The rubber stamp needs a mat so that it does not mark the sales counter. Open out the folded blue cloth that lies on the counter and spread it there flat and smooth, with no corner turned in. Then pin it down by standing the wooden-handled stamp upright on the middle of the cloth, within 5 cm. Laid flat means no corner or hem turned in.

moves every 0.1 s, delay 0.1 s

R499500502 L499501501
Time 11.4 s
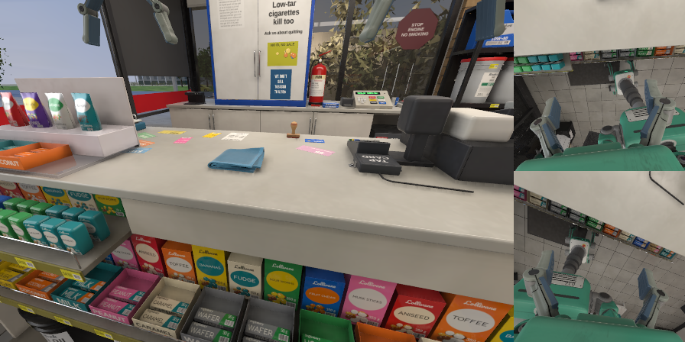C524 R554490322500600500600500492116e588465252 L451487347500600500600500492116e430469273

R499499502 L499499501
R499495501e505495498 L499495501e504495500
R498489501e506488497 L499490502e504488500
R498483501e506482498 L498485502e504482500
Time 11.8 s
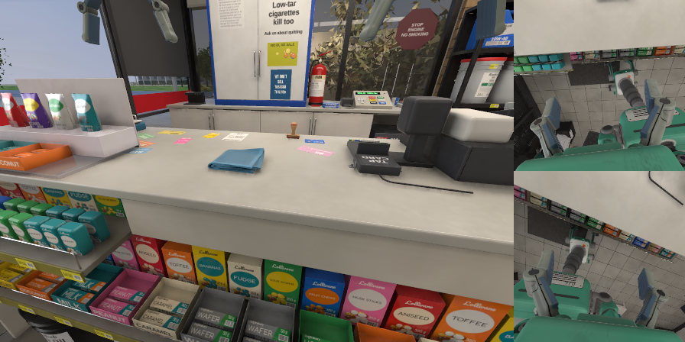C524 R554490322500600500600500492116e588465252 L451487347500600500600500492116e430469273

R499479501e505480498 L498481501e505480500
R499476502e503480499 L499476501e506481502
R499475502e503480499 L499475501e507482504
R499478502e504480499 L499479502e506481502
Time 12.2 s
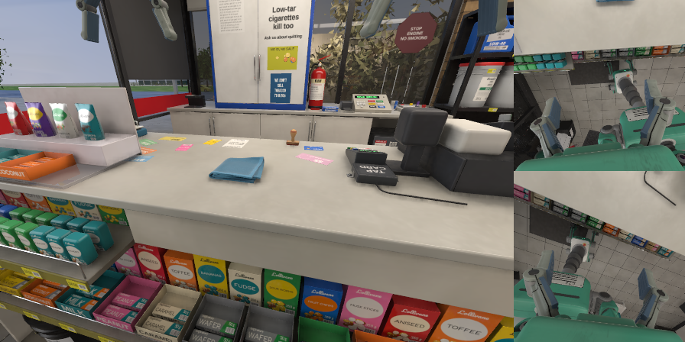C524 R555488322500600500600500492116e588465252 L451485347500600500600500492116e430469274

R498480502e505480498 L499481502e505480501
R498482502e506480498 L499483501e504479499
R499481502e506480498 L498482501e504480499
R499481501e506480497 L498482501e504480500
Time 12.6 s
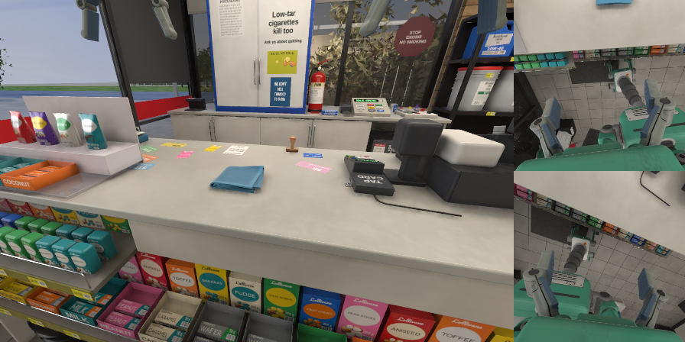C524 R554488322500600500600500492116e587465252 L451485347500600500600500492116e430469274

R499480501e506480497 L498481502e505481501
R499480502e506480498 L499481502e505480500
R499480502e506480498 L499481501e505479500
R498480502e505480498 L499481501e505480500
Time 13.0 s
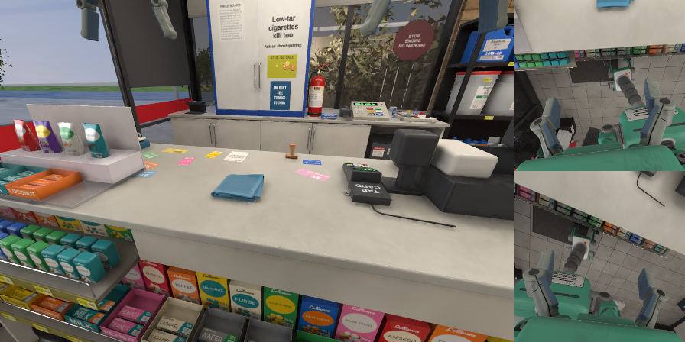C524 R554488322500600500600500492116e587465252 L451485347500600500600500492116e430469274

R498481502e506480498 L498482501e504480500
R498481502e507480498 L498482502e504480500
R499480502e506480497 L498481502e505480500
R499481502e506480497 L499482502e505480500
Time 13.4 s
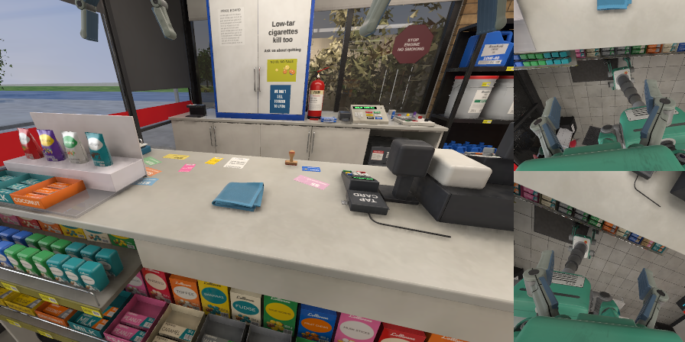C524 R554488322500600500600500492116e587465252 L451485347500600500600500492116e430469274

R499481501e506480497 L499481501e505480500
R499481501e507480497 L499481501e504480500
R498481502e507480498 L499482501e504480500
R498483502e507480497 L498485502e503479498
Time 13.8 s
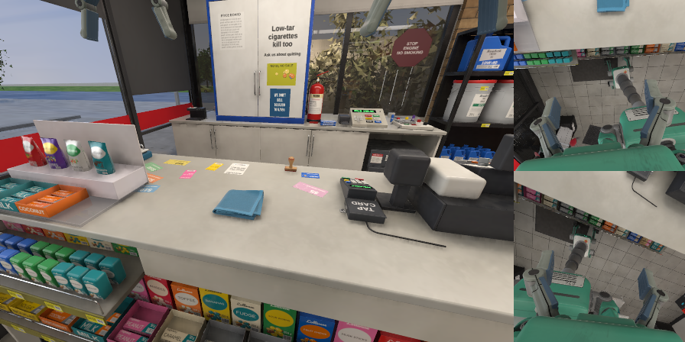C524 R554489322500600500600500492116e587465252 L451486347500600500600500492116e430469274

R499488502e509482497 L498489502e503480497
R499494502e508490497 L498494501e504488498
hold
hold
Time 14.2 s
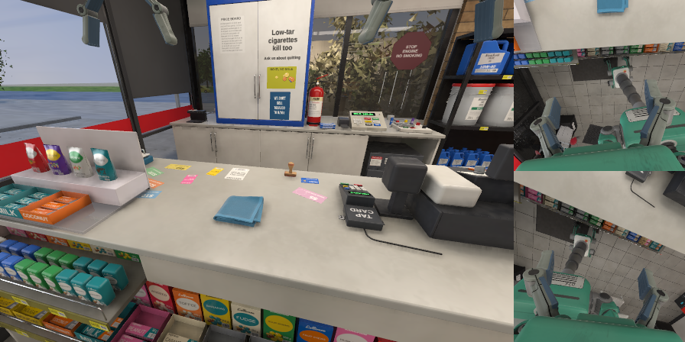C524 R554491322500600500600500492116e588465252 L451487347500600500600500492116e429469273

hold
hold
hold
B500503499
L499501502 B502510497
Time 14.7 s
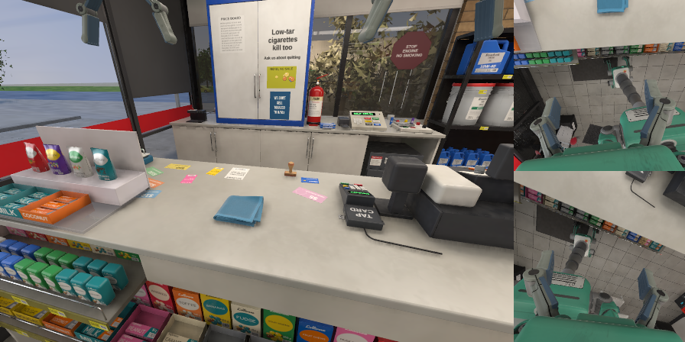C524 R554490322500600500600500492116e588465252 L451487347500600500600500492116e429469273

B504521494
B506532492
B507543489
B508551487
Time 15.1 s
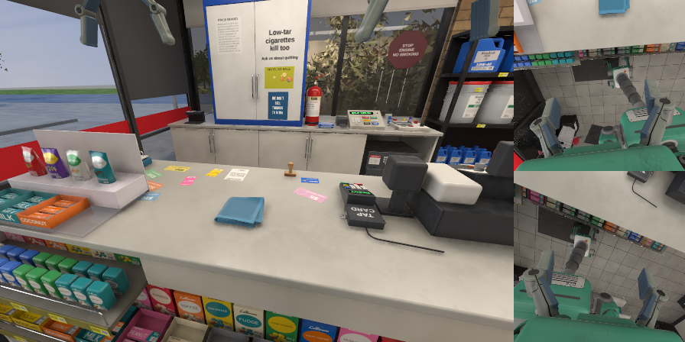C524 R552491322499600500600501492116e579465254 L449487347499600500600501492116e421469275

B510557485
B511561483
B512563482
B512563483
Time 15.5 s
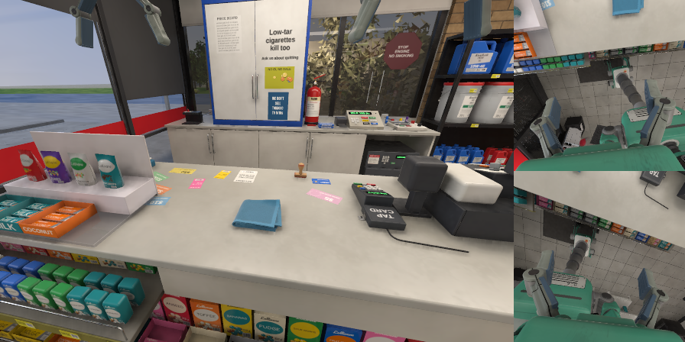C524 R552490322500600500600500492116e582465253 L448487347500600500600500493116e424469275

B512563483
B511561485
B510556486
B508549487
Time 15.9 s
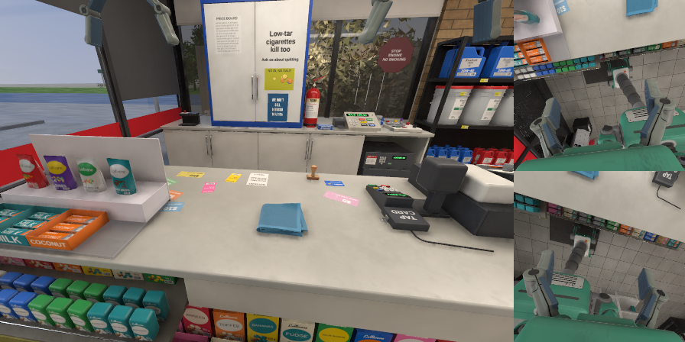C524 R556490323500600501600500492116e589466256 L452487348500600501600500493116e431471279

L506501505 B507541488
B506531491
B504521494
B502510497
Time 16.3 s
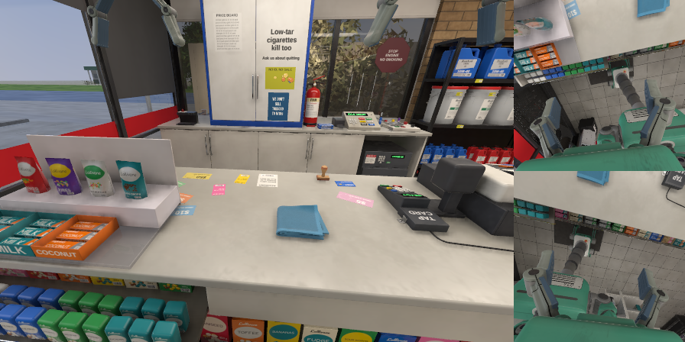C524 R557490323500600500600500492116e595466253 L454488348501600500600499492116e437470277

hold
hold
hold
hold
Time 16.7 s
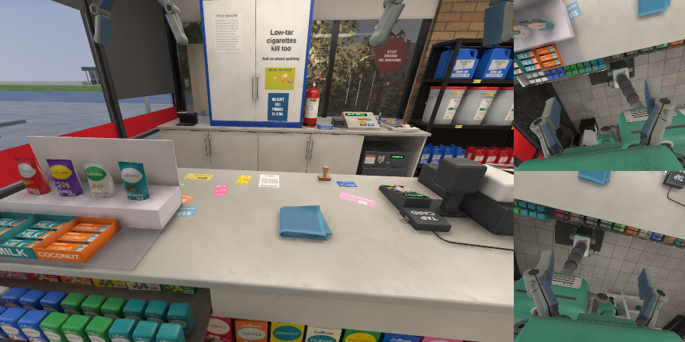C524 R558490323500600500600500492116e594466254 L455487348500600500600500492116e436470277

hold
R493500502
hold
hold
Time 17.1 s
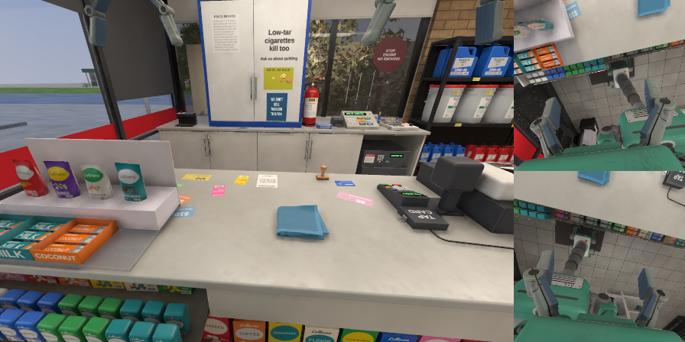C524 R556490323500600500600500492116e591466254 L453487348500600500600500493116e433470277

hold
R502507505 L502505502500501500500
R503514508500500501493 L502511503500502500494
R504523514500500503500 L502518504500504500500
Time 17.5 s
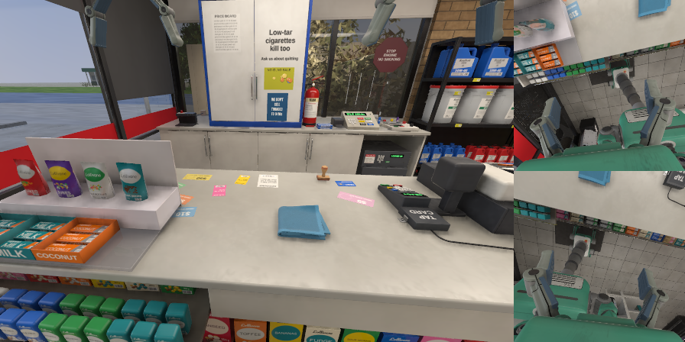C524 R556492324500600500600500492116e592466255 L453489348500600500600500492116e433470276

R504531519500500504485 L502525504500507500488
R505540523500500505500 L503532505500508500500
R506545526501500505493 L503537505500509500490
R506547527501500505500e519512511 L503538505500509500500
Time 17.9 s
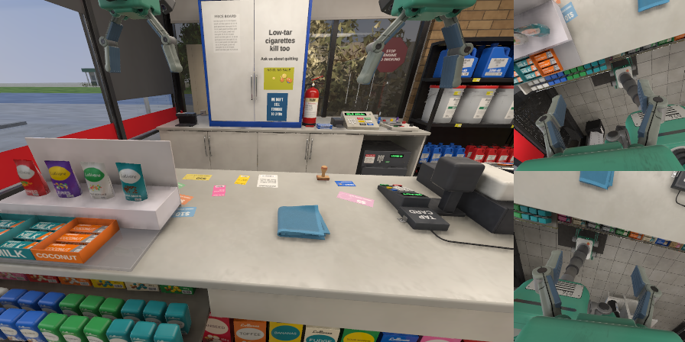C524 R558506332494600500599506492097e597470260 L453501349500600500598500481100e429468273

R505547526500500505493 L503538504500509500494
R506547526500500506500 L502538504500509500500
R506547527501500506493 L502538504500509500494
R505547526501500505500 L502538504500509500500
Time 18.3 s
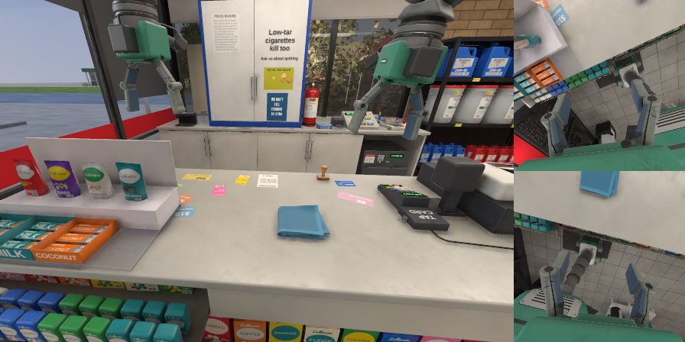C524 R560527343486599501599514492082e603477269 L454517350500600500595500468088e425468273

R505547526501500505493 L502538504500510500494
R506547527501500505500e513521517 L502538504500510500500
R506546527501500505493e513523518 L502538504500509500493
R505546526501500505500 L502538505500509500500
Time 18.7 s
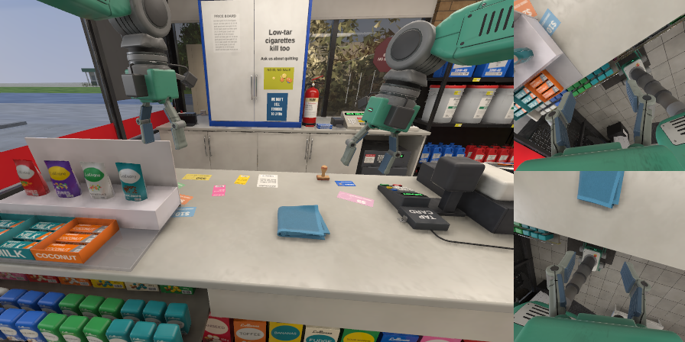C524 R562547354478598501597522493068e607488279 L455534351500600500589500454076e423470276

R505547526501500505492 L502538504500509500494
R505548526501500505500 L501538504500509500500e491506508
R505547526501500506493 L501538504500509500494
R505547527501500506500 L502539504500509500500
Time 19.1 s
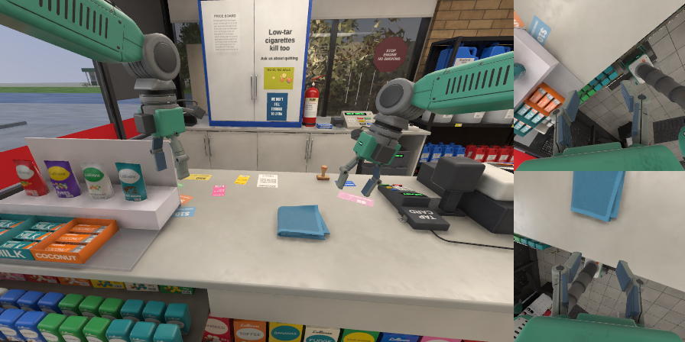C524 R564568365470596502595530493053e608501289 L456550352500600500582500442062e421474282

R505547527500500505493 L502539504500509500494
R505547526500500505500 L502538504500509499500
R505546526501501505495 L501537504500509499496
R504542523501501504500 L501534503500508500500
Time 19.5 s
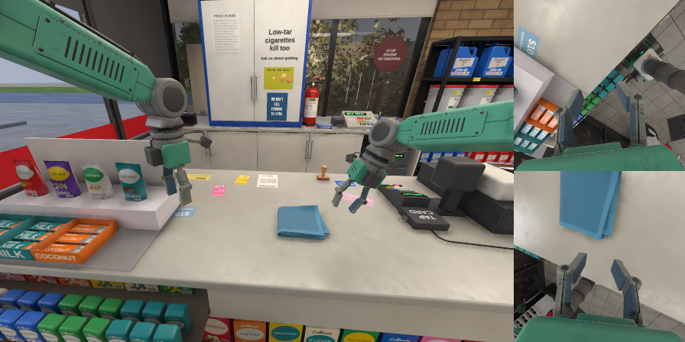C524 R566588375463593502592537493038e606519298 L456567353500600500573500432051e420480288

R503535520501500503500 L501529503500507500500
R502525515501500503500 L501521502500505500500
R501516510 L500514502500503500500
R501508505 L500507501500502500500
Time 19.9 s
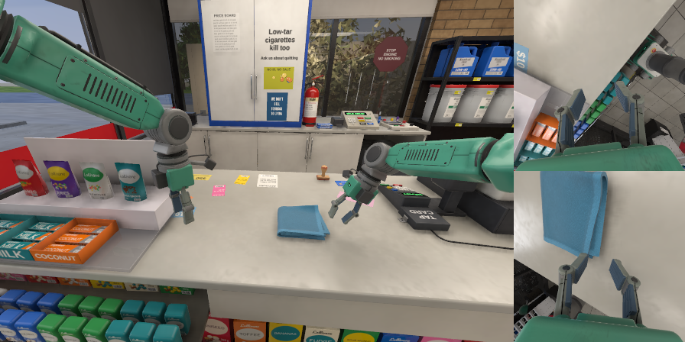C524 R568601382458591503590542493037e603530302 L457578354500600500566500425050e421483291

R500503502501500500497 L500502501500501500497
hold
hold
hold
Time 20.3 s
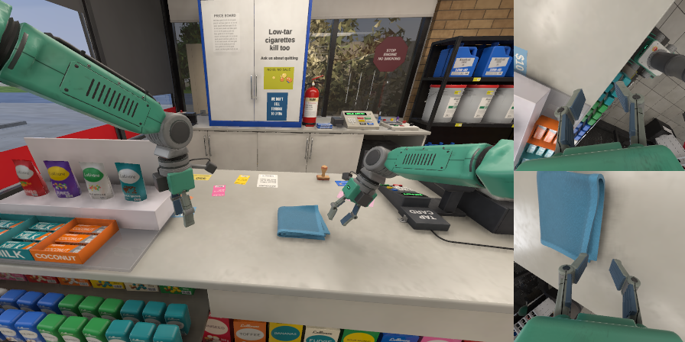C524 R568602383458591503590542494037e604531302 L457578354500600500565500424050e421483292

hold
L500502501
hold
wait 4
R500502504 L499502503
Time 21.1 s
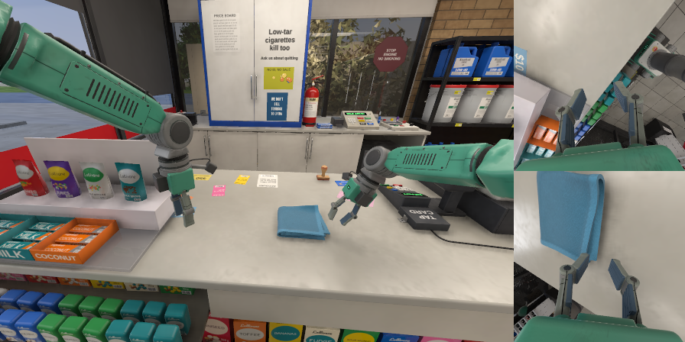C524 R568602383458591503590542494034e604531302 L457579354500600500565500424047e421483292

R499503504
hold
hold
hold
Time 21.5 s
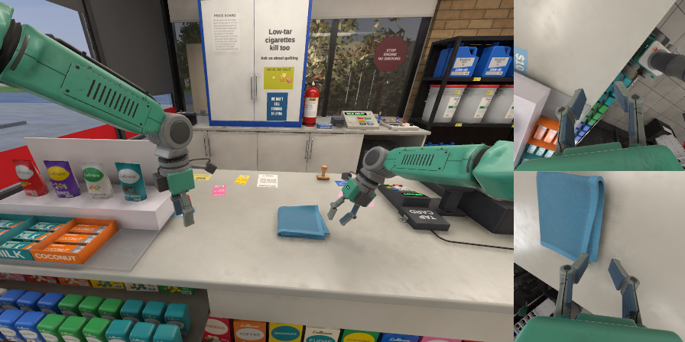C524 R568602383458591503590542494034e603531302 L457579354500600500565500424047e421484292

R498502504
R496504506
R492507508499500500500
R490508510
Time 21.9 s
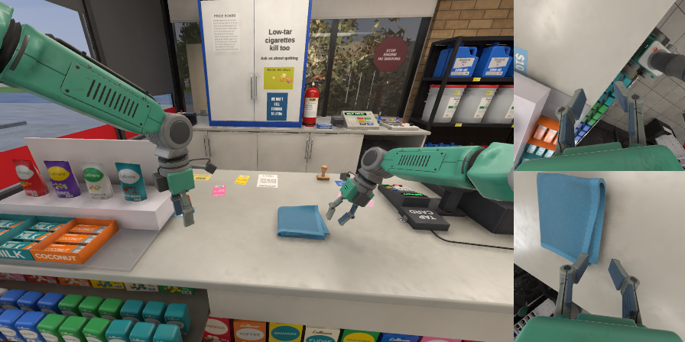C524 R566603385458591503590542493034e600534304 L457579354500600500565500424047e421484292

R490511510500501500500
R491512509500501500500
R494512506
R496511504
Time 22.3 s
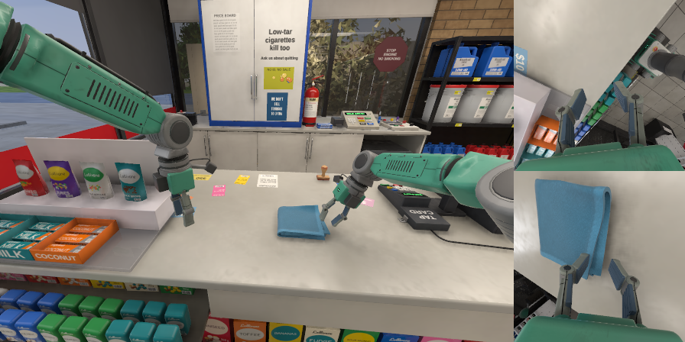C524 R562608388458591503590542492034e595539306 L457579354500600500565500424047e421483292

R498509503
R499506503
R499503503
R498502503
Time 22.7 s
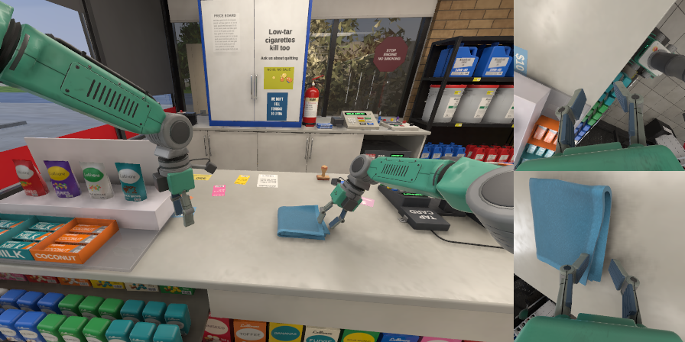C524 R561610388458591503590542492034e594541306 L457579354500600500565500424047e421483292

R496502503
R494501503
R494500504
R494498505
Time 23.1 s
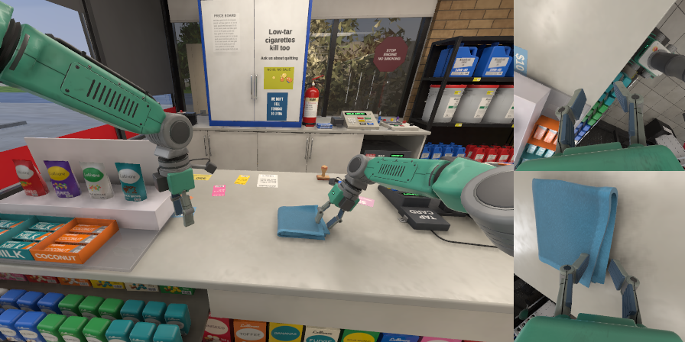C524 R559610388458591503590542493034e592541307 L457579354500600500565500424047e421483292

R493498506
R493498506
R493498507
R493498507
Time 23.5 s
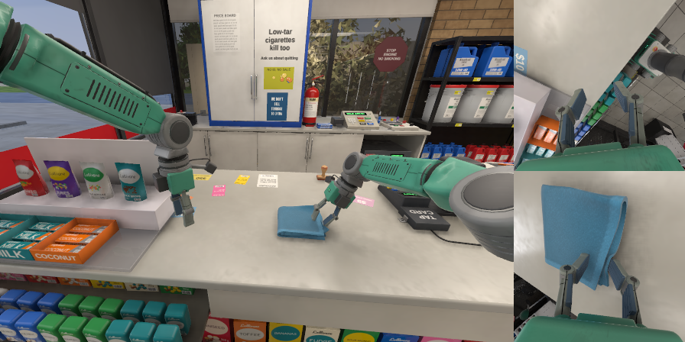C524 R556608390458591503590542492034e588543307 L457579354500600500565500424047e421483292

R493499508
R495500508
R496501506
R498501505
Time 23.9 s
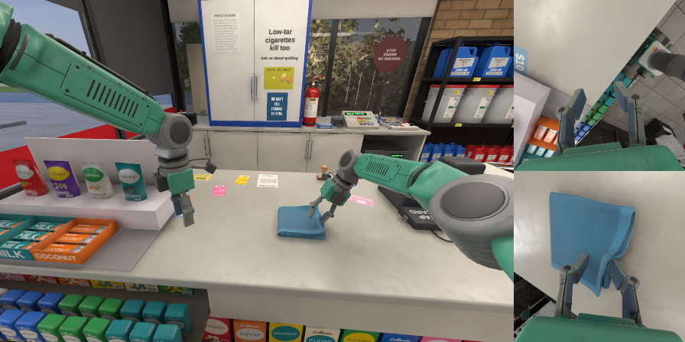C524 R554607392458591503590542492034e583546308 L457579354500600500565500424047e421483292

hold
hold
hold
R501502504500500500466
hold
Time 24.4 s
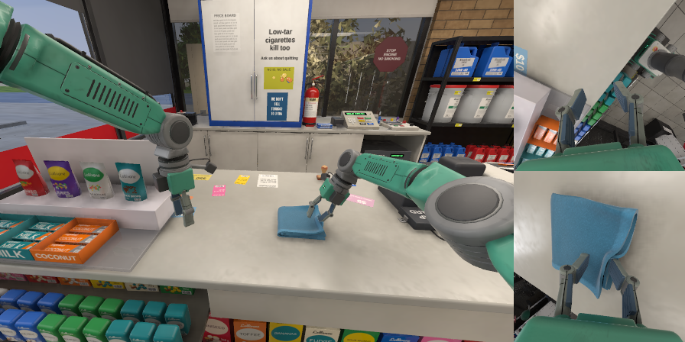C524 R553607392458591503590542492034e582547308 L457579354500600500565500424047e421483292

hold
hold
hold
hold
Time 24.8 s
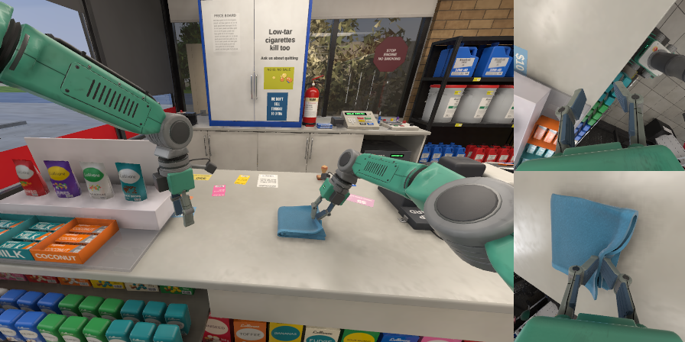C524 R553607392458591503590542493003e582547308 L457579354500600500565500424047e421483292

hold
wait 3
R501502504
hold
hold
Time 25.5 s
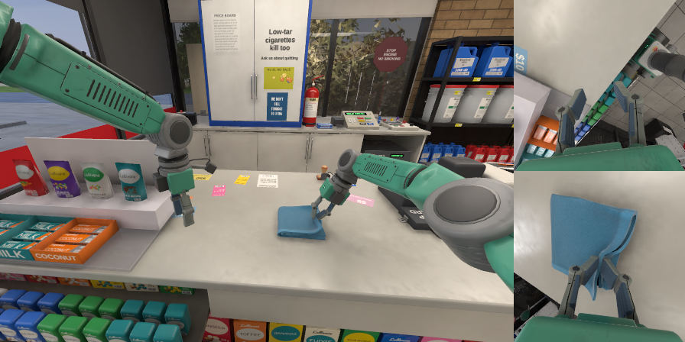C524 R553607392458591503590542493003e582548308 L457579354500600500565500424047e421483292

hold
R500499504
R498495504501500500500
R496490504502500500500
R495486504503500500500
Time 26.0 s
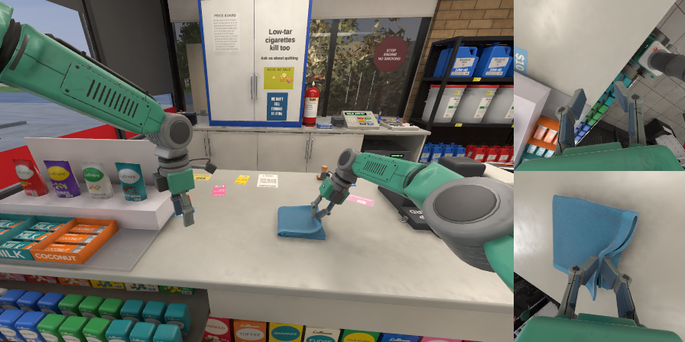C524 R553605392458591504590542493003e583544308 L457579354500600500565500424047e421483292

R494484503503500500500
R494484503503500500500
R496488503
R498493503501499500500e505491498
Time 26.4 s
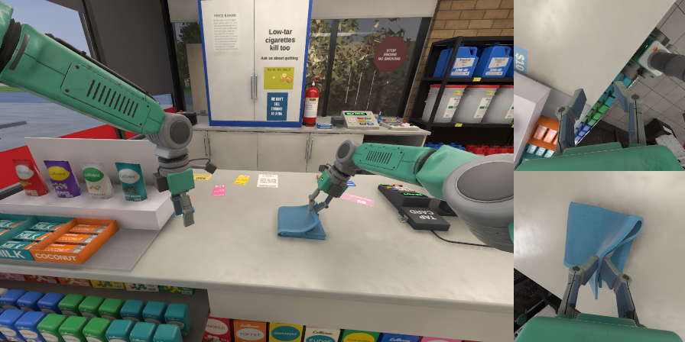C524 R550598393458591508591542495003e585536307 L457579354500600500565500424047e421483292

R499498503e505495498
R500501503500500500500e505496499
hold
hold
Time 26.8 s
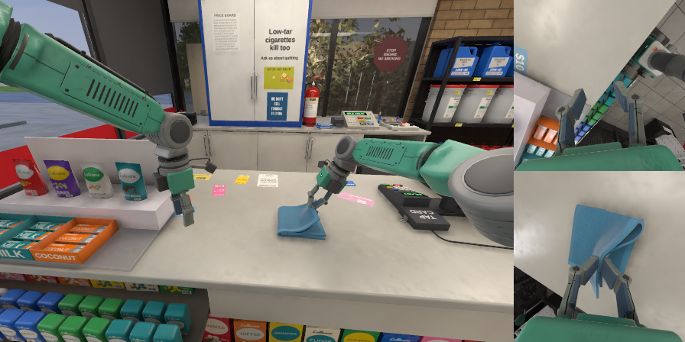C524 R549596393459591509591542495003e586536307 L457579354500600500565500424047e421483292

hold
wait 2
R500502501
hold
R501501502
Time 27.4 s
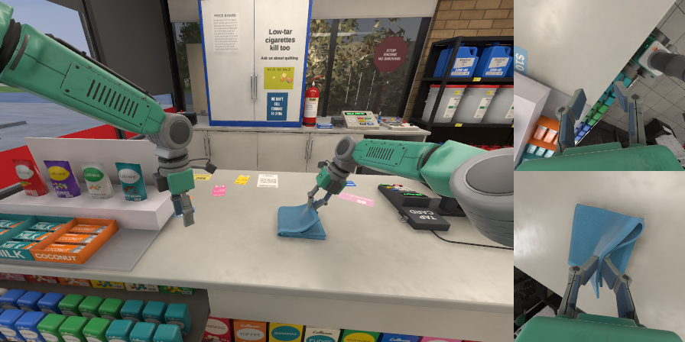C524 R549597393459591509591542495003e586536307 L457579354500600500565500424047e421483292

hold
hold
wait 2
Re509501499
Re511504499
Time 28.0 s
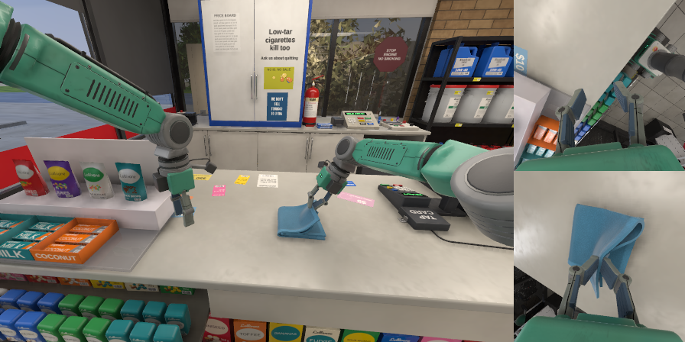C524 R549596393459591509591542495003e587537307 L457579354500600500565500424047e421483292

Re511505499
Re510505499
Re510506499
Re510506498
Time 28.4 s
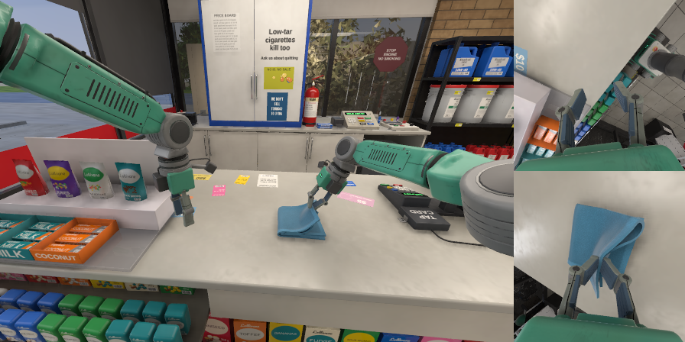C524 R549596393459591509591542495003e590540307 L457579354500600500565500424047e421483292

R500501502e509506499
R497498503501500500500
R493495503502500500500
R486488503503499499500
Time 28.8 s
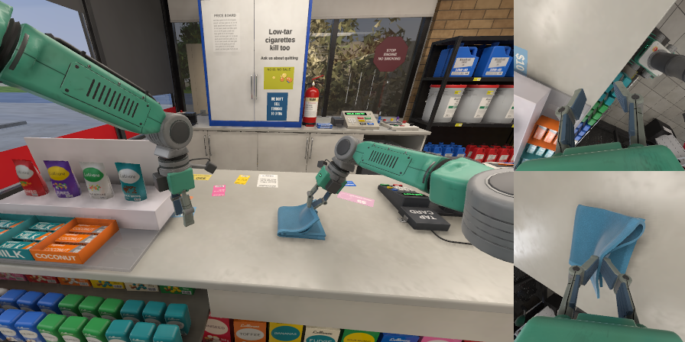C524 R548595393459591510591542496003e591541307 L457579354500600500565500424047e421483292

R480483503505499498500
R473480504507499498500
R469480504509499498500
R465484504511498497500
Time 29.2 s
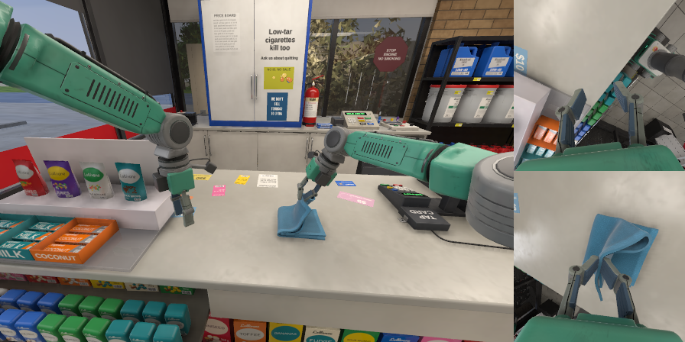C524 R537586393462590519592539501003e589534306 L457579354500600500565500424047e421483292

R463488504513498496500e496483498
R462495505514498496500
R461500505515497495500
R461507504515497494500
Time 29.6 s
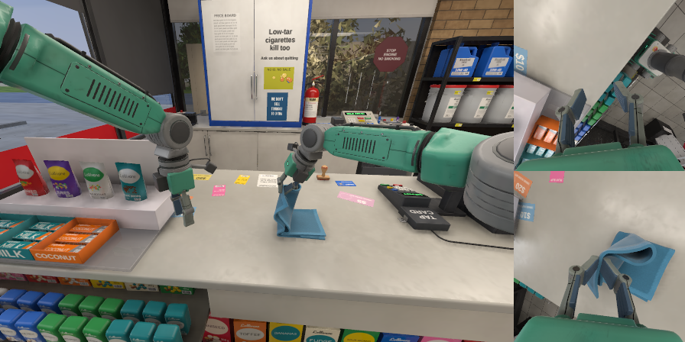C524 R520583395467587536594531512003e583528306 L457579354500600500565500424047e421483292

R463510504514497493500
R466515504512498493500e475496500
R468518504510498493500
R472521504508498493500
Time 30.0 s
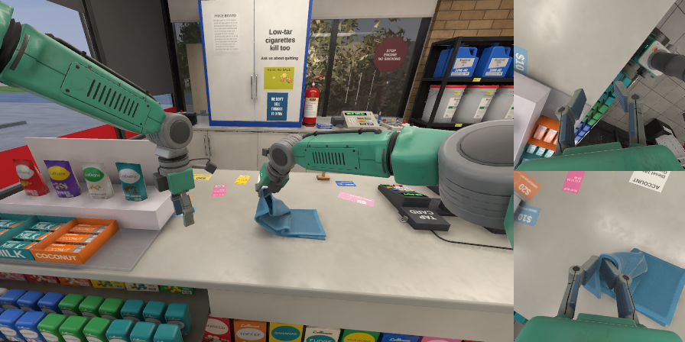C524 R504588395474582550596518520003e572528306 L457579354500600500565500424047e421484292

R476523504506499493500
R480524503504500493500e473513499
R481524503503500494500
R484521503503499495500
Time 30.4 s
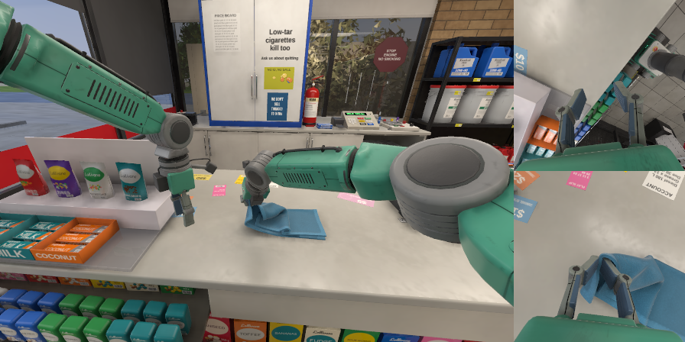C524 R494598396482581556597507522003e559535306 L457579354500600500565500424047e421483292

R486518502503499495500
R490514502502500496500
R494509502501500498540
R498505502500500499540
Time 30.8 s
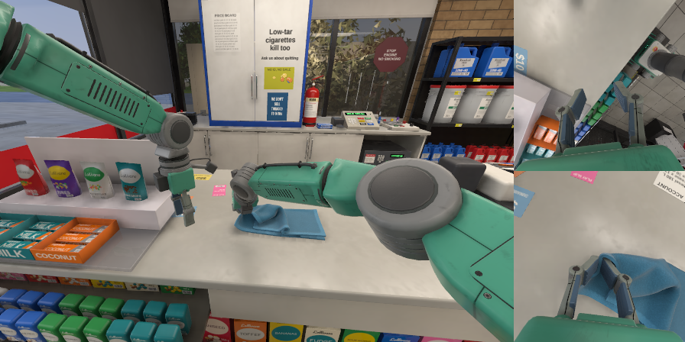C524 R489604396486580558597501523003e552539305 L457579354500600500565500424047e422483292

R501502502500500500540
R501501502500500500540
R501501502500500500540
R500502501500500500533
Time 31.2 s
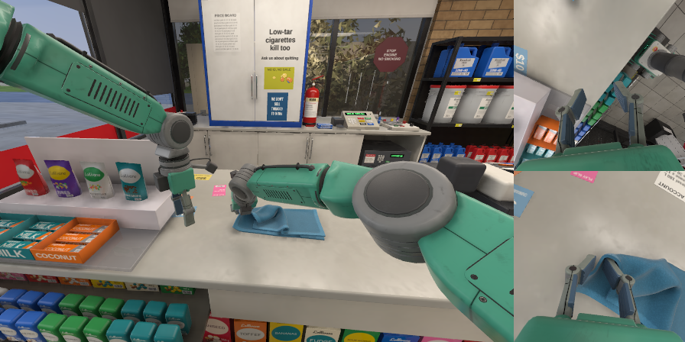C524 R489604396486580558597500523039e551540304 L457579354500600500565500424047e422483292

hold
hold
hold
hold
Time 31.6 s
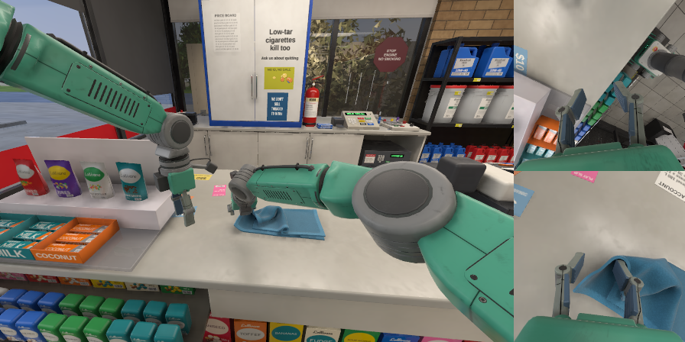C524 R489604396486580558597500523048e551540304 L457579354500600500565500424047e422483292

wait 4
R501501501
hold
hold
hold
R501497501499499500500
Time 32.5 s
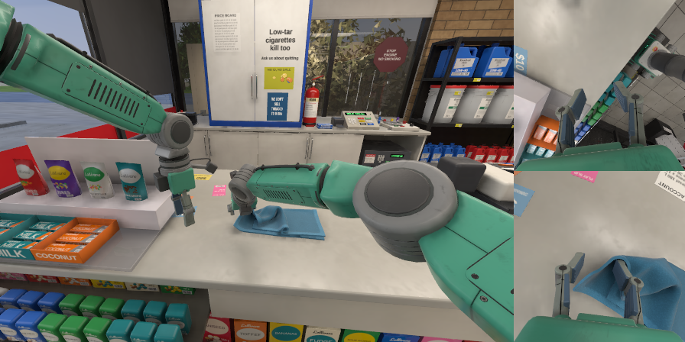C524 R489604396486580558597500523048e551539304 L457579354500600500565500424047e422483292

R501490499498498499500
R503482496497497499500 L502501502
R507477494495495499500 L503502503
R516476493492494497500 L505502507
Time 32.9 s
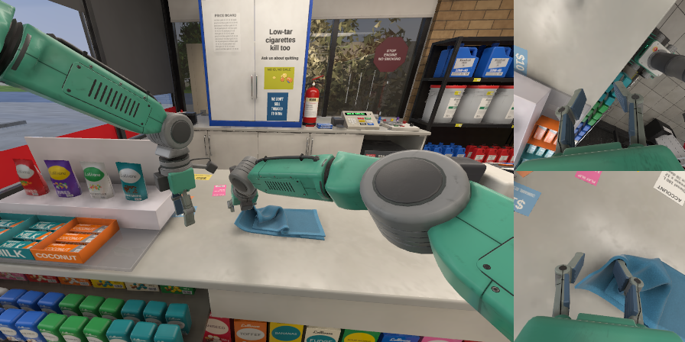C524 R491596394485583554596500527048e555534305 L458579355500600500565500424047e422484292

R526479491490493496500e525483502 L508503511
R538486491488492495500e532487503 L511504516
R548492492487491494500e534490503 L513505519
R553496492486491493500e531493502 L515505522501500500500
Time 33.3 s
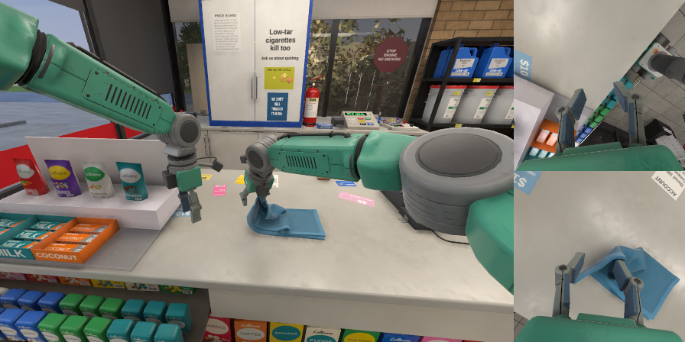C524 R505589390486591538592498539048e567529306 L461580360500600500565500424047e426488297

R554499491486491493500 L515506523
R550503491487491494500 L517510524501500499500
R547508492488492494500 L520514527
R542513494489493495500 L524519529502500498500
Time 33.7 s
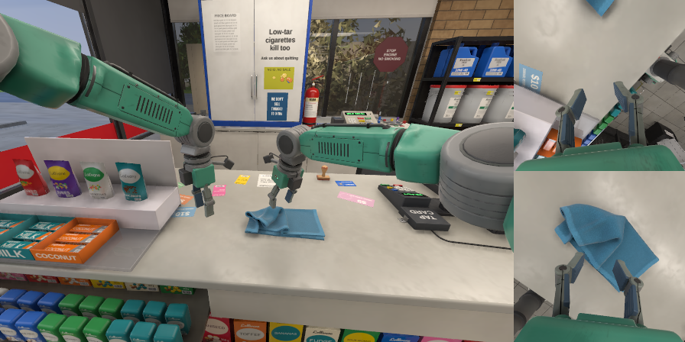C524 R526589385491598519586498551048e578528306 L468584371501600500565500424047e432496304

R539517496491493495500 L527523532503500497500
R537519496492493495500e517510501 L528526533503500497500
R536518496492493496500 L529527532503500497500
R532517496493494497500 L527524529503500497500
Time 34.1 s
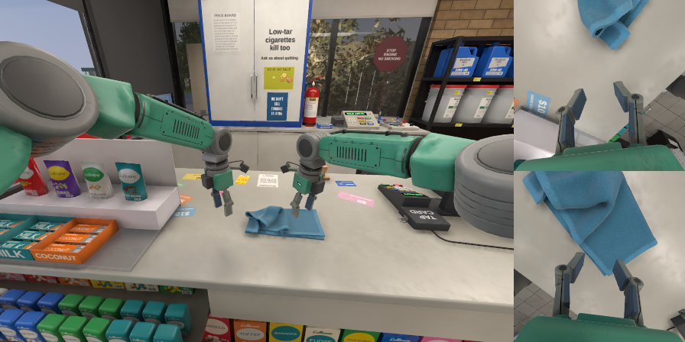C524 R543596383496600506580499560048e584533306 L480594384505600504565500424047e442513312

R526514497495495497500 L523520525503500498500
R518511498496497497500 L516515519502500498500
R512507499497498498500 L510510513
L504505507
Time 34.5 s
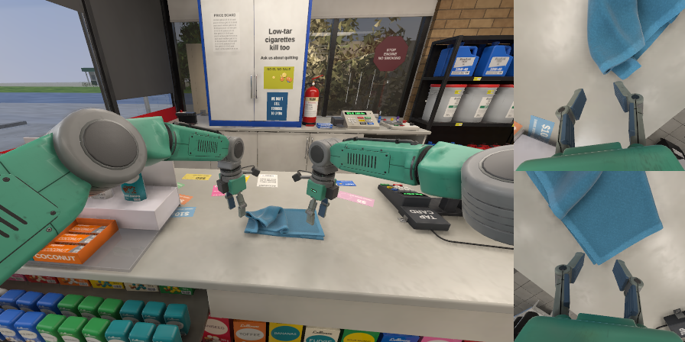C524 R551600381500600500576500565048e586535306 L487600392508600506565499424047e449527315

R501501501 L500503503501500500500
R499501501
hold
hold
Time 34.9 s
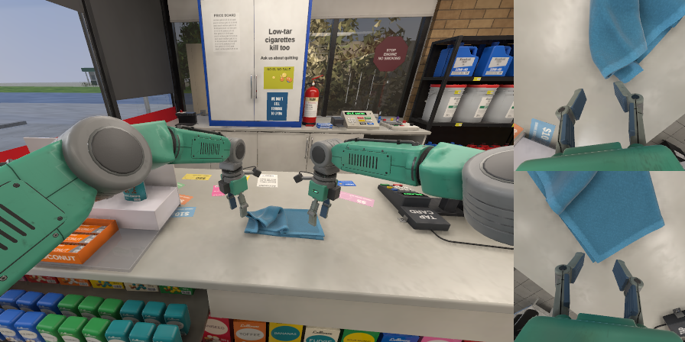C524 R551600381500600500576500565048e587535307 L487600392508599507565500424047e449527315

hold
R499502502
hold
hold
R499501502
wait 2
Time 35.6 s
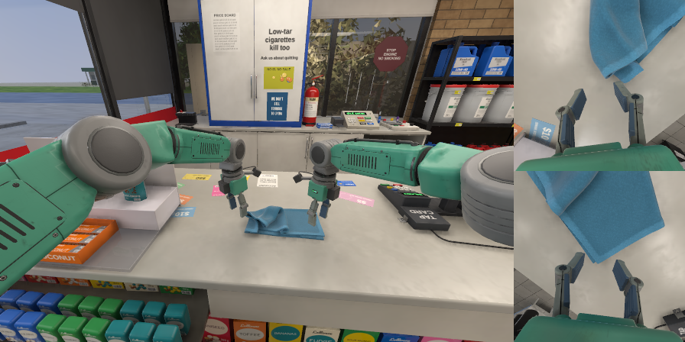C524 R551600381500600500576500565048e586535307 L487600392508599507565500424047e449527315

L502501502500498498500
L505499502500496497500
L508497501500494495500
L510497501500491492497
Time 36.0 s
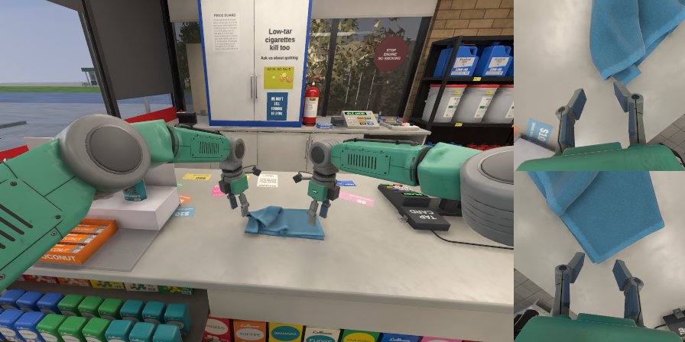C524 R551600381500600500576500565048e586535306 L489599392512599508569497428047e448526315

L511499501499488490500
L512502502498488489500
L511507502498489489500
L509512502498490490500
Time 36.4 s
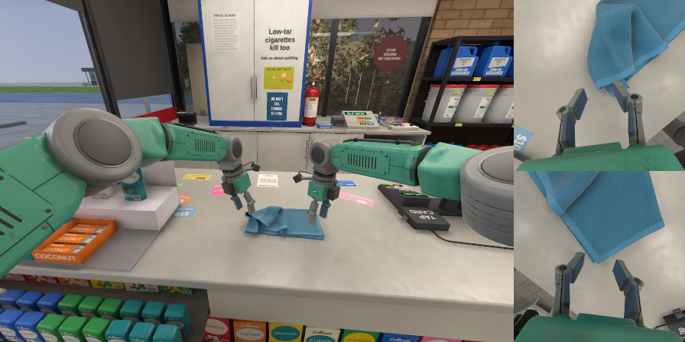C524 R551600381500600500576500565048e586535307 L494600392526596509579485441044e445525315

L506515502498492491500
L505516502498495493500
L504514502499497496500
L504512502
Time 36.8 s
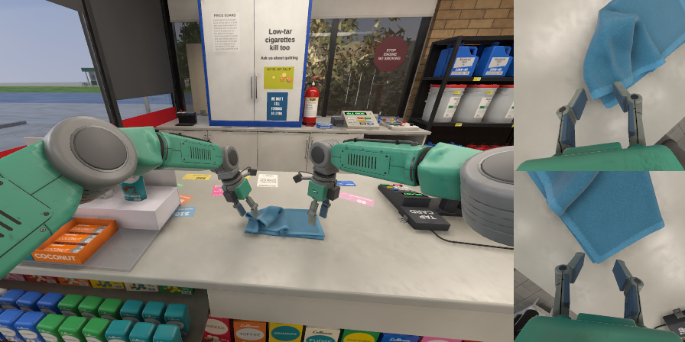C524 R551600381500600500576500565048e586535306 L496605392534593509582475449044e443528316

L503509502
L502505502500500500500
hold
L500502501500500500460
L500502501500500500460
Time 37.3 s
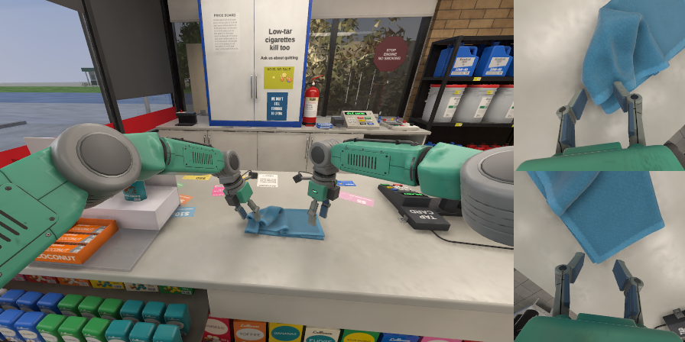C524 R551600381500600500576500565048e586535306 L497608392535593510582475449044e443530316

L500502502500500500460
L500502502500500500461
hold
hold
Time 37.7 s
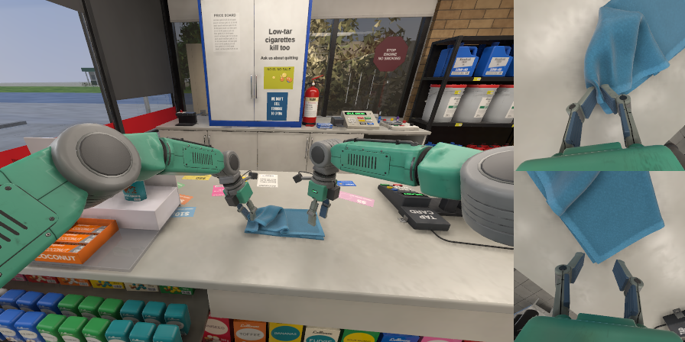C524 R551600381500600500576500565048e586535306 L497608392535593510582475449005e443530316

L500501502
hold
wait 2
L499498502500501501500
L497494504501502502500
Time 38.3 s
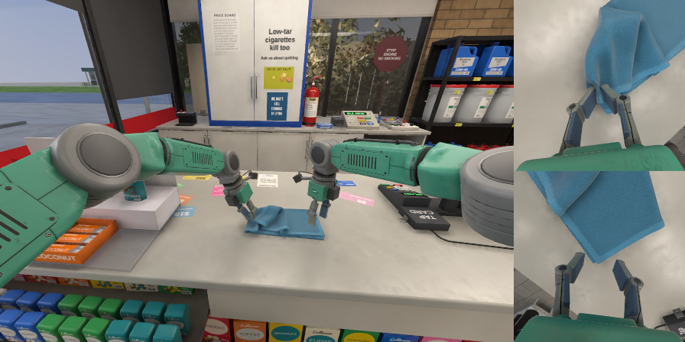C524 R551600381500600500576500565048e586535306 L497607392534593510582475449005e443530316

L494488506503503503500
L492484506504504504500
L491482506504505505500
L492482507504505506500
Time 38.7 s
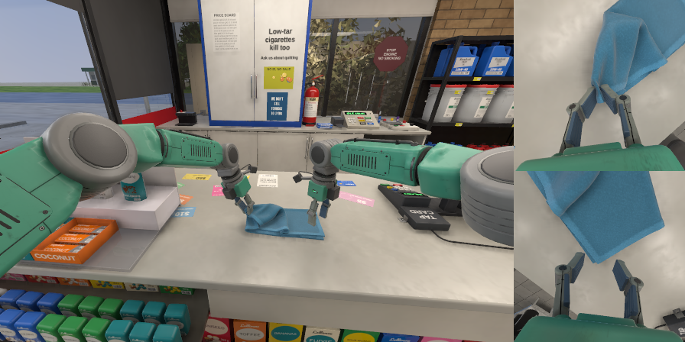C524 R551600381500600500576500565048e586535307 L494600394530595513580483443005e443525315

L494487506503504505500
L497492504502502503500
L499497503501501501500
hold
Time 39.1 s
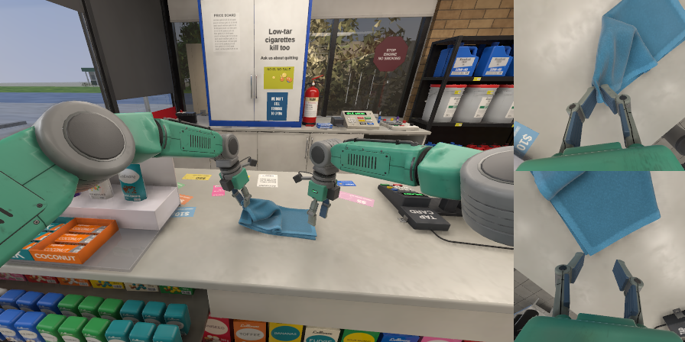C524 R551600381500600500576500565048e586535307 L492595395525596515579489439005e444522314

L500502502
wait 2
L500501503501502501500
L499501505503504501500
L498501508505506502500
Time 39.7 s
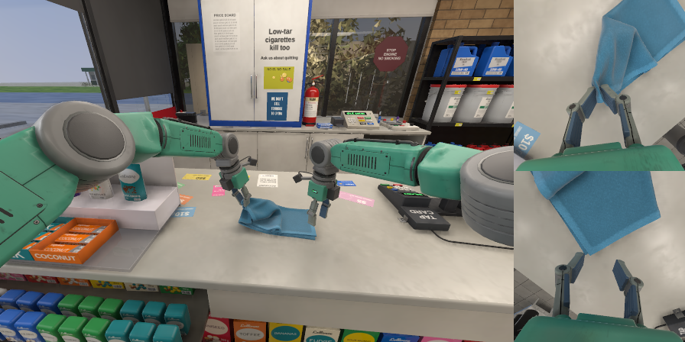C524 R551600381500600500576500565048e586535307 L492595396525596515578490438005e444523315

L498500510507508503500
L498500512509511504500
L497500514511513504500
L497500515511513504500
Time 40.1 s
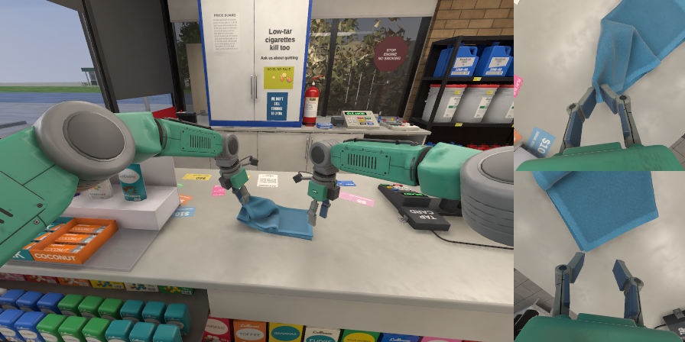C524 R551600381500600500576500565048e586535307 L491595400523594523568501427005e444522315

L496501515510512504500
L496503515510512505500e494501501
L496505515510513506500
L495507515510513507500
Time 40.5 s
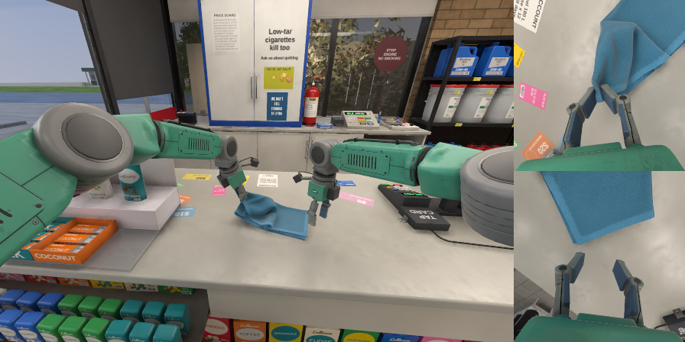C524 R551600381500600500576500565048e586535307 L489595406522592533553517417005e442525315

L494509516510512508500
L494511516510512508500
L494512515509512508500
L495513514509511508500
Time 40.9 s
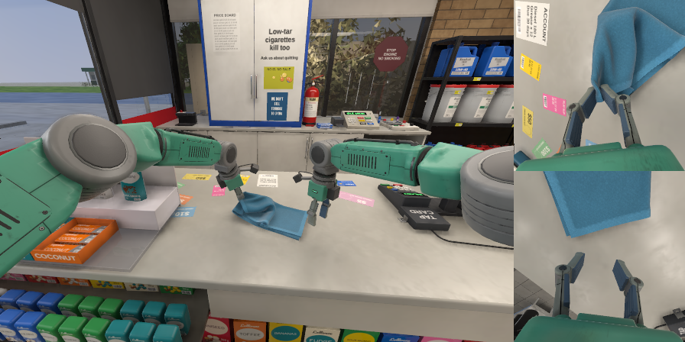C524 R551600381500600500576500565048e586535306 L486599412519589542534535412005e443529316

L496515513508510507500
L496515511507508506500
L497514509505506505500
L499511506504504504500
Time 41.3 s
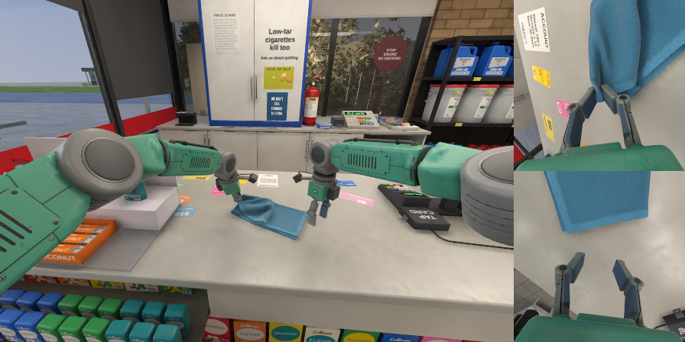C524 R551600381500600500576500565048e586535306 L484605416516586549518546413005e444533317

L499508505503503503500
hold
hold
hold
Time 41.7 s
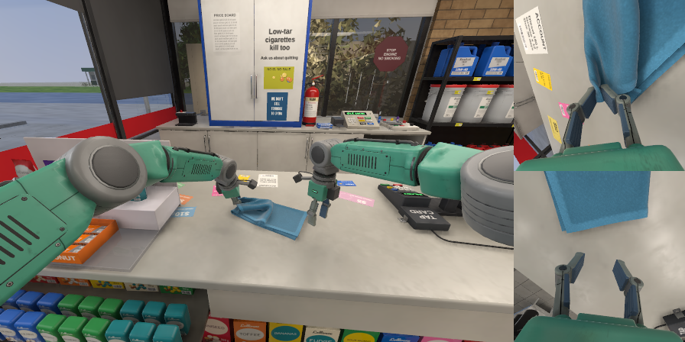C524 R551600381500600500576500565048e586535306 L484607417515584551513550414005e444534317

R497503502500502500500
R493504502500505500500
R486506502500509500500
R481507503500512500500
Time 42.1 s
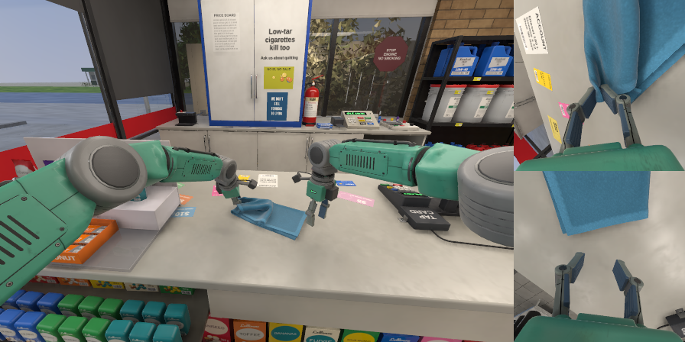C524 R549601381500600500580500561048e584535307 L484607417515584551513550414005e444534317

R477509503500515500500
R475510503500517500500
R476511503500515500500
R480512502500513500500
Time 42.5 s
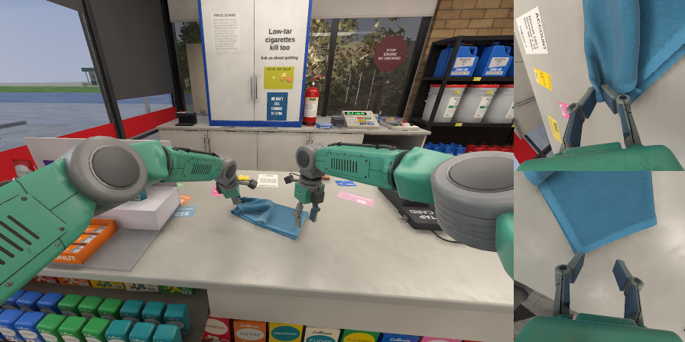C524 R539604382500600500591500541048e574539308 L484607417515584551513550414005e444534317

R486512502500509500500
R491513502500505500500
R496512503
R498510502
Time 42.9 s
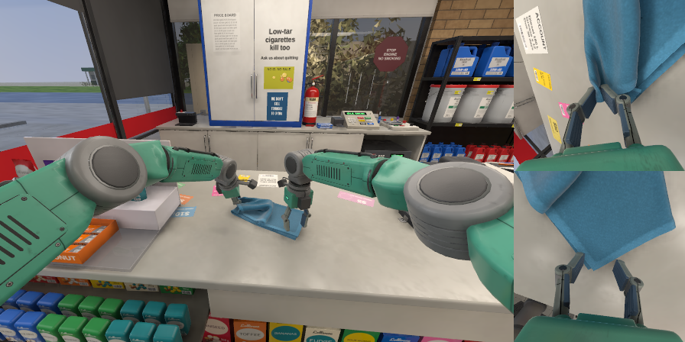C524 R534609382500600500595500530048e569542308 L484607417515584551513550414005e445534317

R499508502
R500506502
R501504502
hold
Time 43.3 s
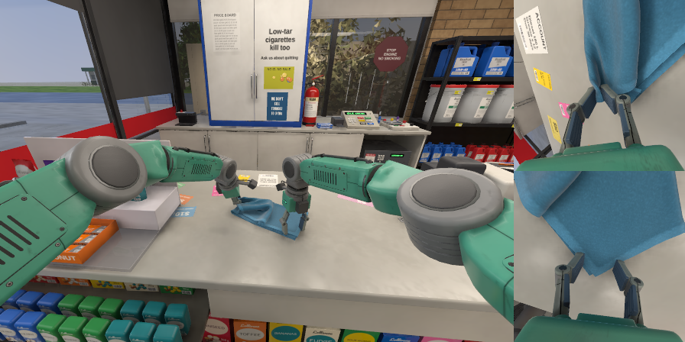C524 R533612382500600500595500530048e569544308 L484607417515584551513550414005e445534317

hold
R500502502500500500490
R500502502500500500490
R501502502500500500490
hold
R501502502499500500490
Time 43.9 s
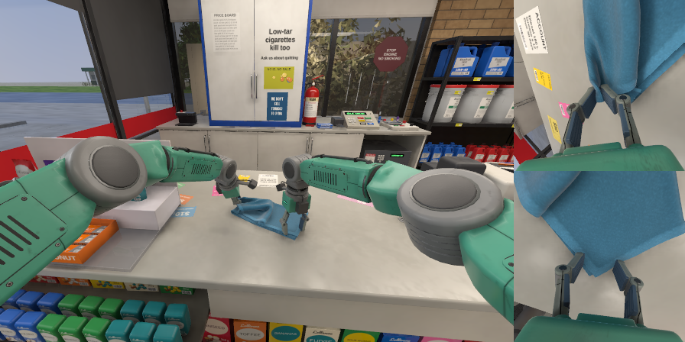C524 R533612382500600500595500530038e569543308 L484607417515584551513550414005e445534317

R500502502499500500490
R500502502500500500490
R501501502500500500490
R501501502500500500490
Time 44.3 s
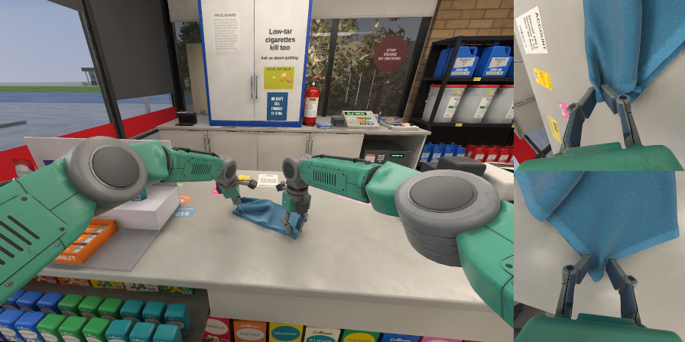C524 R533612382500600500595500530021e568544308 L484607417515584551513550414005e445534317

R500502502500500500491
R500502502500500500493
R500502502500500500495
hold
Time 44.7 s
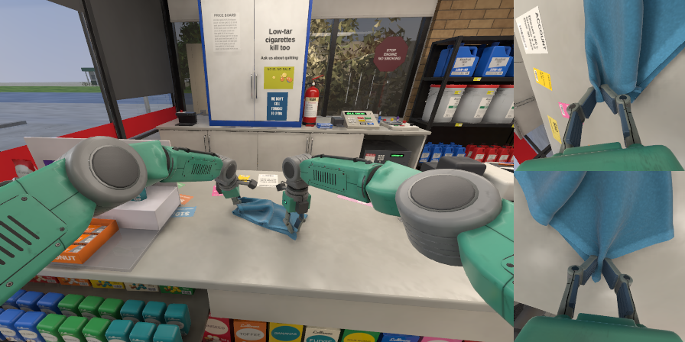C524 R533612382500600500595500530006e568544308 L484607417515584551513550414005e445534317

hold
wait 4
R502502502
hold
hold
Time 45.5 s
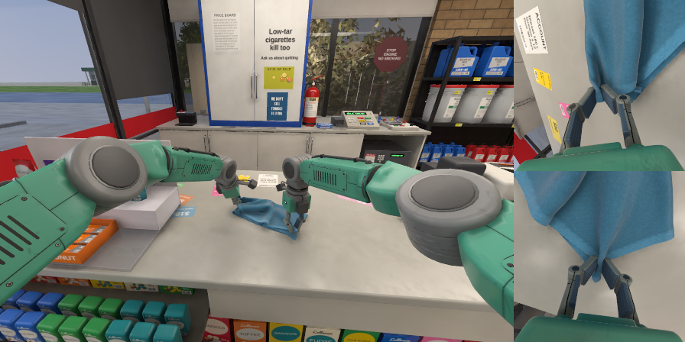C524 R533612382500600500595500530005e568544308 L484607417515584551513550414005e445534317

hold
R502500501e509499500
R504498501500498500500e510497501 L502501501
R506496501500496501500 L503500501
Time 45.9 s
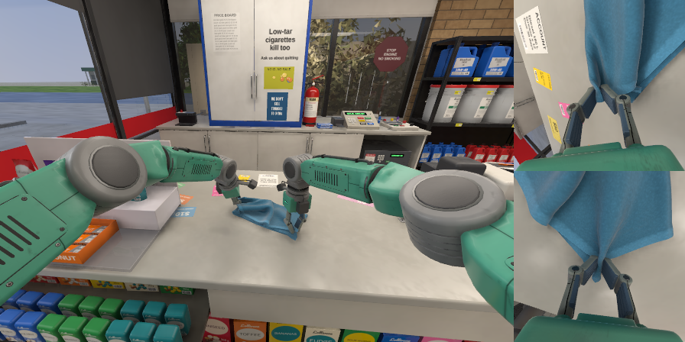C524 R534611382500600500595500531005e570544308 L484607417515584551513550414005e445534317

R508493501500494500500 L504500500
R512493501500492500500 L504500499
R515494500499491500500 L505500498
R517496500499490501500 L506500498500501501500
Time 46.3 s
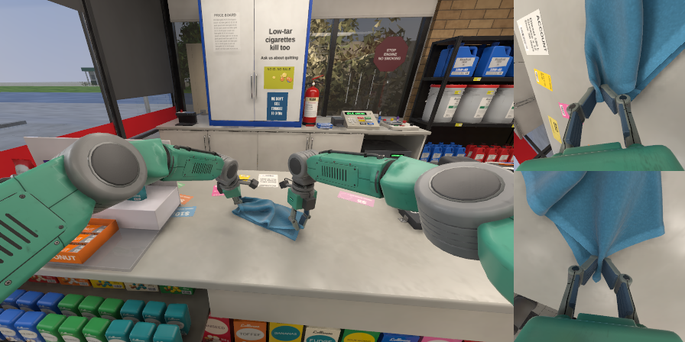C524 R539608381500600500591500541005e576540308 L486606416515584551513550414005e445533317

R519498500500489501500 L506500497500502501500
R520500500500488500500 L506500497
R519500500500488500500 L506500497500501501500
R517501500499490500500 L505501497500501501500
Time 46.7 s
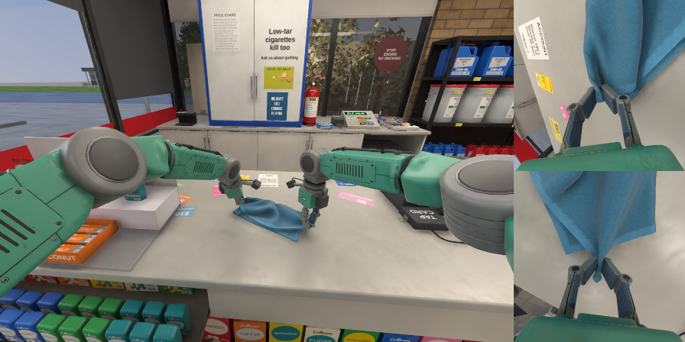C524 R546607381500600500583500556005e583538307 L488605414515585551511550414005e446530316

R515501500499491500500 L504502498
R510501501500493500500 L503501499500501500500
R507501502500496500500 L502501500
R503501501
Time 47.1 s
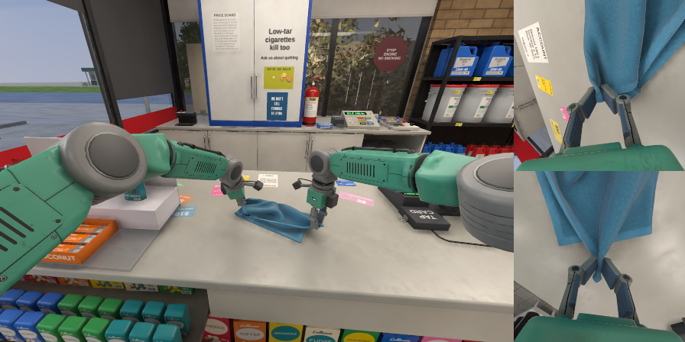C524 R551606381499600500577501564005e587537307 L489605413516585551510550414005e446529316

hold
hold
hold
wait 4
R500498503501499500500 L500498500
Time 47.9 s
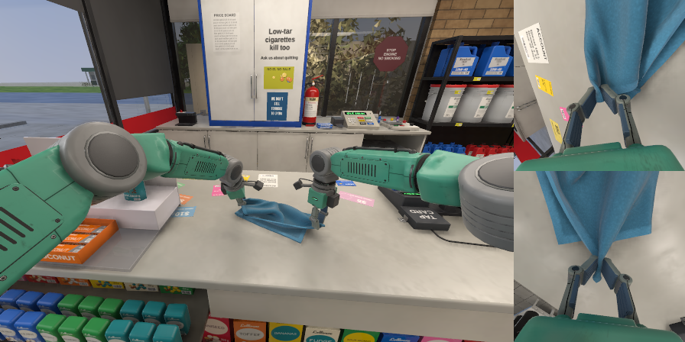C524 R552606380500600500577501564005e587537307 L489605413516585551510550414005e446529316

R501492505503499500500 L500494497499500501500
R502484509505498500500 L500488494497500501500
R503478512506498500500e508489497 L500483490496499501500
R504472515507498501500 L499478487495499501500
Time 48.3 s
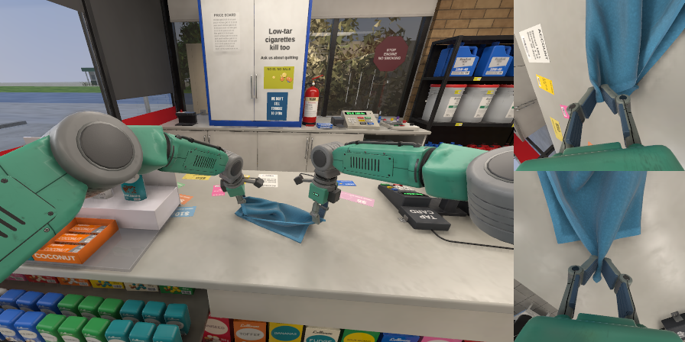C524 R552600383499600506575496566005e589534306 L489600410515586548511547412005e445523314

R504469516508497501500 L498475485494499501500
R504468516509497501500 L498473483494498501500
R503469516509497500500 L498472482493498501500
R504470516508496500500 L498472480492497501500
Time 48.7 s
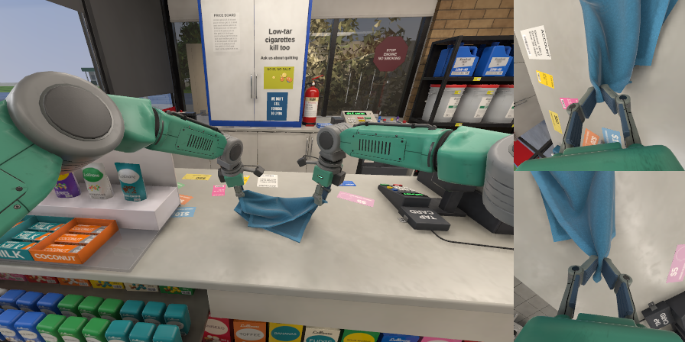C524 R554585390497598519572489568005e590527304 L488588402512590541513540409005e443512311

R503472515508496500500 L497473479492497501500
R503476513507497500500 L497476481493497501500
R502480511506498500500 L497480483494498500500
R502486509504498500500 L498486488495498500500
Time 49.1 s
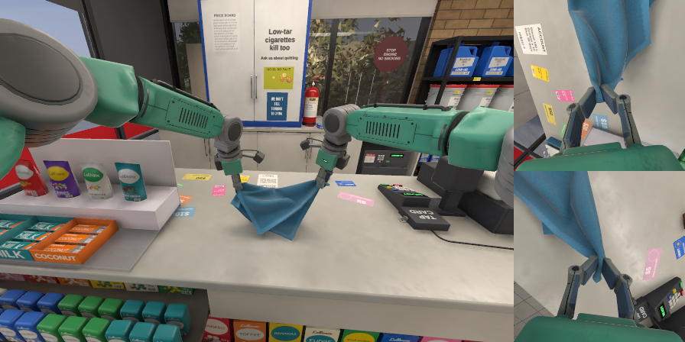C524 R555574395496596528569482570005e590522303 L487576393510594533516531406005e441502306

R501492507503498500500 L499491494496499500500
R500497505 L500497499
hold
hold
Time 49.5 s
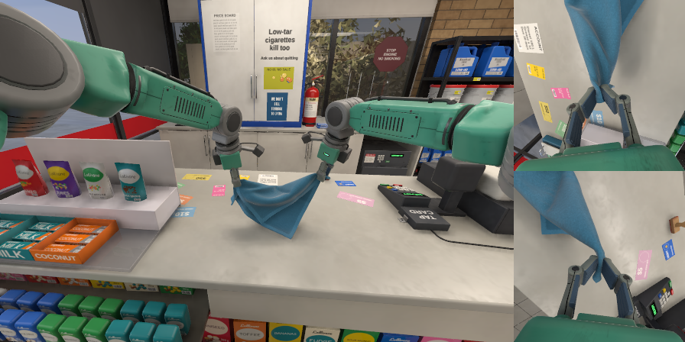C524 R555571396495595531568480571005e591521303 L487574391509595530517528406005e441501305

hold
hold
hold
hold
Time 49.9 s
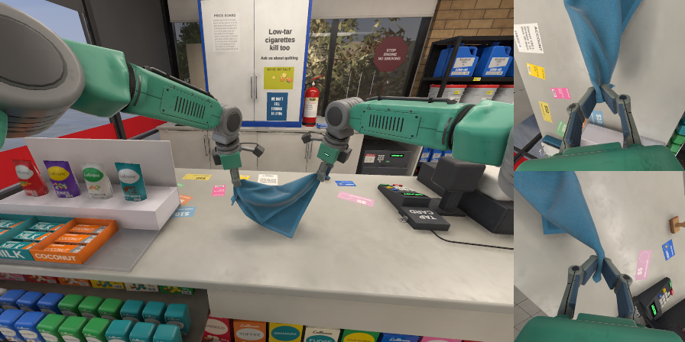C524 R555571396495595531568480571005e591521303 L487574391509595530517528406005e441501305

hold
hold
R499501501 L499501500499500500500
R498500497499500499500e506498498 L497500498
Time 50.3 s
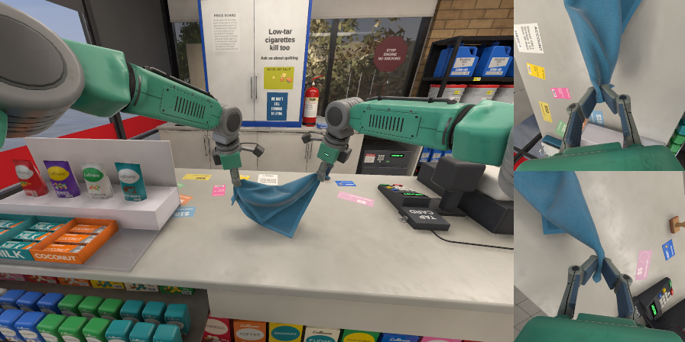C524 R555571396495595531568480571005e591521303 L487574390509595530517528406005e441500305

R496499491498500499500 L494499495498500500500
R493497482496499499500 L488496490497500501500
R490495474495498499500 L483494484496501502500
R487494467494498499500 L478492479495501502500e478481488
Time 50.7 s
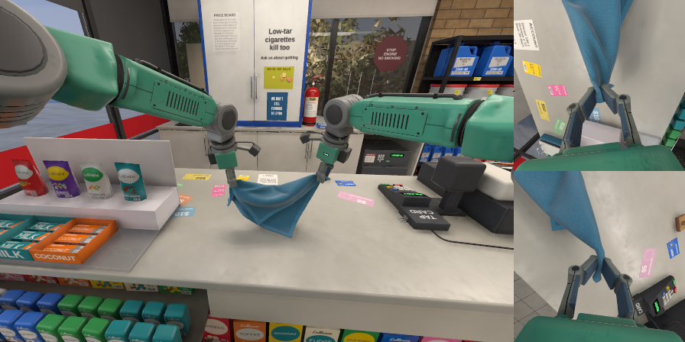C524 R553570388497596526567483572005e595517301 L482571386508596527516526405005e437496302

R485493462493498499500 L476491477494501502500
R485494463493498499500 L476492479494501502500
R487497467493498499500e510489492 L479496482495501501500
R491504476493498499500 L484503490496501501500
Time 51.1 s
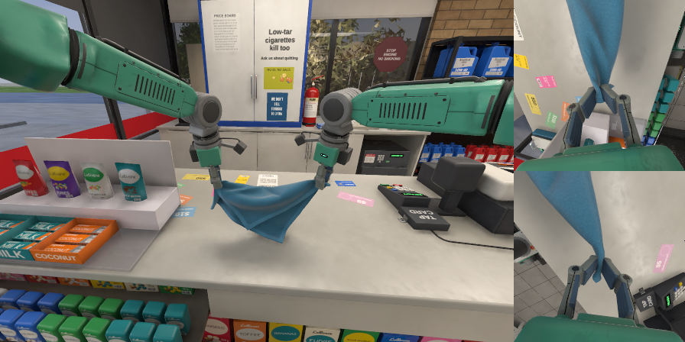C524 R547567372498598518565488575005e600511297 L472568376506598521514519403005e428489298

R495510486494498499500 L490509499
R499517497495499500500 L497515511500501500500
R503521504496500500500 L504519520503501499500
R506523507497500500500 L509520526505501499500
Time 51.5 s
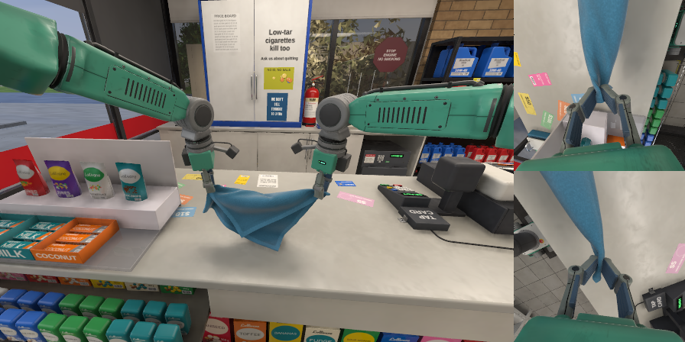C524 R546572369499599511564493576005e599513298 L470573379507598521513520403005e427492301

R507523508498500500500 L512517529506501499500
R508523508498500500500 L513515532507501498500
R508523508498500500500e502514505 L514514533508501498500
R508522509498500500500 L514514534509501498500
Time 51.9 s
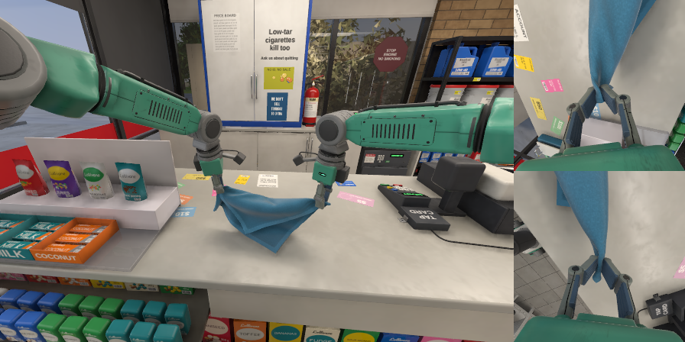C524 R549582371499600507564495577005e599519301 L475580392509595530512529405005e433502307

R508522508498500500500 L514515533509502498500
R507522507498499500500 L513518529508501498500
R505523507498499499500 L513521525507501498500
R505523506498500499500 L512524522506501498500
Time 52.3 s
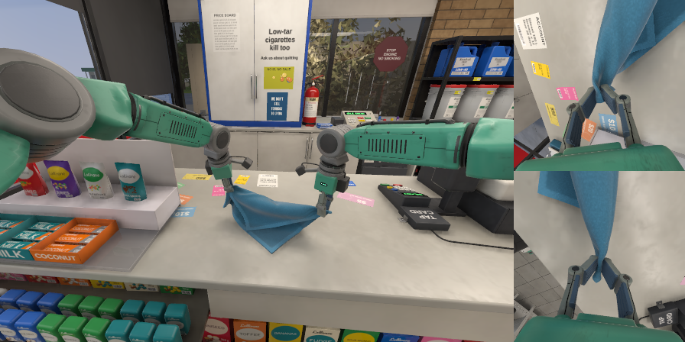C524 R552591374499600504564497577005e597525303 L481587404512591540512538408005e438512312

R504522505498500500500 L511527520506500498500
R505522505498500500500 L511528518506500499500
R505522505498500500500 L511527517506500499500
R504520505 L510525516505500499500
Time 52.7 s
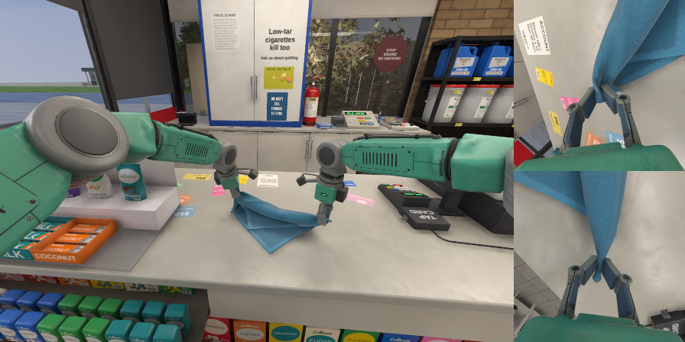C524 R554601375500600501564499577005e595530304 L486598411514587547512545412005e443524315

R503517505499500500500e501512502 L508522514504500499500
R502513503 L506516510503500499500
R501509502499500500500 L504510507
L502505504
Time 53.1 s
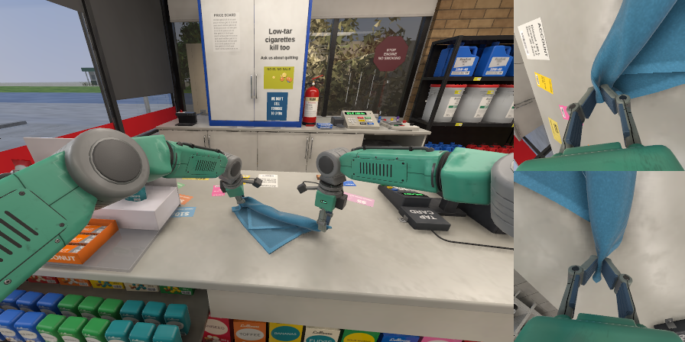C524 R555606376500600500564500577005e595535305 L488605415515585550513548413005e447532316

L500503502501500500500
R500501502
L500501502
hold
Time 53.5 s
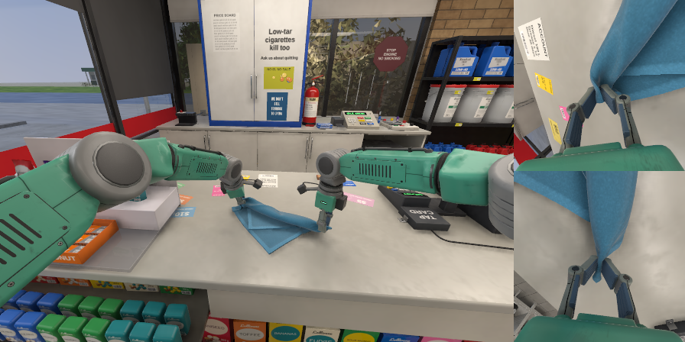C524 R555606377500600500564500577005e595535305 L488605415515585551513549414005e447533316

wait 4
L500502502500500500540
L500502502500500500540
L500502502501500500540
L500501502501500500540
L500501502500500500540
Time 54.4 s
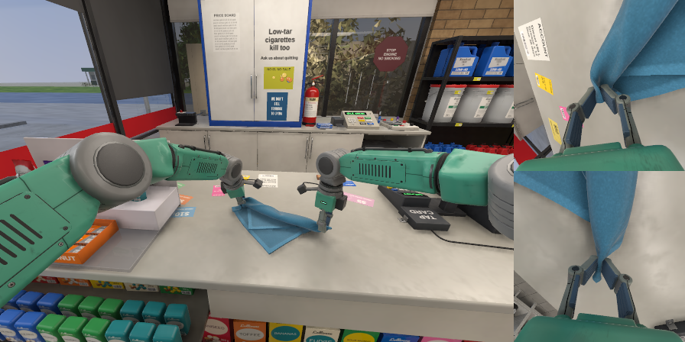C524 R555606377500600500564500577005e595535305 L488606415515585551513549414010e447532316

L500501502500500500531
hold
hold
hold
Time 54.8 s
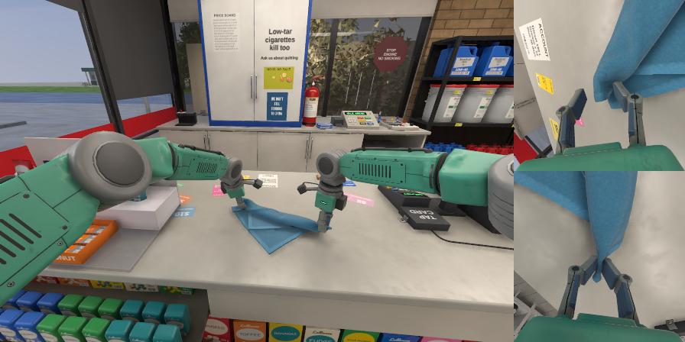C524 R555606377500600500564500577005e595535305 L488605415515585551513549414045e447532316

L499499501499499499500
L499495500498498499500
L498489499497496499500
L498484497497495498500
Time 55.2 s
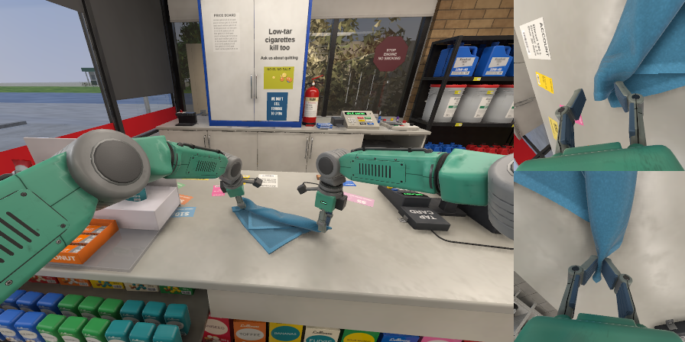C524 R555606377500600500564500577005e595535305 L488603415515585550515548413048e447530316

L498481495495494497500
L499481493493492497500
L502485490492491497500
L505491487491490496500
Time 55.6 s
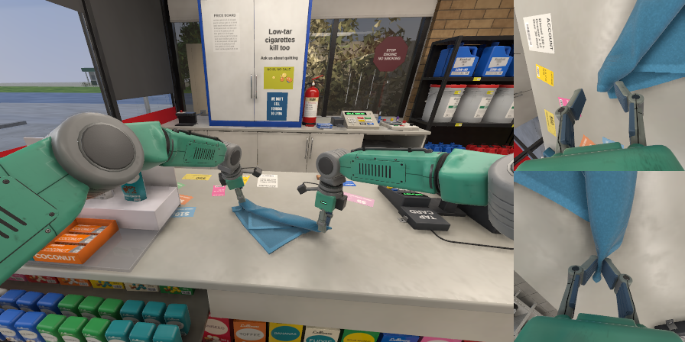C524 R555606377500600500564500577005e595535305 L488595412514588545527540412048e446524315

L509496484490489496500
L511500482490488496500
L512502482489488496500
L512502482489488496500
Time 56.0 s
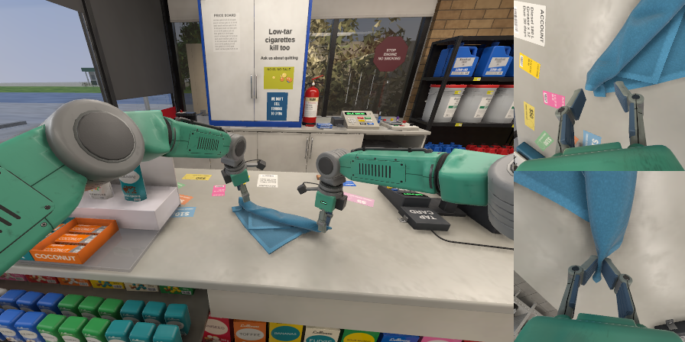C524 R555606377500600500564500577005e595535305 L492593404513593534544525414048e449521313

L512506482489487497500
L512508482489487498500
L513512482489487499500
L512514483490486500500
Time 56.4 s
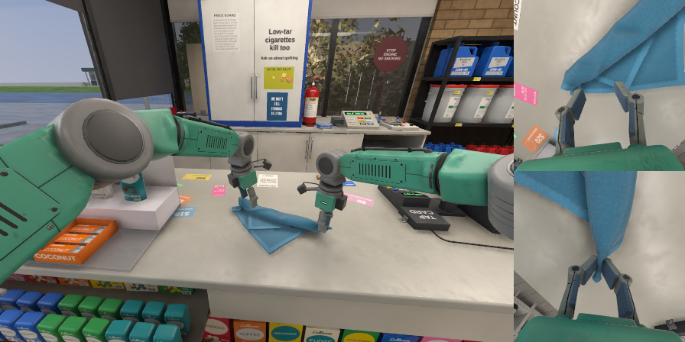C524 R555606377500600500564500577005e594535305 L497594395511597521561510421048e454522313

L511515485491487501500
L509512488493490501500
L507509492495493501500
L504506496496495500500
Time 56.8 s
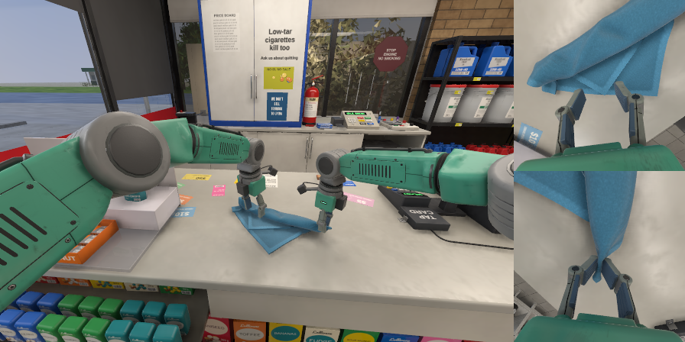C524 R555606377500600500564500577005e594535305 L501600388507599511574502432048e458526312

L502504498
hold
L499502502
hold
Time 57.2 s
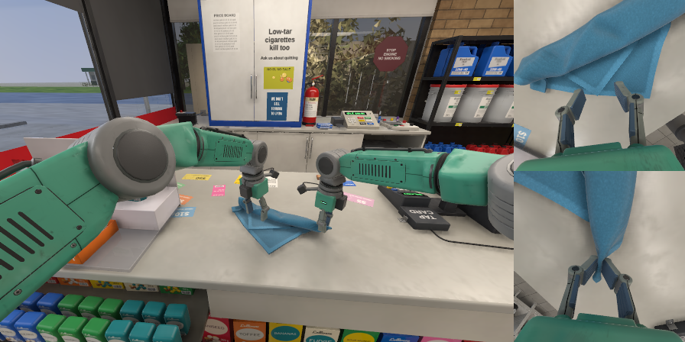C524 R555606377500600500564500577005e594535305 L502601387507599508576500435048e459526312

hold
hold
hold
L499502502
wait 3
L498504502
L497507502500501500500
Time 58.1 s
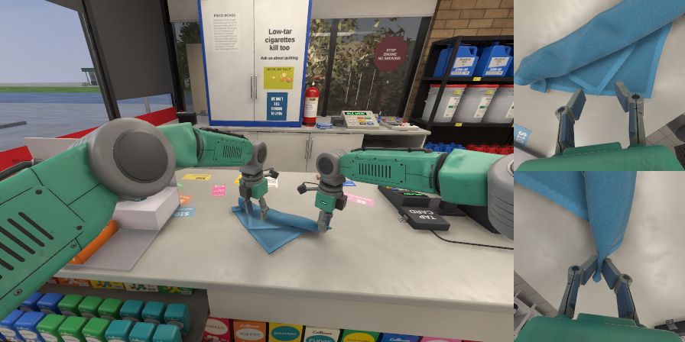C524 R555606377500600500564500577005e594535305 L502601387507599508576500435048e458527312

L496512502e495501503
L495515502499502501500e494505502
L494517502
L495517503500501500500
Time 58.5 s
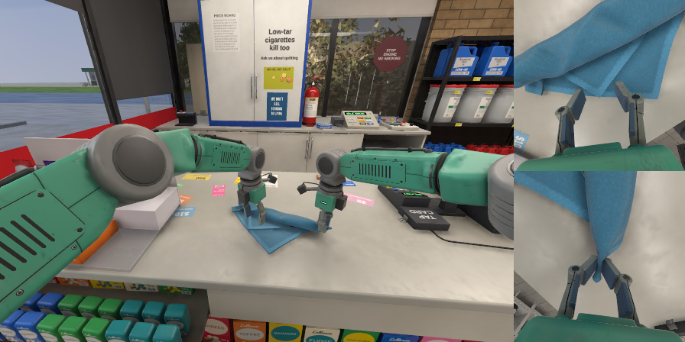C524 R555606377500600500564500577005e594535305 L500606387507600507574500433048e457530313

L497515502
L498511502
L499508502
L500506502
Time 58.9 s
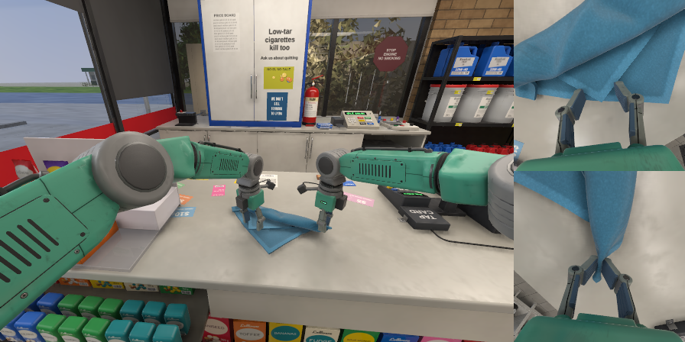C524 R555606377500600500564500577005e594535305 L499611387507599508574500433049e456532314

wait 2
L499501502500500500490
L499502502500500500490
L500502502500500500490
hold
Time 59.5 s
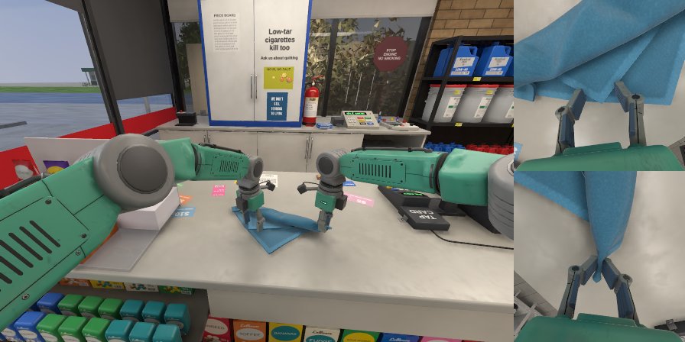C524 R555606377500600500564500577005e594535305 L499612387507599508574500433048e457532314

L500501502500500500490
L499501502500500500490
L499502501500500500490
L499502501500500500490
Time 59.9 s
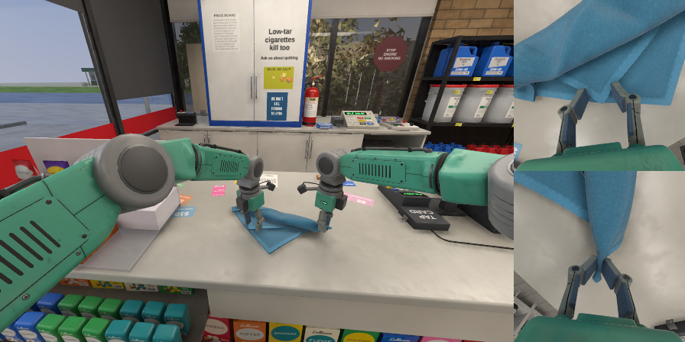C524 R555606377500600500564500577005e594535305 L499612387507599508574500432038e457532314

L500502502499500500490
L500501502499500500490
L500502502500500500490
L499501502500500500491
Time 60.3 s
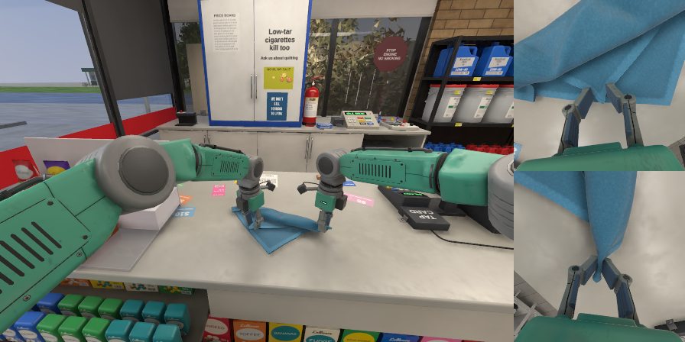C524 R555606377500600500564500577005e594535305 L499612387507600507574500432017e457532314

L499502502500500500492
L500502502500500500495
hold
hold
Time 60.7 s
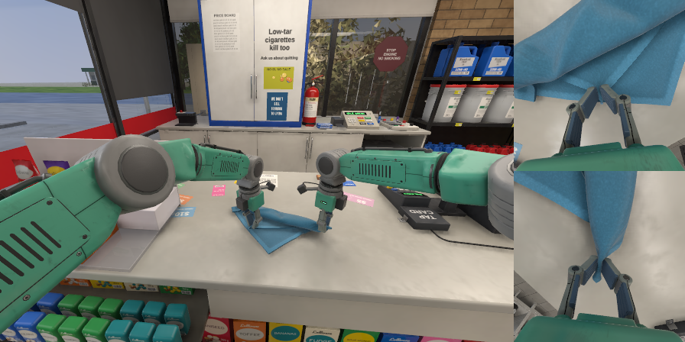C524 R555606377500600500564500577005e594535305 L499612387507599508574500433005e457533314

hold
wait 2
L499499502
L499496502
L499491501
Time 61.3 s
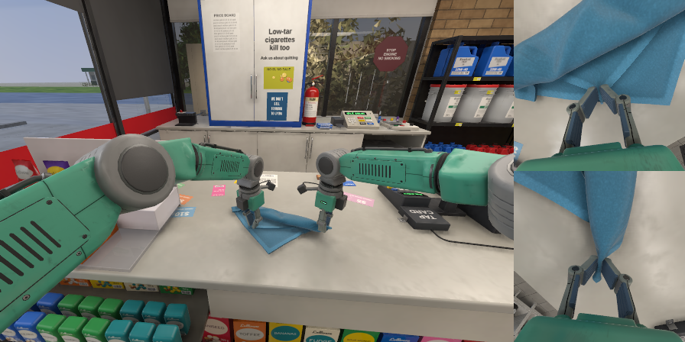C524 R555606377500600500564500577005e594535305 L499610387507599508574500433005e457532314

L500488501
L500486502
L500486502
L499490502
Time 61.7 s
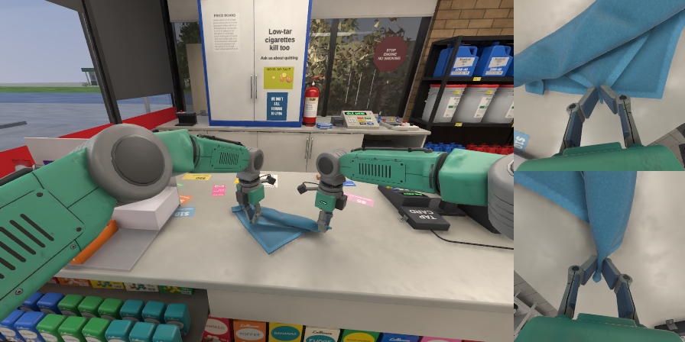C524 R555606377500600500564500577005e594535305 L499604387507599508574500433005e456528313

L499494502
hold
L500500502
hold
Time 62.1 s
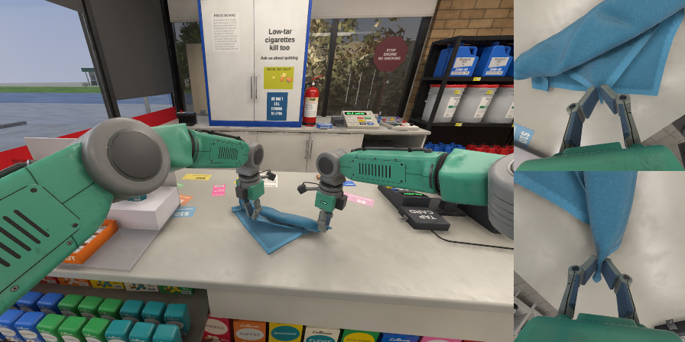C524 R555606377500600500564500577005e594535305 L499602387506600508574500433005e456527313

hold
R498497503501501500500 L498498502501501500500
R498492504503502501500 L495494503503501499500
R498485506506503502500 L491487503505501499500
R497479508509505502500 L489481504507502499500
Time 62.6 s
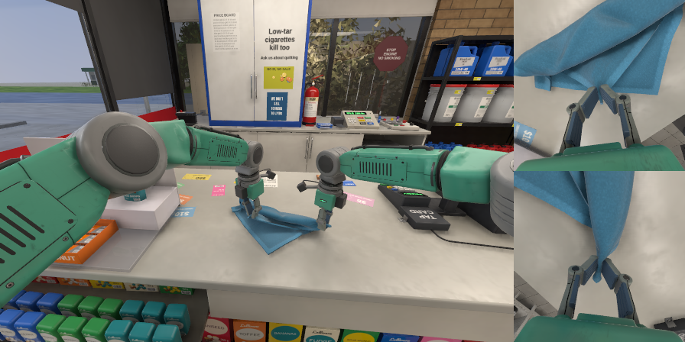C524 R555603377499600504566498575005e596532304 L498600388507599511573502432005e454521312

R496471510512507503500 L487476505509503499500
R496468512514508503500 L485473506511503499500
R496467513514507503500e514477489 L485472507511503499500
R497467515514507503500e512481490 L486472509511503499500
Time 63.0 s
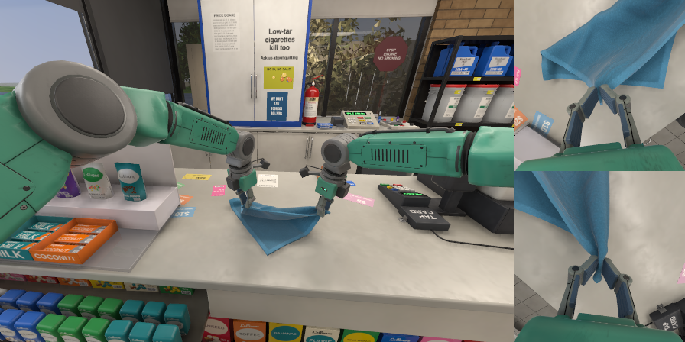C524 R553590382496597523573487567005e601522301 L493588389509596525570512430005e447506308

R498468519514506503500 L489472514512502499500
R500469523514504503500 L493472519512501499500
R502470527513503502500 L496472524511501498500
R503472529512502501500 L499471529512501497500
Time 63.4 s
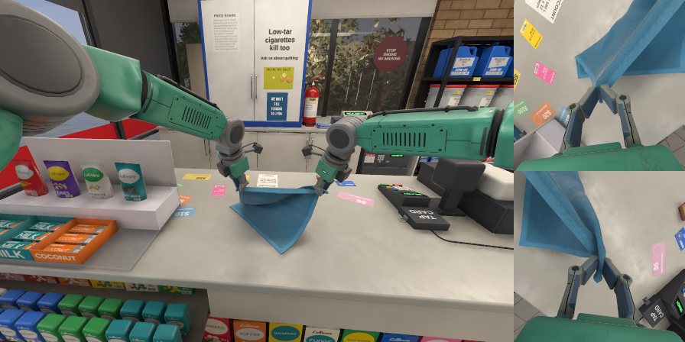C524 R553575390493590542579478558005e602516299 L489575395512590541569522431005e444500304

R503472532513501501500 L500472532512500496500
R504471533513500501500e498497499 L500472532512499496500
R504471532513500501500 L501472532512500497500
R504472532513501501500 L502471532513500497500
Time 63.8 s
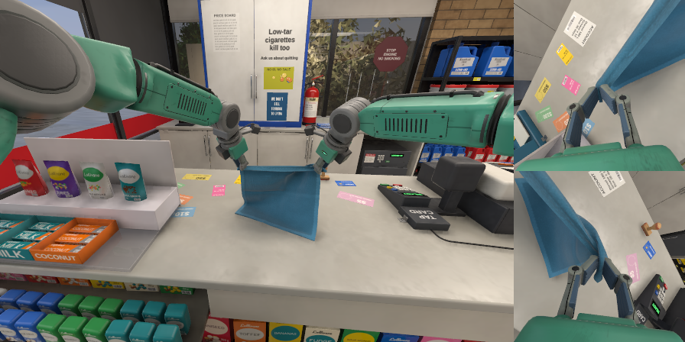C524 R554562402492581558580470553005e599516299 L490562408517581556570530435005e444501305

R504473531513501501500 L502474531512500497500
R504476530512500501500 L501476530511500496500
R503479529511500501500 L501479529511499496500
R503482527510501500500 L501481527511499497500
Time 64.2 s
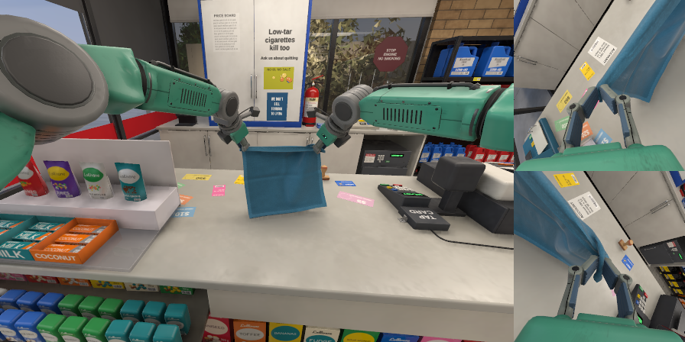C524 R555551415489569572581464547005e594517301 L490550420521569569572537441005e446506307

R503485523509501500500 L501486523509500498500
R503489519508500500500 L501489519507500498500
R503493515506500500500 L500493515505500499500
R503496511504501500500 L500496511503500499500
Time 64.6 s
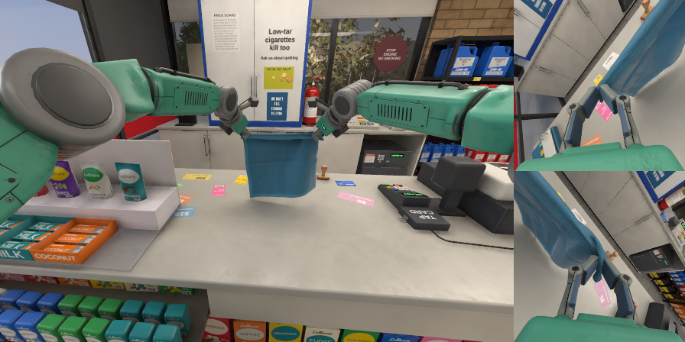C524 R555544423489560580581459542005e590518302 L491544428523560577573541446004e448511310

hold
L499501503501499500500
hold
hold
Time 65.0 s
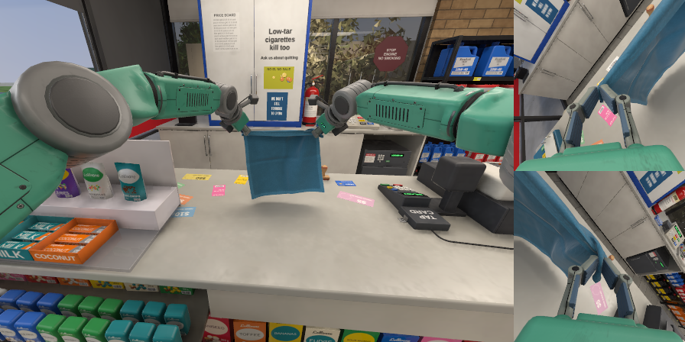C524 R556543424489557581582459540005e590519302 L491543430524557578573542447004e448512310

hold
hold
hold
hold
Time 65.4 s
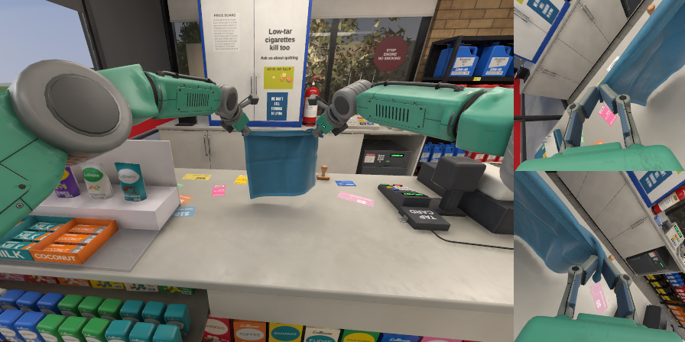C524 R556543424489557581582459540005e589519302 L491542430524557578573542447004e448512310

hold
hold
hold
hold
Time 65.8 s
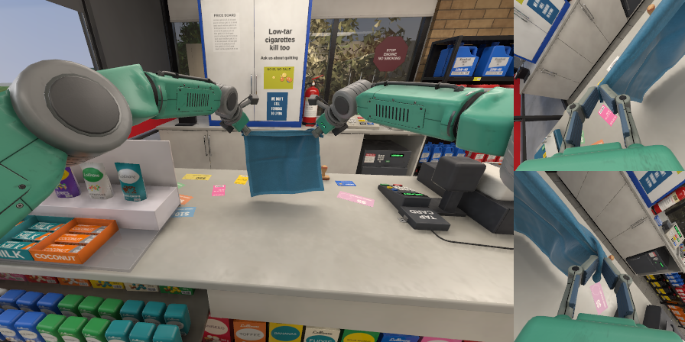C524 R556543424489557581582459540005e589519302 L491542430524557578573542447004e448512310

R501505502 L499505502
R501509502 L499509502499500500500
R501514502499500499500e506504500 L499514502498500501500
R502518501498500499500 L499519501
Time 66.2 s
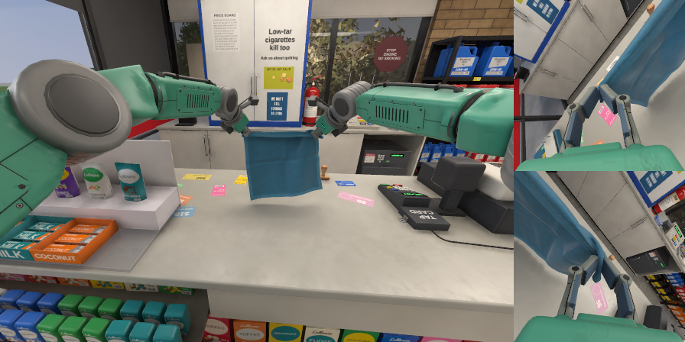C524 R555544424489557581581458541005e590520302 L491544430524558578573542447004e448512310

R502522497497501499500 L499522497497499501500
R501523492496501499500 L498523491496499501500
R500522484494500499500 L497521484494500502500
R499520477492500499500 L496519478493500502500
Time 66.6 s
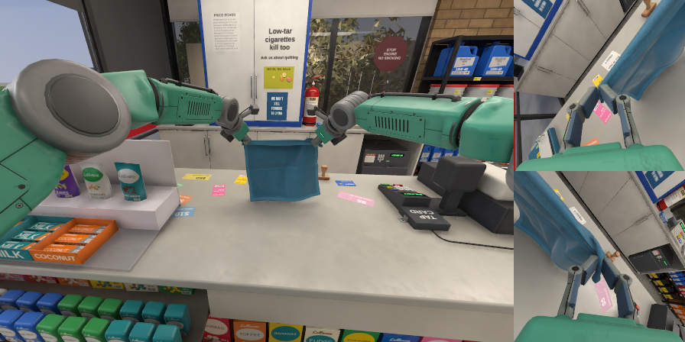C524 R555553421489561578581460542005e594519301 L491553426523562575573541445004e447509308

R499518471491500498500 L496518472492500503500
R499517468490500498500e520487489 L496517467491500503500e493473486
R499519466489500498500e518490490 L496518466489499503500e493476486
R498522466488500498500e515491491 L496521466488499504500
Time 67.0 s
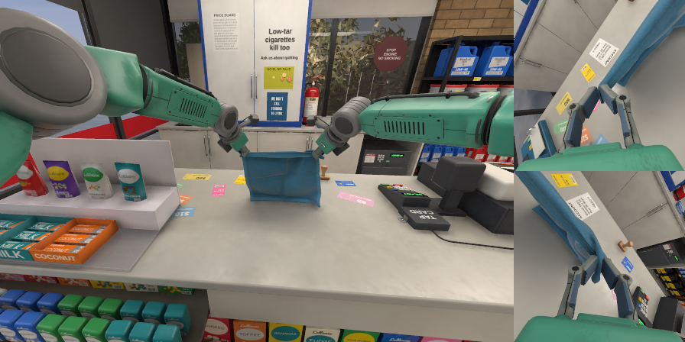C524 R554559408490571570580464547005e602514298 L490559414520570568572537440004e445499304

R498525468487500498500e512493493 L496525467488500504500
R498528468486500498500e510496495 L496528468487500504500
R498531468486500498500e509499496 L495530468486500504500
R498534467485500498500e507501497 L495533468486500504500
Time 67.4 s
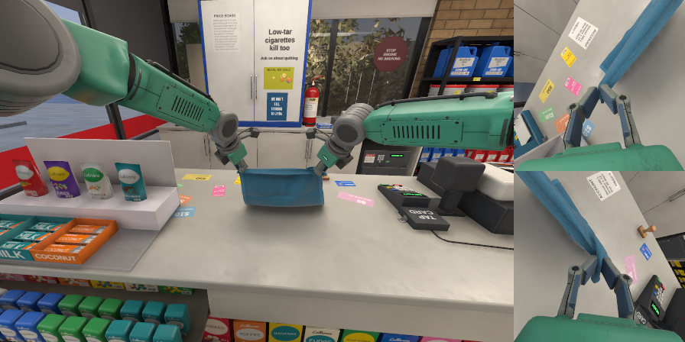C524 R553569393492582557580471553005e606513296 L489569399516582555570530435004e443495301

R498534467485500498500e506502499 L495533468486500504500
R498533468485500498500e505503500 L495532467485500505500
R499533467485500498500e504505501 L495533467485500505500
R499534467485500497500e503506501 L496534467486500504500
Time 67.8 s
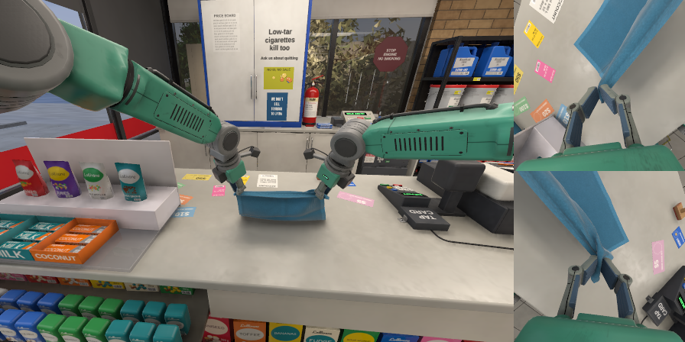C524 R552582379494592539579480558005e608515296 L487582385511592537568520430004e443495301

R499533467485500497500e502507502 L496533467486499504500
R498532467484500498500e502507502 L495532468486499505500
R499532468485500498500e501508503 L495532468486500505500
R499531471486500498500e501509503 L496530470487500504500
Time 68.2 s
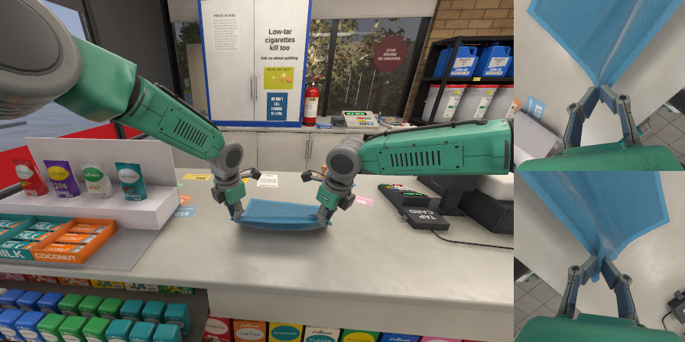C524 R551595364496598519579491561005e608519297 L486595370505598519568510427004e444497303

R499528474488500498500e501509503 L496528473488500504500
R499525477490500498500e501508502 L495525478490500503500
R500522482492500498500 L495522483492500502500
R501520487494500499500 L496519487495500502500
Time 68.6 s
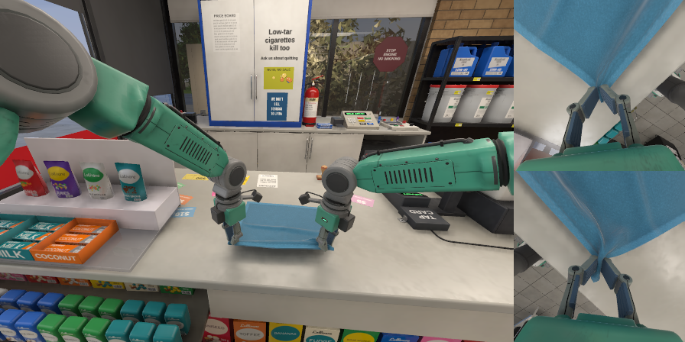C524 R550606354499600505579498562005e608523299 L485606359501600504567502426004e445501305

R502517492496500499500 L497516493497500502500
R503514496 L497513496
R502510499 L497510499
R502507500 L497507500
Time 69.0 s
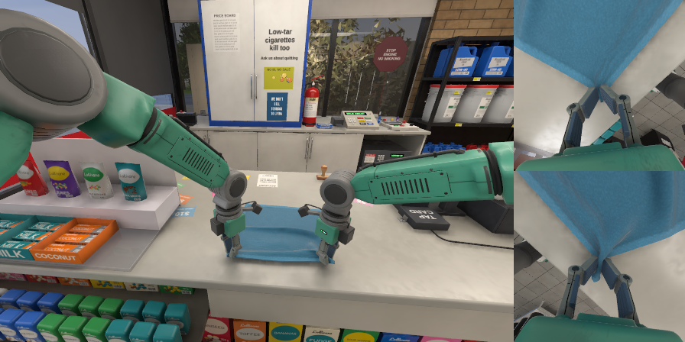C524 R550611350499600501579500562005e607524299 L485611356500600501567501426004e446503306

R502505500 L497505500
hold
hold
hold
R502503501499500499516 L498502501499500500517
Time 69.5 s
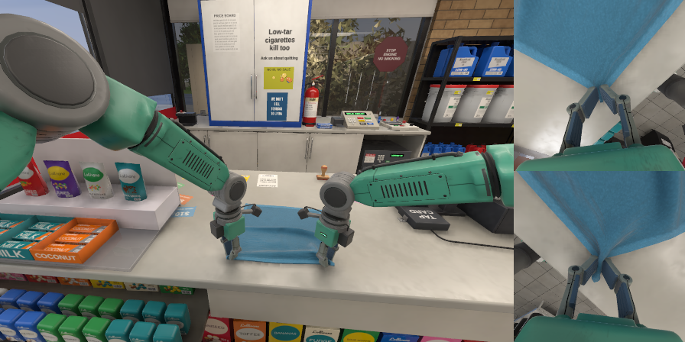C524 R550612350499600501579500562005e607525299 L485612356500600501567501426004e446503306

hold
hold
hold
hold
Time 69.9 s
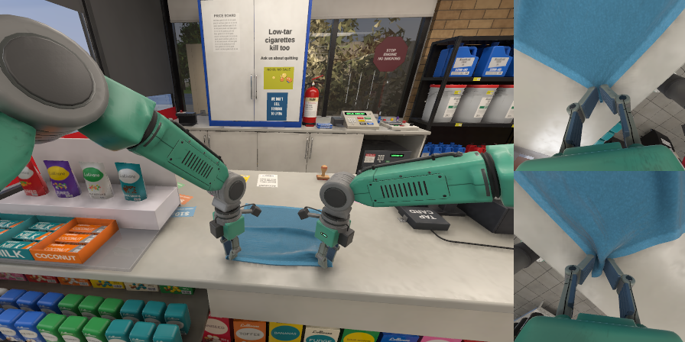C524 R550612350500600501579500562022e607525299 L484612356500600500567500426009e445503307

hold
R501502501 L499502501
R502502500 L497502501
R504501500 L495502501
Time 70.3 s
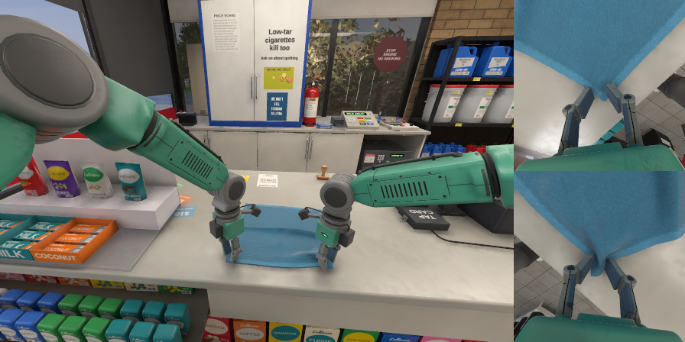C524 R551613350500600500579500562022e608525299 L484612356500600500567500426022e445503307

R507501500 L492501501
R509500499 L489500501
R510498498 L488498501
R510493499500500500504e513496493 L489493501500500500505
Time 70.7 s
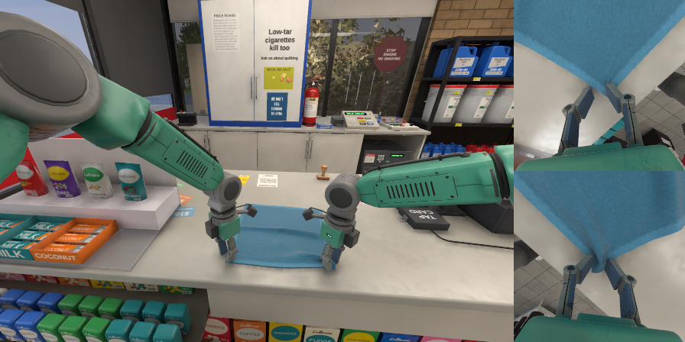C524 R554612349500600500578500562022e611524298 L480612355500600500567500426022e442502306

R509488499 L490488500
R508482498499502500511 L491482498500499501510
R507477498499504500500 L492477495500498501500
R506475497500507500517 L493475490499497500507
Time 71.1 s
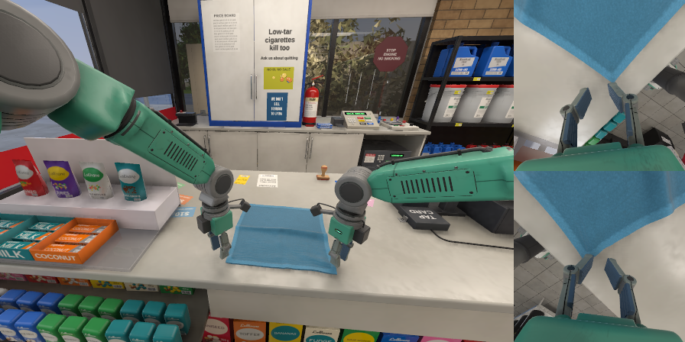C524 R558605348500600500580501560032e615520294 L476605354499600500568501427032e439496302

R507475495500511500500 L494475484499495500500
R508475495500515500509e511484487 L494475480500494500507
R508475495500517499500e510485487 L494475478500494500500
R508475494499518500509 L494476477499493500507
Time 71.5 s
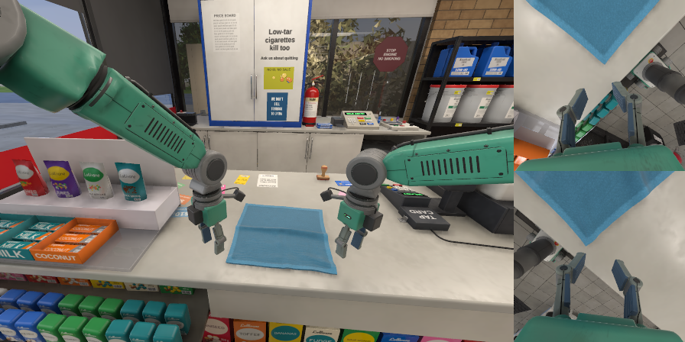C524 R562594346500600501590500545051e619513289 L474593347500600501573501432046e436484294

R508475494499518500500 L493476477499493500500
R507477495500517500507 L494477478499493500505
R506480495500515500500 L494480481499494500500
R505485497499511500500 L495485486500496500500
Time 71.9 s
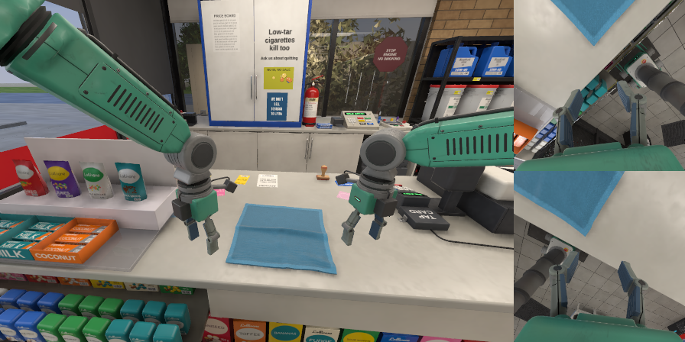C524 R565583343499600501598500520067e622506284 L471582336500600500580500440058e433475283

R503491500499508499500 L497491491500497500500
R501496501499505499500 L498496496499498500500
R500499502
R500500502500500500503 L499501502499500500503
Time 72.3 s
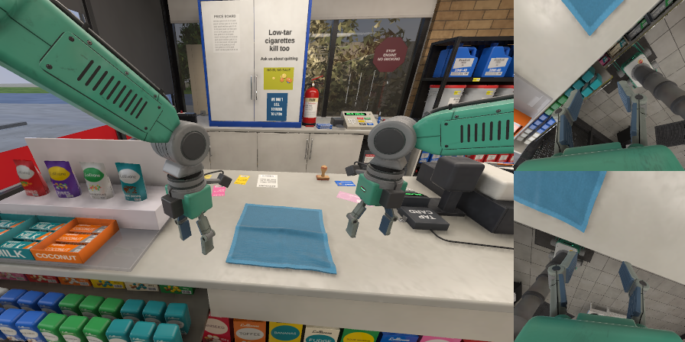C524 R567579342500600500600500509067e622504283 L470578332500600500582500443058e433472280

hold
R499501501
hold
hold
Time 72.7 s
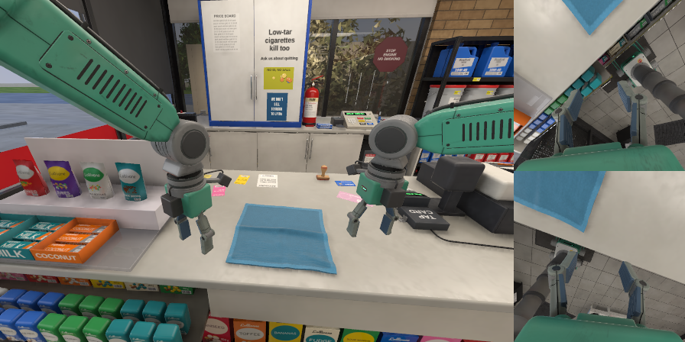C524 R567578341500600500600500509070e622504283 L470578332500600500582500443061e433473280

hold
hold
B499500503
B496499512
B492498525
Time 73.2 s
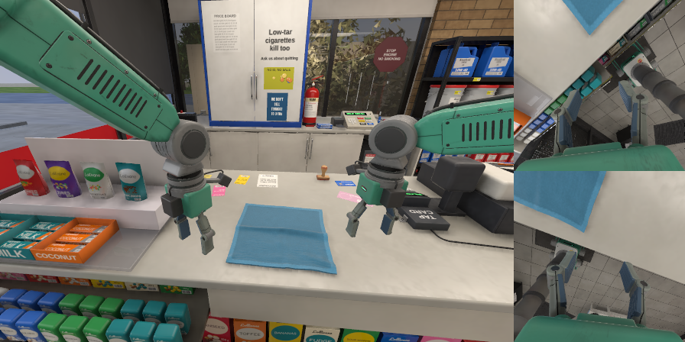C524 R567579341500600500600500509070e621504283 L470578332500600499582500443061e432473279

B488496539
L499501500 B485494550
B482493559
B480492567
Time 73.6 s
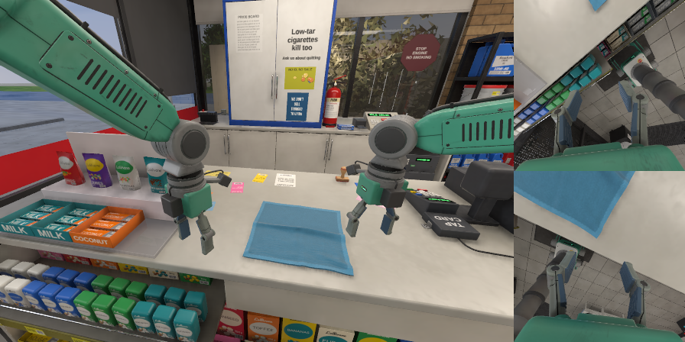C524 R567579341500600500600500509070e620504284 L470578332500600499582500443061e431472277

B478491572
B477491574
B478491574
B479491573
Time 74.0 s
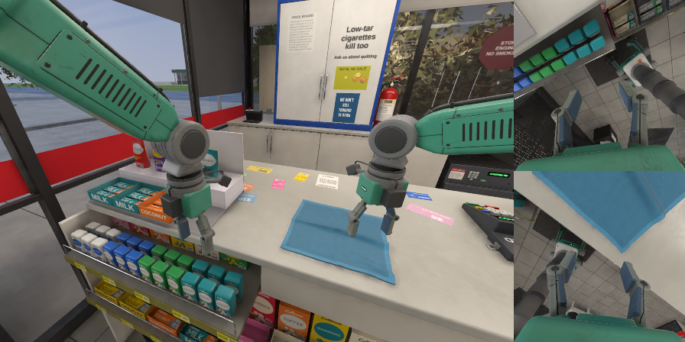C524 R567578341500600500600500509070e621504284 L471578332500600499582500443061e432472276

B480492568
B482493560
B485494550
B488496540
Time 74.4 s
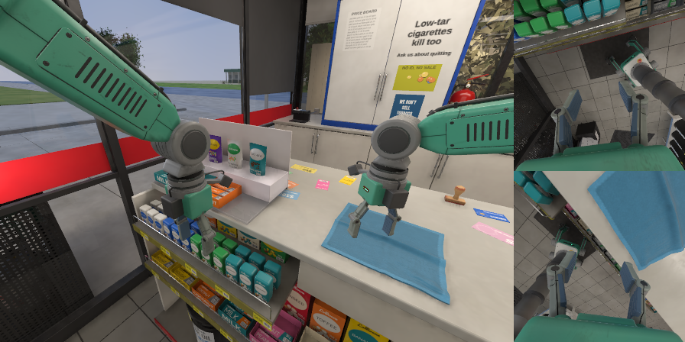C524 R568578340500600500600500509070e624504283 L472578331500600500582500443061e434472276

B491497527
B495499514
B499500508
B500498513
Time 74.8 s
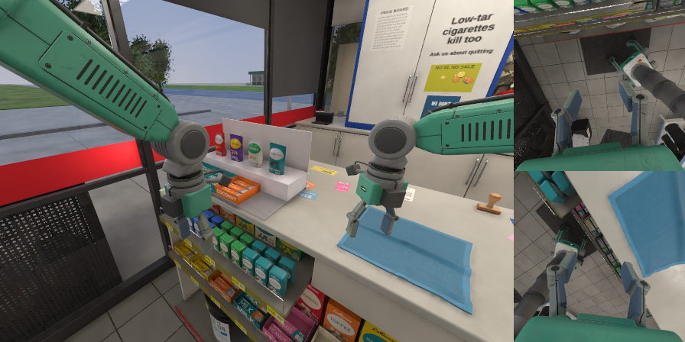C524 R566579342500600500600500509070e620505284 L470578333499600500582500443061e431473281

B499493525
B498489538
B498485550
B499482559
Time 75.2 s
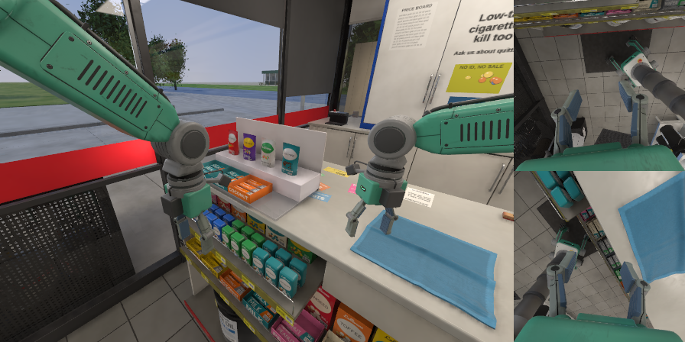C524 R567578342500600500600500509070e622505286 L471578332500600500582500443061e433473279

B499480567
B498480572
B498480575
B498480575
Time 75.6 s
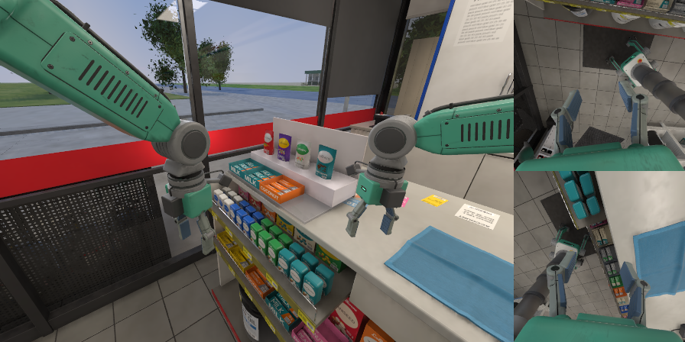C524 R567579342500600500600500509070e621505287 L470578332500600500582500443061e432473278

B499481572
B499482568
B499484561
B498486551
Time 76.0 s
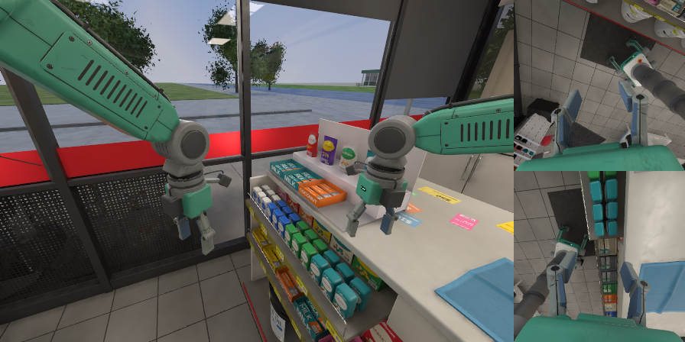C524 R567579342500600500600500509070e621505286 L470578332500600500582500443061e432473279

B499489541
B499492529
B500496515
hold
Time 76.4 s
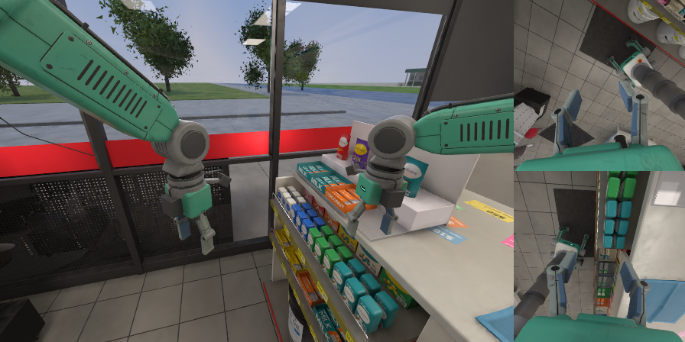C524 R566579342500600500600500509070e621505284 L470578332500600500582500443061e432473281

hold
hold
hold
hold
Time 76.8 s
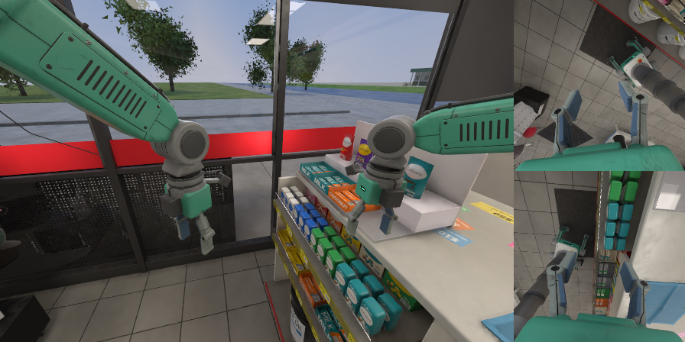C524 R566579342500600500600500509070e621505283 L470578332500600500582500443061e432473281

hold
R505501498501501500500
R511501493501503499500
R521501487502506498500
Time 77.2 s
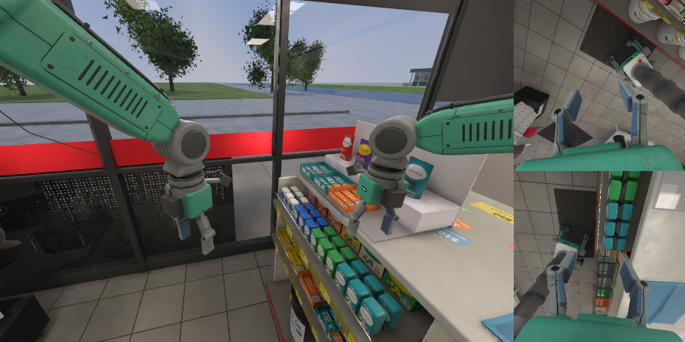C524 R568578341500600501600500508070e624504281 L471578332500600500582500443061e433473280

R529501481504508498500
R537500476506509497500e535495462
R543499472506510496500e538499456
R545500471505511497500e537503453
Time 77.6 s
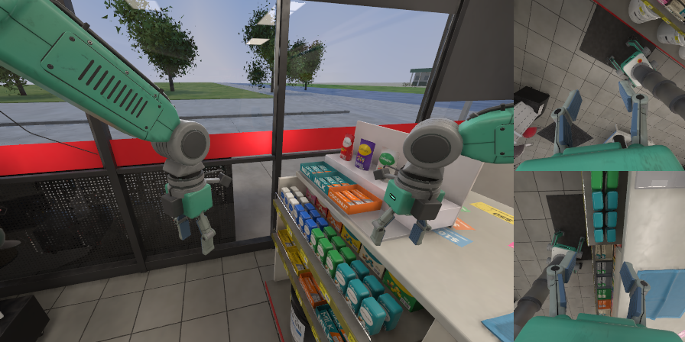C524 R583578331504600508600496496070e637502267 L471578332500600500582500443061e433473281

R545500471505512497500e536507451
R545499472506512496500e535512449
R545499472506511495500e534519447
R545500471505511495500e532528447
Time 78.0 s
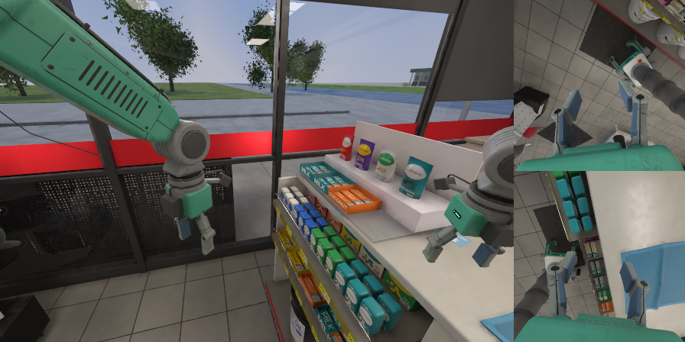C524 R602578318511598516597493478070e652508247 L470578333500600500582500443061e432473281

R545500471505512496500e532541445
R544500472505512496500e532563448
R544500472505511496500e526579452
R545500471505512495500 L499502502
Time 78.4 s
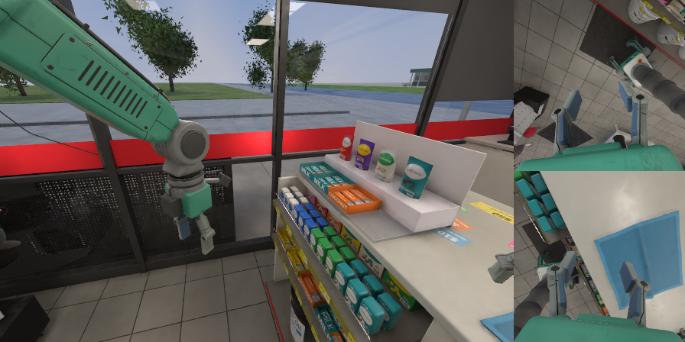C524 R622577305518596523592492461070e664532226 L470578333500600500582500443061e432473281

R545500471505512495500e507579456
R545500471505512495500e499571456
R546500470505512495500e492557455
R546499470505512495500e488547455
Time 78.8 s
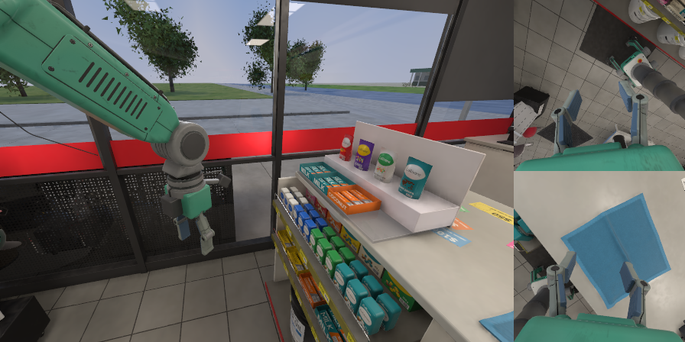C524 R642577292527592528583492445070e664560209 L470579333500600500582500443061e431473282

R546498470505512496500e485535455
R546500470505512496500e484524451
R547499470505512495500e482514451
R547498470505512495500e481509452
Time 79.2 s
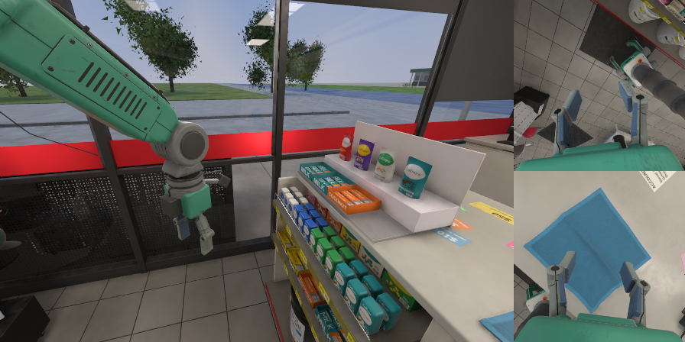C524 R662576279537588530572494431070e659569191 L470578333500600499582500443061e431473282

R546498470506512496500e479511456
R546499470506512496500e479517465
R546499472506512496500e480519472
R546501475505511496500e482516478
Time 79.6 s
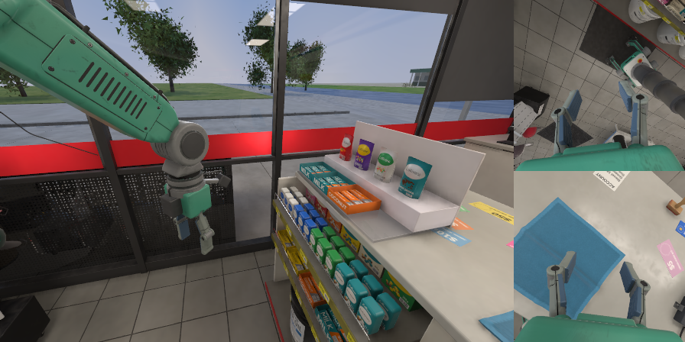C524 R683575266547583531559497419070e652574178 L470578333500600500582500443061e431473282

R546503480504510495500e485513482
R546505486503508495500e490509489
R547508492503507496500e494507494
R547511498502506496500e498504499
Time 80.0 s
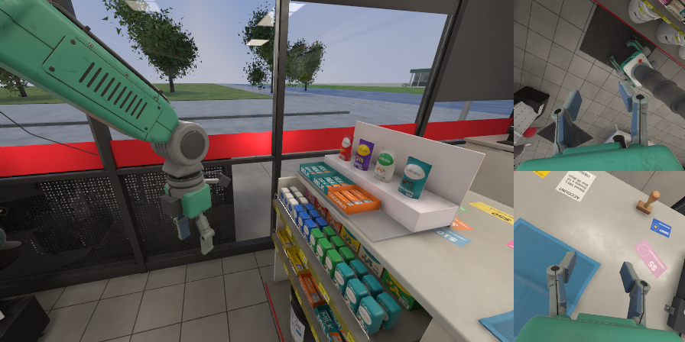C524 R703577257555578529547500412070e649577175 L470579333500600500582500443061e431473282

R547513501501505495500
R547512502501505495500
R547513502501505496500
R547513502501505496500
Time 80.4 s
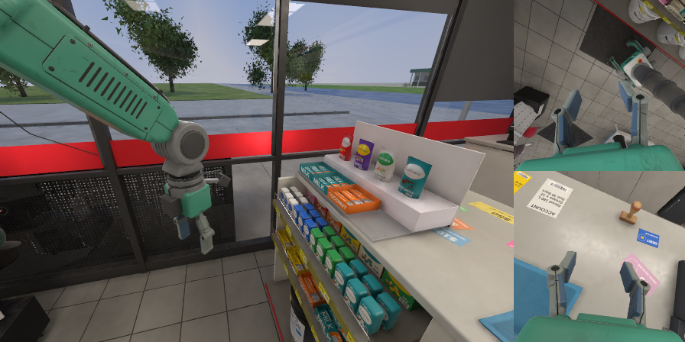C524 R724582256562574526539499408070e652575178 L470578333500600500582500443061e431473282

R548512502502505495500e506499511
R547512502502505495500e507499514
R547513502501505496500e508495515
R546512503501504496500e509493517
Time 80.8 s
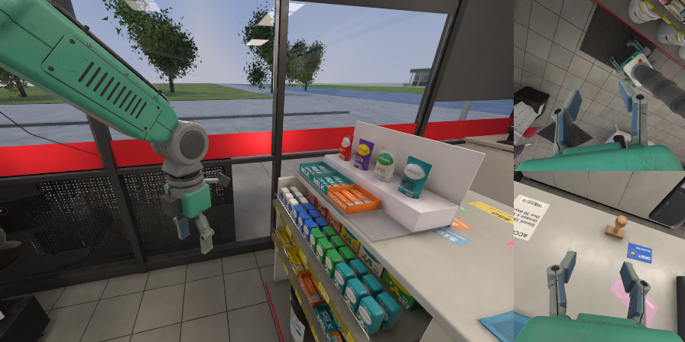C524 R745588256568570523532500405070e656572186 L469579333500600500582500443061e431473282

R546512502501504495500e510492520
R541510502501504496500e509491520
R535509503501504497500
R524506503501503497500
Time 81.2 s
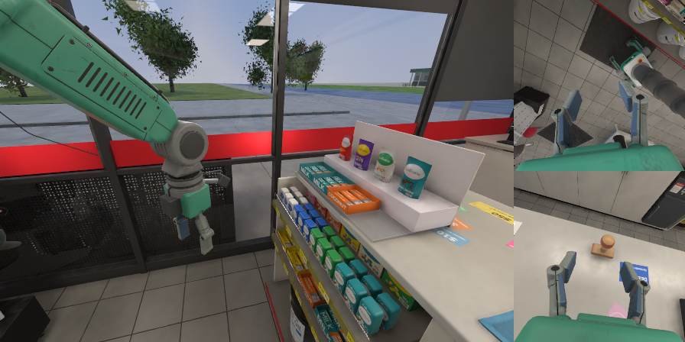C524 R764593256572566520526500404070e660567196 L469579333499600500582500443061e431473282

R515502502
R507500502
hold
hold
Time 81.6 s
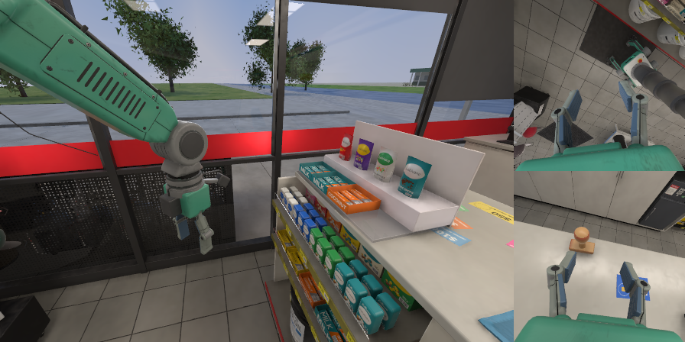C524 R770594256574565519524500403070e661565199 L469578333500600500582500443061e430473282

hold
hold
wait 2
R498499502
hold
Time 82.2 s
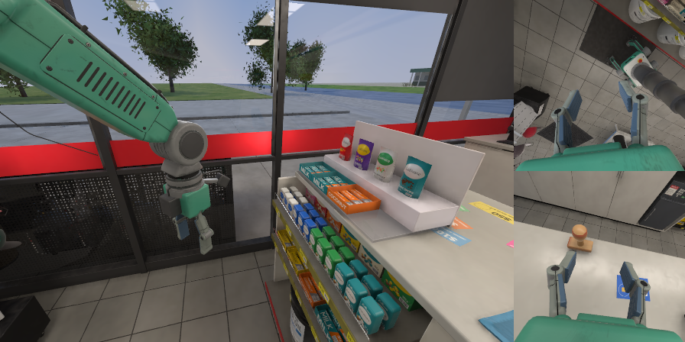C524 R770594257574565519525500403070e661565199 L469578333500600500582500443061e430473282

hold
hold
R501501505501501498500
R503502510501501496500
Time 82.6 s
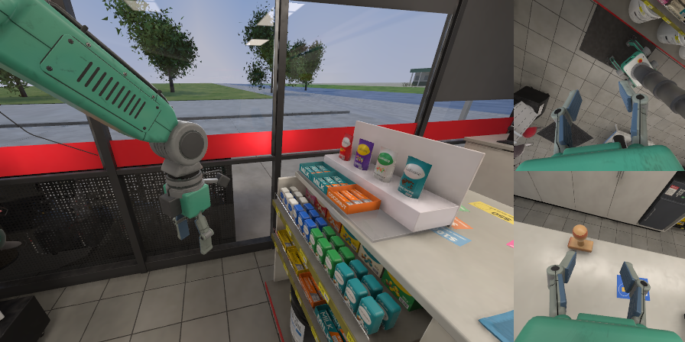C524 R770594257575564519524500403070e662565199 L469578333500600500582500443061e431473282

R506503517501500493500
R508505522502499491500
R510505524502500491500
R509505523502500491500
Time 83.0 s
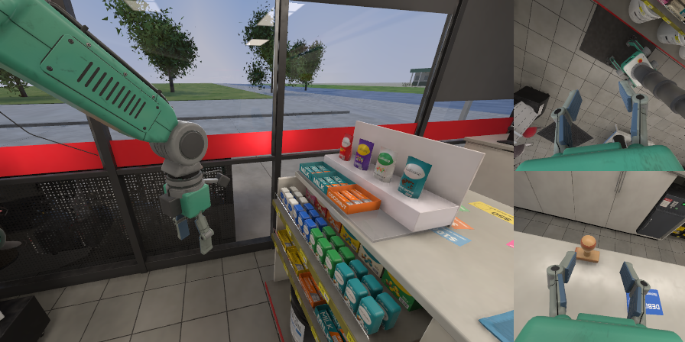C524 R774596265582554520524500403070e663562204 L469578333500600500582500443061e431473282

R507503518502500493500
R504502512501500495500
hold
R499501502
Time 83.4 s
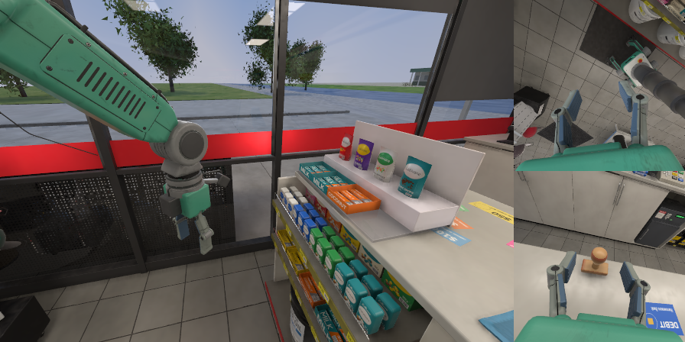C524 R777596270586547521524500403070e664559209 L469578333499600500582500443061e430473282

hold
hold
R501502502
R503504503
R505507505
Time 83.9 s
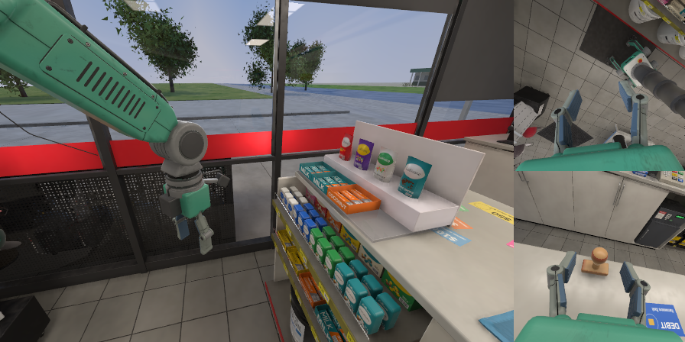C524 R777597270586547521524500403070e664558211 L469578333500600500582500443061e430473282

R508509504
R510511504
R510507503
R508501502
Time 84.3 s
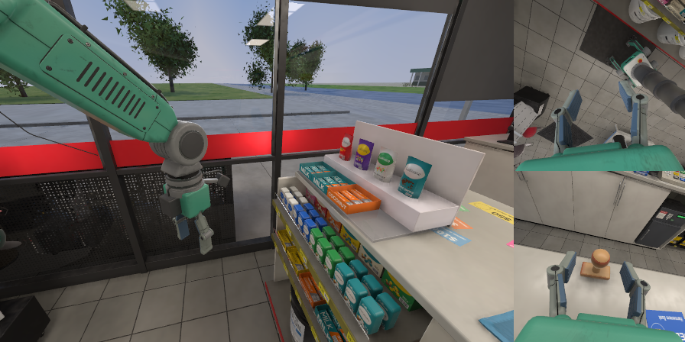C524 R781601272586547521524500403070e665549222 L469578333499600500582500443061e430473282

R504501502500500500500e499495517
R501502501e499499508
Re500501500
hold
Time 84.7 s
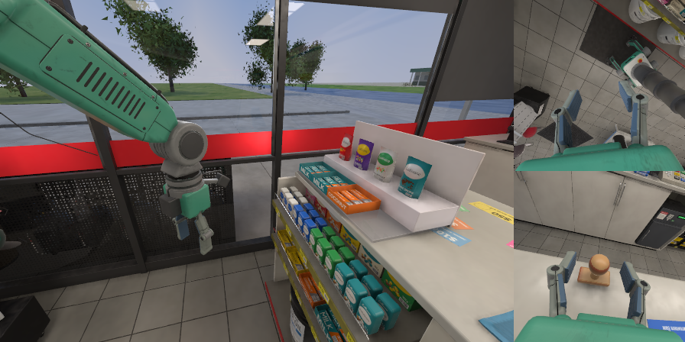C524 R784601272586547521524500403070e665547228 L469579333500600500582500443061e431473282

R497501501500500500460
R497501501500500500460
R498501501500500500460
R498501501500500500460
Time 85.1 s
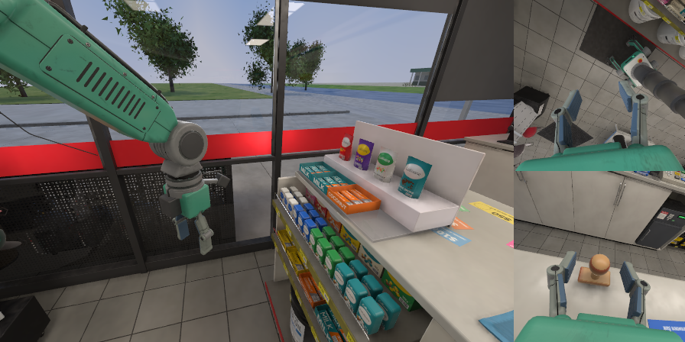C524 R784601272586547521524500403057e665548228 L469579333500600500582500443061e430473282

R498500501500500500460
R497500501500500500490
R497500501500500500490
R498501501500500500490
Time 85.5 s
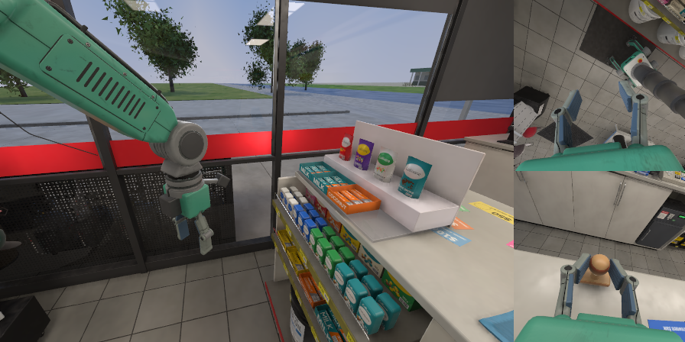C524 R784601272586547522524501403030e665548227 L469579333500600500582500443061e430473282

hold
hold
hold
hold
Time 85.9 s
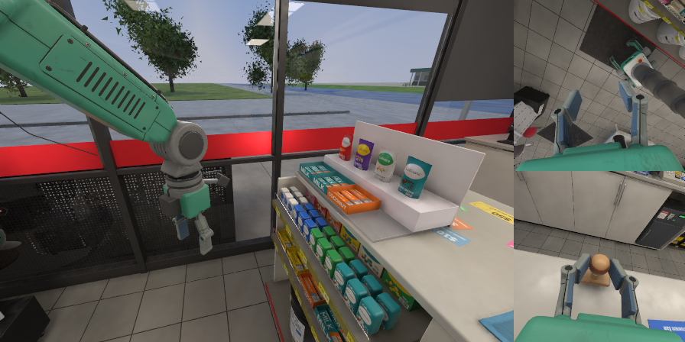C524 R784601272586547522524501403029e665547228 L469579333500600500582500443061e430473282

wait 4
R497501500
hold
R497501501
hold
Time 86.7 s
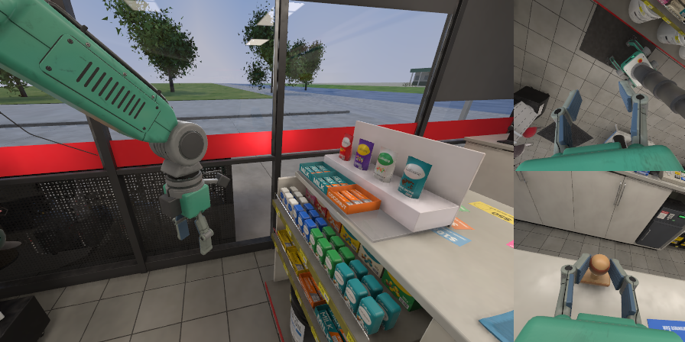C524 R784601271586547522524500403029e665548227 L469579333500600500582500443061e431473282

hold
R497498501
R496496501
R494492500
R492491500
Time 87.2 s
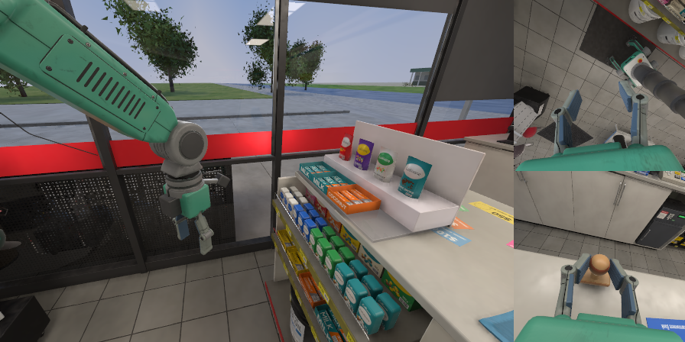C524 R783600271585547521524500403029e665549222 L469579333499600500582500443061e430473282

R490490501
R489486500
R490485499
R492487499
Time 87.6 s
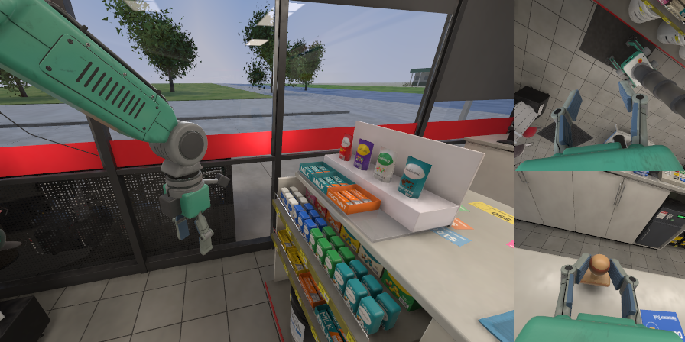C524 R779594271585547522524501403029e664560211 L469578333500600500582500443061e430473282

R494492499
R496497500
hold
hold
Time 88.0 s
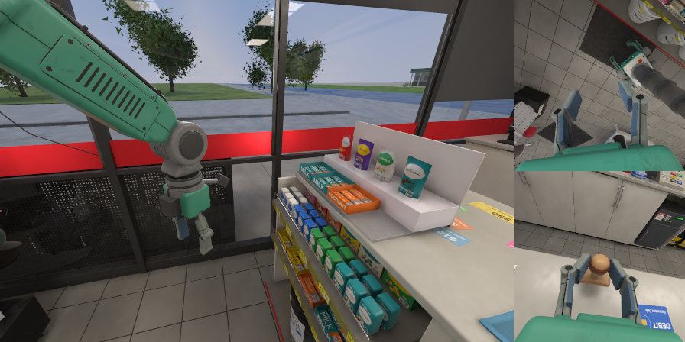C524 R777591270586547522524501403029e664562208 L469579333500600500582500443061e430473282

hold
hold
R500500502
hold
hold
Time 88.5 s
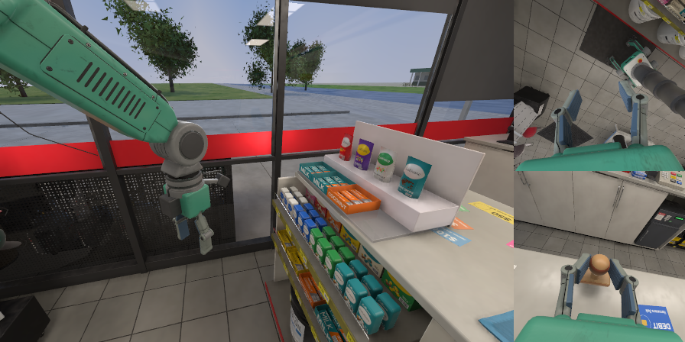C524 R778591270586547522524501403029e664562209 L469579333500600500582500443061e430473282

R499500503
hold
hold
R492501503499498500500
R484501504499495500500
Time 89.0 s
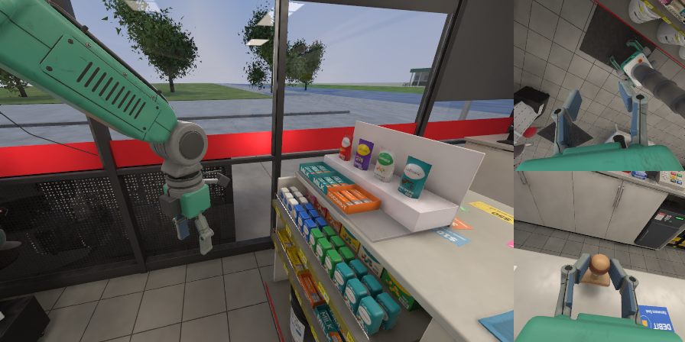C524 R777591270585547522525500403029e663562208 L469579333500600500582500443061e430473282

R473501504500491500500
R462499506500488499500
R453498507500485499500
R447498508500483500500e480527461
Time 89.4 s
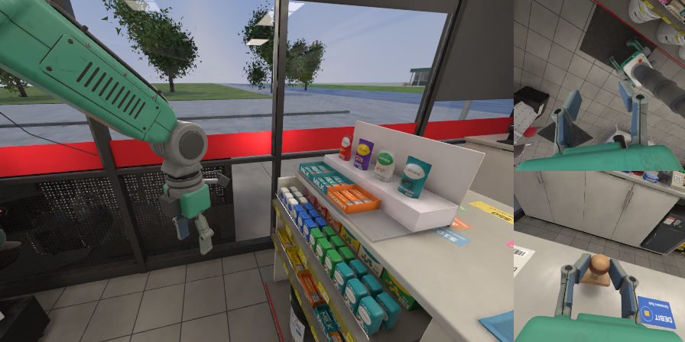C524 R764591272582547534538500408029e658573194 L469579333499600500582500443061e430473282

R444498508500481500500
R443499509500481500500
R443500510500481500500
R443500510500481501500
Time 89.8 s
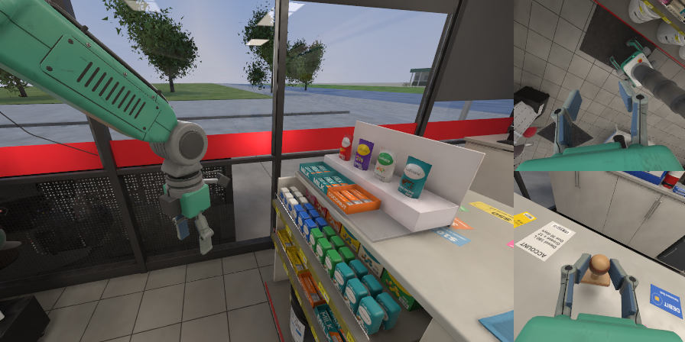C524 R740590275570547554561500421029e650580180 L469578333500600500582500443061e431473282

R443500510500481501500
R442500510500481500500e481502471
R442500509500481500500e481501473
R442500509500481501500e482499475
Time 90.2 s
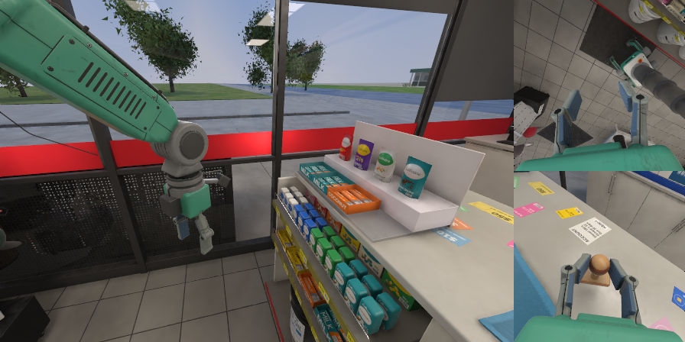C524 R716589277553546571580499441029e644580169 L469578333500600499582500443061e431473282

R442500510500481501500e484496478
R442500510500481501500e484496478
R442500509500480501500e485497481
R443501509500481500500e486499484
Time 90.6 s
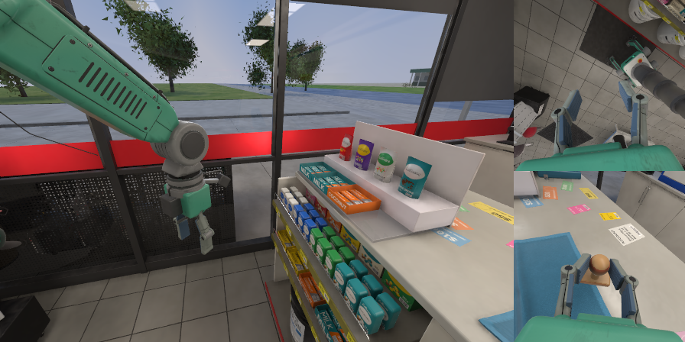C524 R692588280531547583594500465029e639579162 L470578333500600500582500443061e431473282

R448504509500484500500e487501487
R453507509500487501500e488503490
R462512509500490501500e489505492
R471516508500494500500
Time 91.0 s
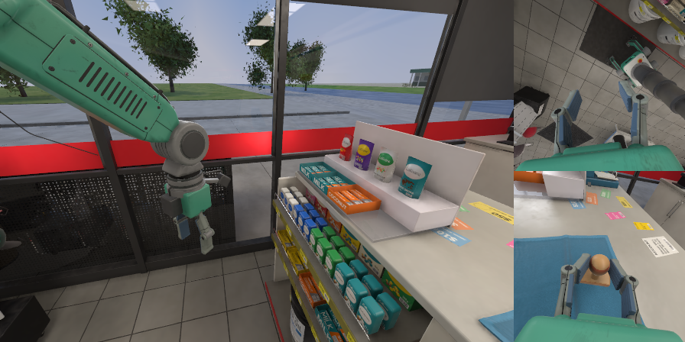C524 R671590283513547588599500486029e636579159 L470578333500600500582500443061e431473282

R480517507e493496491
R486516505499499501500e497488491
R492514504e498488493
R496511503e497489492
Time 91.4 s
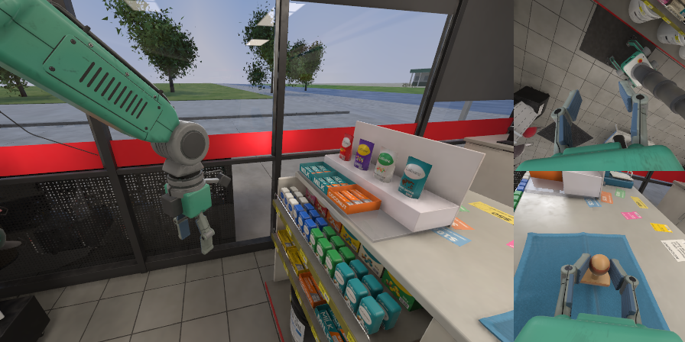C524 R663596285509547588599500490029e637576158 L470578333500600500582500443061e432473282

R498507502e496490492
R498505502e496491492
Re496493493
hold
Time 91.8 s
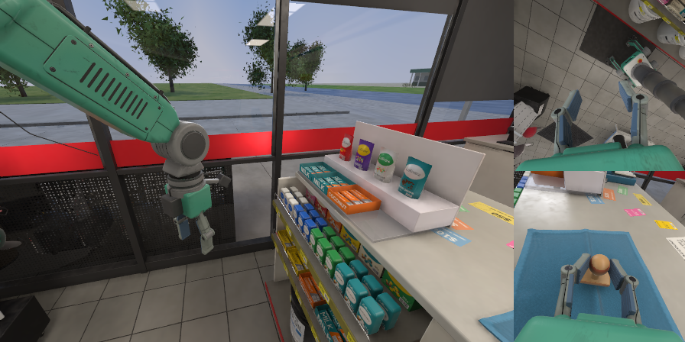C524 R663599285509547588599500490029e638573158 L470579333500600500582500443061e432473282

hold
R498501502500500500540
hold
hold
hold
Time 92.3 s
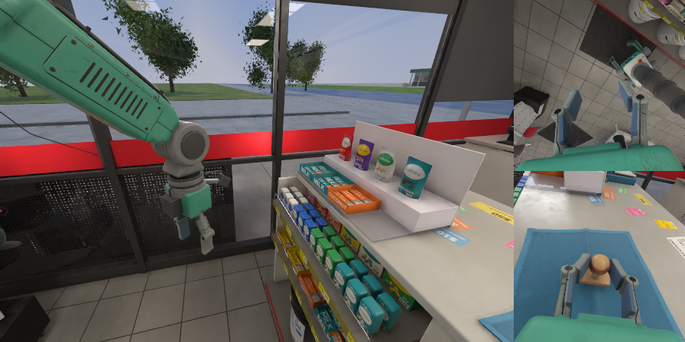C524 R663599285509547588599500490039e638573158 L470579333500600500582500443061e432473282

hold
hold
hold
R498498500
R498495498
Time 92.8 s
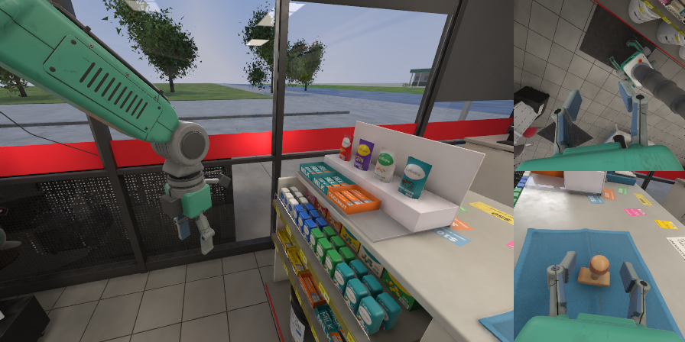C524 R663599285509547588599500490070e637573157 L470579333500600500582500443061e432473282

R497491494
R497487490
R498482487
R500479485
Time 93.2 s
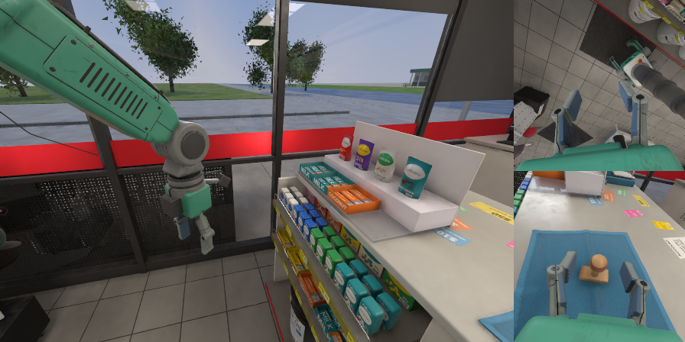C524 R662594280509547588599500489070e634570153 L470579333500600500582500443061e432473282

R504476482
R509473481e480500484
R515470479e481505486
R519468477
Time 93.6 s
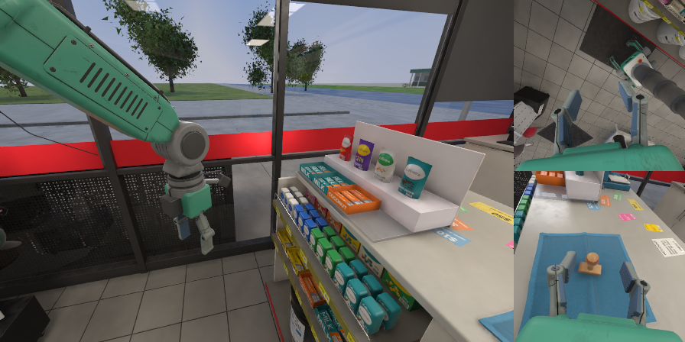C524 R666582271509547588599500489070e629567148 L470579333500600500582500443061e432474282

R521468476
R520468477
R518471479
R515475482
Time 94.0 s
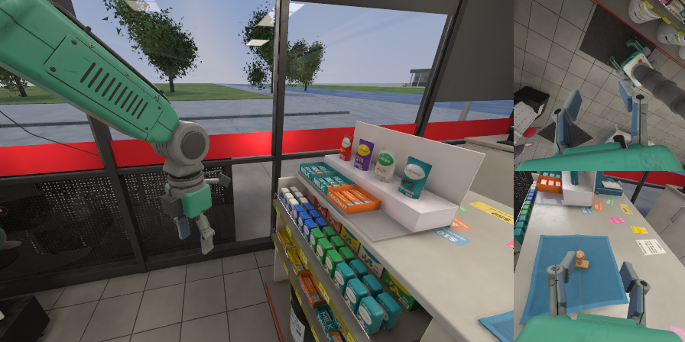C524 R675568260509547588599500490070e627565147 L470579334500600500582500443061e432473283

R511482488
R507489494
R503495498
hold
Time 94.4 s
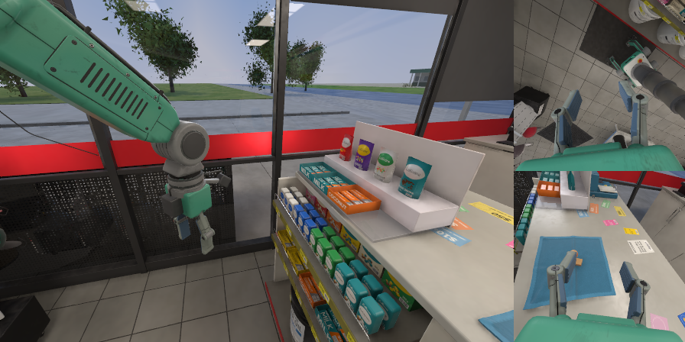C524 R680561255509547588599500490070e628564147 L470579334500600500582500443061e432473283

hold
hold
R499501502
hold
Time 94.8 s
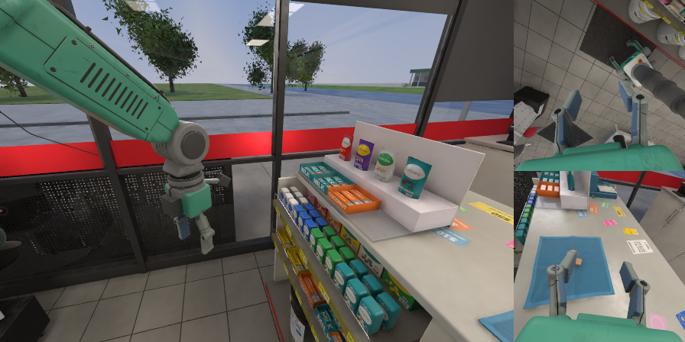C524 R680561255509547588599500490070e628564146 L470579334500600500582500443061e432473283

hold
hold
hold
hold
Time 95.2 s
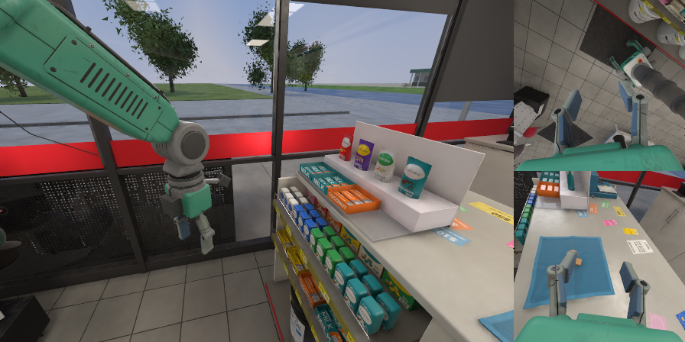C524 R680561255509547588599500489070e628564146 L470579334500600500582500443061e432473283

done
